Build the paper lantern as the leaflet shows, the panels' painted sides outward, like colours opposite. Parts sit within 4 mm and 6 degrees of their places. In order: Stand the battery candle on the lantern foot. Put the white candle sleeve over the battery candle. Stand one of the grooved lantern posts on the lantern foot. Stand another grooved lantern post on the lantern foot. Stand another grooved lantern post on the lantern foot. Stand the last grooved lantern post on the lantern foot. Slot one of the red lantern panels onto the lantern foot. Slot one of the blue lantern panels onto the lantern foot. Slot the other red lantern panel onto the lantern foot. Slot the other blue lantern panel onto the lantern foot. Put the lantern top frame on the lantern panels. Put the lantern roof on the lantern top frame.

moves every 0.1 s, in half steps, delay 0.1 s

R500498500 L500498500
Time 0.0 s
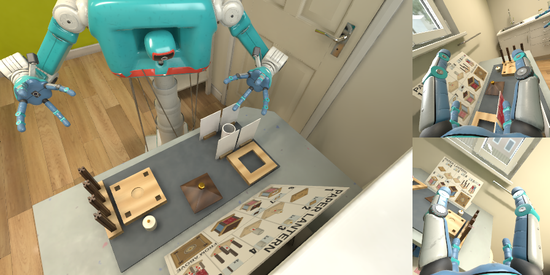C553 R400602346569507428429525434126t500427623i572500623m500572623r428500623e334642434 L533605371444507418422464551126t500573623i573500623m500427623r427500623e579642473

B500500503
B500500512
B500500526
L500498504 B500500539
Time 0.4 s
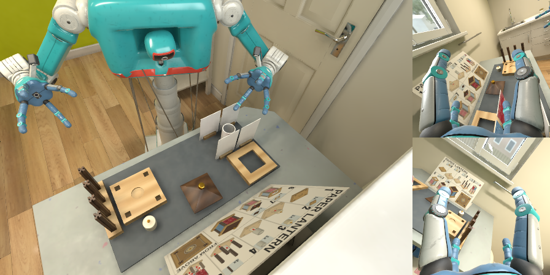C553 R403602345571507430431525432126t500427623i572500623m500572623r428500623e335642430 L536605373446507416420464548126t500573623i573500623m500427623r427500623e578642477

R503496501 L502498504 B500501550
B500502559
B500503566
B500504572
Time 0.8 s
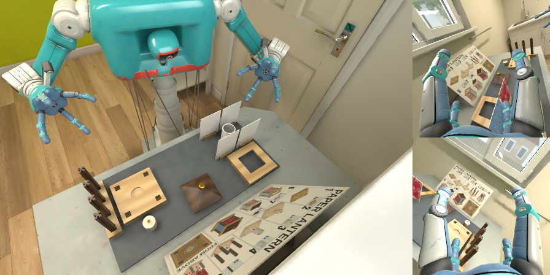C553 R422602338581507442443525422126t500427623i572500623m500572623r428500623e341642411 L549605387460507408413464535126t500573623i573500623m500427623r427500623e573642496

L501498502 B500506577
R503498501 B500507579
B500509578
B500511574
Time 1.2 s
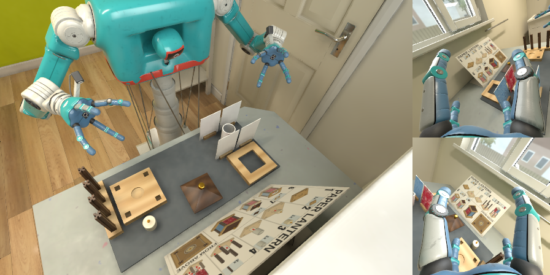C553 R451602333592507462462525411126t500427623i572500623m500572623r428500623e355642386 L562605410482507402408464514126t500573623i573500623m500427623r427500623e562642521

B500513569
B500514560
R497498499 B499516550
B499518541
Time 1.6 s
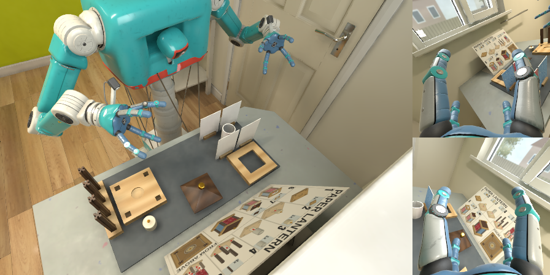C553 R474602333598507480478525406126t500427623i572500623m500572623r428500623e370642368 L570606429500507400407464497126t500573623i573500623m500427623r427500623e549642539

B500519533
B500519521
L501498497
R495498503 L497496499
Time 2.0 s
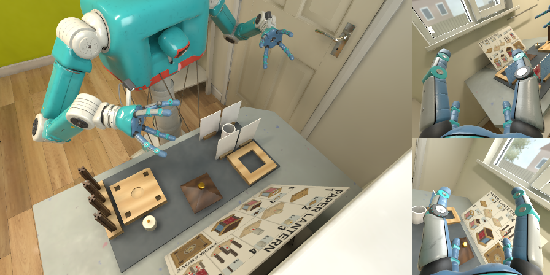C553 R480602334599507485484525404126t500427623i572500623m500572623r428500623e374642363 L571606436506507400407464492126t500573623i573500623m500427623r427500623e544642544

R496498502
hold
hold
hold
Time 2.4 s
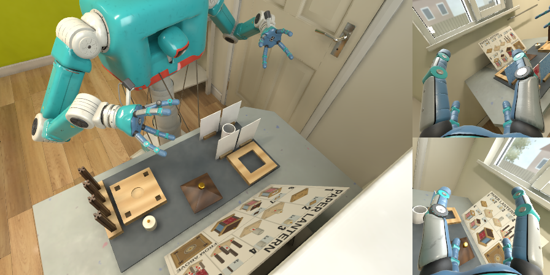C553 R480602335599507486484525404126t500427623i572500623m500572623r428500623e374642363 L571606436506507400407464492126t500573623i573500623m500427623r427500623e543642545

hold
hold
hold
R496488493501500502500t500502500i499500500m500499500r501500500 B500500500
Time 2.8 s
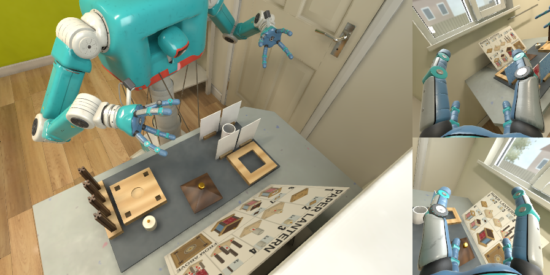C553 R480602335599507486484525404126t500427623i572500623m500572623r428500623e374642363 L571606437506507400407464491126t500573623i573500623m500427623r427500623e543642545

R492482484501500506500t500510500i490500500m500490500r510500500
R485488476499500512500t500512500i488500500m500488500r512500500
R484506461501500520500t500510499i489500499m500489499r511500499 L500498496
R482518455501500529500t500507499i490500499m500490499r510500499 L503500492
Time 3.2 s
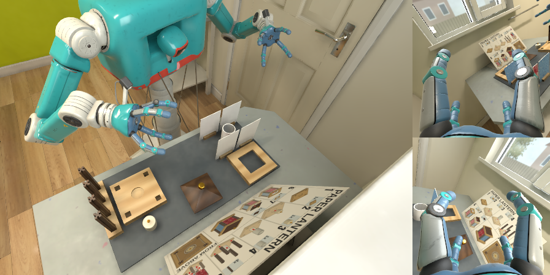C553 R479601330598516487483524404107t500439623i560500623m500560623r440500623e372636357 L570606437507507401407464491126t500573623i573500623m500427623r427500623e542642546

R477520460501500533500t500506500i489500500m500489500r511500500 L496496497500502500500
R481522463502500535500t500505500i488500500m500488500r512500500
R487526462502500535500t500506500i488500500m500488500r512500500 L499498503
R490530463503500537500t500507500i488500500m500488500r512500500 L502498504
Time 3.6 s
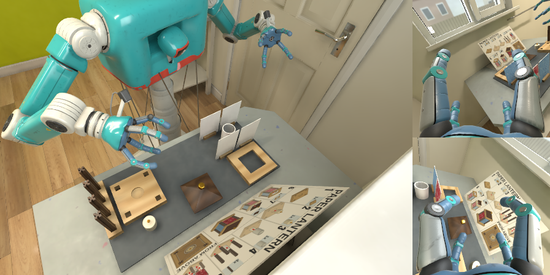C553 R474607320590540487477520405087t500447623i547500623m500547623r453500623e369624349 L570606436506507400407464492126t500573623i573500623m500427623r427500623e543642544

R489530465503498537500t500508500i488500500m500488500r512500500
R487532466503498537500t500509500i489500500m500489500r511500500 L497496504500498500500
R488534463503498537500t500509500i495500500m500495500r505500500 L499498503
R489534465502498535500t500512500i496500500m500496500r504500500
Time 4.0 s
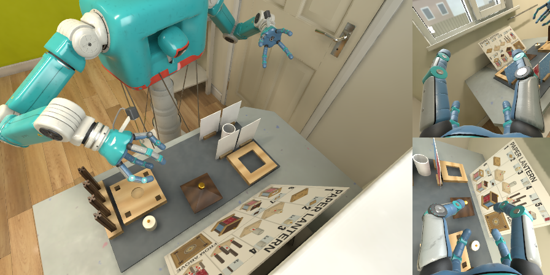C553 R472615312576564489473516405064t500457623i535500623m500535623r465500623e371613342 L570605437506508400407464491126t500573623i573500623m500427623r427500623e543642545

R490534467502498535500t500502500i496500499m500496499r504500499
R488536468501498538500t500504499i489500498m500489498r511500498
R488536468503498537500t500502500i499500500m500499500r501500500
R489538470503498537500t500505499i497500499m500497499r503500499
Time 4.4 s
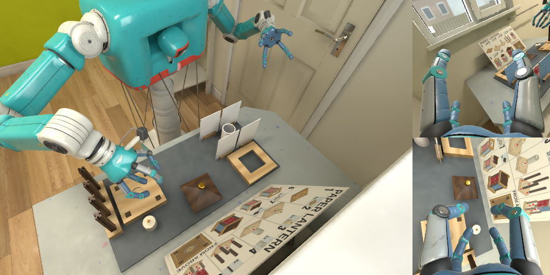C553 R469624305556582492471510405051t500464623i528500622m500528622r472500622e376605336 L571605437506508400407464491126t500573623i573500623m500427623r427500623e543642545

R490538471502498535500t500502501i504500501m500504501r496500501
R490538471502498535500t500502501
R491540473503498537500
R493542474503498537500t500501500
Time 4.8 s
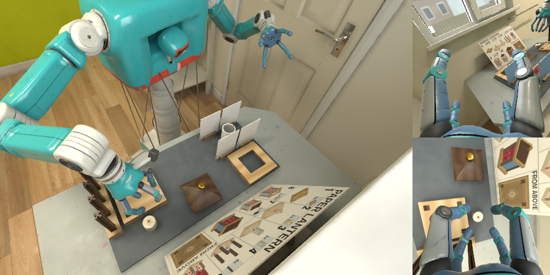C553 R466633299532594495471505404052t500467624i532500623m500532623r468500623e386602331 L571606437506508400407464491126t500573623i573500623m500427623r427500623e543642545

R493544479504498534500i501500500m500501500r499500500
R495542482503498532500
R494542485504496529500
R496544488503498523500
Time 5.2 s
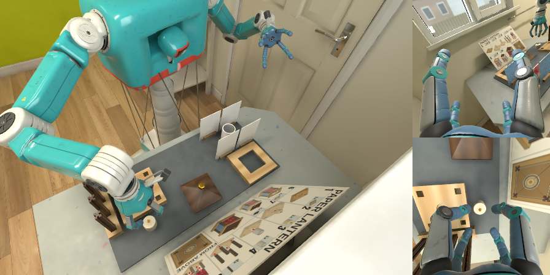C553 R464644295508600499472501404052t500467623i533500623m500533623r467500623e397603329 L571606437506508400407464491126t500573623i573500623m500427623r427500623e543642545

R498542492501500515500
R498530496500500509500
R497518499
R499508503
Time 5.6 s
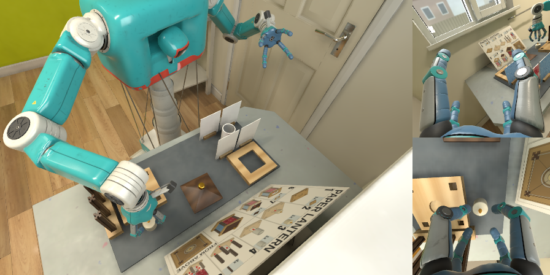C553 R464651294500600500472500404052t500467623i533500623m500533623r467500623e401605329 L571606437506508400407464491126t500573623i573500623m500427623r427500623e543642545

hold
hold
R500496500
hold
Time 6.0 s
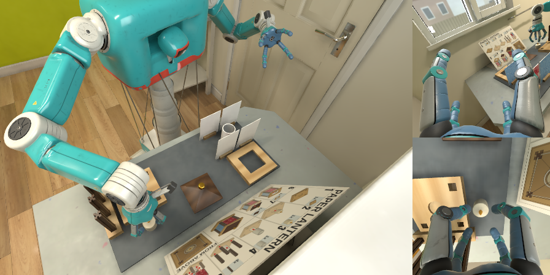C553 R464651294501600500472500404052t500467623i533500623m500533623r467500623e401606329 L571606437506508400407464491126t500573623i573500623m500427623r427500623e543642545

hold
hold
hold
hold
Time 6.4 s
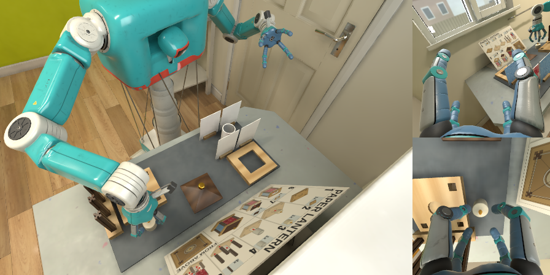C553 R464651294501600500472500404052t500467623i533500623m500533623r467500623e401606329 L571606437506508400407464491126t500573623i573500623m500427623r427500623e543642545

hold
R498496501
R498494501
hold
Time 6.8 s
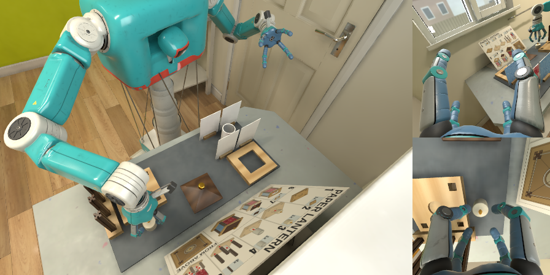C553 R464651294501600500472500404052t500467623i533500623m500533623r467500623e401605329 L571606437506508400407464491126t500573623i573500623m500427623r427500623e543642545

hold
hold
R498512501
R497528499502498499500
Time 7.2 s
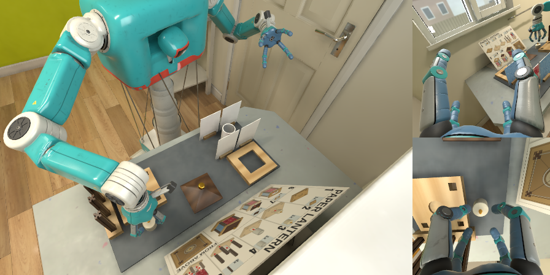C553 R464652294501600499472500404052t500467623i533500623m500533623r467500623e400606329 L571606437506508400407464491126t500573623i573500623m500427623r427500623e543642545

R497538499
R498540501
R499536503
R498526501
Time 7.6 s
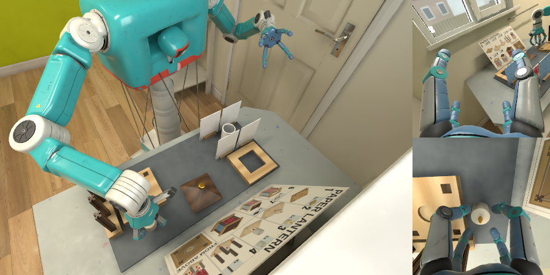C553 R464661294501600501473501404052t500467623i533500623m500533623r467500623e401610330 L571606437506508400407464491126t500573623i573500623m500427623r427500623e543642545

R497514499
hold
hold
R501496502
hold
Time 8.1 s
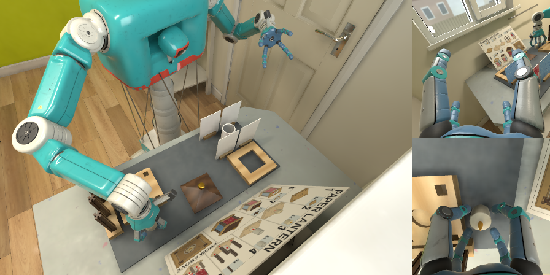C553 R463663293501600500473501404052t500467623i533500623m500533623r467500623e401611330 L571606437506508400407464491126t500573623i573500623m500427623r427500623e543642545

hold
R496498502t500505500i495500500m500495500r505500500
R497498504
Rt500505500i495500500m500495500r505500500
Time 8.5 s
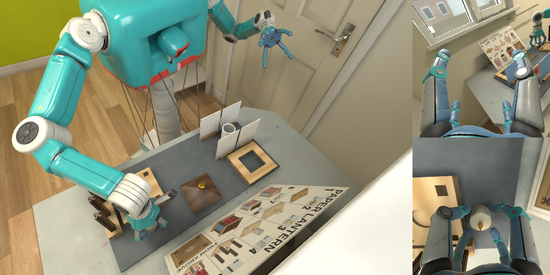C553 R463663294501600500473501404048t500470623i531500623m500531623r469500623e400611330 L571606437506508400407464491126t500573623i573500623m500427623r427500623e543642545

R498496501t500505500i495500500m500495500r505500500
Rt500505500i495500500m500495500r505500500
Rt500505500i495500500m500495500r505500500
Rt500505500i495500500m500495500r505500500
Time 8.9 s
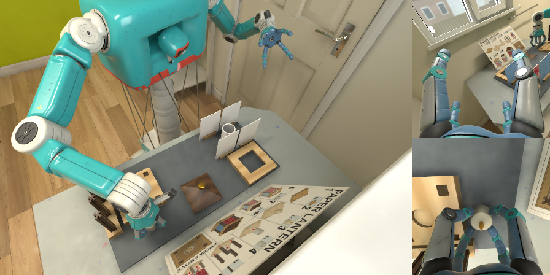C553 R463663294501600500473501404036t500476623i525500623m500525623r475500623e400611330 L571606437506508400407464491126t500573623i573500623m500427623r427500623e543642545

Rt500501500i499500500m500499500r505500500
Rt500504498i495500498m500495498r505500498
Rt500507497i489500496m500489496r509500496
R499496503t500508497r509500496
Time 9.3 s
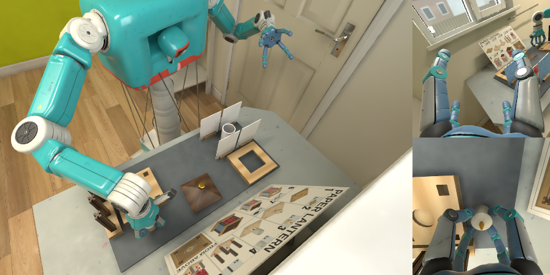C553 R463663294501600500473501404034t500477623i524500623m500524623r477500624e400611330 L571606437506508400407464491126t500573623i573500623m500427623r427500623e543642545

R499480503500498500500t500507497i490500496m500490496
R496460506500496500500
R488442520499484498500
R477438539500472500500
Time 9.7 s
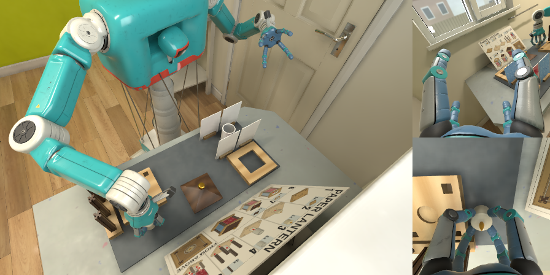C553 R463657295501600500476500403032t500477623i523500623m500523623r477500623e398608330 L571606436506508400407464491126t500573623i573500623m500427623r427500623e543642545

R466444556500466500500
R461456569500464500500
R459478573500464500500t500508497i489500496m500489496r511500496
R460498570501466502500t500509497i488500495m500487495r512500495e442478514
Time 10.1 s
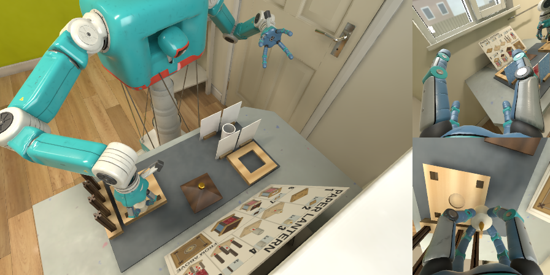C553 R456647308501600499502499400032t500477623i523500623m500523623r477500623e385602331 L571606437506507400407464491126t500573623i573500623m500427623r427500623e543642545

R470520551503474501500t500509496i487500494r513500494
R483534529502484499500
R493530513500492500500
R497518504i487500495
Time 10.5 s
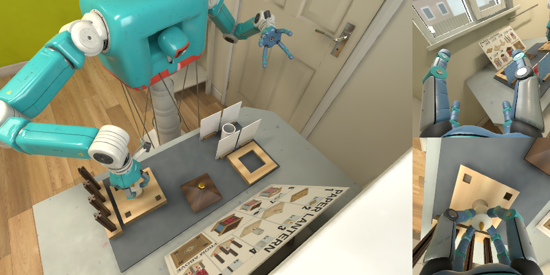C553 R450652317501600500519500402032t500478623i523500623m500523623r478500623e379602334 L571606437506508400407464491126t500573623i573500623m500427623r427500623e543642545

R500506500
hold
Rt500507497i489500496m500488495r511500496
Rt500506498i491500497m500490496r508500497
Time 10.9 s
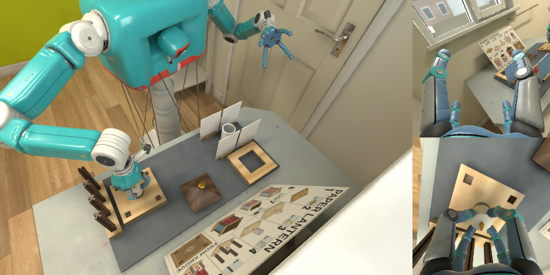C553 R450654317501600500519500402032t500478623i523500623m500523623r478500623e379602334 L571605437506508400407464491126t500573623i573500623m500427623r427500623e543642545

hold
R498502501503500496500
R497506499504500494500
R497506499
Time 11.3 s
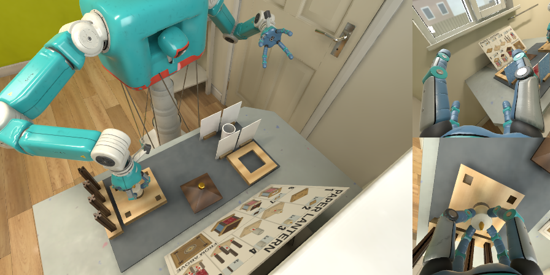C553 R450654317503600501519500402032t500477623i523500623m500523623r477500623e378603334 L571606437506508400407464491126t500573623i573500623m500427623r427500623e543642545

R497506499
R500508500
R500508500
R499508503
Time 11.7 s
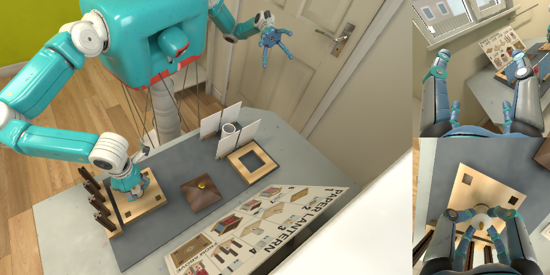C553 R450657317504600501519501402032t500477623i523500623m500523623r477500623e378604335 L571606437506508400407464491126t500573623i573500623m500427623r427500623e543642545

R499508503
hold
hold
hold
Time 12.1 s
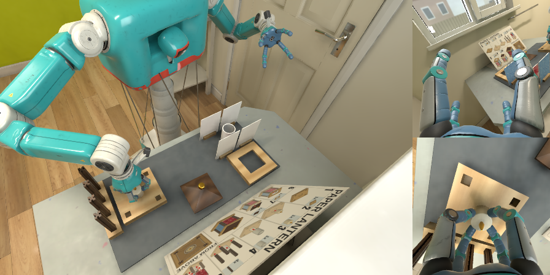C553 R450658317504600501519501402032t500477623i523500623m500523623r477500623e378604335 L571606437506507400407464491126t500573623i573500623m500427623r427500623e543642545

Rt500503499i495500499m500495499r504500499
R500496500t500499500i499500500m500499500r501500500
Rt500498500i501500500m500501500r499500500
Rt500497500i503500500m500503500r497500500
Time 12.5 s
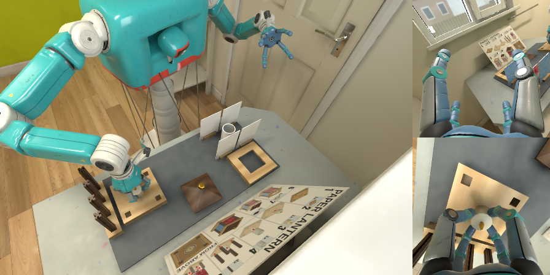C553 R450658317503600501519501402035t500476623i524500624m500524623r476500623e378604335 L571606437506508400407464491126t500573623i573500623m500427623r427500623e543642545

Rt500497500i504500500m500504500r496500500
R498498501t500493500i507500500m500507500r493500500
hold
hold
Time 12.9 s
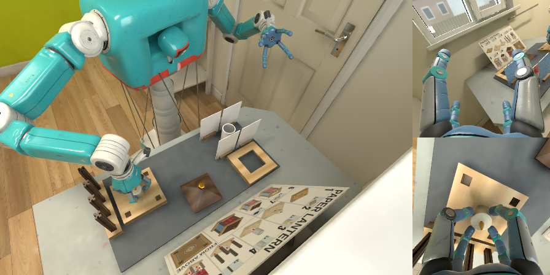C553 R450658317503600501519501402045t500470623i529500624m500529623r471500623e378604335 L571606437506508400407464491126t500573623i573500623m500427623r427500623e543642545

R500476500t500498500i503500500m500503500r497500500
R501454502t500490500i510500500m500510500r489500500
R507434505500498500500t500488500i512500500m500512500r488500500
R518426513502494499500r490500500
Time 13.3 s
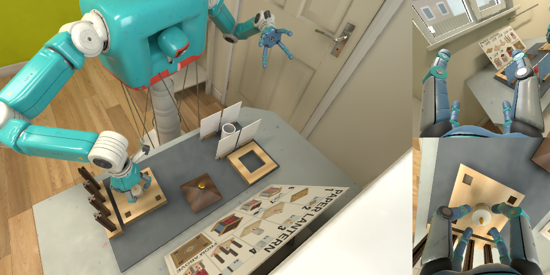C553 R450652317503600501519501402060t500463623i537500624m500536624r464500623e379601334 L571606437506508400407464491126t500573623i573500623m500427623r427500623e543642545

R539432532503484496500
R558440547504474494500
R571454556505466493500
R575466558505462493500e569504480
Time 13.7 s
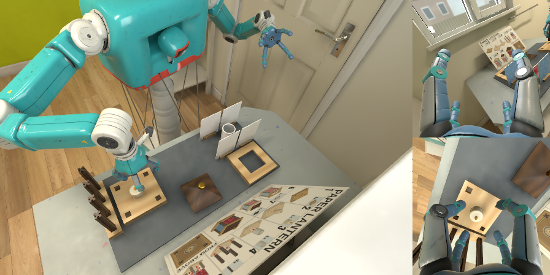C553 R460638325506600504533502406074t500456623i544500624m500543623r457500623e388600330 L571605437506508400407464491126t500573623i573500623m500427623r427500623e543642545

R577474562505462493500e570496482
R578478564504464491500e577504488
R579482563505464488500e578516494
R579486563505462488500
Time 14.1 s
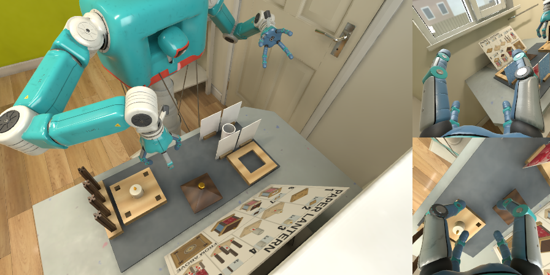C553 R477633338510599510559502419074t500456623i544500624m500543623r457500623e405601327 L571606437507508400407464491126t500573623i573500623m500427623r427500623e543642545

R577490562503464489500
R578492564503464487500
R580496564503464487500
R580498564503464487500
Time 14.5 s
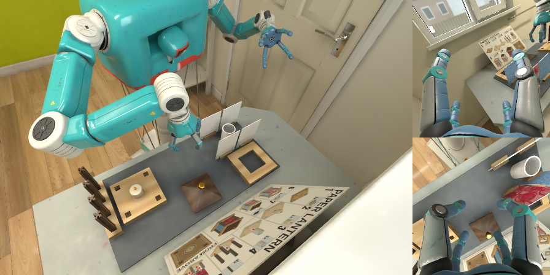C553 R495631352515598516579498438074t500456623i544500624m500543623r457500623e423604329 L571606437507508400407464491126t500573623i573500623m500427623r427500623e543642545

R579500563502464486500
R578504564501464484500
R578510564501464484500
R578514564502466486500
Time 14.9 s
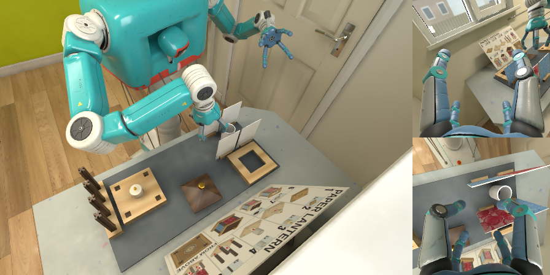C553 R513633366520595522592490462074t500456623i544500624m500543623r457500623e440607334 L571606437507508400407464491126t500573623i573500623m500427623r427500623e543642545

R570522556501474488500
R557532545500484491500
R534542527500492496500
R513544511
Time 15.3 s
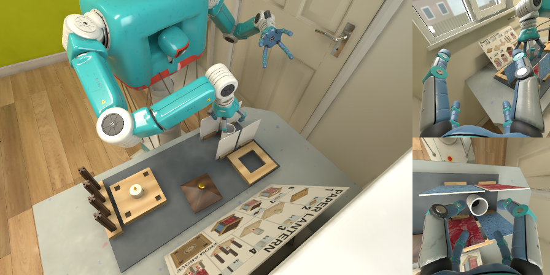C553 R527639377522594526596483478074t500456623i544500624m500543623r457500623e450610341 L571606437506508400407464491126t500573623i573500623m500427623r427500623e543642545

R502536504499500498500
R499518503
R498506501
R498500501
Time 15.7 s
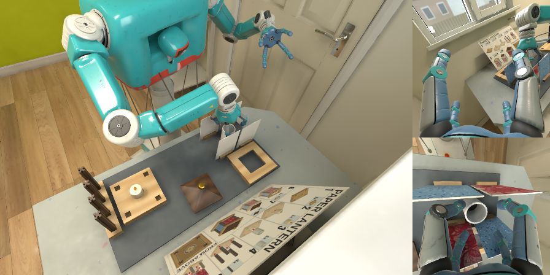C553 R528646378523594526596482479074t500456623i544500624m500543623r457500623e449613342 L571606437506508400407464491126t500573623i573500623m500427623r427500623e543642545

hold
hold
hold
hold
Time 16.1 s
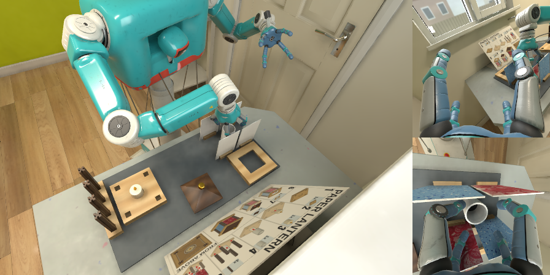C553 R528646378523594526596482479074t500456623i544500624m500543623r457500623e449613342 L571606437506508400407464491126t500573623i573500623m500427623r427500623e543642545

hold
R498512501t500505500i495500500m500495500r505500500
R497528499501498502500
R497538499t500505500i495500500m500495500r505500500
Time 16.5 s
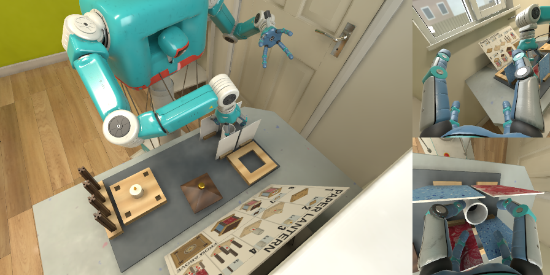C553 R528648378523594526596483479070t500458623i542500624m500542623r459500623e449615342 L571606437506508400407464491126t500573623i573500623m500427623r427500623e543642545

R498540501t500505500i494500500m500495500r505500500
R498538501t500505500i495500500m500495500r505500500
R498528501t500505500i494500500m500494500r505500500
R500514500t500506500i494500500m500494500r505500500
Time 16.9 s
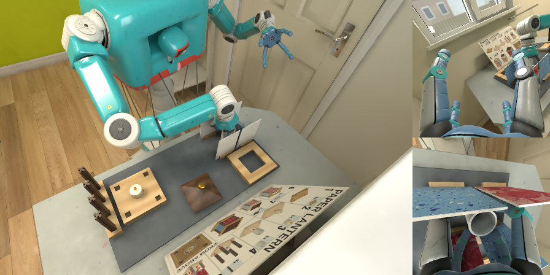C553 R528657378522594527597484480058t500465623i536500624m500536624r464500623e447618343 L571606437506508400407464491126t500573623i573500623m500427623r427500623e543642545

Rt500506500i494500500m500494500r506500500
Rt500506500i494500500m500494500r506500500
Rt500501499i498500499m500498499r501500499
Rt500504499i493500498m500493498r506500498
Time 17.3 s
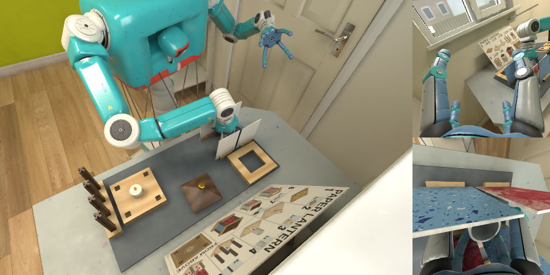C553 R528658378522594527596483480048t500470624i532500624m500531624r468500624e447619343 L571606437506508400407464491126t500573623i573500623m500427623r427500623e543642545

Rt500508497i487500496m500488496r512500496
R498494501t500511497i485500495m500485495r515500496
R498478501
R497458499r514500496
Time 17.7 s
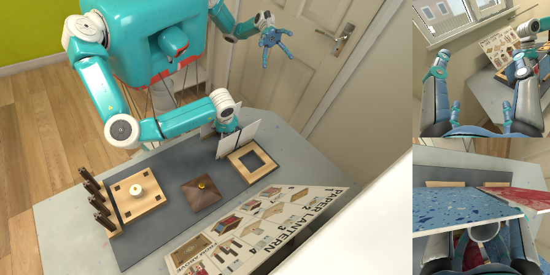C553 R527657378522594527596484480046t500471623i530500623m500530623r469500623e448618343 L571606437506508400407464491126t500573623i573500623m500427623r427500623e543642545

R495434496
R489416492
R471412479
R450418465500502500500
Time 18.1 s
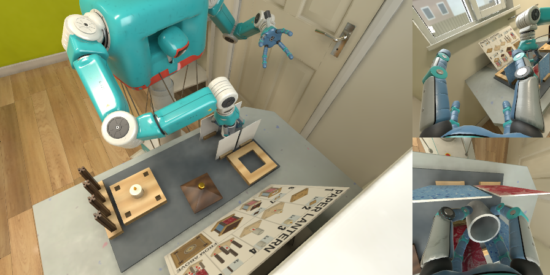C553 R526643376522594527596483480046t500471623i530500623m500530623r469500623e447611339 L571606437506507400407464491126t500573623i573500623m500427623r427500623e543642545

R434434451500504500500
R426450444500506500500
R422464441500512500500
R419472438501518502500
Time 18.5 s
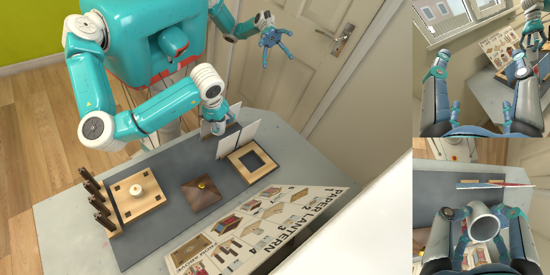C553 R511630365524594525595483476046t500471623i530500623m500530623r469500623e432606331 L571606437506507400407464491126t500573623i573500623m500427623r427500623e543642545

R416480437501524502500
R416484437500528500500
R419490438500532500500
R420496440500536500500
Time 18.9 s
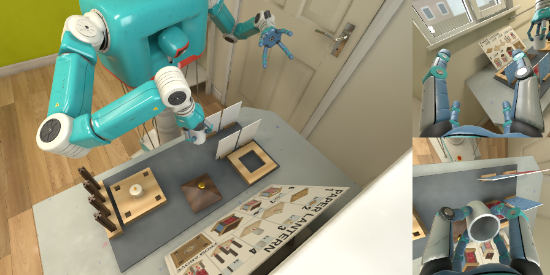C553 R494626351528594521589483458046t500471623i530500623m500530623r469500623e410604327 L571606437506507400407464491126t500573623i573500623m500427623r427500623e543642545

R424500444500536500500
R431500448500536500500
R435502452501536502500
R439506455499536503500
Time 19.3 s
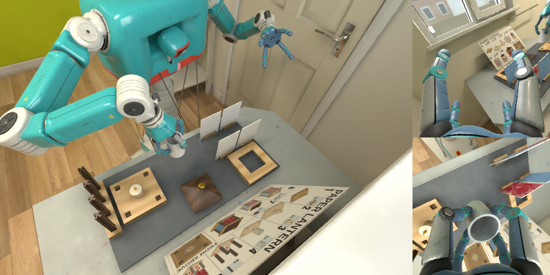C553 R478626339533594512574483435046t500471623i530500623m500530623r469500623e390600329 L571606437506507400407464491126t500573623i573500623m500427623r427500623e543642545

R441508456498536501500
R445508459500538500500
R446510460500538500500
R449512463500536500500
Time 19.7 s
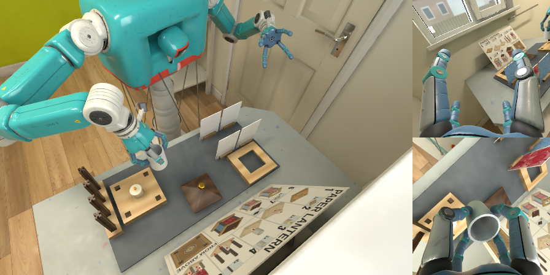C553 R465629329534594503553483417046t500471623i530500623m500530623r469500623e375595334 L571605437506507400407464491126t500573623i573500623m500427623r427500623e543642545

R453514466500536500500
R454516467498536501500
R457520468498534501500
R460524471500532500500
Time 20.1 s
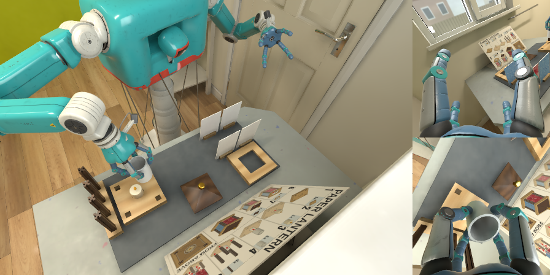C553 R455632321533594493529483406046t500471623i530500623m500530623r469500623e366591339 L571606437506507400407464491126t500573623i573500623m500427623r427500623e543642545

R472534481500520500500
R483540489500510500500
R493530495
R497516499
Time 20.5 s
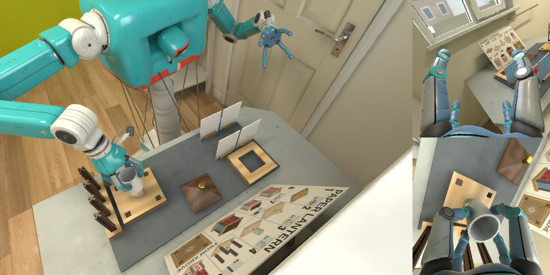C553 R450640317532594489516483403046t500471623i530500623m500530623r469500623e363593342 L571606437506508400407464491126t500573623i573500623m500427623r427500623e543642545

hold
hold
hold
R501500502499500503500
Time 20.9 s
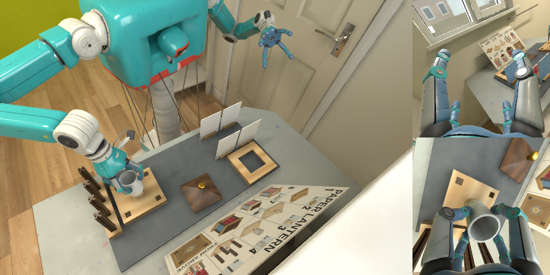C553 R450642317532594489516483403046t500471623i530500623m500530623r469500623e363593342 L571605437506508400407464491126t500573623i573500623m500427623r427500623e543642545

R501504502501500506500
R503506501502500508500
R503506501502500508500
R501506502
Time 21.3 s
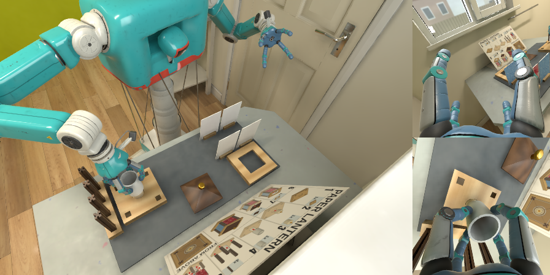C553 R450643317528595490517484403046t500471623i530500623m500530623r469500623e365594340 L571606437506508400407464491126t500573623i573500623m500427623r427500623e543642545

R501508502501500502500
R498510501
R500508500
R500508500
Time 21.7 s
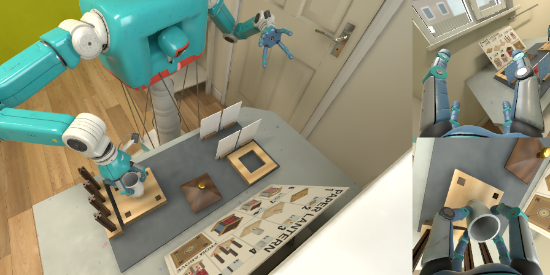C553 R450646317527596490517485403046t500471623i530500623m500530623r469500623e366596340 L571606437506508400407464491126t500573623i573500623m500427623r427500623e543642545

R498508501
R498510501
R498510501
R500508500
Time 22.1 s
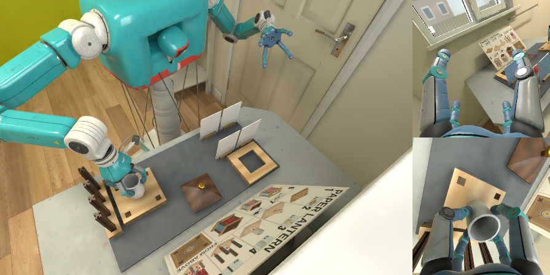C553 R450648317527596490517485403046t500471623i530500623m500530623r469500623e366597340 L571606437506508400407464491126t500573623i573500623m500427623r427500623e543642545

R501508502
R501508502
R498508501
R498508501t500510496i487500496m499487496r514500495
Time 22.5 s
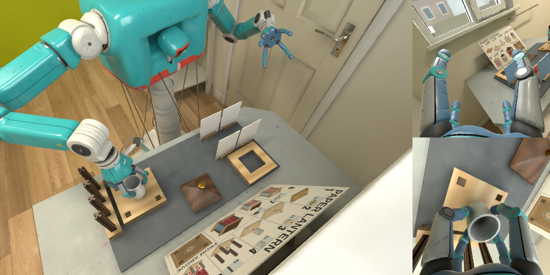C553 R450650317527596490517485403046t500471623i530500623m500530623r469500623e366598340 L571606437506508400407464491126t500573623i573500623m500427623r427500623e543642545

R500508500
R500506500
hold
hold
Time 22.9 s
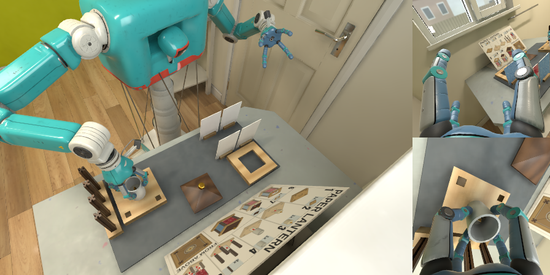C553 R450652317527596490517485403046t500471623i530500623m500530623r470500623e366599340 L571605437506508400407464491126t500573623i573500623m500427623r427500623e543642545

Rt500505498i493500498m499493498r507500498
Rt500499500i499500500m500499500r500500501
Rt500499500i501500500m500501500r499500500
Rt500497500i503500500m500503500r498500500
Rt500497500i504500500m500504500r496500500
Rt500492500i508500500m500508500r492500500
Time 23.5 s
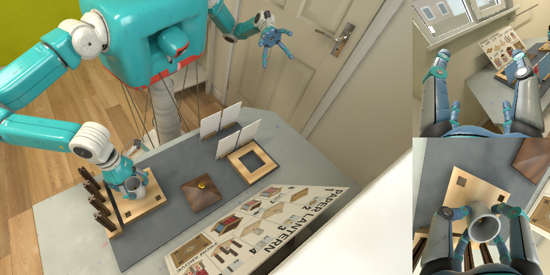C553 R450652317526596490517485403051t500468623i533500623m500533623r467500623e366599340 L571606437506508400407464491126t500573623i573500623m500427623r427500623e543642545

Rt500488500i511500500m500511500r488500500
hold
Rm500506500
hold
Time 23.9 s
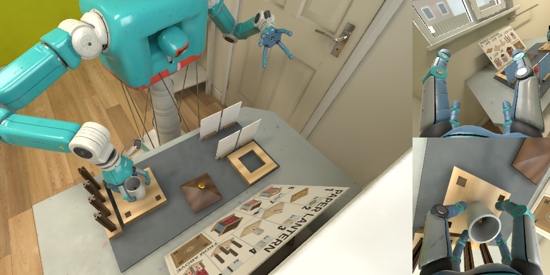C553 R450652317527596490517485403073t500457623i543500623m500543623r457500623e366599340 L571606437506508400407464491126t500573623i573500623m500427623r427500623e543642545

Rr499500500
Ri501500500
hold
hold
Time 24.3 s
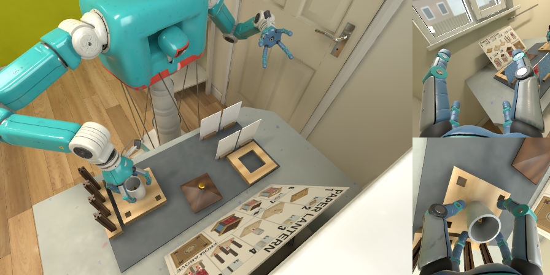C553 R450652317527596490517485403075t500456623i544500623m500544623r455500623e366599340 L571606437506508400407464491126t500573623i573500623m500427623r427500623e543642545

Re500480496
Re502454490
Re505440488
Re504442491
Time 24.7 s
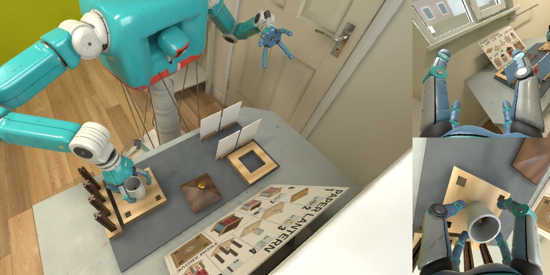C553 R450652317526596490517485403075t500456623i544500623m500544623r455500623e366591339 L571606437506508400407464491126t500573623i573500623m500427623r427500623e543642545

R498498501e505446493
Re509454491
Re511458495
Re507464496
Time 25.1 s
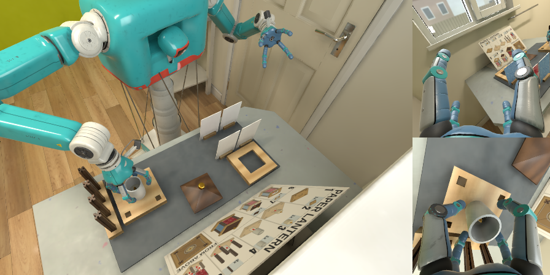C553 R450652317526596490517485403075t500456623i544500623m500544623r455500623e368581337 L571605437506508400407464491126t500573623i573500623m500427623r427500623e543642545

Re512470496
R498498501e512472496
Re510474497
R498496501
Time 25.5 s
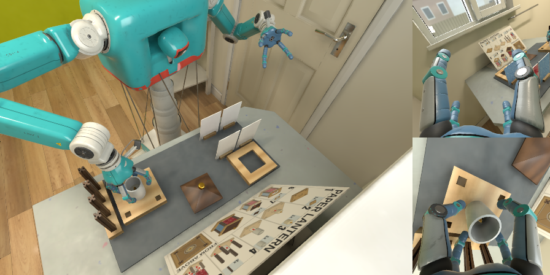C553 R450652317527596490517485403075t500456623i544500623m500544623r455500623e370574337 L571605437506508400407464491126t500573623i573500623m500427623r427500623e543642545

hold
hold
R498478501t500503500i497500500m500497500r503500500
R498456501t500512500i488500500m500488500r512500500
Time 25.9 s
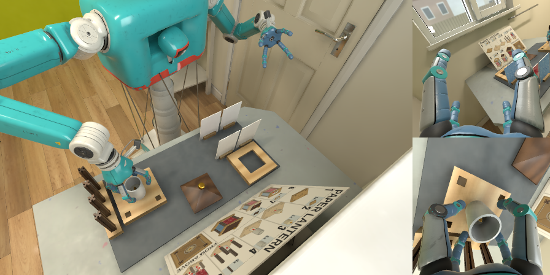C553 R450652317527596490517485403075t500456623i544500623m500544623r455500623e370573337 L571606437506508400407464491126t500573623i573500623m500427623r427500623e543642545

R497436499498498501500t500512500i488500500m500488500r512500500
R493424499496494502500t500512500i488500500m500488500r512500500
R481422503491488505500t500511500i488500500m500488500r513500500
R465428507488484506500t500505499i491500498m500491498r509500498
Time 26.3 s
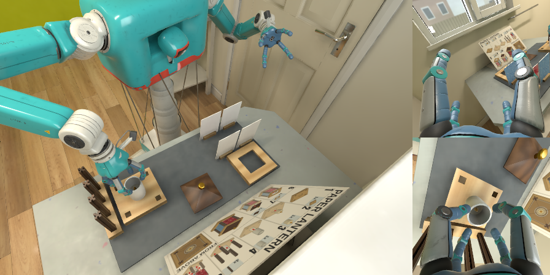C553 R449638317526596489520483404049t500470623i532500623m500532623r468500623e367564341 L571606437506508400407464491126t500573623i573500623m500427623r427500623e543642545

R450434508486482507500t500502500i497500500m500497500r503500500
R441444508486482507500t500504499i494500498m500494498r506500498
R432456508487482509500t500512495i483500493m500483493r517500493
R426470509489480510500t500501499i497500499m500497499r503500499
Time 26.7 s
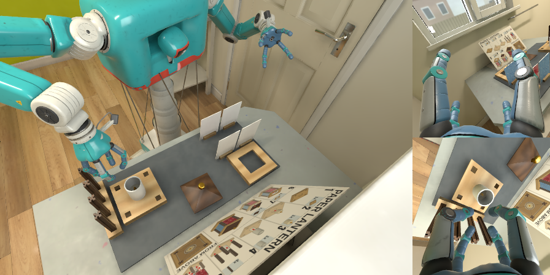C553 R438625318523596482534475410034t500476622i524500622m500523622r477500622e360549354 L571605437506507400407464491126t500573623i573500623m500427623r427500623e543642545

R422484511489480510500t500506498i490500496m500490496r510500496
R424498510489482510500t500495503i508500504m500508504r492500504e479458565
R437520508491486509500
R451540505493488508500
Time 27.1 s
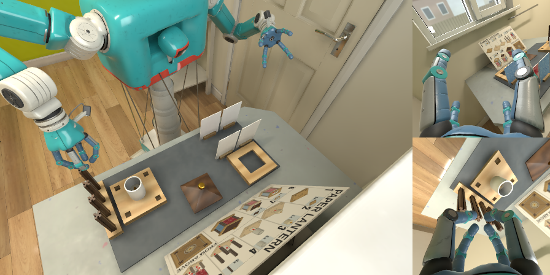C553 R421623320518595476549470418026t500479621i518500621m500518621r482500621e356540367 L571605437506507400407464491126t500573623i573500623m500427623r427500623e543642545

R473552505
R490554503499498503500
R498540501
R500518500
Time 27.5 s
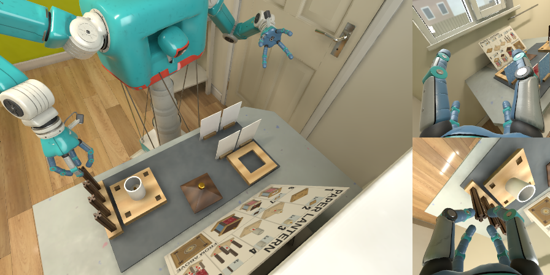C553 R416635321516596475553470421034t500476623i524500623m500524623r476500623e358541364 L571606437506508400407464491126t500573623i573500623m500427623r427500623e543642545

R500504500
hold
hold
Ri494500501r506500501
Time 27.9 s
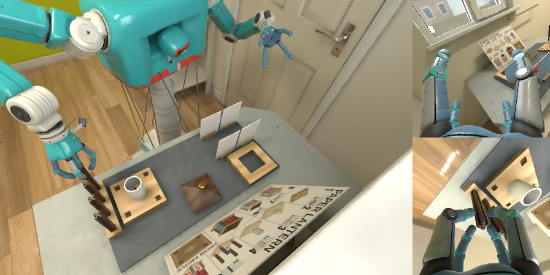C553 R417636321516596475553470421034t500476623i524500623m500524623r476500623e358542363 L571605437506508400407464491126t500573623i573500623m500427623r427500623e543642545

Ri492500499r508500499
Ri488500495r512500495
Ri488500495r512500495
Ri488500494r512500494
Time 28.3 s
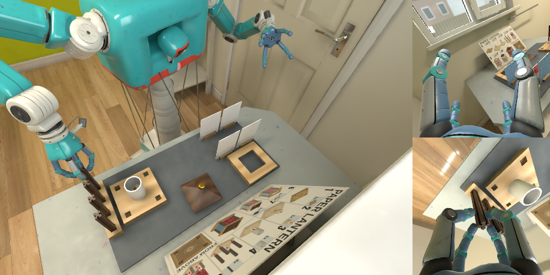C553 R417636321516596475553470421034t500476623i514500621m500524623r486500621e358542363 L571605437506508400407464491126t500573623i573500623m500427623r427500623e543642545

Ri489500493r511500493
hold
Ri489500494r511500494
hold
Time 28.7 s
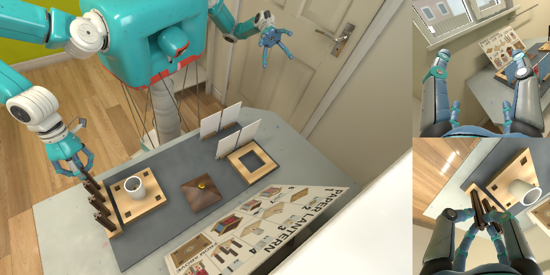C553 R417636321516596475553470421034t500476623i512500619m500524623r488500619e358542363 L571605437506508400407464491126t500573623i573500623m500427623r427500623e543642545

Ri490500495r510500495
hold
hold
R498484501
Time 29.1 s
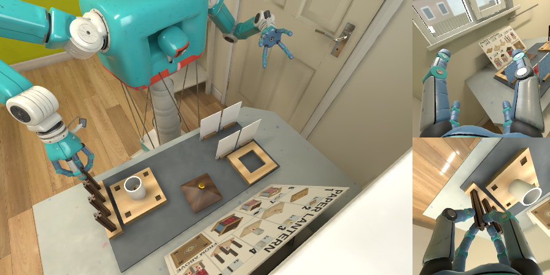C553 R417636321516596475553470421034t500476623i512500620m500524623r488500620e358542363 L571605437506508400407464491126t500573623i573500623m500427623r427500623e543642545

R499468503
R502456504
R508452503
R527450509
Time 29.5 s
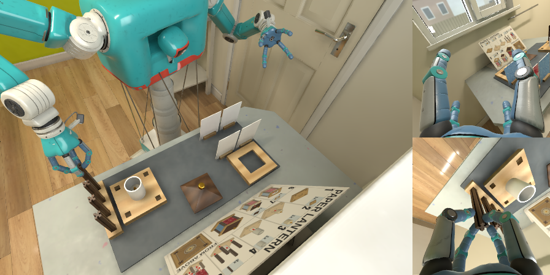C553 R417629321516595475553470421034t500476623i512500620m500524623r488500620e357539368 L571605437506507400407464491126t500573623i573500623m500427623r427500623e543642545

R547450516
R569458525
R585466530500502500500
R591480532
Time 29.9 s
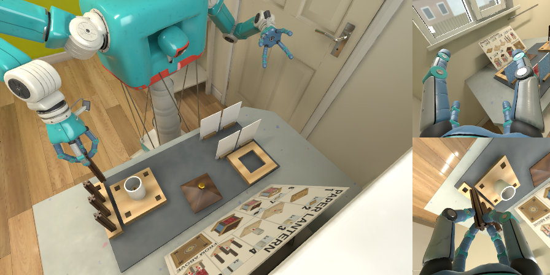C553 R429620326516596475553470420034t500476623i512500620m500524623r488500620e358543361 L571605437506507400407464491126t500573623i573500623m500427623r427500623e543642545

R591494532
R585510530
R577522528
R556532521
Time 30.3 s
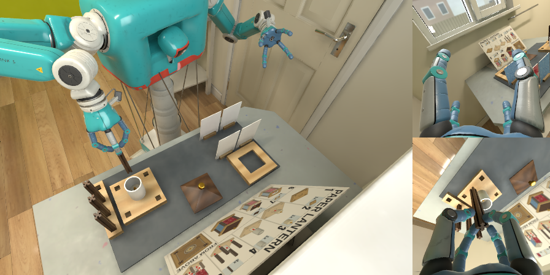C553 R448620332516596475552471420034t500476623i512500620m500524623r488500620e369564339 L571606437506508400407464491126t500573623i573500623m500427623r427500623e543642545

R531536511
R510528506
R502516504
hold
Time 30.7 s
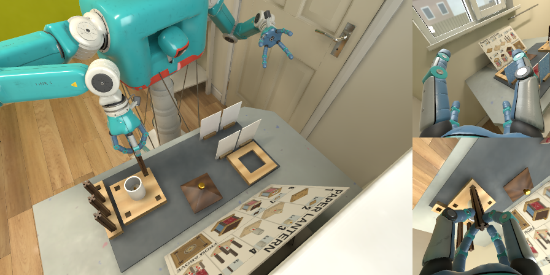C553 R454627334516596475552470420034t500476623i512500620m500524623r488500620e374572335 L571605437506508400407464491126t500573623i573500623m500427623r427500623e543642545

hold
hold
R498498501500502500500
R498502501
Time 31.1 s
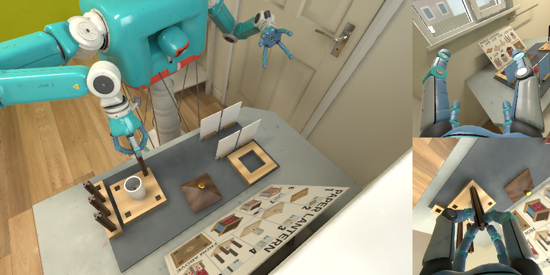C553 R454627334516596475552470420034t500476623i512500620m500524623r488500620e374572335 L571605437506508400407464491126t500573623i573500623m500427623r427500623e543642545

R500506500500502500500
R500508500
R500508500
R501508502
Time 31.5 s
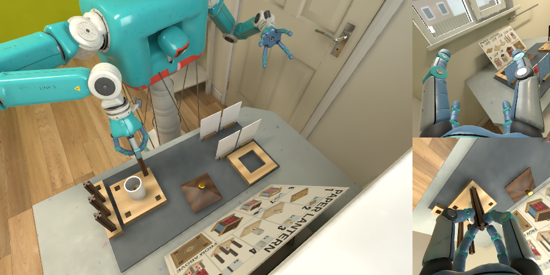C553 R454629334515596475551470419034t500476623i512500620m500524623r488500620e375574334 L571606437506508400407464491126t500573623i573500623m500427623r427500623e543642545

R501508502
R500508500
R500506500
R498506501
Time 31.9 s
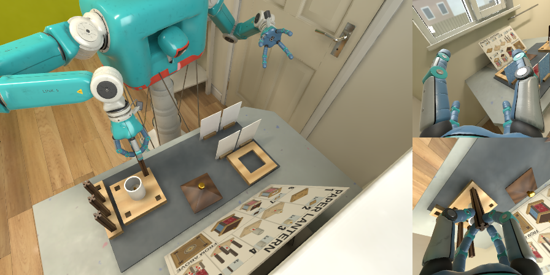C553 R454632334515596475551470419034t500476623i512500620m500524623r488500620e375575334 L571606437506508400407464491126t500573623i573500623m500427623r427500623e543642545

R499508503
R499508503
R500508500
R500508500e506504499
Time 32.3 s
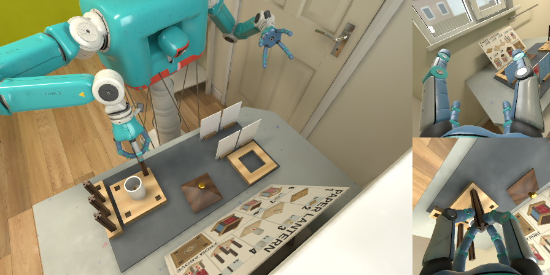C553 R454634335515596475551470419034t500476623i512500620m500524623r488500620e375576334 L571606437506508400407464491126t500573623i573500623m500427623r427500623e543642545

R501508502498500501500e505500497
Re504498498
hold
hold
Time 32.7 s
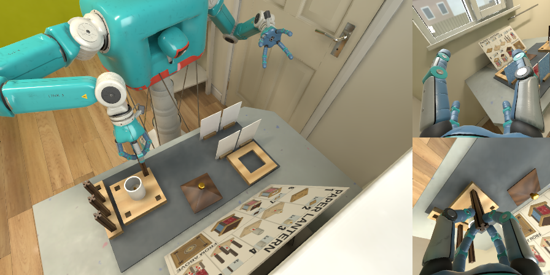C553 R455635335515595474551470419034t500476623i512500620m500524623r488500620e376576333 L571606437506508400407464491126t500573623i573500623m500427623r427500623e543642545

hold
hold
hold
hold
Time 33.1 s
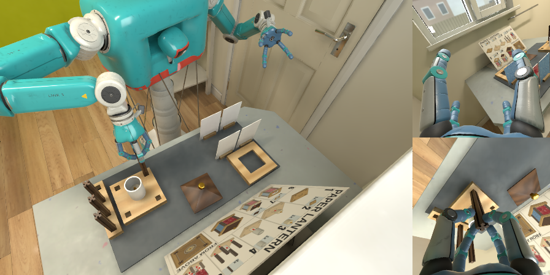C553 R454635335515595474551470419034t500476623i512500620m500524623r488500620e376576333 L571606437506508400407464491126t500573623i573500623m500427623r427500623e543642545

hold
Ri505500499r495500499
hold
Ri505500499r495500499
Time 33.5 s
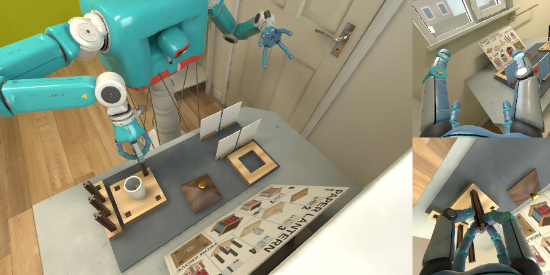C553 R454635335515595474551470419034t500476623i514500619m500524623r486500619e376576333 L571606437506508400407464491126t500573623i573500623m500427623r427500623e543642545

Ri505500499r495500499
Ri509500502r491500502
Ri508500504r492500504
Ri504500503r496500503
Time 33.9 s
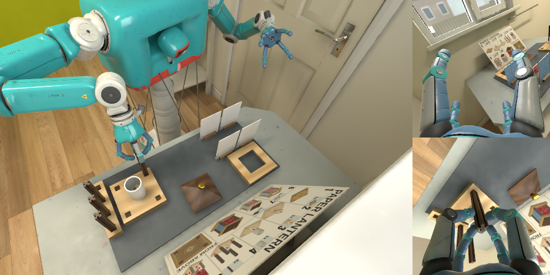C553 R454635335515595474551470419034t500476623i522500619m500524623r479500619e376576333 L571606437506508400407464491126t500573623i573500623m500427623r427500623e543642545

Ri501500502r498500502
Ri501500502r499500502
hold
Ri500500501
hold
R498494501m500499500r501500500
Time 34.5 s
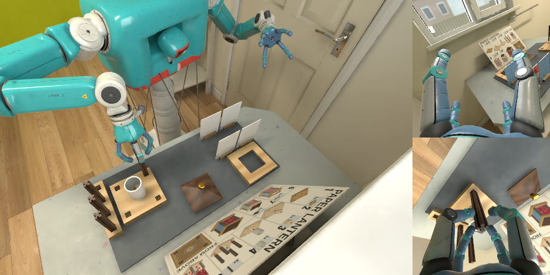C553 R454635335515595474551470419034t500476623i525500623m500524623r475500623e376576333 L571606437506508400407464491126t500573623i573500623m500427623r427500623e543642545

R498478501i499500500m500501500
R497458499m500501500r501500500
R494442496m500501500
R487436489
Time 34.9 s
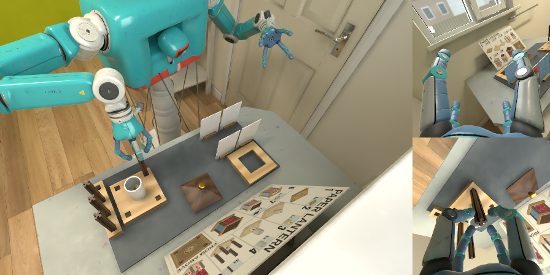C553 R454629334515595474551470419035t500476623i524500623m500524623r476500623e375572335 L571606437506508400407464491126t500573623i573500623m500427623r427500623e543642545

R466446473
R442458458m500499500
R425476446499498498500 L498498501
R419492438
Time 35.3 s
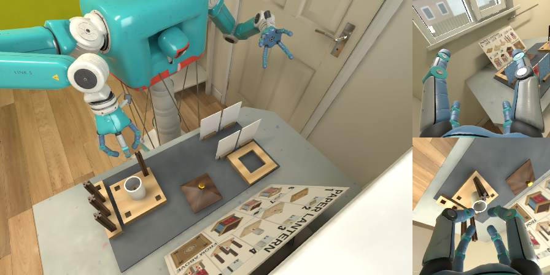C553 R445619327515595474551470419035t500476623i524500623m500524623r476500623e364555348 L571606437506507400407464491126t500573623i573500623m500427623r427500623e543642545

R418508437499498498500
R421522437
R434538451499498498500
R453552466
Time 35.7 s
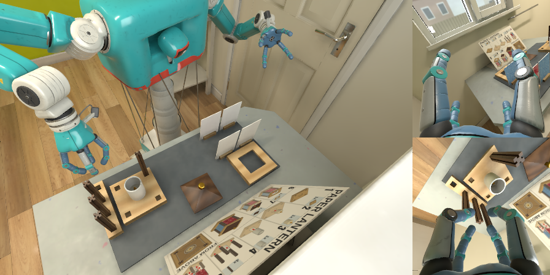C553 R428622314517595474552469420034t500476623i524500623m500524623r476500623e359544359 L571606437506507400407464491126t500573623i573500623m500427623r427500623e543643545

R476558483500498500500
R494554496
R499538503
R499520503
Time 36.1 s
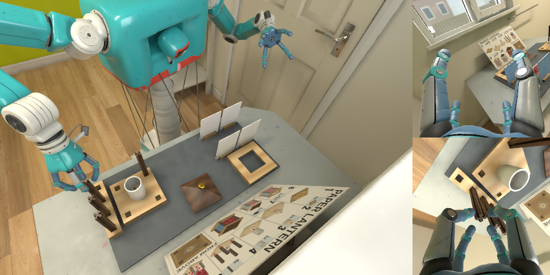C553 R424635311518595474553469421034t500476623i524500623m500524623r476500623e360547356 L571606437506508400407464491126t500573623i573500623m500427623r427500623e543643545

hold
hold
hold
Ri494500501r506500501
R500498500i488500495r512500495
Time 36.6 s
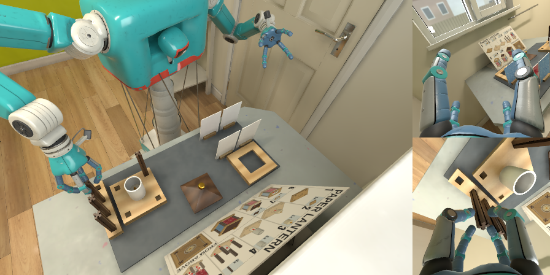C553 R424636311518595474553469421034t500476623i524500623m500524623r476500623e360548355 L571606437506508400407464491126t500573623i573500623m500427623r427500623e543643545

Ri488500495r512500495
Ri488500494r512500494
Ri489500494r511500494
Ri489500493r511500493
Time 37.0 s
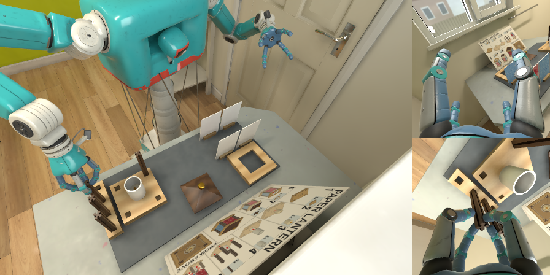C553 R424636311518595474553468421034t500476623i513500619m500524623r487500619e360548355 L571606437506508400407464491126t500573623i573500623m500427623r427500623e543643545

hold
hold
hold
R500480500
R501464502
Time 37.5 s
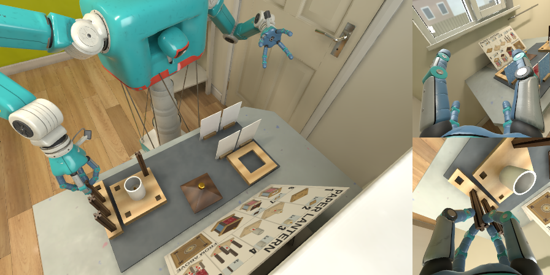C553 R424635311518595474553469421034t500476623i512500618m500524623r488500618e360547356 L571606436506508400407464491126t500573623i573500623m500427623r427500623e543643545

R503454505
R509452513
R526458529500502500500
R542466546
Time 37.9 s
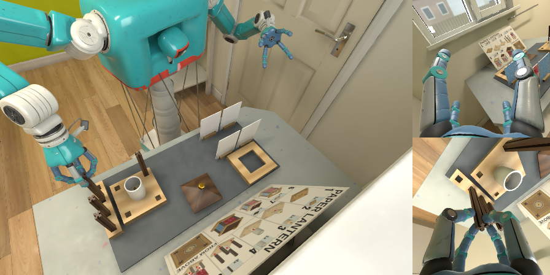C553 R427626314517595474552468421034t500476623i512500618m500524623r488500618e360544359 L571606437506507400407464491126t500573623i573500623m500427623r427500623e543643545

R538490543
R527510531500502500500
R514516515
R503512505
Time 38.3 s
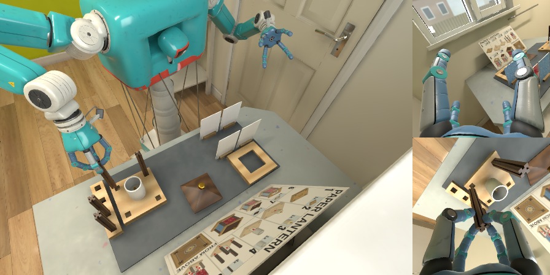C553 R433626321517595473551468420034t500476623i512500618m500523623r488500618e361546356 L571606436506508400407464491126t500573623i573500623m500427623r427500623e543643545

R499506503
hold
hold
hold
R500500500
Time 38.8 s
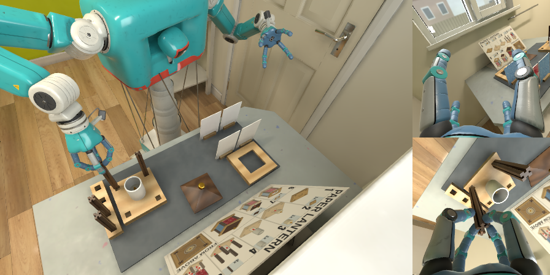C553 R433627321517595473551468420034t500476623i512500618m500524623r488500618e361547356 L571606437506508400407464491126t500573623i573500623m500427623r427500623e543643545

R500504500
R501508502
R501508502
R501508502
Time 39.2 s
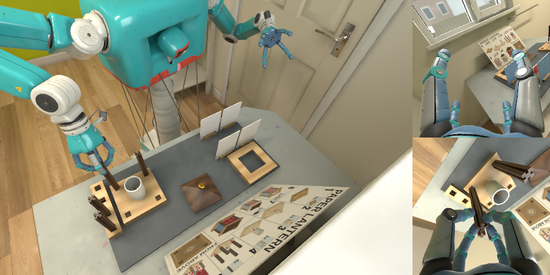C553 R433629321517595473551468420034t500476623i512500618m500523623r488500618e361548354 L571606437506508400407464491126t500573623i573500623m500427623r427500623e543643545

R500508500500502500500
R500508500
R500508500
R498510501
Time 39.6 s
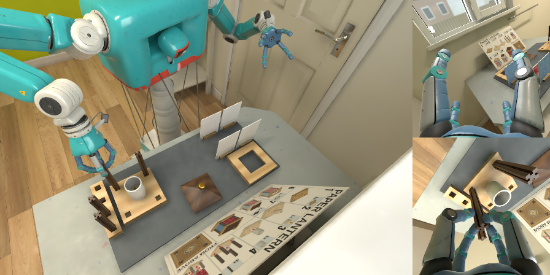C553 R433632321517595473551469420034t500476623i512500618m500523623r488500618e361549353 L571606437506508400407464491126t500573623i573500623m500427623r427500623e543643545

R498510501
R501508502
R501508502
R500508500
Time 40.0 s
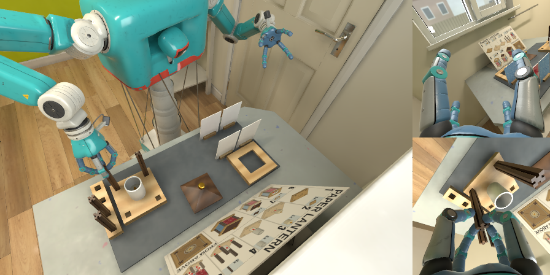C553 R433634321517595473551468420034t500476623i512500618m500524623r488500618e362551352 L571606437506508400407464491126t500573623i573500623m500427623r427500623e543643545

R500508500
R500506500
hold
hold
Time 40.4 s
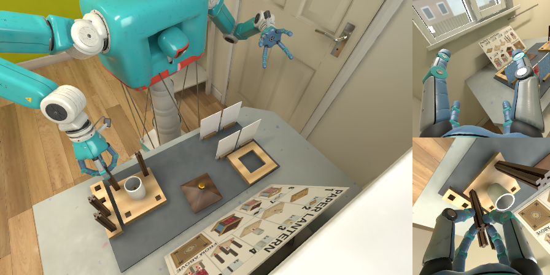C553 R433635321517595473551468420034t500476623i512500618m500523623r488500618e362552351 L571606437506507400407464491126t500573623i573500623m500427623r427500623e543643545

Ri505500499r495500499
hold
Ri505500499r495500499
Ri506500499r494500499
Ri511500504r489500504
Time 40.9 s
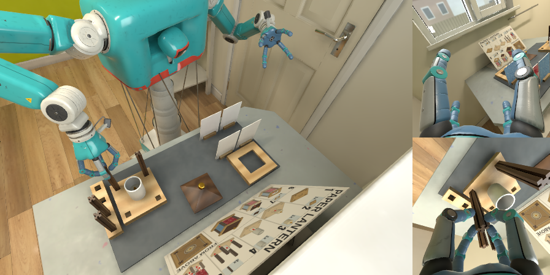C553 R433636321517595473551468420034t500476623i517500617m500524623r483500617e362552351 L571606437506508400407464491126t500573623i573500623m500427623r427500623e543643545

Ri506500503r494500503
Ri502500503r498500503
Ri500500502r500500502
Ri500500502r500500502
Ri501500502r499500502
Ri501500502r499500502
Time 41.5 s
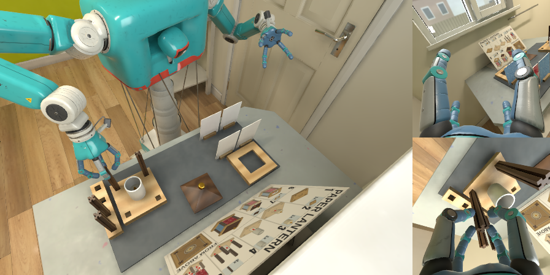C553 R433636321517595473551468420034t500476623i525500623m500524623r475500623e362552351 L571606437506508400407464491126t500573623i573500623m500427623r427500623e543643545

hold
R498496501i499500501r501500501
R498480501i499500500
R500462500r501500500
R499452498
R498450492498500501500
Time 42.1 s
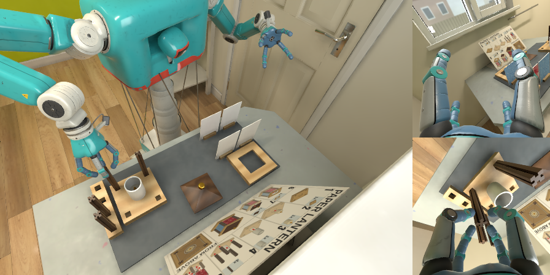C553 R433631321517595473551468420034t500476623i524500623m500523623r476500623e361548354 L571606437506507400407464491126t500573623i573500623m500427623r427500623e543643545

R495458469494498496500
R492472446489498492500
R488492429486498491500
R488510423484498490500
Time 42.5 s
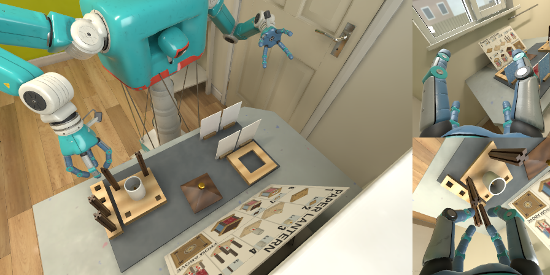C553 R432623313520593468550462422034t500476623i524500623m500523623r476500623e360546357 L571606437506507400407464491126t500573623i573500623m500427623r427500623e543643545

R490534437484498490500
R492552462487500493500
R496558484493500495500
R498552496
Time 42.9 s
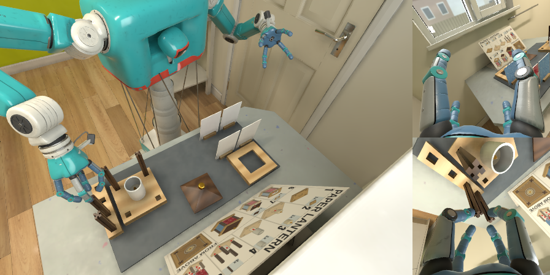C553 R430632301526588460548452427034t500476623i524500623m500523623r476500623e361550352 L571606437506508400407464491126t500573623i573500623m500427623r427500623e543643545

R498534501
R499516503
hold
hold
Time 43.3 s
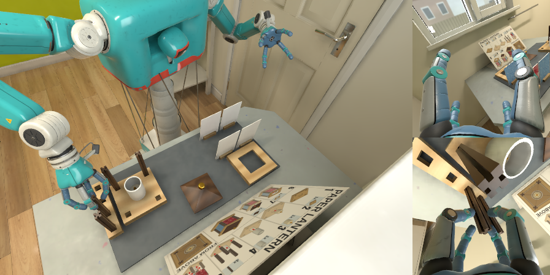C553 R431639300527587459548451427034t500476623i524500623m500523623r476500623e362553350 L571606437506508400407464491126t500573623i573500623m500427623r427500623e543643545

R500498500
hold
Ri494500501r506500501
Ri492500499r508500499
Ri488500495r512500495
Ri488500495r512500495
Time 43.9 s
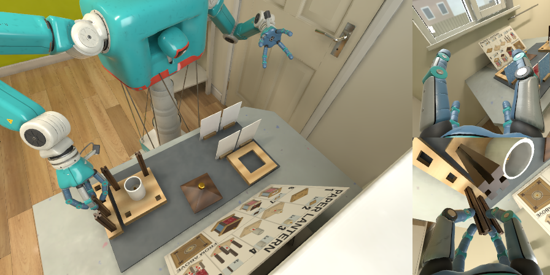C553 R431639300527587459548451427034t500476623i516500622m500523623r484500622e362553350 L571606437506508400407464491126t500573623i573500623m500427623r427500623e543643545

Ri488500494r512500494
Ri489500493r511500493
hold
Ri489500494r511500494
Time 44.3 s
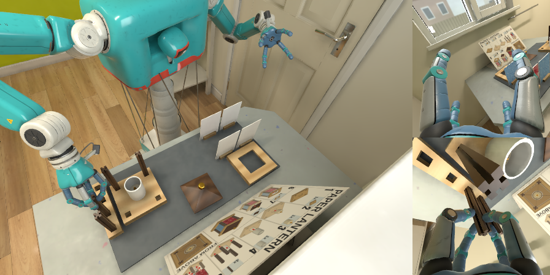C553 R431639300527587459548451427034t500476623i512500619m500523623r488500619e362553350 L571606437506508400407464491126t500573623i573500623m500427623r427500623e543643545

Ri490500495
hold
hold
R498482501
R500464500
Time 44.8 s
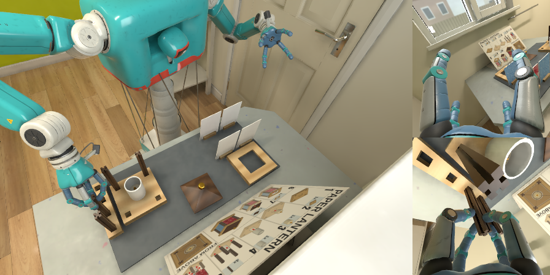C553 R430638300527587459548451427034t500476623i512500620m500523623r488500620e362552351 L571606436506508400407464491126t500573623i573500623m500427623r427500623e543643545

R501450502
R504442503
R517428507e493484517
R535416511e494498505
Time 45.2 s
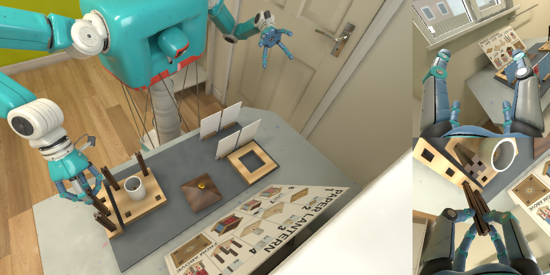C553 R432625301527587459548451427034t500476623i512500620m500523623r488500620e361548355 L571606437506507400407464491126t500573623i573500623m500427623r427500623e543642545

R554418517500502500500
R571426524
R584446529
R590466530
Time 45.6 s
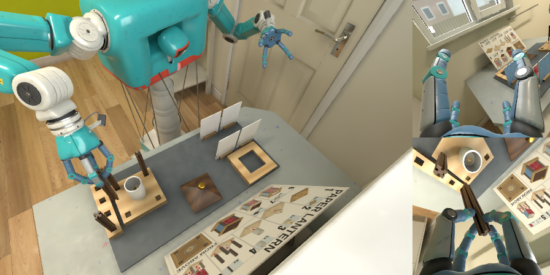C553 R447610306526587459547451427034t500476623i512500620m500523623r488500620e364555348 L571606437506507400407464491126t500573623i573500623m500427623r427500623e543642545

R588496531
R583526529500502500500
R564556523
R545576517
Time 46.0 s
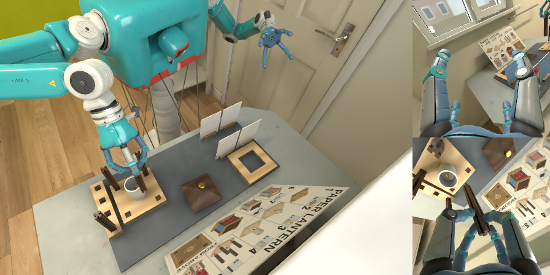C553 R464615312526587459547451426034t500476623i512500620m500523623r488500620e378573333 L571606437506508401407464491126t500573623i573500623m500427623r427500623e543642545

R522576511
R508562507
R501538502
R498518501
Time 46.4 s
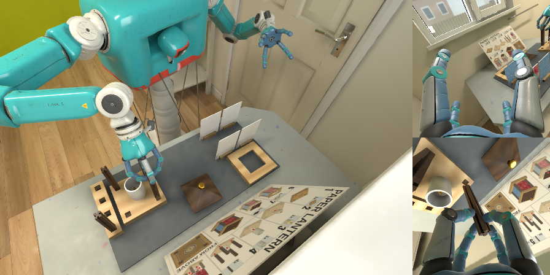C553 R467629313526587459546451426034t500476623i512500620m500523623r488500620e381581331 L571606437506508400407464491126t500573623i573500623m500427623r427500623e543642545

R498506501
hold
hold
hold
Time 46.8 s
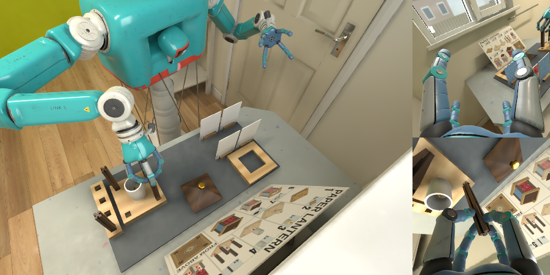C553 R467630313526587459547451426034t500476623i512500620m500523623r488500620e381581331 L571606437506508400407464491126t500573623i573500623m500427623r427500623e543642545

R500500500
R501504502
R503506501
R501506502
R500508500
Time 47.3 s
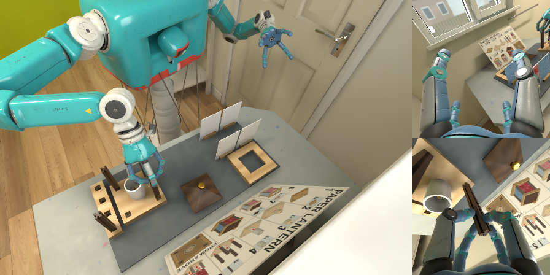C553 R468631313526587459547451426034t500476623i512500620m500523623r488500620e382582330 L571606437506508400407464491126t500573623i573500623m500427623r427500623e543642545

R498508501
R498508501
R499508503
R500508500
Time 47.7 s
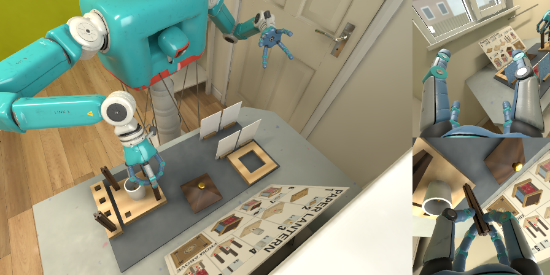C553 R468634314526587459547451426034t500476623i512500620m500523623r488500620e382584330 L571606437506508400407464491126t500573623i573500623m500427623r427500623e543642545

R500508500
R498508501
R498508501
R498508501
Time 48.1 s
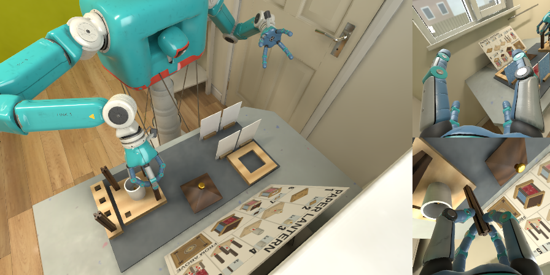C553 R468636313526587459547451426034t500476623i512500620m500523623r488500620e382585330 L571606437506508400407464491126t500573623i573500623m500427623r427500623e543642545

R500508500
R500504500
hold
R498498501
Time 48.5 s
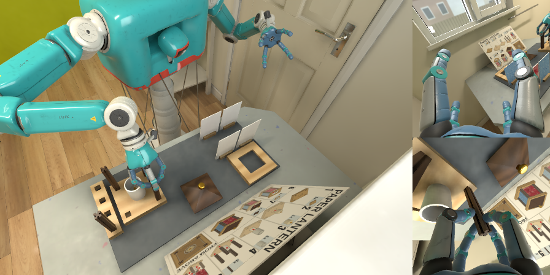C553 R468638313526587459546451426034t500476623i512500620m500523623r488500620e382585330 L571606437506508400407464491126t500573623i573500623m500427623r427500623e543642545

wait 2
Ri505500499r495500499
hold
Ri505500499r495500499
Ri505500499r495500499
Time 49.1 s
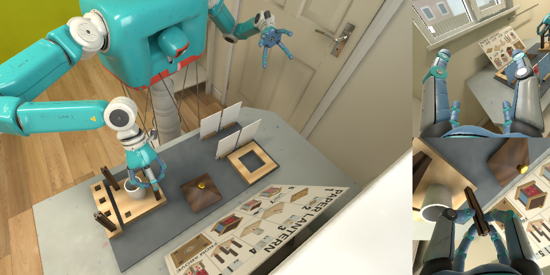C553 R468638313526587459547451426034t500476623i516500619m500523623r484500618e382585330 L571606437506508400407464491126t500573623i573500623m500427623r427500623e543642545

Ri509500502r491500502
Ri508500504r492500504
Ri504500503r496500503
Ri501500502r498500502
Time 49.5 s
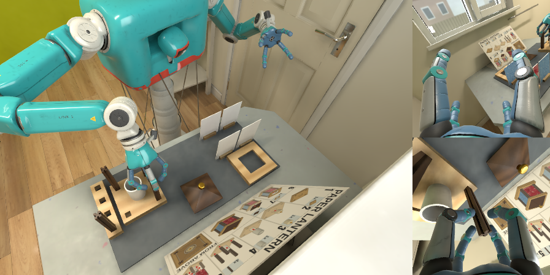C553 R468638313526587459546451426034t500476623i525500622m500523623r476500622e382585330 L571606437506508400407464491126t500573623i573500623m500427623r427500623e543642545

Ri500500502r499500502
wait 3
R500478500i499500500m500499500r501500500
R497458499m500501500
R494442496m500501500
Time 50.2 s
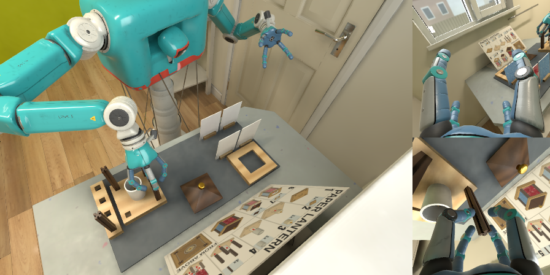C553 R468635313526587459546451426034t500476623i524500623m500523623r475500623e381583330 L571606436506508400407464491126t500573623i573500623m500427623r427500623e543642545

R486436491
R467444474
R444458457
R424474444499498498500
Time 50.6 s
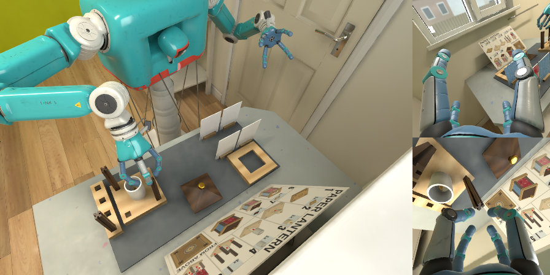C553 R463623309526587459547451426035t500476623i524500623m500524623r476500623e374573334 L571606436506508400407464491126t500573623i573500623m500427623r427500623e543642545

R417490439
R417508439499498498500
R421524439
R435540452
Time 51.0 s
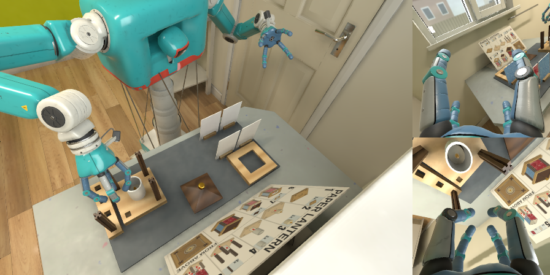C553 R445623296528587459547450427035t500476623i524500623m500524623r476500623e364559345 L571606437506507400407464491126t500573623i573500623m500427623r427500623e543642545

R454550467497498499500
R478556484
R494554496500500500500
R498538501
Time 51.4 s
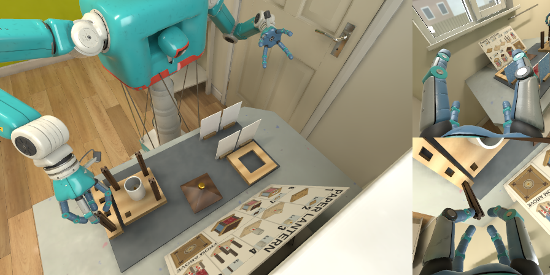C553 R437634290528586458548449428035t500476623i524500623m500524623r476500623e364561345 L571606437506507400407464491126t500573623i573500623m500427623r427500623e543642545

R500518500
R501504502
R499500503
hold
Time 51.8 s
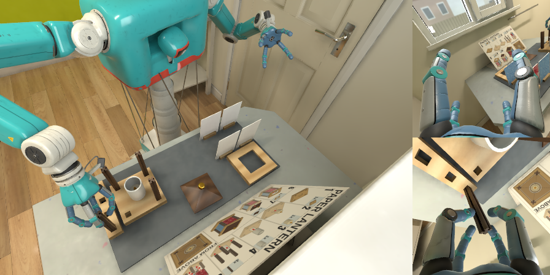C553 R437638290528586458548450428035t500476623i524500623m500524623r476500623e364562344 L571606437506508400407464491126t500573623i573500623m500427623r427500623e543642545

hold
Ri494500501r506500501
Ri492500499r508500499
Ri488500495r512500495
Ri488500495r512500495
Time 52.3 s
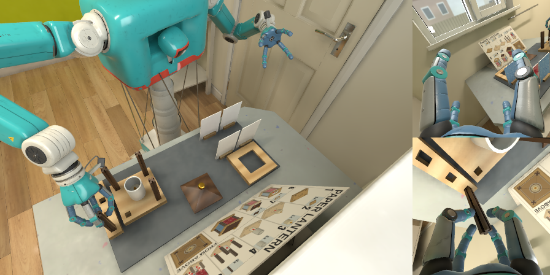C553 R437638290528586458548450428035t500476623i518500623m500524623r481500623e364562344 L571606437506508400407464491126t500573623i573500623m500427623r427500623e543642545

Ri488500494r512500494
Ri489500493r511500493
Ri489500493r511500493
Ri489500494r511500494
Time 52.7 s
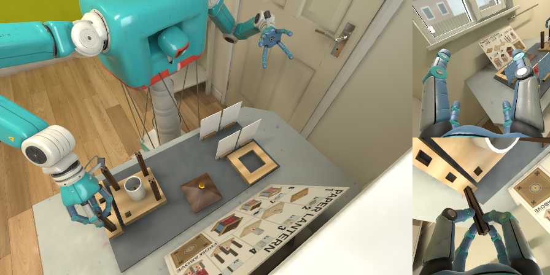C553 R437638290528586458548450428035t500476623i512500620m500524623r488500620e364562344 L571606437506508400407464491126t500573623i573500623m500427623r427500623e543642545

hold
hold
R500482500
R500464500
R503452505
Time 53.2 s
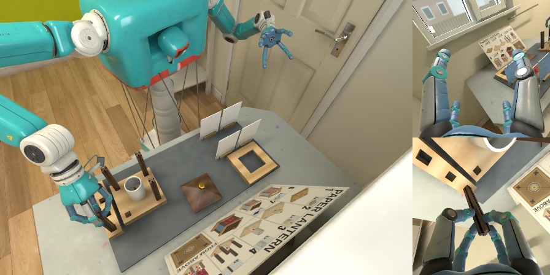C553 R437635290528586458548450428035t500476623i512500620m500524623r488500620e364560345 L571606436506508400407464491126t500573623i573500623m500427623r427500623e543642545

R509452513
R526456529500502500500
R541468544
R537490542500502500500
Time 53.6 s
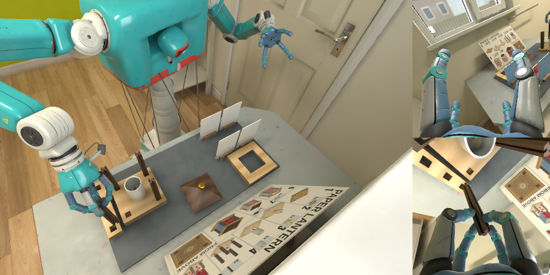C553 R443626296528586458547450428035t500476623i512500620m500524623r488500620e364558345 L571606437506507400407464491126t500573623i573500623m500427623r427500623e543642545

R526510529
R513516516
R503512505
R498506501
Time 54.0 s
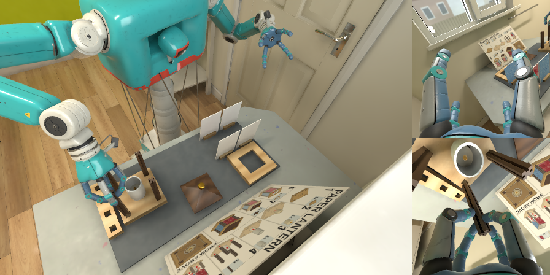C553 R446629300528586458546450427035t500476623i512500620m500524623r488500620e365562343 L571606437506508400407464491126t500573623i573500623m500427623r427500623e543642545

hold
hold
hold
R500500500
R501504502
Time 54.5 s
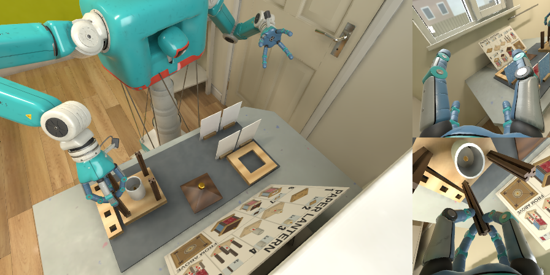C553 R446630300528586458546449427035t500476623i512500620m500524623r488500620e365563343 L571606437506507400407464491126t500573623i573500623m500427623r427500623e543642545

R501508502
R498508501
R498508501
R500508500
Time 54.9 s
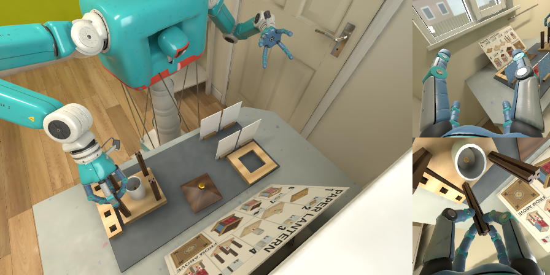C553 R446632300528586458546450427035t500476623i512500620m500524623r488500620e365564342 L571606437506508400407464491126t500573623i573500623m500427623r427500623e543642545

R501508502
R501506502
R500506500
R500508500
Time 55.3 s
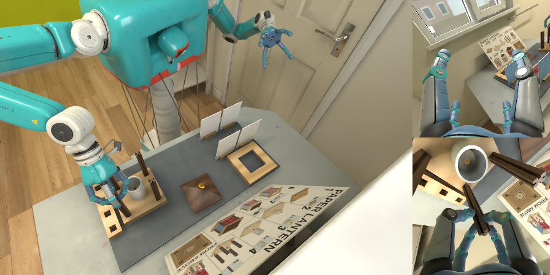C553 R446634300528586458547450427035t500476623i512500620m500524623r488500620e366565342 L571606437506508400407464491126t500573623i573500623m500427623r427500623e543642545

R498508501
R499508503
R501508502
R500508500
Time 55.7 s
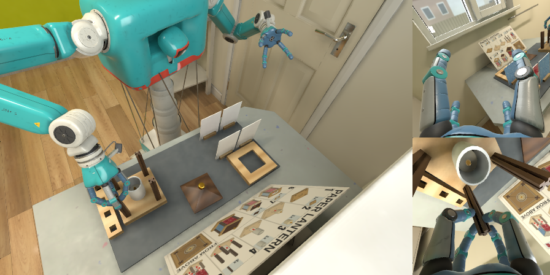C553 R447636300528586458546449427035t500476623i512500620m500524623r488500620e366567341 L571606437506508400407464491126t500573623i573500623m500427623r427500623e543642545

R500506500
hold
R498498501
hold
hold
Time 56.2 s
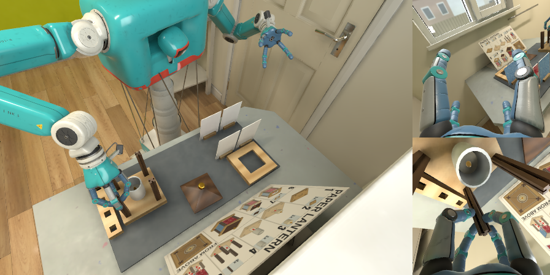C553 R447637300528586458546449427035t500476623i512500620m500524623r488500620e366567341 L571606437506507400407464491126t500573623i573500623m500427623r427500623e543642545

hold
Ri504500499r496500499
Ri505500499r495500499
Ri505500499r495500499
Ri505500499r495500499
Ri509500502r491500502
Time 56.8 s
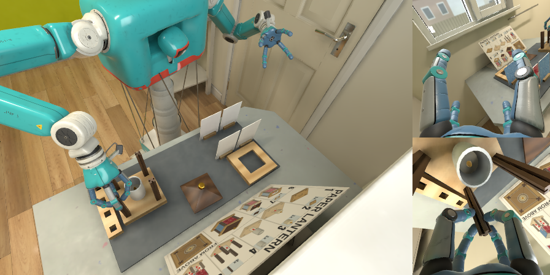C553 R446637300528586458546450427035t500476623i516500618m500524623r483500618e366567341 L571606437506508400407464491126t500573623i573500623m500427623r427500623e543642545

Ri509500504r492500504
Ri505500503r496500503
Ri502500502r498500502
Ri500500502r499500502
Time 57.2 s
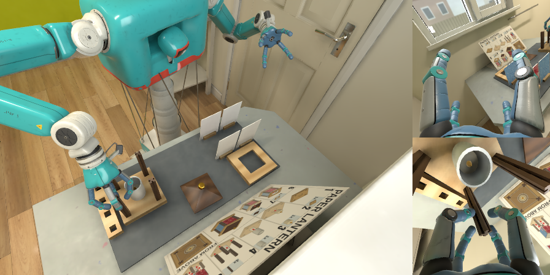C553 R446637300528586458546450427035t500476623i525500622m500524623r476500621e366567341 L571606437506508400407464491126t500573623i573500623m500427623r427500623e543642545

hold
hold
hold
hold
R500476500i498500500m500499500r501500500
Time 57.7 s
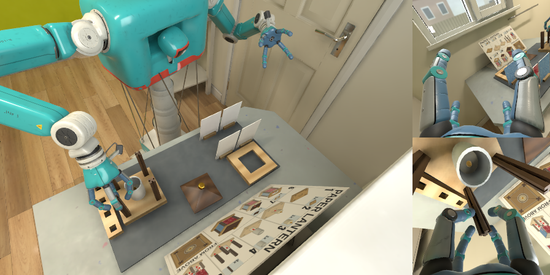C553 R447637300528586458546450427035t500476623i525500623m500524623r475500623e366567341 L571606437506508400407464491126t500573623i573500623m500427623r427500623e543642545

R501456502499500503500i499500500
R505446506r501500500
R515446512499500503500
R533456526498496510500e521518480
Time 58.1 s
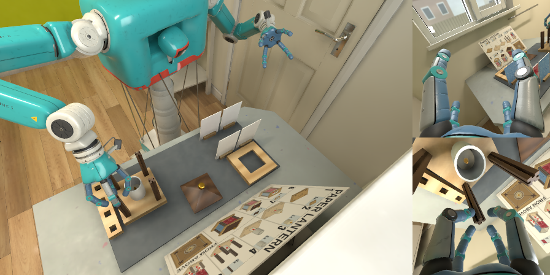C553 R447629301526586457547450427034t500476623i524500623m500523623r476500623e366564342 L571606437506507400407464491126t500573623i573500623m500427623r427500623e543642545

R554468540496492518500
R569476548493488526500m500501500
R575482554493486530500
R577486557497484533500
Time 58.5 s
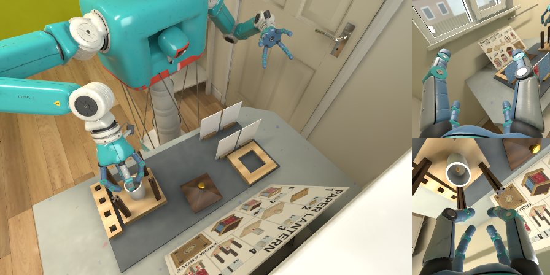C553 R460622310517588456559455433034t500476623i524500623m500524623r476500623e382578331 L571606437507508400407464491126t500573623i573500623m500427623r427500623e543642545

R578488559499482534500e644538460
R580492560504482534500e642504474
R581496562507482535500e635476487
R580498560509480531500e629460501
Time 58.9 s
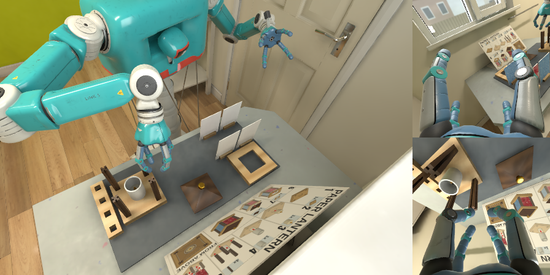C553 R477621322499591458577474441035t500476623i524500623m500524623r476500623e412580324 L571606436507508401407464491126t500573623i573500623m500427623r427500623e543642545

R581500562513478529500e624454513 Le500500500
R584502563516478528500e618456525
R586504562519478524500e612456535
R587506563522478520500e608462544
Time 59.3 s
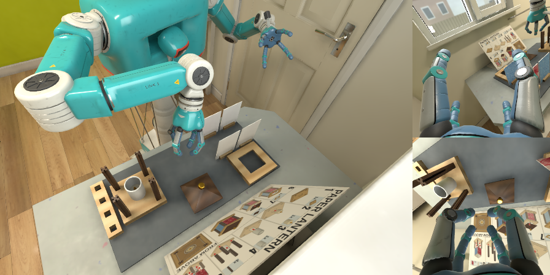C553 R495622336485593467589498454035t500476623i524500623m500524623r476500623e438570330 L571606436507508400407464491126t500573623i573500623m500427623r427500623e543642545

R587510563522478516500e598486546
R587516565523476513500e595512550
R581522562523476510500e587524552
R568530553519482506500
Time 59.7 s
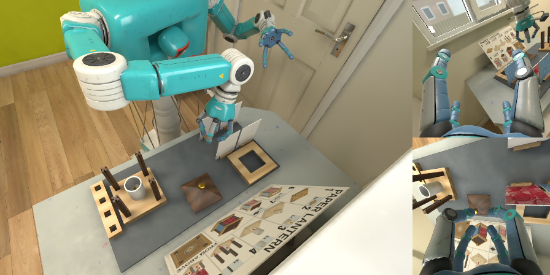C553 R514625350477595480594516471035t500476623i524500623m500524623r476500623e459571341 L571606437507508401407464491126t500573623i573500623m500427623r427500623e543642545

R551532537510490502500
R527528522
R509520509
R501508502
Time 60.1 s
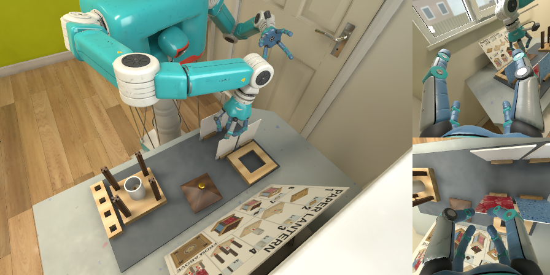C553 R523632358476596485596520478035t500476623i524500623m500524623r476500623e466575346 L571606437506508400407464491126t500573623i573500623m500427623r427500623e543642545

hold
hold
R500508500502498499500t500503500i495500500m500496500r504500500
R499518498504498498500t500504500i494500500m500495500r505500500
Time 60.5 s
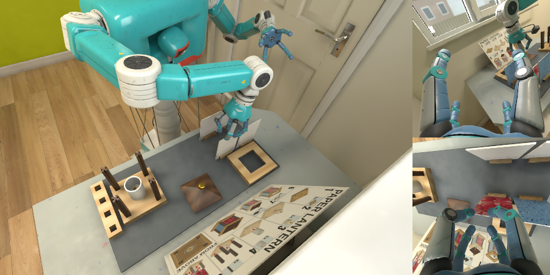C553 R523633357477596485596520479035t500476623i524500623m500524623r476500623e466576346 L571606437506508400407464491126t500573623i573500623m500427623r427500623e543642545

R499528498t500504500i494500500m500495500r505500500
R500530500t500504500i494500500m500495500r505500500
R499526503t500504500i494500500m500495500r505500500
R498518501t500504501i494500500m500495500r506500500
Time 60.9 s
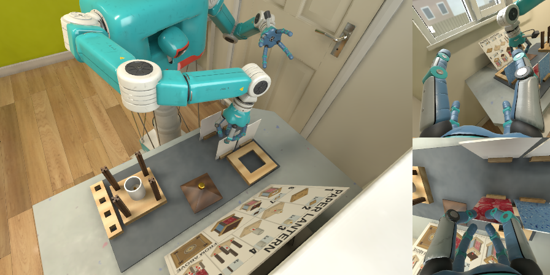C553 R523640357478596486596519480024t500481623i517500624m500518623r482500623e466580346 L571606437506508400407464491126t500573623i573500623m500427623r427500623e543642545

Rt500504501i494500500m500495500r506500500
Rt500505500i494500500m500495500r506500500
Rt500506500i493500500m500495500r506500500
Rt500506499i493500499m500494499r506500499
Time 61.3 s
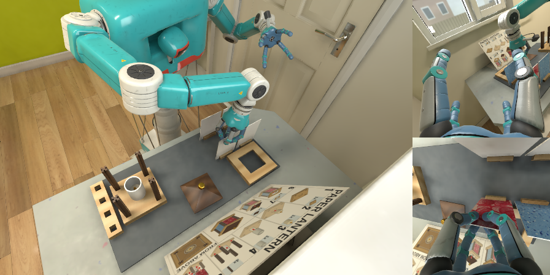C553 R523642357478596486596519479013t500487624i510500624m500513623r488500624e466581346 L571606437506508400407464491126t500573623i573500623m500427623r427500623e543642545

R498498501t500506500i494500499m500494500r507500499
Rt500505500i498500499m500498500r501500499
Rt500501499i495500498m500498499r503500498
Rt500504497i490500495m500493496r509500496
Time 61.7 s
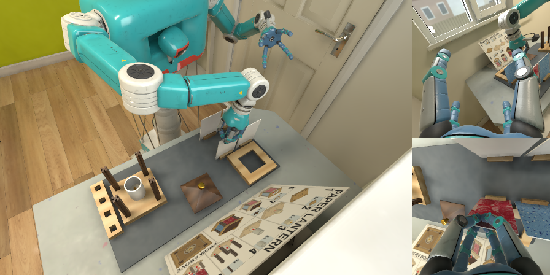C553 R523642357478596486596519479005t500491624i508500625m500510624r490500624e466580346 L571606437506508400407464491126t500573623i573500623m500427623r427500623e543642545

Rt500507495i485500492m500487493r514500493
Rt500509494i483500489m500486491r516500491
R500488500t500509495i483500490m500487492
R500474500
R496456500r514500492
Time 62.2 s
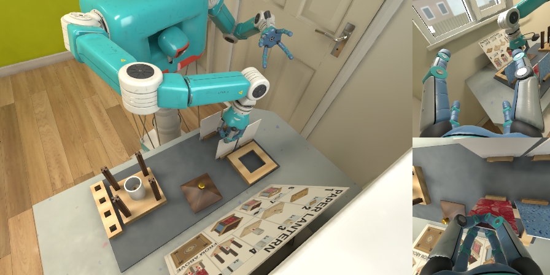C553 R523639357478596486596519480002t500493623i507500624m500508623r492500623e466579346 L571606436506508400407464491126t500573623i573500623m500427623r427500623e543642545

R487440497
R470430490e471456479 Le501500502
R449426484e452446468
R432426477499502498500e436436463
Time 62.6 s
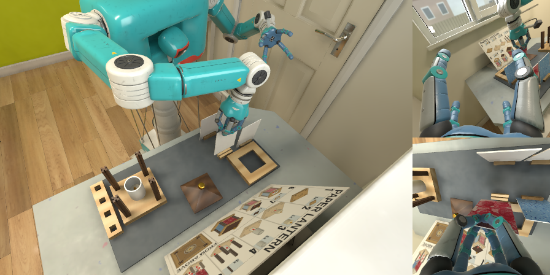C553 R517626355478597486596519480002t500493623i507500624m500508623r492500623e460571341 L571606437506507400407464491126t500573623i573500623m500427623r427500623e543642545

R422432470e424440462
R417440471e422454466
R415444470e417448473
R409448468498500501500e409452477
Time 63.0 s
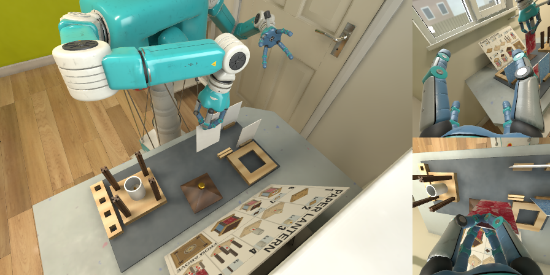C553 R500613348479597485596518479002t500493623i507500624m500508623r492500623e442558334 L571606436506508400407464491126t500573623i573500623m500427623r427500623e543642545

R409452468e409468480
R409456468498502501500e409478484
R408458466
R406460465
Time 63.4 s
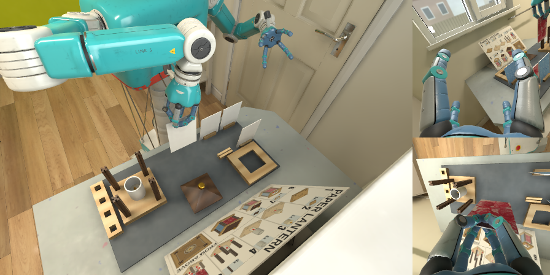C553 R480603341479596484596517478002t500493623i507500624m500508623r492500623e421552330 L571606436506507400407464491126t500573623i573500623m500427623r427500623e543642545

R407464467500500500500
R404468466
R403472464
R404478466498502501500
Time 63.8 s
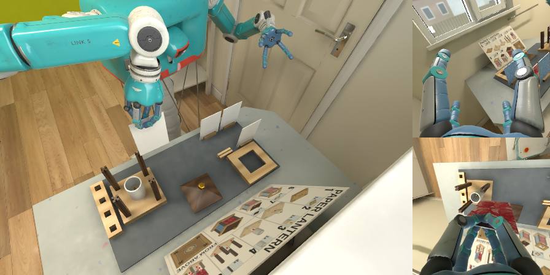C553 R459597333480597484596517478002t500493623i507500624m500508623r492500623e399551331 L571606437506507400407464491126t500573623i573500623m500427623r427500623e543642545

R408486466
R422498470
R445514481500500500500
R470520490
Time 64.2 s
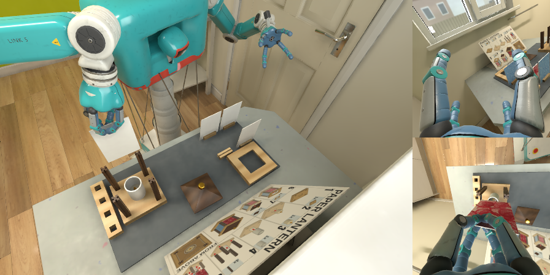C553 R443597327480596483596516477002t500493623i507500624m500508623r492500623e382553336 L571606437506507400407464491126t500573623i573500623m500427623r427500623e543642545

R489516497
R498510501
Rm501488493
hold
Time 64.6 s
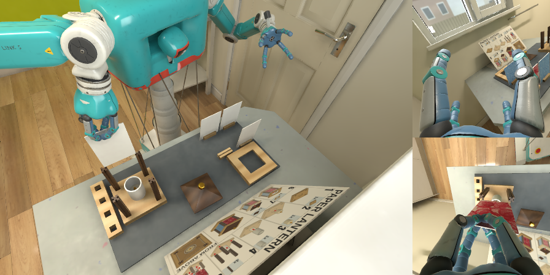C553 R441600327479596483596516477002t500493623i507500624m500508623r492500623e380554337 L571606437506508400407464491126t500573623i573500623m500427623r427500623e543642545

hold
R498500501
R498504501500498500500
R497506504503498501500i483500490m501488493
R497508504504498503500m501488493
R497508504m501488493
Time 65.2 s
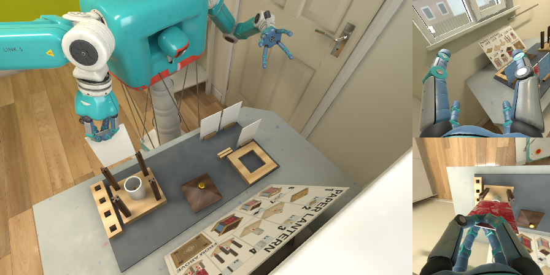C553 R441601327479596484596517478002t500493623i507500624m500508623r492500623e380554336 L571606437506508400407464491126t500573623i573500623m500427623r427500623e543642545

R499508503m501488493
R498508501m501488493
R498508501m502488493
R500508500m502488493
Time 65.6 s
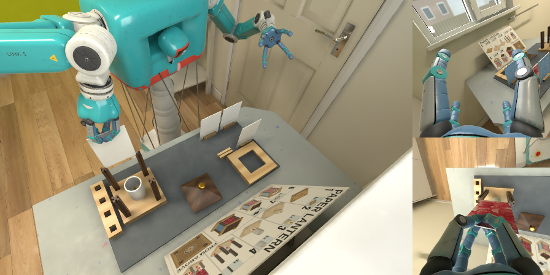C553 R441603327478596484596518479002t500493623i507500624m500508623r492500623e380555336 L571606437506508400407464491126t500573623i573500623m500427623r427500623e543642545

R500508500502500499500m502488493
R502508499503500501500m502488493
R501506497504500503500m502488493
R501504497m502488493
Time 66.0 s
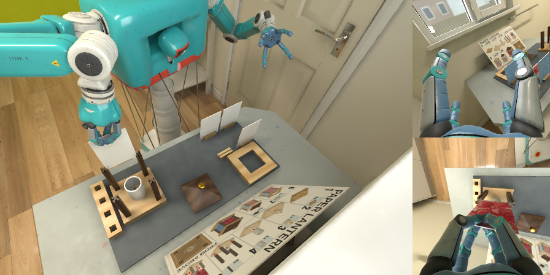C553 R441606327478596485596519479002t500493623i507500624m500508623r492500623e381555336 L571606437506508400407464491126t500573623i573500623m500427623r427500623e543642545

Rm502488493
Rm502488493
Rm502488493r513499492
Rm502488493r513499492
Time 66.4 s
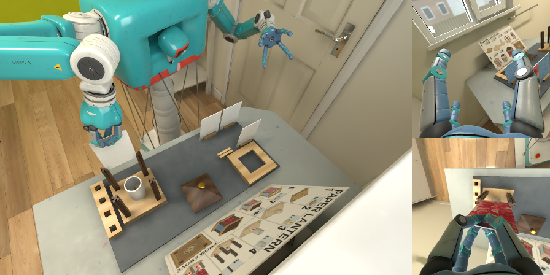C553 R441606326477596486596519479002t500493623i507500624m500508623r492500623e381556336 L571606437506508400407464491126t500573623i573500623m500427623r427500623e543642545

R498506501502500499500i483499489m502488493r513499492
R498520501i483499489m502488493r513499492
R498538501i483499489m502488493
R500554500m502488493
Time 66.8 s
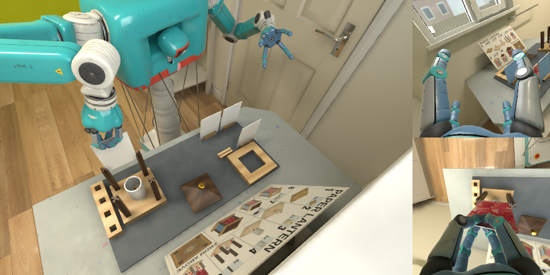C553 R441611326478597487596519479002t500493623i506500624m500508623r492500623e381557335 L571606437506508400407464491126t500573623i573500623m500427623r427500623e543642545

R500562500i483499490m502488494r513499493e506510495
R500566500i483499490m502488494r513499493e508510494
R498564501m502488493
R498564501i483499489m502488493r513499492
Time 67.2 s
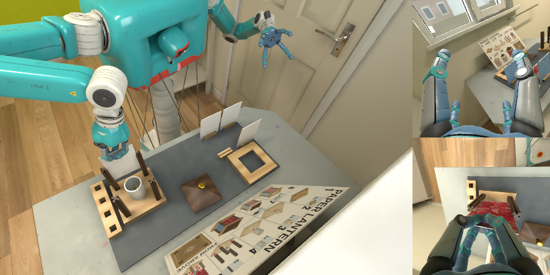C553 R441626326477597487596520479002t500493623i507500624m500508623r492500623e382559334 L571606437506508400407464491126t500573623i573500623m500427623r427500623e543642545

R500556500502500499500t501508495i483499489m502488493r513499492
R500542500t501508495i483499489m502488493
R498524501t501508495i483499489m502488493r513499493
R498508501t501508495i483499489m502488493r513499493
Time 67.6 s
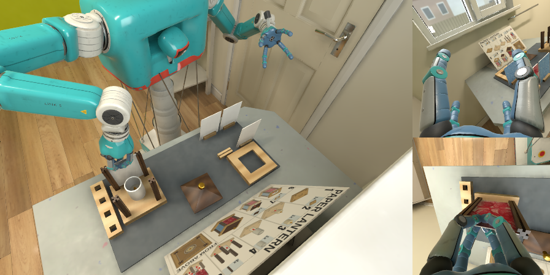C553 R441636326478597488596520479002t500493622i506500624m500508623r492500623e384563332 L571606437506508400407464491126t500573623i573500623m500427623r427500623e543642545

Rt501508495i483499489m502488493r513499493
Ri483499490m502489494r513499493
Ri483499490m502489494r513499493
Rt500504498i491500495m501494497r507500497
R500496500t500500501i499500500m500499500r501500500
Rt500499500i501500500m500501500r499500500
Rt500498499i502500499m500503499r497500499
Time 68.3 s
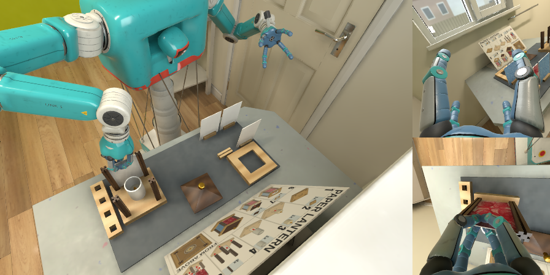C553 R441636326478597488596519479004t500491623i508500625m500509624r491500624e384563332 L571606437506508400407464491126t500573623i573500623m500427623r427500623e543642545

Rt500496499i503500499m500504499r496500499
Rt500492500i511500499m500508500r491500500
Rt500489500i515500499m500512500r489500500
Rt500492500i510500499m500508500
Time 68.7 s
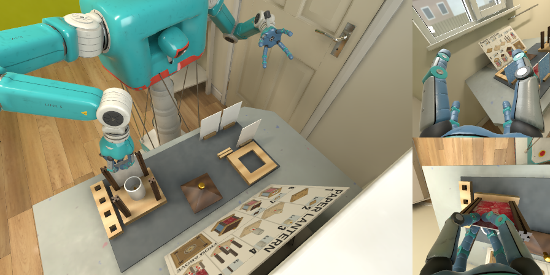C553 R441636326478597488596519479016t500485623i514500623m500515623r485500623e384563332 L571606437506508400407464491126t500573623i573500623m500427623r427500623e543642545

Rt500496500i505500500r495500500
R498494501t500496500i504500500m500504500r495500500
R498476501
R502458504
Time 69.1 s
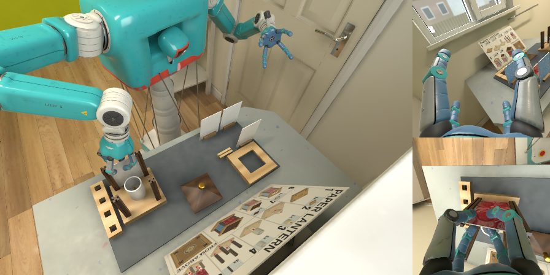C553 R441635326478597488596519479031t500478623i522500623m500522623r478500623e383562333 L571606437506508400407464491126t500573623i573500623m500427623r427500623e543642545

R509452509
R520454517
R540462534
R559470549
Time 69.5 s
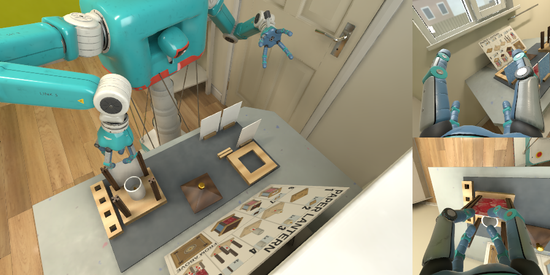C553 R444625329478597488596519479034t500476623i524500623m500524623r476500623e387560332 L571606437506507400407464491126t500573623i573500623m500427623r427500623e543642545

R573478559e581492479
R579484563499500498500e595488483
R581488566e601496486
R582494568e606498493
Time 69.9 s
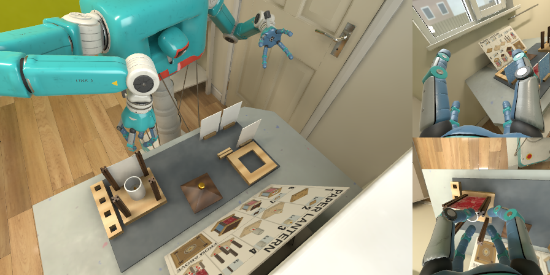C553 R460621342478597487596519479034t500476623i524500623m500524623r476500623e406558328 L571606437507508400407464491126t500573623i573500623m500427623r427500623e543642545

R582498568500500500500e610502500
R582500568
R582502568497500499500
R581504566
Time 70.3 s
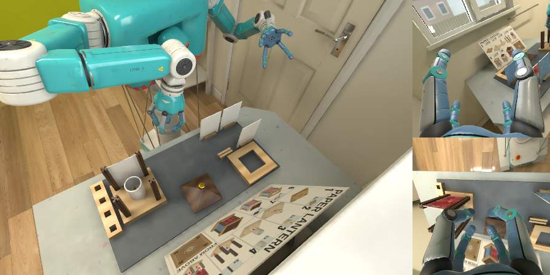C553 R479621356478597487596519479034t500476623i524500623m500524623r476500623e431559330 L571606437507508401407464491126t500573623i573500623m500427623r427500623e543642545

R579508567
R579514565
R579520565e594512546
R574524561499500498500
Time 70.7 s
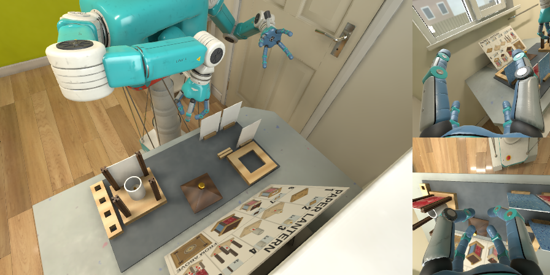C553 R496624371478597486596519479034t500476623i524500623m500524623r476500623e453562338 L571606437507508401407464491126t500573623i573500623m500427623r427500623e543642545

R556530548
R540534534
R520528517
R505516506
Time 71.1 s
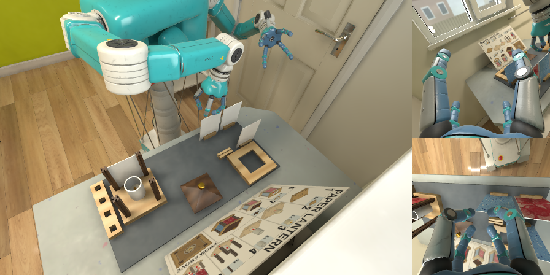C553 R508631380478597486596519479034t500476623i524500623m500524623r476500623e463566345 L571606437506508400407464491126t500573623i573500623m500427623r427500623e543642545

hold
hold
hold
R500508500t500504500i496500500m500496500r505500500
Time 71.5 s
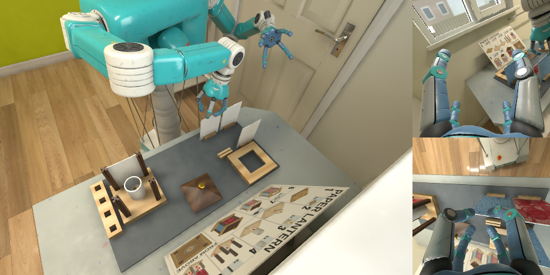C553 R508633380479597486596518479034t500476623i524500623m500524623r476500623e463567345 L571606437506508400407464491126t500573623i573500623m500427623r427500623e543642545

R500520500502498499500
R498528501i496500500r505500500
R498530501t500504500i495500500m500496500r505500500
R498526501m500496500r505500500
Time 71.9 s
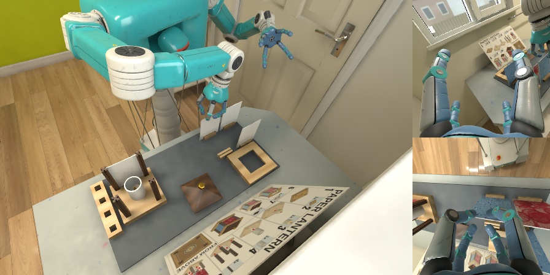C553 R508638380479597487596518480026t500480623i520500623m500520623r481500623e464571344 L571606437506508400407464491126t500573623i573500623m500427623r427500623e543642545

R500516500t500504500i495500500m500496500r505500500
R498508501t500504500i495500500m500496500r505500500
Ri495500500m500496500r505500500
Rt500504501i495500500m500496501r505500500
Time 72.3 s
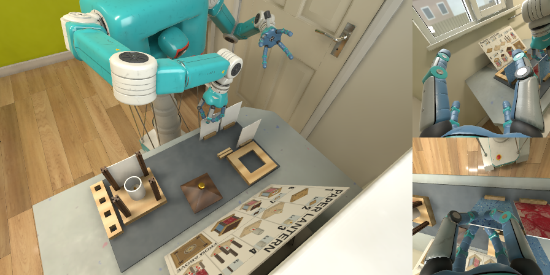C553 R508642380479597487596518480017t500485623i515500623m500516623r486500623e464572344 L571606437506508400407464491126t500573623i573500623m500427623r427500623e543642545

Rt500504501i495500500m500496500r506500500
Rt500504500i495500500m500495500r506500500
Rt500506500i495500500m500494500r506500500
Rt500506500i498500500m500495500r501500499
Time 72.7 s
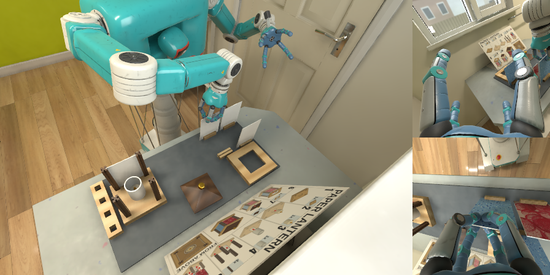C553 R508642380479597487596518480008t500489623i510500624m500511623r491500624e464572344 L571606437506508400407464491126t500573623i573500623m500427623r427500623e543642545

Rt500500499i500500499m500494499
R501496502t500503498i494500497m500495497r508500496
R501482502t500507495i489500494m500491494r514500493
R498464501t500511494i485500492m500487492r517500491
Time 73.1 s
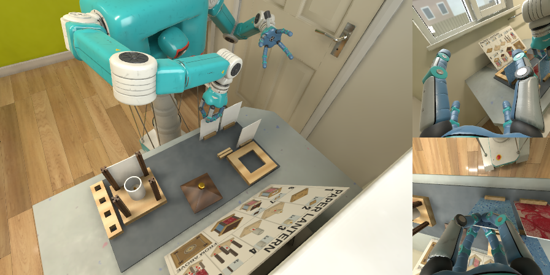C553 R508641380479597487596518480004t500491623i509500623m500508624r492500624e464572344 L571606436506508400407464491126t500573623i573500623m500427623r427500623e543642545

R492446493499498498500i485500492m500487492
R486434485499494498500e477456490
R472430472500482500500
R459430460500470500500i487500492
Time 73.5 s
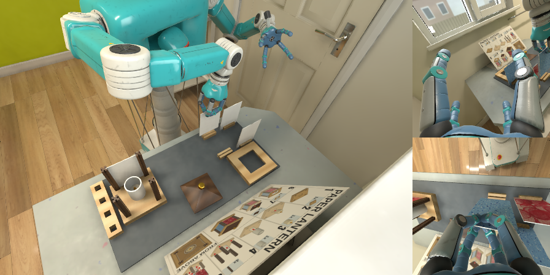C553 R506629378481597485597517484002t500492623i508500623m500508623r493500624e459563342 L571606436506507400407464491126t500573623i573500623m500427623r427500623e543642545

R454436454500466500500
R452442450498464501500
R449450450498464501500
R449452450500462500500
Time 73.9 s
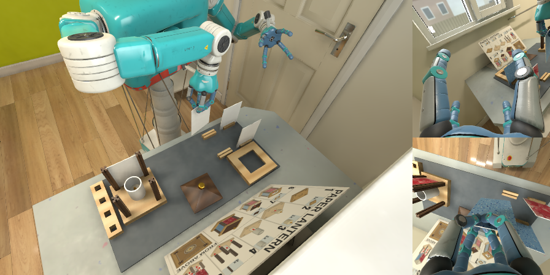C553 R496616367485597480598517509002t500492623i508500623m500508623r493500624e444557335 L571606437506507400407464491126t500573623i573500623m500427623r427500623e543642545

R448454448500464500500
R448456446499464498500
R448460446497462499500
R446462447498462501500e410486490
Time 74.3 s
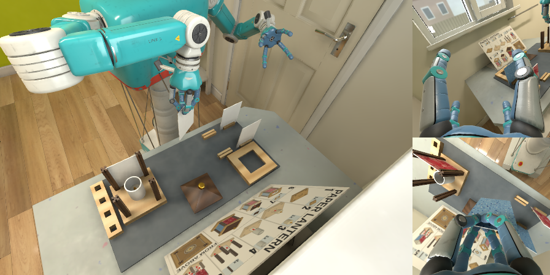C553 R485607356493597477592516536002t500492623i508500623m500508623r493500624e425554330 L571606437506507400407464491126t500573623i573500623m500427623r427500623e543642545

R445462445500464500500
R444464443500464500500
R446468442500464500500
R446470442500462500500
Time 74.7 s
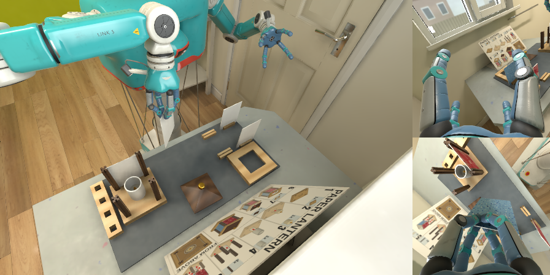C553 R474600343500597475579516560002t500492623i508500623m500508623r493500624e404553330 L571606437506507400407464491126t500573623i573500623m500427623r427500623e543642545

R443470442499462498500
R443472442499462498500
R442474440500462500500
R442478440500462500500
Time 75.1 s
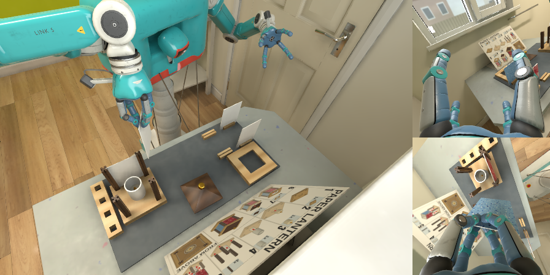C553 R462594330508597476559515579002t500492623i508500623m500508623r493500624e385554335 L571606437506507400407464491126t500573623i573500623m500427623r427500623e543642545

R441484438498464501500
R441488438497464499500
R441500438499466498500
R441512438500468500500
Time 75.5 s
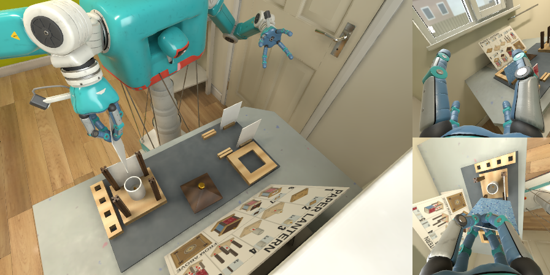C553 R449591317515596478536516592002t500492623i508500623m500508623r493500624e370555342 L571606437506507400407464491126t500573623i573500623m500427623r427500623e543642545

R457528455500478500500
R476538474500490500500
R488530490
R496516497
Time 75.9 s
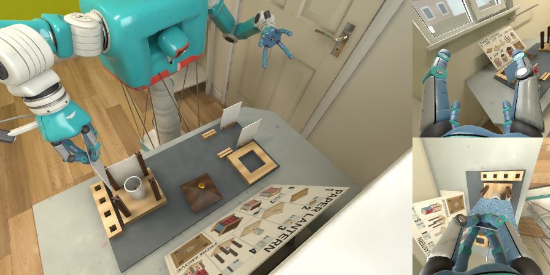C553 R441598308517597481524515596002t500492623i508500623m500508623r493500624e365556345 L571606437506508400407464491126t500573623i573500623m500427623r427500623e543642545

Ri487499493m499487492r515499492
hold
hold
R500500500500498500500
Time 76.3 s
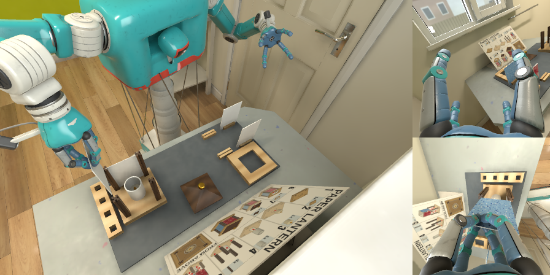C553 R441599308517597480524515596002t500492623i508500623m500508623r493500624e365556345 L571606437506508400407464491126t500573623i573500623m500427623r427500623e543642545

R500504500
R500508500500498500500
R500510500500496500500
R500508500i487499492m499487492r515499491
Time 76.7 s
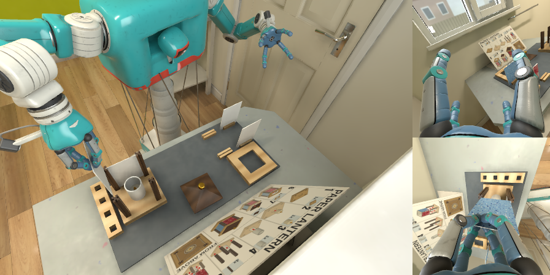C553 R441601308518597481521515596002t500492623i508500623m500508623r493500624e365556345 L571606437506508400407464491126t500573623i573500623m500427623r427500623e543642545

R500506500i487499492m499487492r515499491
R500508500i487499493m499487492r515499491
R498508501i487499493m499487492r515499491
R498508501i487499493m499487492r515499491
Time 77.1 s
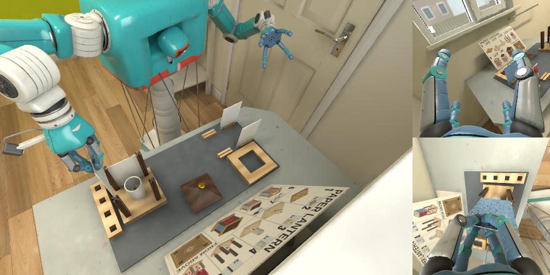C553 R442604308518597481521515597002t500492623i508500623m500508623r493500624e365556345 L571606437506508400407464491126t500573623i573500623m500427623r427500623e543642545

R499508503i487499492m499487492r515499491
R499508503i487499492m499487492r515499491
R499508503497500499500i487499492m499487492r515499491
R499506503i487499493m498487492r515499491
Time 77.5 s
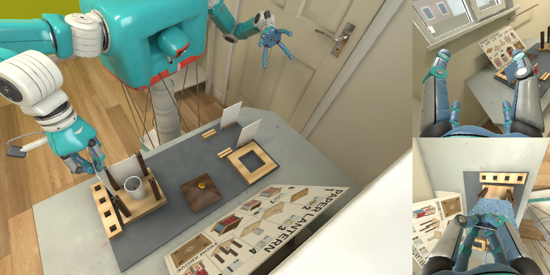C553 R442606308518596480521516596002t500492623i508500623m500508623r493500624e365556346 L571606437506508400407464491126t500573623i573500623m500427623r427500623e543642545

Ri487499493m498487492r515499491
Ri487499493m498487492r515499491
Ri487499493m498487492r515499491
Ri487499493m498487492r515499491
R500504500i487499492m498487492r515499491
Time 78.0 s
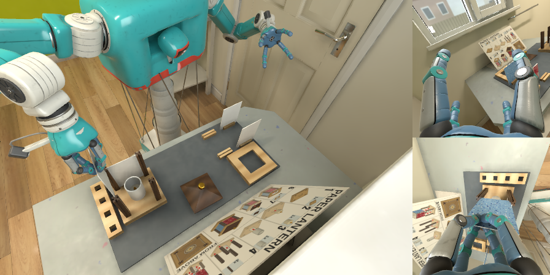C553 R441606308518596480521516596002t500492623i508500623m500508623r493500624e365556346 L571606437506508400407464491126t500573623i573500623m500427623r427500623e543642545

R500520500i487499492m498487492r515499491
R498540501i487499492m498487492r515499491
R498554501i487499493m498487492r515499491
R498560501i487499493m498487492r515499491
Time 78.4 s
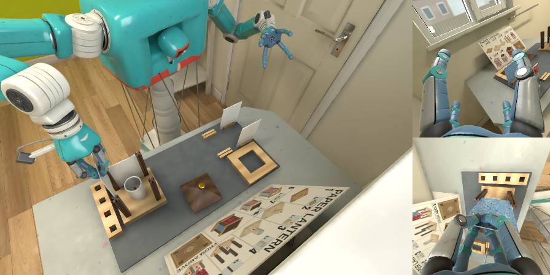C553 R441615308518596480521516596002t500492623i508500623m500508623r493500624e365557345 L571606437506508400407464491126t500573623i573500623m500427623r427500623e543642545

R501564502i487499493m498487492r515499491
R501564502i487498493m498487492r516499491
R498564501i487498493m498487492r516498491
R498554501i487498493m498487492r516498491
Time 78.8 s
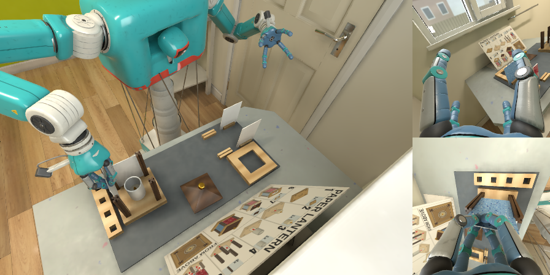C553 R442629308518596480521516596002t500492623i508500623m500508623r493500624e366559343 L571606437506508400407464491126t500573623i573500623m500427623r427500623e543642545

R498540501i487498493m498487493r516498491
R501524502i487498493m498487493r516498491
R500510500i487498492m498487492r516498490
R498500501i487498492m498487492r516498490
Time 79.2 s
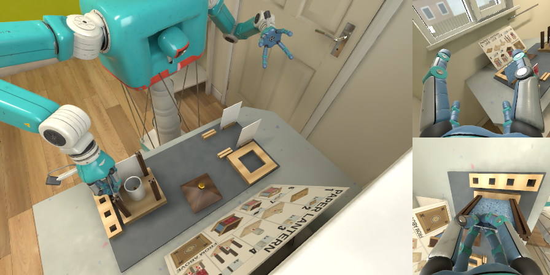C553 R442636308518596480521516596002t500492623i508500623m500508623r493500624e368561342 L571606437506508400407464491126t500573623i573500623m500427623r427500623e543642545

Ri487498493m498487492r516498491
Ri487498493m498487492r516498491
Rt500505498i493499497m499493497r508499496
R500496500t500501500i499500500m500499500r501500500
Rt500499500i501500500m500501500r499500500
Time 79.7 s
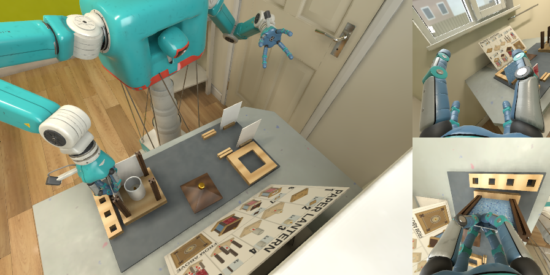C553 R442635308518596480521516596004t500491624i508500624m500508624r492500624e367561342 L571606437506507400407464491126t500573623i573500623m500427623r427500623e543642545

Rt500497499i502500499m500502499r498500499
Rt500496499i504500499m500504499r497500499
Rt500492499i508500499m500508499r490500499
Rt500489500i513500500m500512500r485500499
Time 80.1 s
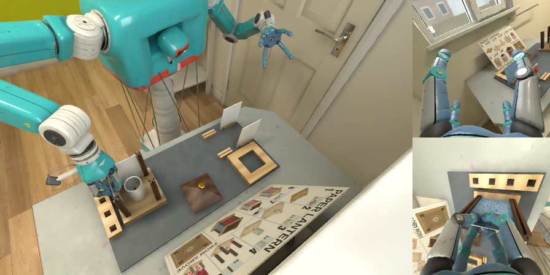C553 R442635308518596480521516596013t500486623i512500623m500512623r489500624e367561342 L571606437506508400407464491126t500573623i573500623m500427623r427500623e543642545

Rt500493500i509500500m500509500r490500499
Rr495500500
R498486501t500496500i504500500m500505500r496500500
R498466501
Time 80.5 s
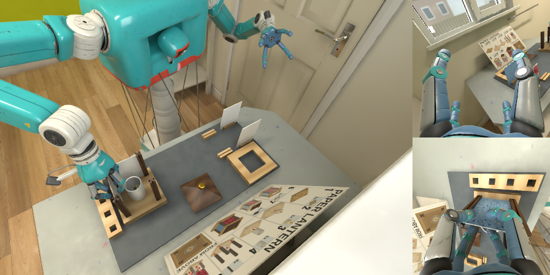C553 R442635308518596480521516596029t500479623i521500623m500521623r479500623e367561342 L571606437506508400407464491126t500573623i573500623m500427623r427500623e543642545

R505454506
R514454515499498498500
R530462527497494499500
R545468544497486499500
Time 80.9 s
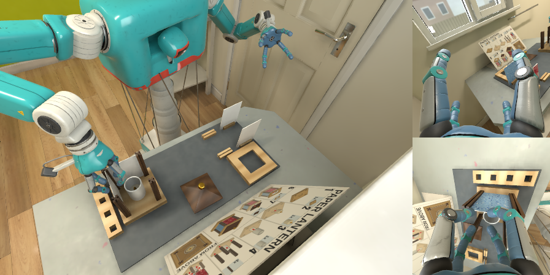C553 R445626311519596479519517597035t500476623i523500623m500524623r476500623e367559343 L571606437506507400407464491126t500573623i573500623m500427623r427500623e543642545

R559476557497476499500
R567482565496468497500e533500476
R570488570497464495500e539498475
R569488568497462495500
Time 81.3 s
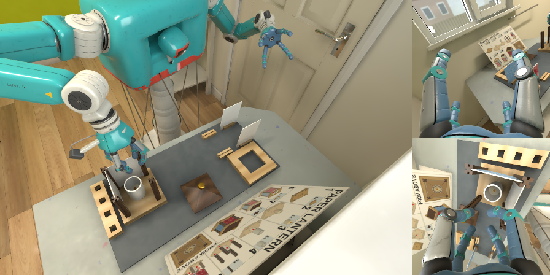C553 R459622325525595481498520598035t500476623i523500623m500524623r476500623e374559338 L571606437506508400407464491126t500573623i573500623m500427623r427500623e543642545

R567492569495462496500
R569494568496462493500
R571496567496462493500
R570496570497462495500
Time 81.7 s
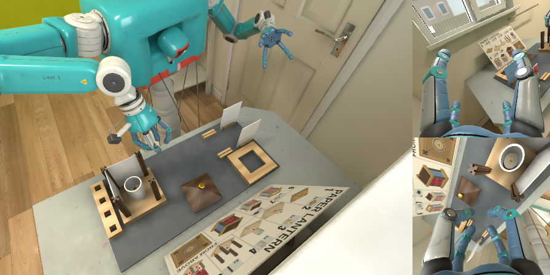C553 R474621339534593487471523593035t500476623i523500623m500524623r476500623e386561331 L571606437506508400407464491126t500573623i573500623m500427623r427500623e543642545

R569496568497462495500e573506476
R569498568499462494500e576504481
R569500568499462494500
R568502566498462492500
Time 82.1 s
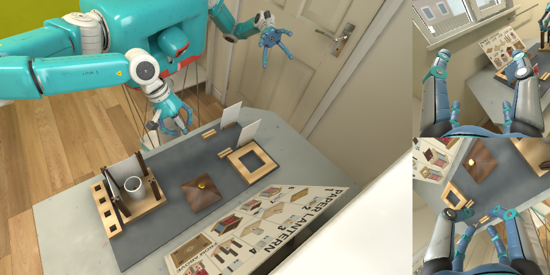C553 R490621355539592496447526581035t500476623i523500623m500524623r476500623e403563327 L571606437506508400407464491126t500573623i573500623m500427623r427500623e543642545

R571502567498462492500
R568504566499462494500
R569504568499462494500
R568506566501462493500
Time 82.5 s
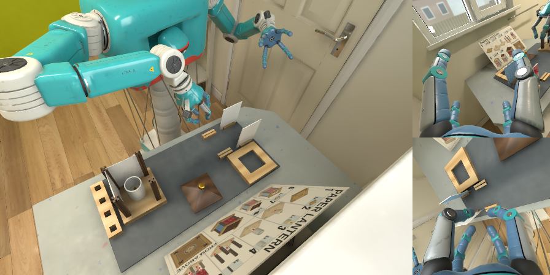C553 R505622370543590507427530562035t500476623i523500623m500524623r476500623e422567326 L571606437507508400407464491126t500573623i573500623m500427623r427500623e543642545

R568508566501462493500e581516513
R568510566501462493500
R571512567501464493500
R571516569501466493500
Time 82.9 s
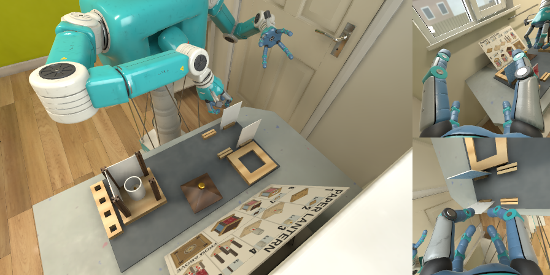C553 R521625384544588521414533539035t500476623i523500623m500524623r476500623e440571330 L571606437507508401407464491126t500573623i573500623m500427623r427500623e543642545

R564522564501472493500
R552528552502482495500
R534528536501490497500
R516522519
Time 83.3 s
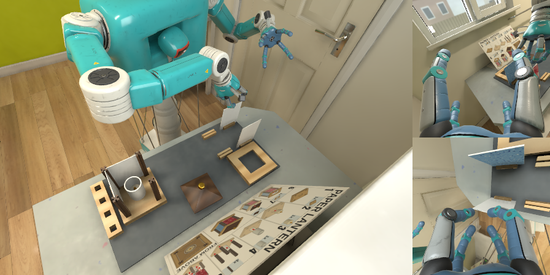C553 R533631396542586528410536526035t500476623i523500623m500524623r476500623e453578336 L571606437506508400407464491126t500573623i573500623m500427623r427500623e543642545

R505512506
hold
hold
hold
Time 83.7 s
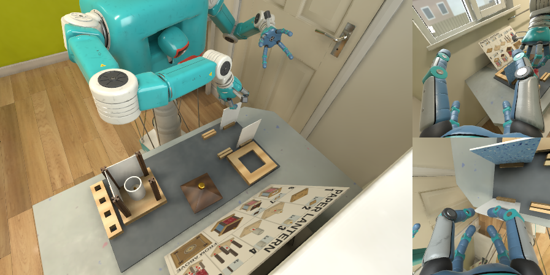C553 R533633397543586528410536526035t500476623i523500623m500524623r476500623e455579337 L571606437506508400407464491126t500573623i573500623m500427623r427500623e543642545

R500508500t500504500i496500500m500496500r504500500
R502520499
R502528499498500501500t500504500i496500500r504500500
R500530500t500504500i496500500m500496500r504500500e507512505
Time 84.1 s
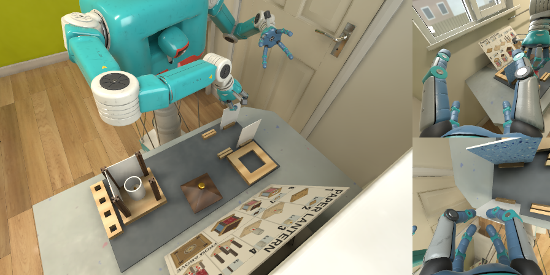C553 R534637396542586528410536526028t500480623i520500623m500521623r479500623e455581337 L571606436506508400407464491126t500573623i573500623m500427623r427500623e543642545

R498526501t500504500i496500500m500496500r504500500e504508503
R498516501t500504500i495500500m500496500r504500500
R498508501t500504500i495500500m500496500r505500500
Rt500504500i495500500m500496500r505500500
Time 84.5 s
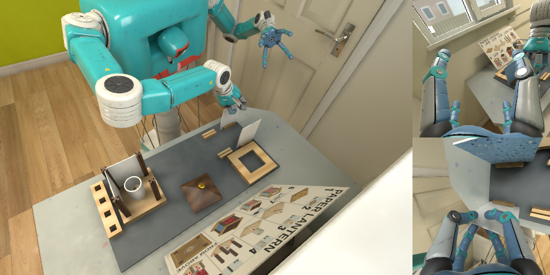C553 R534641396542586527410536526019t500485623i515500623m500517623r484500623e455583337 L571606436506508400407464491126t500573623i573500623m500427623r427500623e543642545

Rt500504500i495500500m500496500r505500500
Rt500504500i495500500m500496500r505500500
Rt500504500i495500500m500495500r505500500
Rt500504500i495500500m500495500r505500500
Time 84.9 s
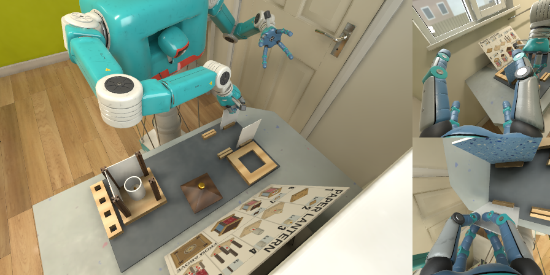C553 R534641396542586527410536526009t500489623i510500623m500512623r489500623e455583337 L571606437506508400407464491126t500573623i573500623m500427623r427500623e543642545

Rt500504500i494500500m500495500r505500500
R500494500t500500499i498500499m500498500r502500499
R500482500t500503498i493500496m500494497r507500496
R497464499t500507496i489500493m500490494r511500493
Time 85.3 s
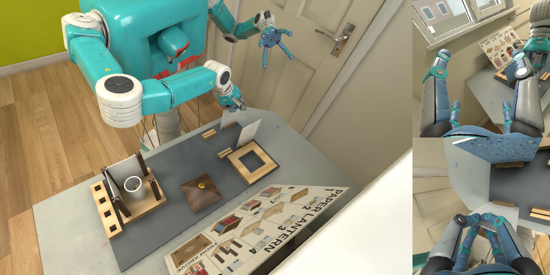C553 R534640396542586527410536526006t500491623i508500624m500510624r491500624e455582337 L571606436506508400407464491126t500573623i573500623m500427623r427500623e543642545

R489446492500504500500t500509495i486500491m500487492r514500492
R482434482500512500500
R475438473500524500500m500489493r512500493
R470446468500532500500
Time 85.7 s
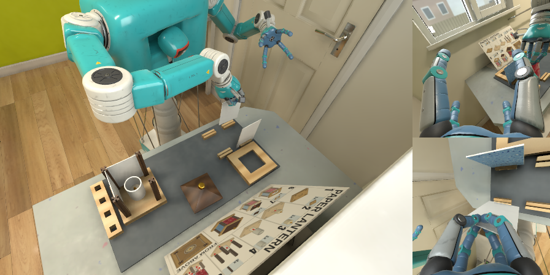C553 R530628392545586523413536534003t500492622i507500623m500508622r493500623e451575335 L571606437506507400407464491126t500573623i573500623m500427623r427500623e543642545

R469456466500538500500
R470464468500540500500
R471470470497538499500
R471470470497538499500
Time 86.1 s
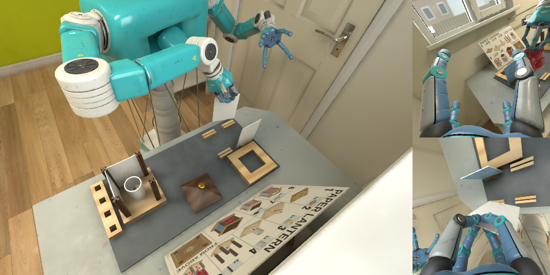C553 R524620385550586509427537557003t500492622i507500623m500508622r493500623e444568332 L571606436506507400407464491126t500573623i573500623m500427623r427500623e543642545

R471472470500538500500
R469472471500538500500
R468474469498538501500
R469474466498540501500
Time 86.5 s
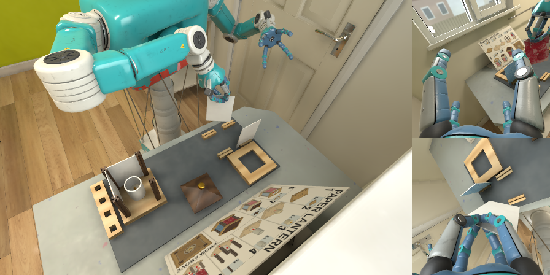C553 R518615378550586494446537576003t500492622i507500623m500508622r493500623e439563331 L571606437506507400407464491126t500573623i573500623m500427623r427500623e543642545

R470476468500538500500
R470476468500538500500e480474501
R470476468501540502500
R470476468498540501500
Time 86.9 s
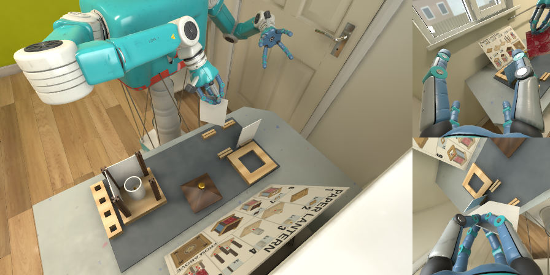C553 R511610370546586480470536588003t500492622i507500623m500508622r493500623e434558331 L571606437506508400407464491126t500573623i573500623m500427623r427500623e543642545

R469478466498538501500
R469480466500538500500
R469478466500538500500
R469478466498538501500
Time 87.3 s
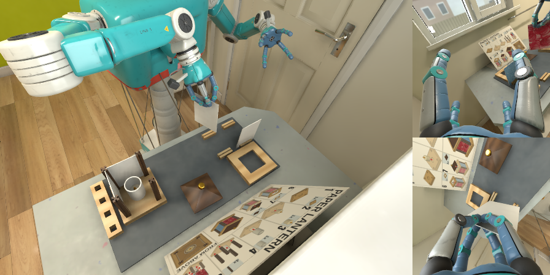C553 R504606362539586467497537593003t500492622i507500623m500508622r493500623e431555331 L571606437506508400407464491126t500573623i573500623m500427623r427500623e543642545

R469480466499538503500
R471482465501538502500
R470480464500540500500
R468480465498540501500
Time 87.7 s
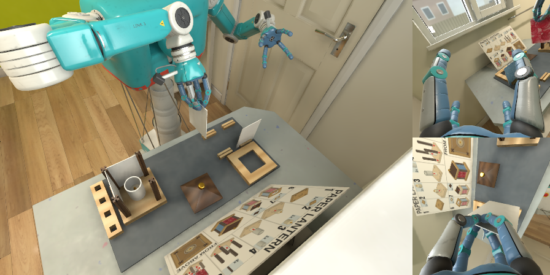C553 R498602354527587458524536590003t500492622i507500623m500508622r493500623e427552331 L571606436506508400407464491126t500573623i573500623m500427623r427500623e543642545

R468482465498538501500
R469482466498538501500
R471482465500538500500
R468484465501538502500e483488502
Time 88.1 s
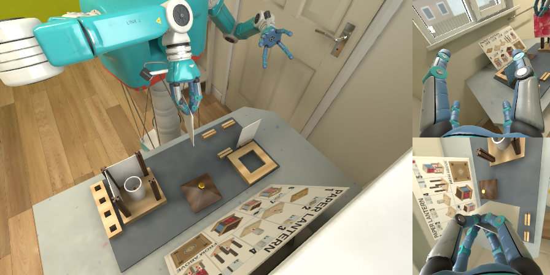C553 R491598346513587452549537579003t500492622i507500623m500508622r493500623e424551331 L571606437506508400407464491126t500573623i573500623m500427623r427500623e543642545

R467484463499538503500i487499492m500490494r512499493
R468484465498540501500i487499492r512499493
R470486464500538500500i487499492r512499493e482484505
R470486464500538500500i487499492r512499493e480474508
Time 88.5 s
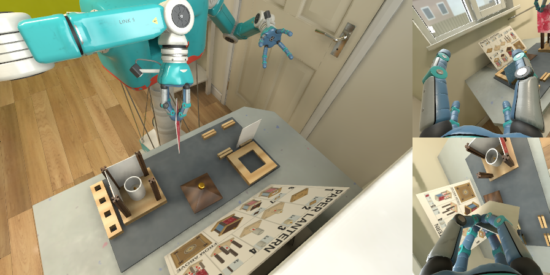C553 R484596338498587450569537562003t500492622i507500623m500508622r493500623e420548332 L571606436506508400407464491126t500573623i573500623m500427623r427500623e543642545

R467484463500538500500i487499492r512499493e479472511
R467486463500540500500i487499492r512499493e482480509
R467488463501540502500i487498492r512498493e485488506
R467488463499538503500i487498492r512498493e486484507
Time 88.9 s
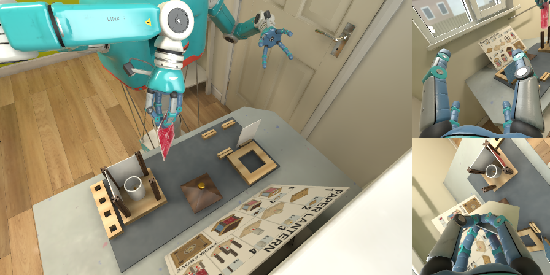C553 R476593330483587454584538539003t500492622i507500623m500508622r493500623e416543334 L571606437506508400407464491126t500573623i573500623m500427623r427500623e543642545

R467488463498538501500i487498492r512498493e486482507
R467490463500538500500i487498492m501490494r512498493e487482509
R466492461500538500500i487498492m501490494r512498493e487490505
R466492461500538500500i487498492m501490494r512498493e491492505
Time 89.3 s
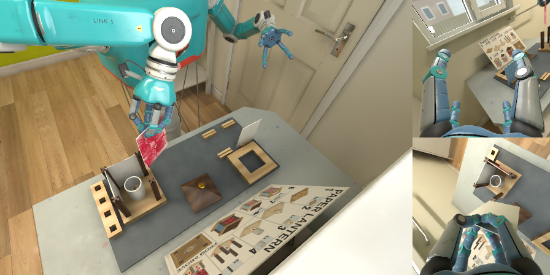C553 R469592321470587460591538514003t500492622i507500623m500508622r493500623e413540335 L571606437506507400407464491126t500573623i573500623m500427623r427500623e543642545

R468494460500538500500i487498492m501490494r512498493e492490506
R466498459500538500500i487498492m501490494r512498493
R461504455500538500500i487498492r512498493
R457512450501536502500i487498492m501490495r512498493
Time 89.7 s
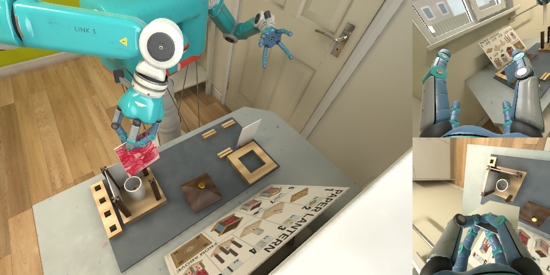C553 R461592312460587471592538487003t500492622i507500623m500508622r493500623e411540335 L571606437506507400407464491126t500573623i573500623m500427623r427500623e543642545

R462526457501526502500i487498492m501490495r512498493
R472538472500514500500i487498492m501490495r512498493
R486532485i487498492m501490494r512498493
R495518496498502501500i487498492m501490494r512498493
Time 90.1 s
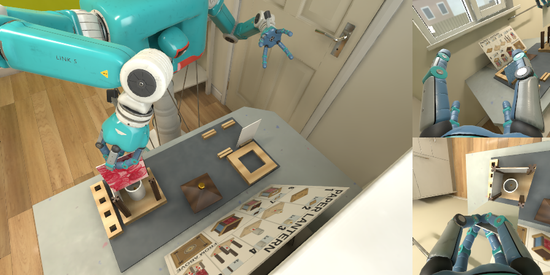C553 R455599305456587477589538476003t500492622i507500623m500509622r493500623e408544333 L571606436506508400407464491126t500573623i573500623m500427623r427500623e543642545

Ri487498492m501490494r512498493
R499500503500500500500i487498492m501490494r512498493
Ri487498492m501490495r512498493
Ri487498492m501490495r512498493
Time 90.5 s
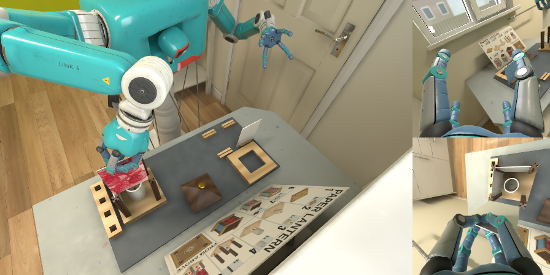C553 R455600305456587477589539475003t500492622i507500623m500508622r493500623e409544333 L571606437506508400407464491126t500573623i573500623m500427623r427500623e543642545

R501498502i487498492m501490495r512498493
R503500501500498500500i487498492m501490494r512498493
R503504501i487498492m501490494r512498493
R502506504500496500500i487498492m501490494r512498493
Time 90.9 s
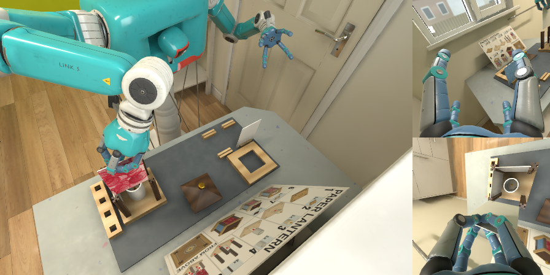C553 R456601306456587477589539476003t500492622i507500623m500508622r493500623e409545333 L571606437506508400407464491126t500573623i573500623m500427623r427500623e543642545

R502508504i487498492m501490494r512498493
R501506502i487498492m501490495r512498493
R500506500i487498492m501490495r512498493
R498508501i487498492m501490495r512498493
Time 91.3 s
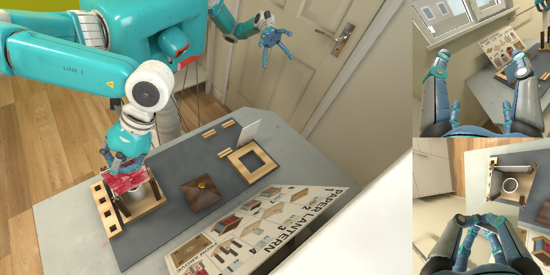C553 R456603306456587476589539477003t500492622i507500623m500508623r493500623e409545333 L571606437506508400407464491126t500573623i573500623m500427623r427500623e543642545

R498508501i487498492m501490494r512498493
R496506502499500498500i487498492m501490494r512498493
R496506502i487498492m501490494r512498493
R496506502500500496500i487498492m501490494r512498493
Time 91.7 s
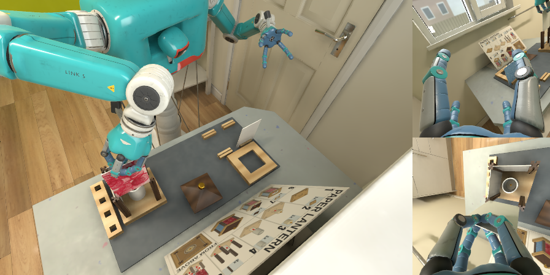C553 R456605306457587476590538477003t500492622i507500623m500508622r493500623e409546332 L571606437506508400407464491126t500573623i573500623m500427623r427500623e543642545

R496506502i487498492m501490495r512498493
R496504502499500498500i487498492m501490495r512498493
R498500501i487498492m501490495r512498493
Ri487498492m501490494r512498493
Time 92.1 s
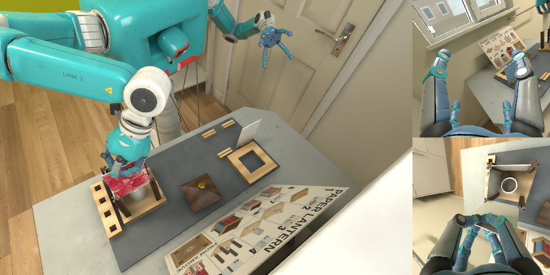C553 R455606306458587476590537477003t500492622i507500623m500508623r493500623e408546332 L571606437506508400407464491126t500573623i573500623m500427623r427500623e543642545

Ri487498492m501490494r512498493
R498500501i487498492m501490494r512498493
R498512501i487498492m501490494r512498493e503498501
R500530500i487498492m501490495r512498493
R500546500i487498492m501490495r512498493
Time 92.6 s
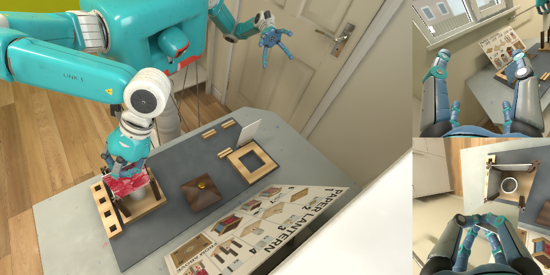C553 R455608306458588476590537477003t500492622i507500623m500508622r493500623e408547332 L571606437506508400407464491126t500573623i573500623m500427623r427500623e543642545

R500560500i487498492m501490495r512498493
R500566500i487498492m501490494r512498493
R498566501i487498492m501490494r512498493
R498566501i487498492m501490494r512498493
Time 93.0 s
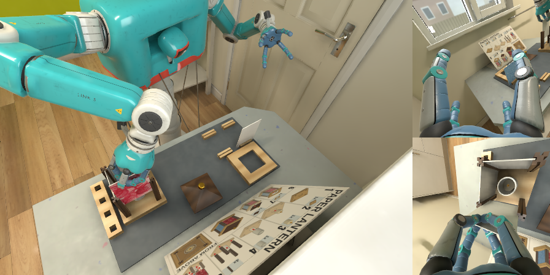C553 R456622306458587476590537477003t500492622i507500623m500508622r493500623e411552330 L571606437506508400407464491126t500573623i573500623m500427623r427500623e543642545

R500562500i487498491m501490494r512497493e516522492
R500548500i487498492m501490495r512497494e515516494
R500534500i487497492m501490495r512497493e512512496
R498518501i487497492m501490495r512497493
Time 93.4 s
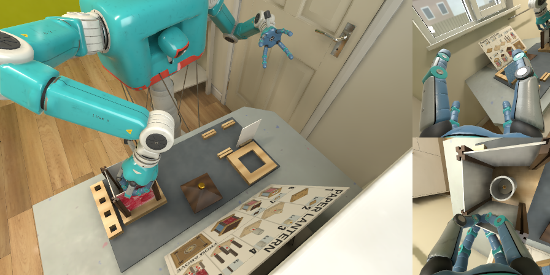C553 R456634306458587476590537477003t500492622i507500623m500508622r493500623e414556328 L571606437506508400407464491126t500573623i573500623m500427623r427500623e543642545

Ri487497492m501490494r512497493
R498498501i487497492m501490494r512497493
Ri487497492m501490494r512497493
Ri487497492m501490495r512497493
Ri487497492m501490495r512497493
Rt500504498i493499496m501495497r506499497
R498496501t500499500i499500500m500500499r501500500
Rt500498500i501500500m500501500r499500500
Rt500497500i502500500m500502500r497500500
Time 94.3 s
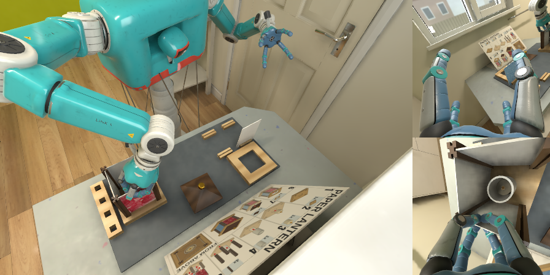C553 R456636306458587476590537477005t500491622i508500623m500510623r492500623e414556328 L571606437506508400407464491126t500573623i573500623m500427623r427500623e543642545

Rt500497500i504500500m500503500r496500500
Rt500492500i510500500m500508500r490500500
Rt500491500i512500499m500511500r489500499
Ri509500500m500508501r492500500
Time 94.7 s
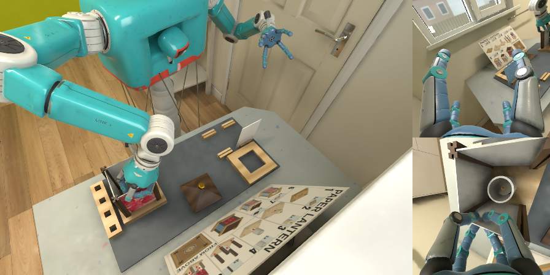C553 R456636305458587476590537477020t500483622i516500623m500516622r484500623e414556328 L571606437506508400407464491126t500573623i573500623m500427623r427500623e543642545

Rt500496501
R500494500t500496501i504500501m500504501r496500501
R500478500i504500500m500504500r496500500
R501460502t500497500i503500500
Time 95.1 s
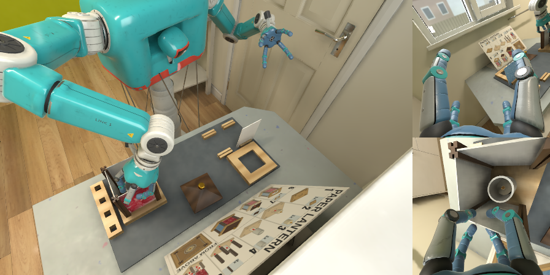C553 R456634305458588476590537477031t500478623i522500623m500522623r478500623e413556328 L571606436506508400407464491126t500573623i573500623m500427623r427500623e543642545

R509454509r498500500
R520456517502500499500
R540462529504500495500
R559470544506500490500
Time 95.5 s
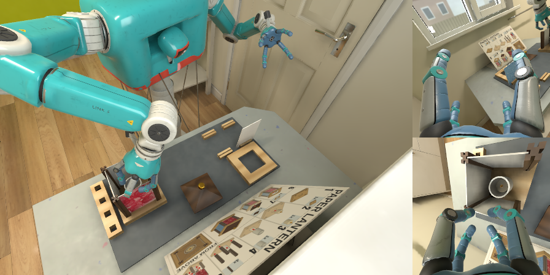C553 R461625309460589477591535477035t500476623i524500623m500524623r476500623e415553330 L571606437506508400407464491126t500573623i573500623m500427623r427500623e543642545

R573476555508500485500
R581482562511500481500e544492507
R585488564514500479500e545492508
R587490565514500479500e548496509
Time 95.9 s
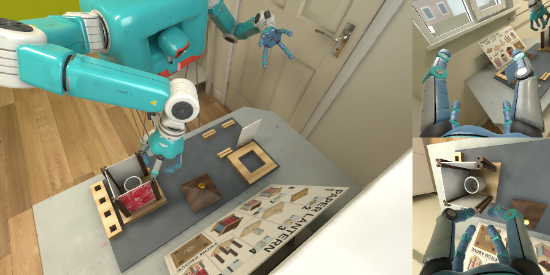C553 R478622322472595484595525480035t500476623i524500623m500524623r476500623e424551331 L571606437506508400407464491126t500573623i573500623m500427623r427500623e543642545

R587492565513500477500e547504508
R587494565513502477500e547508508
R585498564513502477500e548508509
R587498563513500477500e549506513
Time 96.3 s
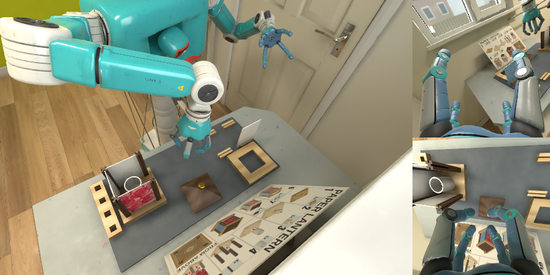C553 R498621336487599494597511481035t500476623i524500623m500524623r476500623e434552333 L571606437506508400407464491126t500573623i573500623m500427623r427500623e543642545

R587500565513500477500
R586502566513500477500
R585506564513500477500
R587506563513500477500
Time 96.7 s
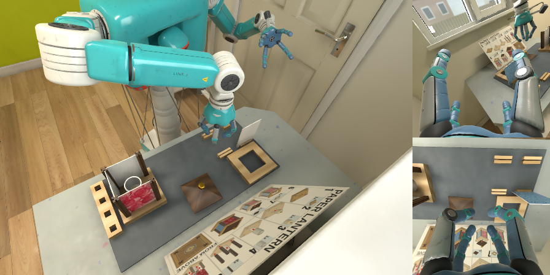C553 R517622351504600504598497481035t500476623i524500623m500524623r476500623e445555336 L571606437506508400407464491126t500573623i573500623m500427623r427500623e543642545

R585508564513500477500e554520522
R586510566513500477500e553520524
R585514564511500478500e554528526
R583522561512500480500e553532529
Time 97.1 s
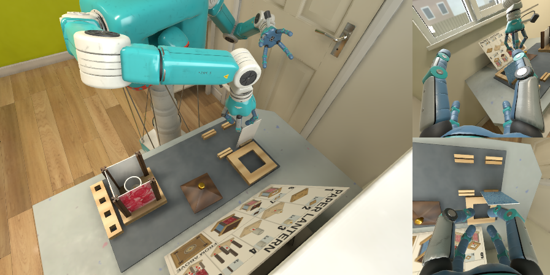C553 R537625365519597513597484480035t500476623i524500623m500524623r476500623e457560342 L571606437506508400407464491126t500573623i573500623m500427623r427500623e543642545

R567528551509500486500e546532528
R551530539504500491500
R531526525
R513518511
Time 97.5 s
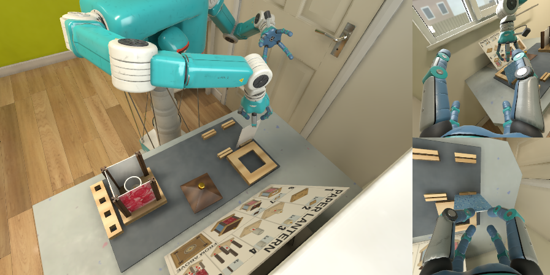C553 R549631374525595518595478479035t500476623i524500623m500524623r476500623e466567347 L571606437506508400407464491126t500573623i573500623m500427623r427500623e543642545

R501508502
hold
hold
hold
R496506502t500505500i495500500m500495500r505500500
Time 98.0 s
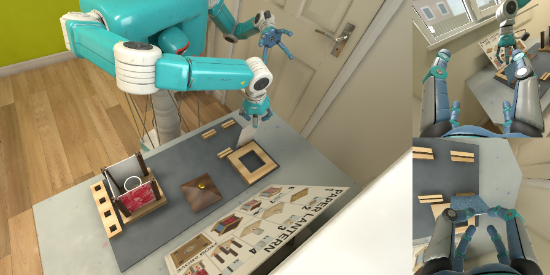C553 R549633374526595518595478479035t500476623i524500623m500524623r476500623e466568347 L571606437506508400407464491126t500573623i573500623m500427623r427500623e543642545

R496518502
R496526500t500505500m500495500r505500500
R496530500t500505500i495500500m500495500r505500500
R498526501t500505500i495500500m500495500r505500500
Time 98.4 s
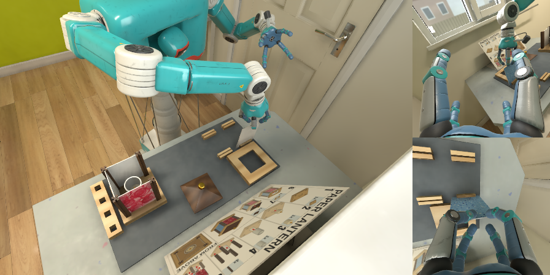C553 R549637374526595518595478479025t500481623i519500623m500519623r481500623e466571347 L571606437506508400407464491126t500573623i573500623m500427623r427500623e543642545

R499518503t500505500i495500500m500495500r505500500
Rt500505500i495500500m500494500r505500500
R498500501t500505500i495500500m500494500r505500500
Rt500505500i495500500m500494500r506500500
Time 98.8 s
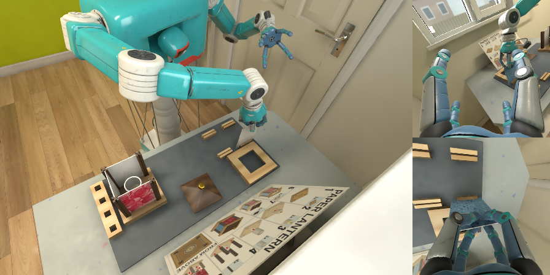C553 R549641374526595518595478479012t500488623i514500623m500513624r487500623e467572347 L571606437506508400407464491126t500573623i573500623m500427623r427500623e543642545

Rt500505500i495500500m500494500r506500500
Rt500505500i494500500m500494500r506500500
Rt500500499i494500500m500499499r502500499
Rt500501499i497500499m500497498r503500498
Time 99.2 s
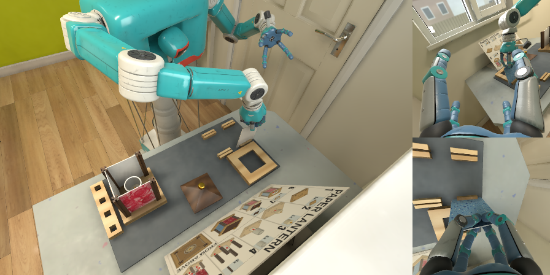C553 R548641374526595518595478479005t500491624i509500624m500509625r491500625e467572347 L571606437506508400407464491126t500573623i573500623m500427623r427500623e543642545

Rt500506497i494500496m500491495r508500496
R500494500t500510495i490500493m500486493r513500493
R500480500t500511494i486500491m500483491r516500491
R497464499
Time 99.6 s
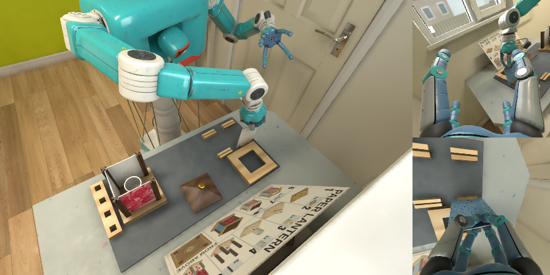C553 R549641374526595518595478479002t500492623i508500623m500508624r492500624e467572347 L571606436506508400407464491126t500573623i573500623m500427623r427500623e543642545

R489446497501504497500
R479434490502508499500m500485492e476452488
R462428479500518500500e460442480
R450430472498530501500e444440475
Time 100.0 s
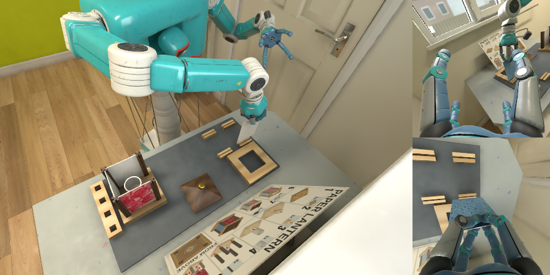C553 R546629372527595517594477475002t500492623i507500623m500507624r493500623e461562344 L571606436506508400407464491126t500573623i573500623m500427623r427500623e543642545

R441438468498536501500
R438444467500538500500
R437448465500538500500
R436452463498538501500
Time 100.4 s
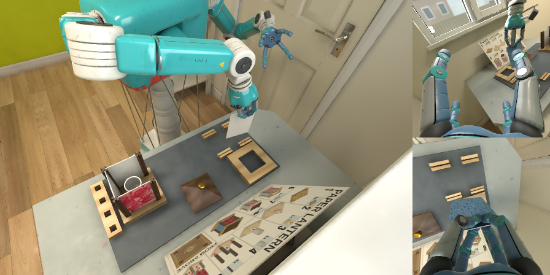C553 R533616365531595508584477451001t500492623i507500623m500507624r493500623e447551339 L571606437506507400407464491126t500573623i573500623m500427623r427500623e543642545

R436456463498538501500
R436458463500538500500e433460492
R433460462500536500500
R431460461498538501500
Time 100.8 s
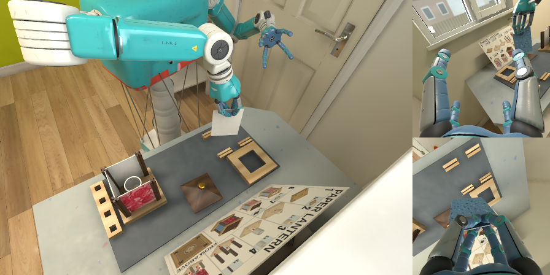C553 R519607356532595499567476429001t500492623i507500623m500507624r493500623e432543336 L571606436506507400407464491126t500573623i573500623m500427623r427500623e543642545

R431464461498538501500
R432464461498538501500
R432466461498538501500
R431468461499538503500e436486506
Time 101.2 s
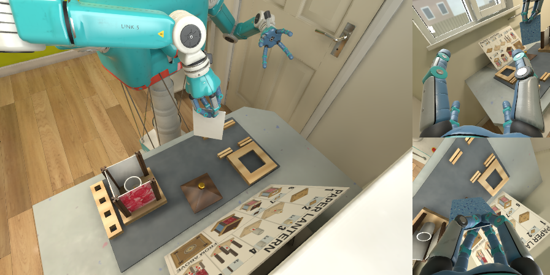C553 R504599347530595488544476413001t500492623i507500623m500507624r493500623e417539336 L571606436506508400407464491126t500573623i573500623m500427623r427500623e543642545

R431472461501538502500e437490508
R430472460498538501500e436496506
R429476458498538501500e437500505
R429478458498536501500
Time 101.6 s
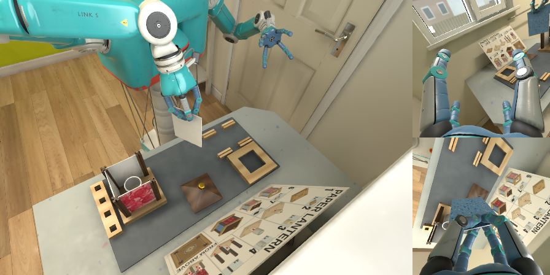C553 R489594338525595480517475405001t500492623i507500623m500507624r493500623e402538337 L571606437506507400407464491126t500573623i573500623m500427623r427500623e543642545

R429482458499536503500i487499492m500485491r514499492
R429488458501538502500
R426498457500536500500i487499492r514499492
R427510459498532501500i487499492r514499492
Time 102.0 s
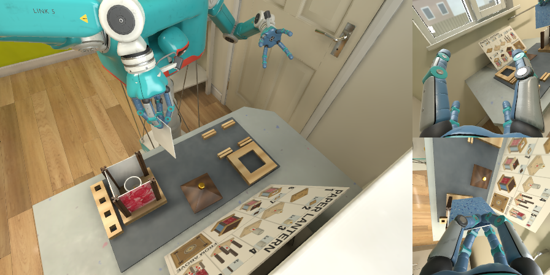C553 R473591328518595474490476403001t500493623i507500623m500507624r493500623e389541339 L571606437506508400407464491126t500573623i573500623m500427623r427500623e543642545

R446528469498520501500i487499492r514499492
R468538481498510501500i487499492r514499492
R484532490i487498492r514498492
R495518498i487498492r514498492
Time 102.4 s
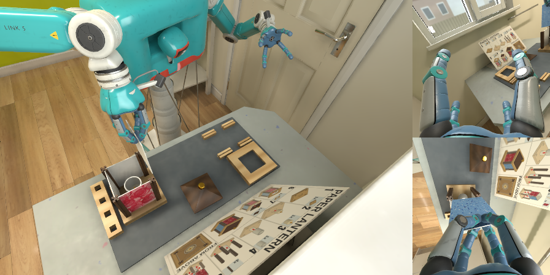C553 R463598322514595471478475406001t500493623i507500623m500507624r493500623e383546339 L571606437506508400407464491126t500573623i573500623m500427623r427500623e543642545

Ri487498492m499485491r514498492
Ri487498492m499485491r514498492
Ri487498492m499485491r514498492
Ri487498492m499485491r514498492
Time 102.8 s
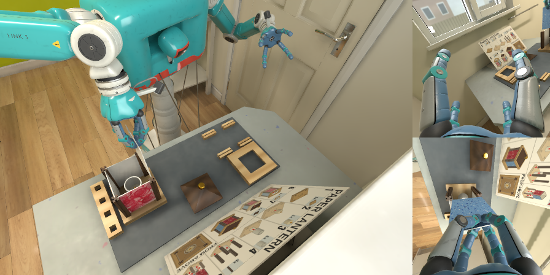C553 R463599322514595471478474406001t500493623i507500623m500507624r493500623e383546339 L571606437506508400407464491126t500573623i573500623m500427623r427500623e543642545

R498498501i487498492m499485491r514498492
R497500504500502500500i487498492m499485491r514498492
R496504506500504500500i487498492m499485491r514498492
R496506506500504500500i487498492m499485491r514498492
R496506506500504500500i487498492m499485491r514498492
R496506505i487498492m499485491r514498492
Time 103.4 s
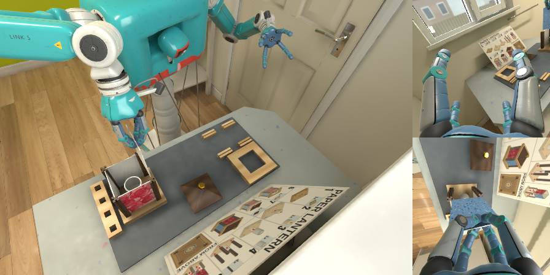C553 R462601323513595471475475406001t500493623i507500623m500507624r493500623e383546339 L571606437506508400407464491126t500573623i573500623m500427623r427500623e543642545

R496506502i487498492m499485491r514498492
R498508501i487498492m499485491r514498492
R500508500i487498492m499485491r514498492
R500508500503500501500i487498492m499485491r514498492
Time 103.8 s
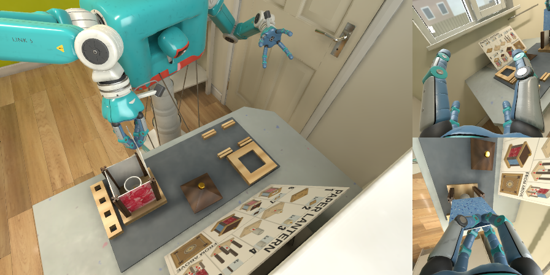C553 R462603323513595471475474407001t500493623i507500623m500507624r493500623e383547338 L571606437506508400407464491126t500573623i573500623m500427623r427500623e543642545

R503508501i487498492m499485491r514498492
R502508499501500502500i487498492m499485491r514498492
R502506499i487498492m499486491r514498492
R502502499501500502500i487498492m499486491r514498492
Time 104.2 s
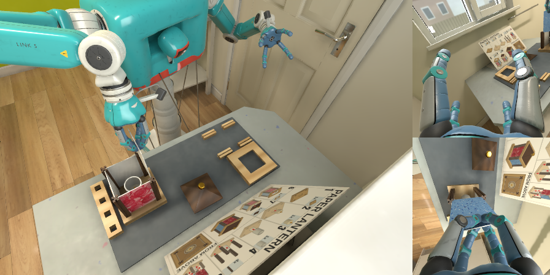C553 R462605323512595472475475406001t500493623i507500623m500507624r493500623e384547338 L571606437506508400407464491126t500573623i573500623m500427623r427500623e543642545

Ri487498493m499486492r514498492
Ri487498493m499486492r514498492
Ri487498493m499486492r514498492
R498500501i487498492m499486492r514498492
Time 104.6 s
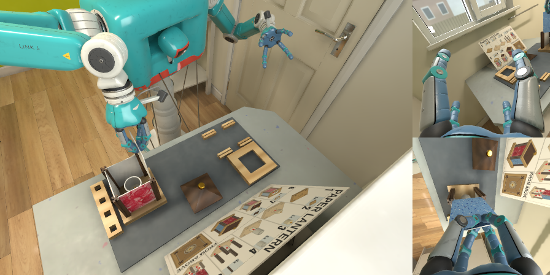C553 R462606323511595472475476406002t500493623i507500623m500507624r493500623e384547338 L571606437506508400407464491126t500573623i573500623m500427623r427500623e543642545

R498514501i487498492m499486492r514498492e503496501
R498530501i487498492m499486492r514497492
R501546502i487497492m499486492r514497492
R498560501i487497492m499486492r514497492
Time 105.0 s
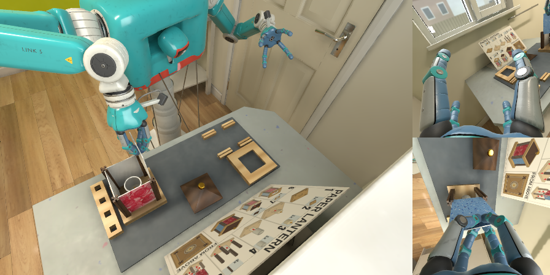C553 R462610323511595472475476406002t500493623i507500623m500507624r493500623e385547337 L571606437506507400407464491126t500573623i573500623m500427623r427500623e543642545

R498566501i487497492m499486492r514497492
R498566501i487497492m499486492r514497492
R498564501i487497492m499486492r514497492
R498562501i487497492m499486492r514497492
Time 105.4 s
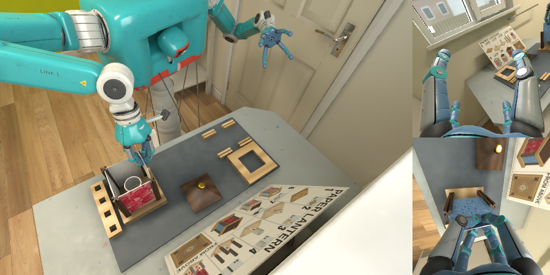C553 R462625322511595472475475406002t500493623i507500623m500507624r493500623e389551334 L571606437506508400407464491126t500573623i573500623m500427623r427500623e543642545

R498550501i487497492m499486492r514497492
R499534503i487497492m499486492r514497492e515504494
R500516500i487497492m499486492r514497492
R500502500i487497492m499486492r514497492
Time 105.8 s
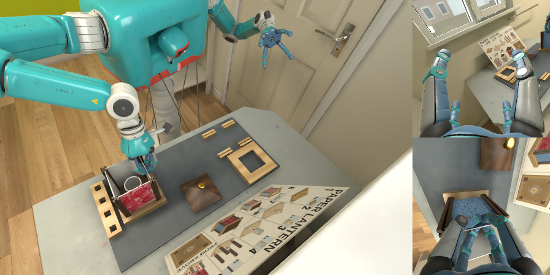C553 R462635323511595472475475406002t500493623i507500623m500507624r493500623e391553333 L571606436506508400407464491126t500573623i573500623m500427623r427500623e543642545

Ri487497492m499486492r514497492
Ri487497492m499486492r514497492
Rt500507496i490498494m499489494r511498494
Rt500503499i497499498m500496498r504499498
R498496501t500499500i501500500m500501500r499500500
Rt500498500i502500500m500502500r498500500
Rt500497500i503500500m500503500r497500500
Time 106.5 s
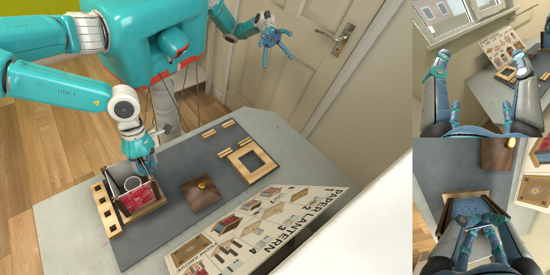C553 R462635322511595472475475406005t500491624i509500623m500509624r491500624e391553333 L571606437506508400407464491126t500573623i573500623m500427623r427500623e543642545

R500496500t500496500i504500500m500504500r496500500
Rt500487499i512500499m500513499r487500499
Rt500490499i510500500m500511499r489500499
Rm500507499r493500499
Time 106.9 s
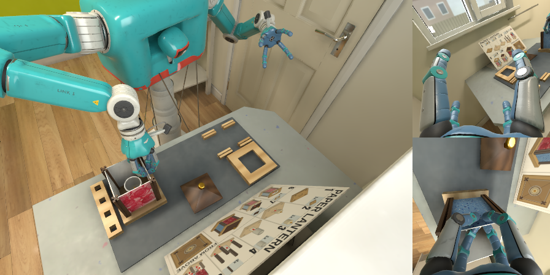C553 R462635322511595472475475406020t500482623i516500623m500516623r484500623e391553333 L571606437506508400407464491126t500573623i573500623m500427623r427500623e543642545

R498496501t500498500m500503500r497500500
R498480501t500491500i510500500m500510500r490500500
R501462502t500483500i518500500m500518500r482500500
R509456504t500483500i518500500m500518500r482500500
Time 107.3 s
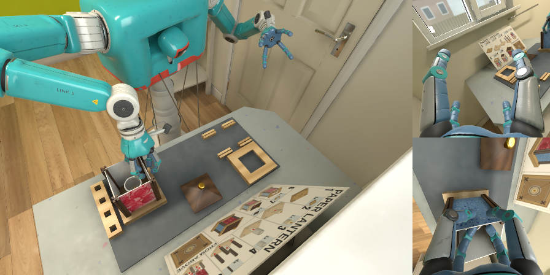C553 R462632322511595472475475406038t500474623i525500623m500525623r475500623e390552334 L571606436506508400407464491126t500573623i573500623m500427623r427500623e543642545

R522460507501500502500i513500500
R541474510504500503500t500495500
R559490515505500502500
R570502518505498502500
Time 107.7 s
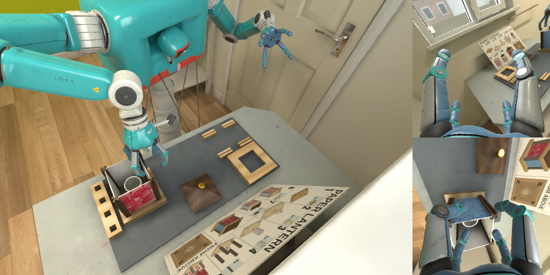C553 R469626324510596474475477406067t500460623i540500623m500540623r460500623e398549332 L571606437506507400407464491126t500573623i573500623m500427623r427500623e543642545

R574510521506498504500m500501500
R574516522508500503500e589498495
R574518521508500503500e587502498
R574520521508498503500e584508502
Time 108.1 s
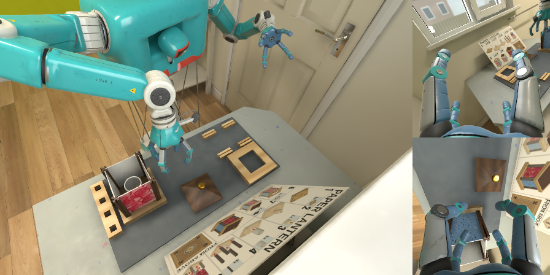C553 R485629329508597479476482405068t500459623i541500623m500541623r460500623e417549331 L571606437507508401407464491126t500573623i573500623m500427623r427500623e543642545

R573522519508498503500
R573524519508498503500
R571526520508498503500
R571526520508498503500
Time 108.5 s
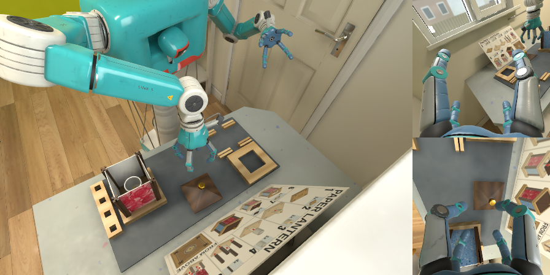C553 R501635333505599486478487403068t500459623i541500623m500541623r460500623e434554332 L571606437507508400407464491126t500573623i573500623m500427623r427500623e543642545

R571526520508498503500
R568528519507500501500
R568530519505500502500
R568534519506498504500
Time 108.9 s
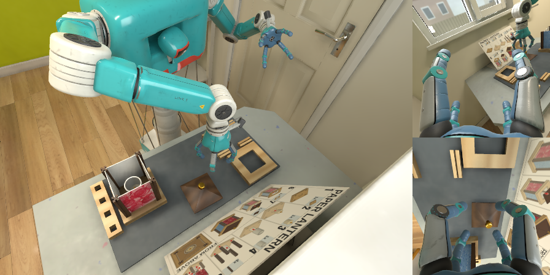C553 R517641337503600492479493403068t500459623i541500623m500541623r460500623e450562336 L571606437507508401407464491126t500573623i573500623m500427623r427500623e543642545

R568536519508498503500
R565538516507498501500
R563540517507498501500e560552543
R553544516505500502500e557552545
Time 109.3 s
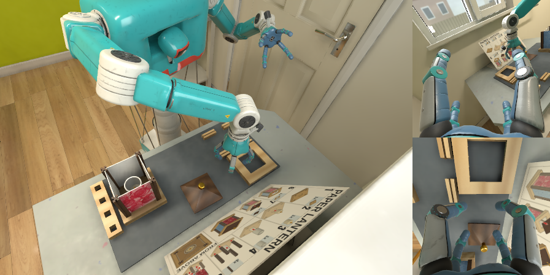C553 R531650341501600498481498402068t500459623i541500623m500541623r460500623e464574344 L571606436507508401407464491126t500573623i573500623m500427623r427500623e543642545

R540544513503500501500e543546541
R522534507e524538524
R508518503e510520511
R500506500
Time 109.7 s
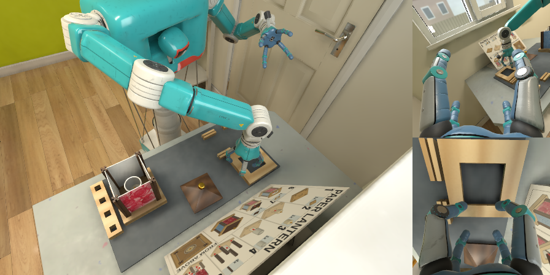C553 R539659344500600501481501402068t500459623i541500623m500541623r460500623e471582350 L571606437506508400407464491126t500573623i573500623m500427623r427500623e543642545

hold
hold
R500514500t500503500i497500500m500497500r503500500
R500530500501500497500t500505500i495500500m500495500r505500500
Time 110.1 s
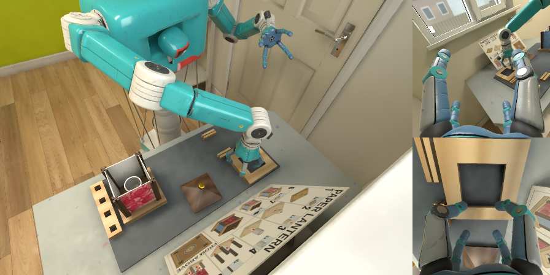C553 R539660344500600500481500402068t500459623i541500623m500541623r460500623e471583351 L571606436506508400407464491126t500573623i573500623m500427623r427500623e543642545

R498534501i495500500
R498528501t500505500i495500500m500495500r505500500
R499516503t500505500i495500500m500495500r505500500
Rt500505500i495500500m500495500
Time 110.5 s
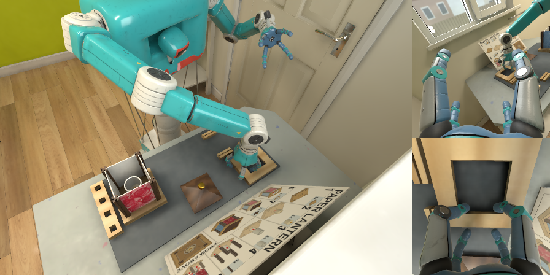C553 R539667344501600501481501402056t500465623i535500623m500535623r465500623e471587351 L571606436506508400407464491126t500573623i573500623m500427623r427500623e543642545

Rt500505500i495500500m500495500r504500500
Rt500505500i495500500m500495500r504500500
Rt500505500i495500500m500495500r504500500
Rt500502500i495500500m500495500r504500500
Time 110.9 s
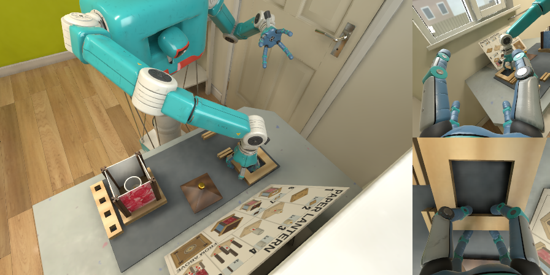C553 R539667344501600501481501402045t500471623i529500623m500530623r470500623e471587351 L571606437506508400407464491126t500573623i573500623m500427623r427500623e543642545

Rt500499500i495500500m500501500r504500500
Rt500504499i494500498m500494498r505500499
R500494500t500514495i483500493m500481493r516500494
R497478499t500522490i472500485m500470485r527500486
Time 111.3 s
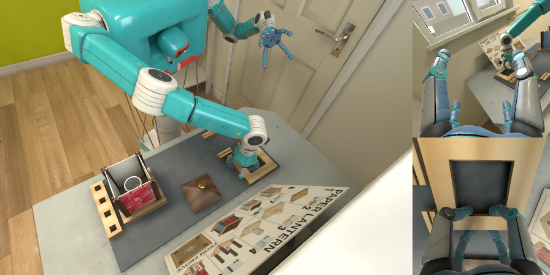C553 R539667344501600501481501402043t500472623i527500623m500528623r472500623e471587351 L571606437506508400407464491126t500573623i573500623m500427623r427500623e543642545

R492458497500498500500t500523489i469500483m500468483r530500484
R478436491500488500500
R462424483500478500500t500521490i471500484
R451426478500470500500m500470484e449434454
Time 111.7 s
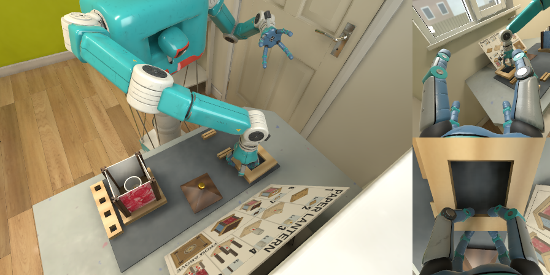C553 R536658342501600501487501401038t500475622i525500622m500526622r474500622e465578345 L571606437506507400407464491126t500573623i573500623m500427623r427500623e543642545

R445436476500464500500
R442442476500462500500
R440446475500462500500
R436448472500462500500
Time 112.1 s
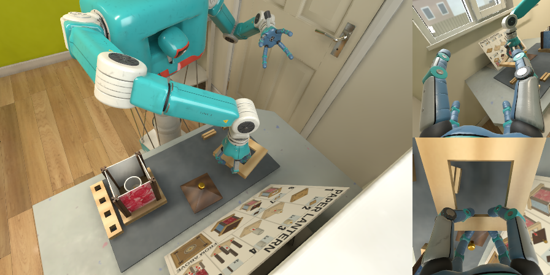C553 R524644337501600500513500401038t500475622i525500622m500526622r474500622e452567337 L571606436506507400407464491126t500573623i573500623m500427623r427500623e543642545

R436450472501462502500
R436454472501462502500
R436456472500464500500
R433456471500464500500e435474484
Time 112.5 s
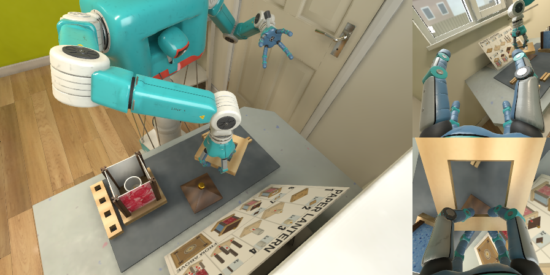C553 R510635330501600500541500409038t500475622i525500622m500526622r474500622e438562331 L571606436506507400407464491126t500573623i573500623m500427623r427500623e543642545

R433458469501462502500e431474488
R431462470501462502500e432480490
R433464469500462500500
R431464470500462500500
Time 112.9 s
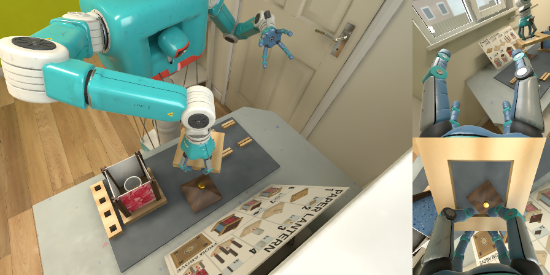C553 R496626323501600500565499424038t500475622i525500622m500526622r474500622e422557329 L571606436506507400407464491126t500573623i573500623m500427623r427500623e543642545

R430466469500464500500
R427470468501464502500
R427474468501462502500
R427478468500462500500
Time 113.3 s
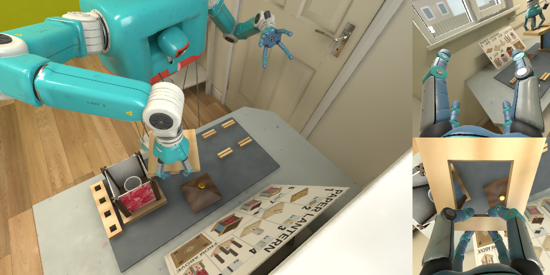C553 R480620316501600500584499446038t500475622i525500622m500526622r474500622e407556329 L571606436506508400407464491126t500573623i573500623m500427623r427500623e543642545

R427484468500462500500
R424492465501464502500
R425504469501468502500e444500513
R443524477500478500500
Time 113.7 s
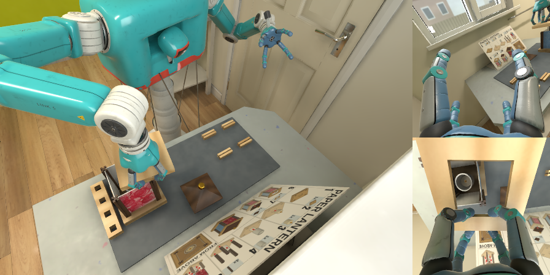C553 R464618309501600500595499470038t500475622i525500622m500526622r474500622e394556331 L571606436506508400407464491126t500573623i573500623m500427623r427500623e543642545

R466536486500488500500
R483532493
R495518498
hold
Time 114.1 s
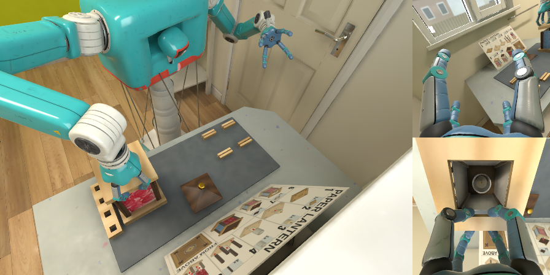C553 R457625306501600500598499478038t500475622i525500622m500526622r474500622e391558331 L571606436506508400407464491126t500573623i573500623m500427623r427500623e543642545

hold
R498498501
hold
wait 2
R500498500
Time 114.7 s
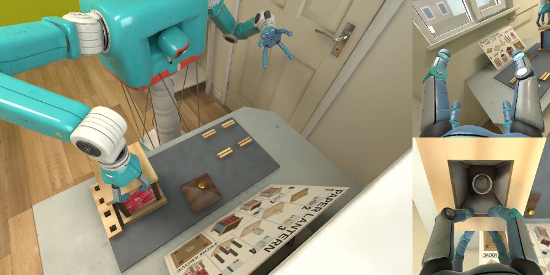C553 R457625306501600500598499478038t500475622i525500622m500526622r474500622e391558331 L571606437506508400407464491126t500573623i573500623m500427623r427500623e543642545

R501502502
R502506504502500499500
R500508504
R499506503
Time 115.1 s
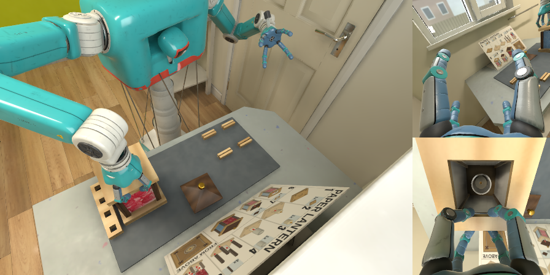C553 R458627306501600501598499478038t500475622i525500622m500526622r474500622e391559331 L571606437506508400407464491126t500573623i573500623m500427623r427500623e543642545

R501506502
R500506500
R498508501
R498508501
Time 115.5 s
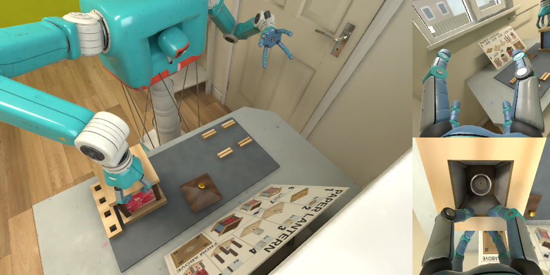C553 R458629306501600501598499478038t500475622i525500622m500526622r474500622e391559331 L571606437506508400407464491126t500573623i573500623m500427623r427500623e543642545

R499506503
R500506500
R500506500
R498504501
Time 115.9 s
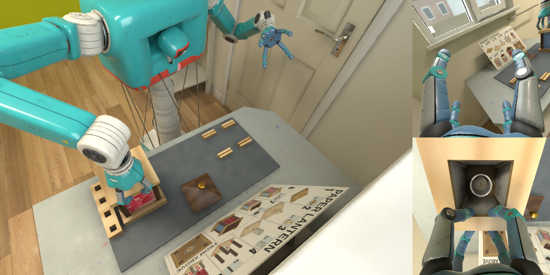C553 R458631306501600501598499478038t500475622i525500622m500526622r474500622e391560330 L571606437506508400407464491126t500573623i573500623m500427623r427500623e543642545

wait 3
Rt500516493i477500489m499476489r523500489
Rt500505498i492500497m500491497r508500497
Rt500499500i501500500m500501500r499500500
Rt500498500i502500500m500502500r498500500
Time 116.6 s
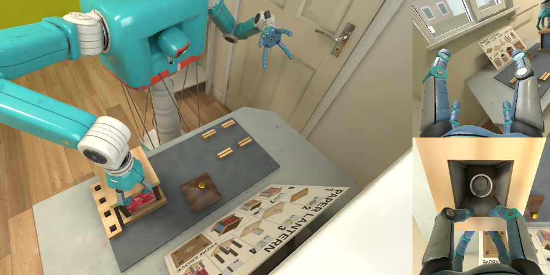C553 R458631306501600501598499478042t500473623i527500623m500528623r472500622e391560330 L571606437506508400407464491126t500573623i573500623m500427623r427500623e543642545

Rt500497500i503500500m500503500r497500500
Rt500496500i503500500m500503500r497500500
Rt500495500i505500500m500504500r495500500
Ri505500500
Ri503500500r498500500
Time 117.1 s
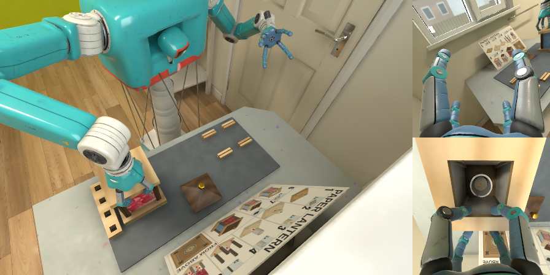C553 R458631306501600501598499478052t500468623i532500623m500533623r467500623e391560330 L571606437506508400407464491126t500573623i573500623m500427623r427500623e543642545

R500498500
hold
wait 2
R501478502i499500500m500498500r501500500
R504458503499498498500t500504499i493500498m500492498r507500499
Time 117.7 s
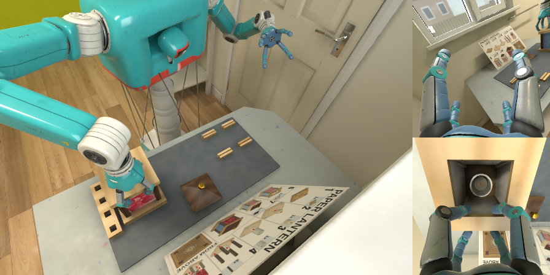C553 R458631306501600501598499478053t500467623i533500623m500533623r466500623e391560330 L571606437506508400407464491126t500573623i573500623m500427623r427500623e543642545

R522452509495496496500t500501500i499500500m500499500r501500500
R545458517492494493500t500505500i493500499m500493499r507500499
R572470526487490489500t500500501i502500501m500502501r499500501
R590486530483486484500t500503499i496500499m500495499r505500499e546490492
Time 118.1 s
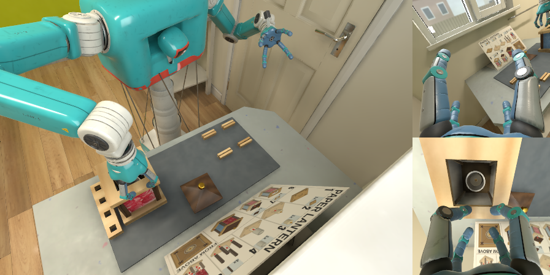C553 R465622309505600497598494482044t500470623i528500622m500528622r471500622e395558330 L571606437506508400407464491126t500573623i573500623m500427623r427500623e543642545

R601502536481484481500t500498501i503500501m500503501r498500501e554494490
R600516536479484481500e560502489
R594534535477484482500t500498501r497500501
R588548531478484484500
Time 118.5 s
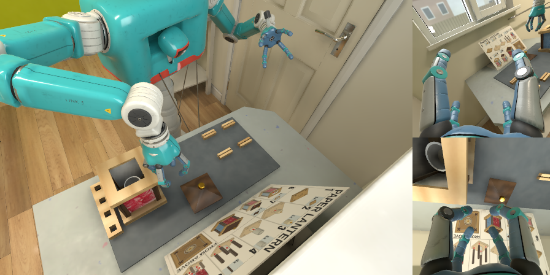C553 R487624316519597483598480495047t500469623i530500623m500530623r470500623e408558328 L571606437506508400407464491126t500573623i573500623m500427623r427500623e543642545

R572566526481484485500
R553580520481486485500
R529578512486492491500
R510564506495496496500e521528496
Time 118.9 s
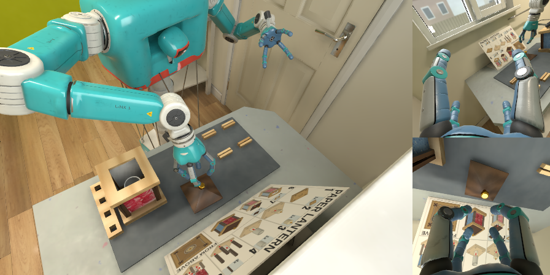C553 R502640321531591473595470509048t500469623i531500623m500531623r470500623e419566326 L571606437506508400407464491126t500573623i573500623m500427623r427500623e543642545

R501542502e513520498
R498520501e504512498
R497506499
hold
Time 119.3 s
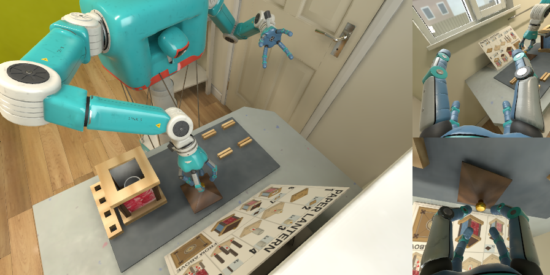C553 R502648321532590472595469510048t500469623i531500623m500531623r470500623e420569326 L571606437506508400407464491126t500573623i573500623m500427623r427500623e543642545

hold
hold
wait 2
R498506501t500506500i495500500m500495500r505500500
R497518499
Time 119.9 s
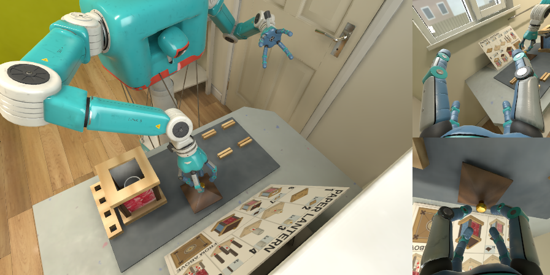C553 R502648321532590472595469510048t500469623i530500623m500531623r470500623e420569326 L571606437506508400407464491126t500573623i573500623m500427623r427500623e543642545

R499526498498502501500t500506500i495500500m500495500r505500500
R499526498t500506500i495500500m500495500r505500500
R500522500t500506500i495500500m500495500r505500500
R498516501t500506500i495500500m500495500r505500500
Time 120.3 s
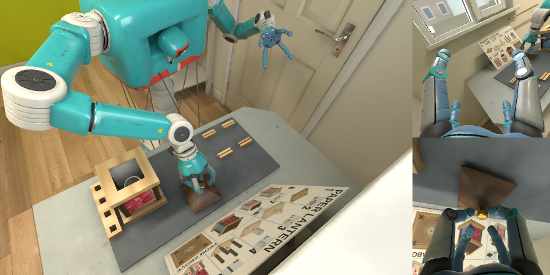C553 R502654320531590471595470509033t500478623i524500623m500524623r476500623e422573325 L571606437506508400407464491126t500573623i573500623m500427623r427500623e543642545

R498508501t500506500i495500500m500495500r505500500
Rt500506500i495500500m500495500r505500500
Rt500506500i495500500m500495500r505500500
Rt500506500i495500500m500494500r505500500
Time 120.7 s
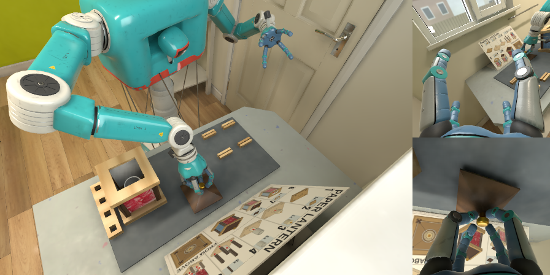C553 R502656320532590471595470510020t500485624i519500623m500519623r481500623e422574325 L571606437506508400407464491126t500573623i573500623m500427623r427500623e543642545

Rt500501500i497500500m500497500r505500500
Rt500500499i500500499m500499499r505500500
Ri500500499r506500500
Rt500505498i495500498m500494498r503500498
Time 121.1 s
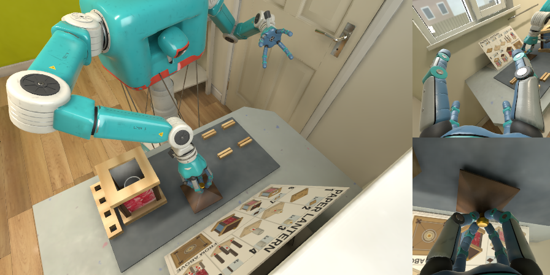C553 R502656320532590471595470510019t500485624i518500624m500518624r486500624e422574325 L571606437506508400407464491126t500573623i573500623m500427623r427500623e543642545

R501492502t500510496i488500495m500488495r508500495
R501476502t500511495i484500493m500485493r511500493
R498454501i486500494
R498426501
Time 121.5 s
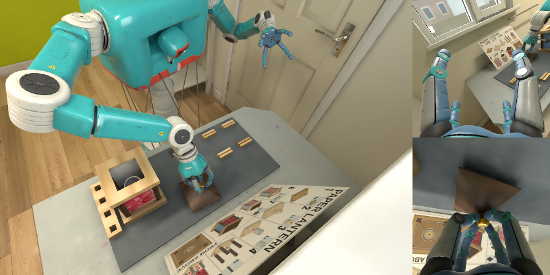C553 R502653320531590471595470509014t500488623i516500623m500516623r488500622e421571325 L571606436506508400407464491126t500573623i573500623m500427623r427500623e543642545

R498406501m500486493r511500494e481446507
R500392500t500510495i485500493m501484492r512500493
R496392502t500511494i483500491m501482491r514500492
R487402500t500512494
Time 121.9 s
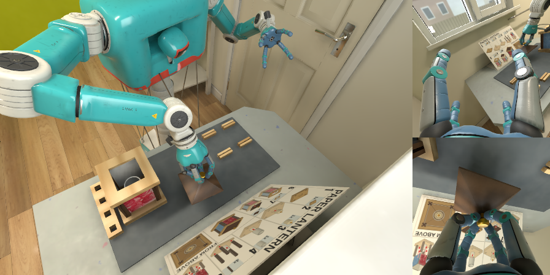C553 R502633320532590471595470510014t500489623i516500623m500516623r488500622e416560327 L571606437506507400407464491126t500573623i573500623m500427623r427500623e544642545

R472418499499500498500m501482491r514500492
R447430498496498497500t500511494m501482491
R419438496496498497500
R402444497495498496500
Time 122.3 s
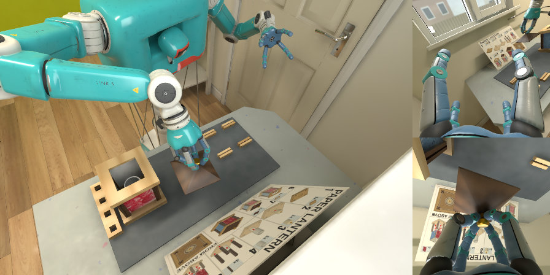C553 R494616320533589470594469511014t500489623i515500623m500516623r488500622e402554330 L571606436506508400407464491126t500573623i573500623m500427623r427500623e544642545

R396454495495496496500
R394464496498496496500
R392472495498496496500
R392482495495498496500
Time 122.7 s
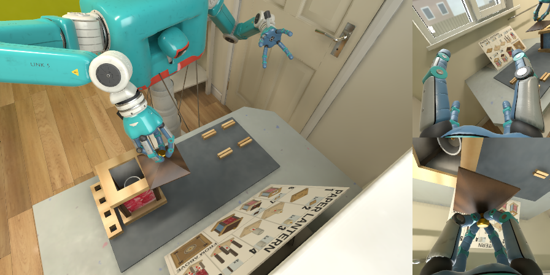C553 R471607318537587469593466514013t500489623i515500623m500516623r488500622e376555339 L571606436506507400407464491126t500573623i573500623m500427623r427500623e544642545

R399494496495498496500
R422514497
R450528499499498498500
R478526500i483501491m501482490r514501492
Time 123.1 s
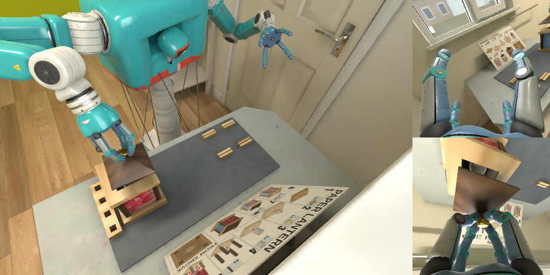C553 R452608317540585467592464517013t500489623i515500623m500516623r488500622e359558350 L570606437506507400407464491126t500573623i573500623m500427623r427500623e544642545

R493516499i483501491m501482490r514501492
R498506501i483501491m501482490r514501492
Ri483501491m501482491r514501492
Ri483501491m501482491r514501492
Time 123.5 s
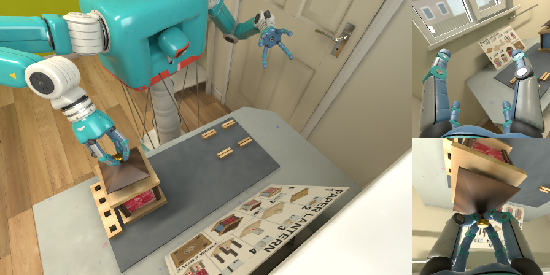C553 R450612317540585467592464517013t500489623i515500623m500516623r488500622e358558351 L571606437506508400407464491126t500573623i573500623m500427623r427500623e544642545

Ri483501491m502482491r514501492
R500498500i483501491m502482490r514501492
R499500498502498499500i483501491m502482490r514501492
R499504498504496498500i483501491m502482490r514501492
R498506496505494497500i483501491m502482491r514501492
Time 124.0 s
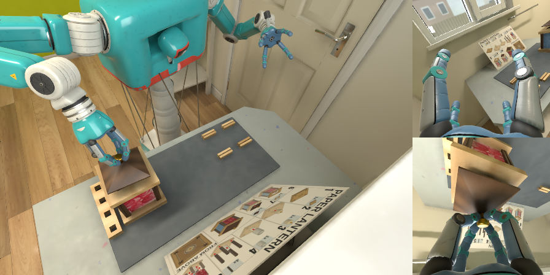C553 R450612317541585468591463518013t500489623i515500623m500516623r488500622e358558351 L571606437506508400407464491126t500573623i573500623m500427623r427500623e544642545

R498506496505494497500i483502491m502482490r514502492
R499506498504496498500i483502491m502482490r514502492
R498506501502498499500i483502491m502482490r514502492
R498506501502498499500i483502491m502482490r514502492
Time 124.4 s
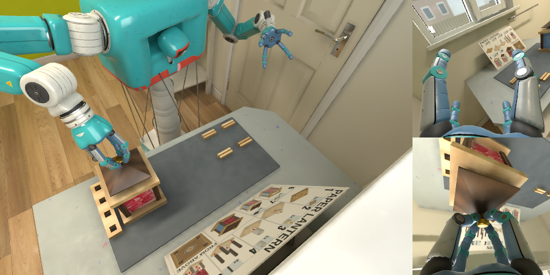C553 R450614317543586472590461520013t500489623i515500623m500516623r488500622e358558351 L571606437506508400407464491126t500573623i573500623m500427623r427500623e544642545

R497506499i483502491m502482491r514502493
R500506500i483502491m502482491r514502493
R500506500i483502491m502482490r514502492
R498506501i483502491m502482490r514502492
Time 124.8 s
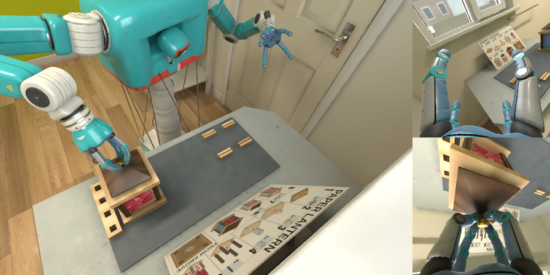C553 R450616316544586473590461520013t500489623i515500623m500516623r488500622e358558351 L571606437506508400407464491126t500573623i573500623m500427623r427500623e544642545

R498506501i483502491m502482490r514502492
Ri483502491m502482490r514502492
Ri483502491m502482490r514502492
Ri483502491m502482490r514502492
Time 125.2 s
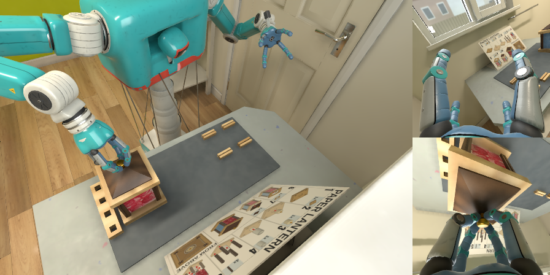C553 R450618316544586473590461520013t500489623i515500623m500516623r488500622e358558351 L571606437506508400407464491126t500573623i573500623m500427623r427500623e544642545

Ri483502491m502482490r514502492
R501498502t500508496i487502494m502486494r510502495
Rt500503498i495501498m501495498r504501498
R498496501t500499500i501500500m500501500r499500500
Rt500498500i502500500m500502500r498500500
Rt500497500i503500500m500503500r497500500
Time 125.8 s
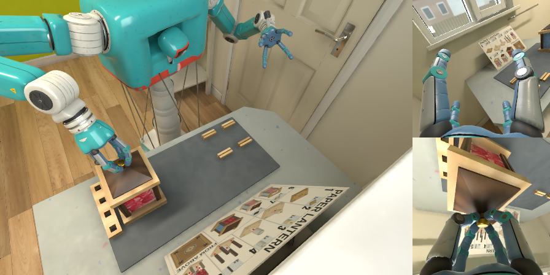C553 R450618317544586473590461520017t500487624i517500623m500517624r487500623e358558351 L571606437506508400407464491126t500573623i573500623m500427623r427500623e544642545

Rt500496500i504500500m500504500r496500500
Rt500489499i510500499m500509499r490500500
Ri508500500m500506500
Rt500494500i504500501m500503500
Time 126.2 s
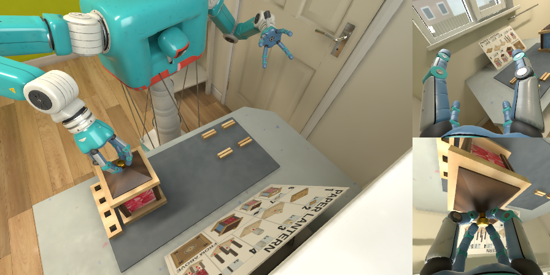C553 R450618316544586473590461520031t500479623i523500623m500523623r480500623e358558351 L571606437506508400407464491126t500573623i573500623m500427623r427500623e544642545

hold
R500488500i499500500
R500470500
R508450503
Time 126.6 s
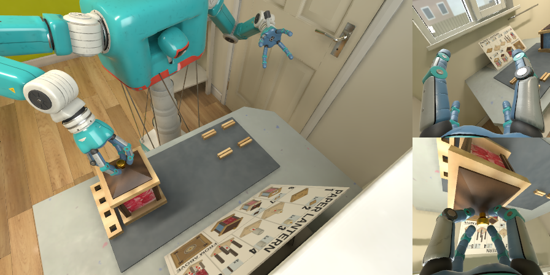C553 R450616316544586473590461520036t500476623i525500623m500525623r476500623e358558351 L571606437506508400407464491126t500573623i573500623m500427623r427500623e544642545

R524436508
R549438513
R574446518
R590456521
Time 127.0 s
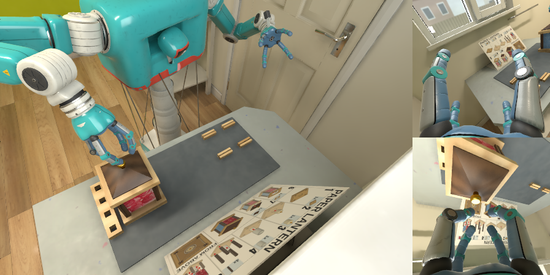C553 R457604319544586473590461520036t500476623i525500623m500525623r476500623e365556345 L571606437506507400407464491126t500573623i573500623m500427623r427500623e544642545

R592468522e585472452
R581478521
R558486517
R534494509
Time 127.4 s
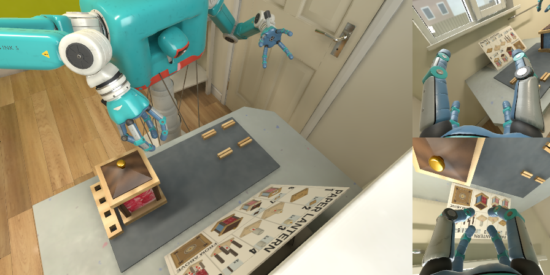C553 R476598323543586473590461520036t500476623i525500623m500525623r476500623e381551337 L571606437506508400407464491126t500573623i573500623m500427623r427500623e543642545

R515496503
hold
hold
hold
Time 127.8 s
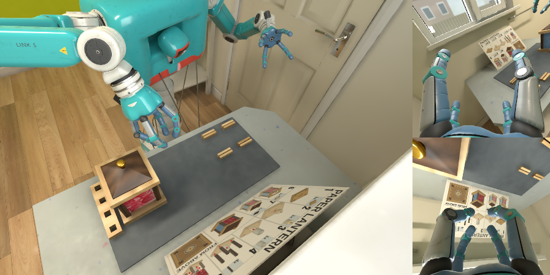C553 R479598324544586473590461520036t500476623i525500623m500525623r476500623e384551336 L571606437506508400407464491126t500573623i573500623m500427623r427500623e543642545

hold
hold
hold
hold
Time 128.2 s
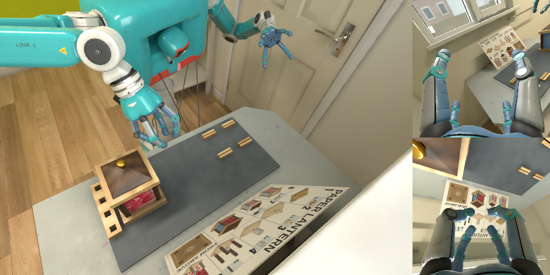C553 R479598324544586473590460520036t500476623i525500623m500525623r476500623e383551336 L571606437506508400407464491126t500573623i573500623m500427623r427500623e543642545

hold
hold
hold
hold
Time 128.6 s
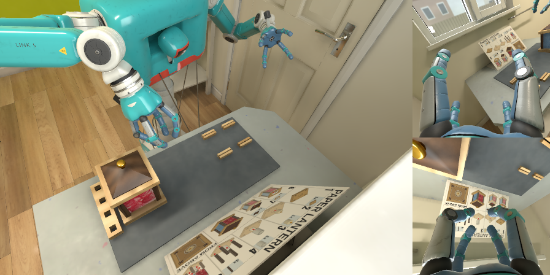C553 R479598324544586473590460520036t500476623i525500623m500525623r476500623e383551336 L571606437506508400407464491126t500573623i573500623m500427623r427500623e543642545

done
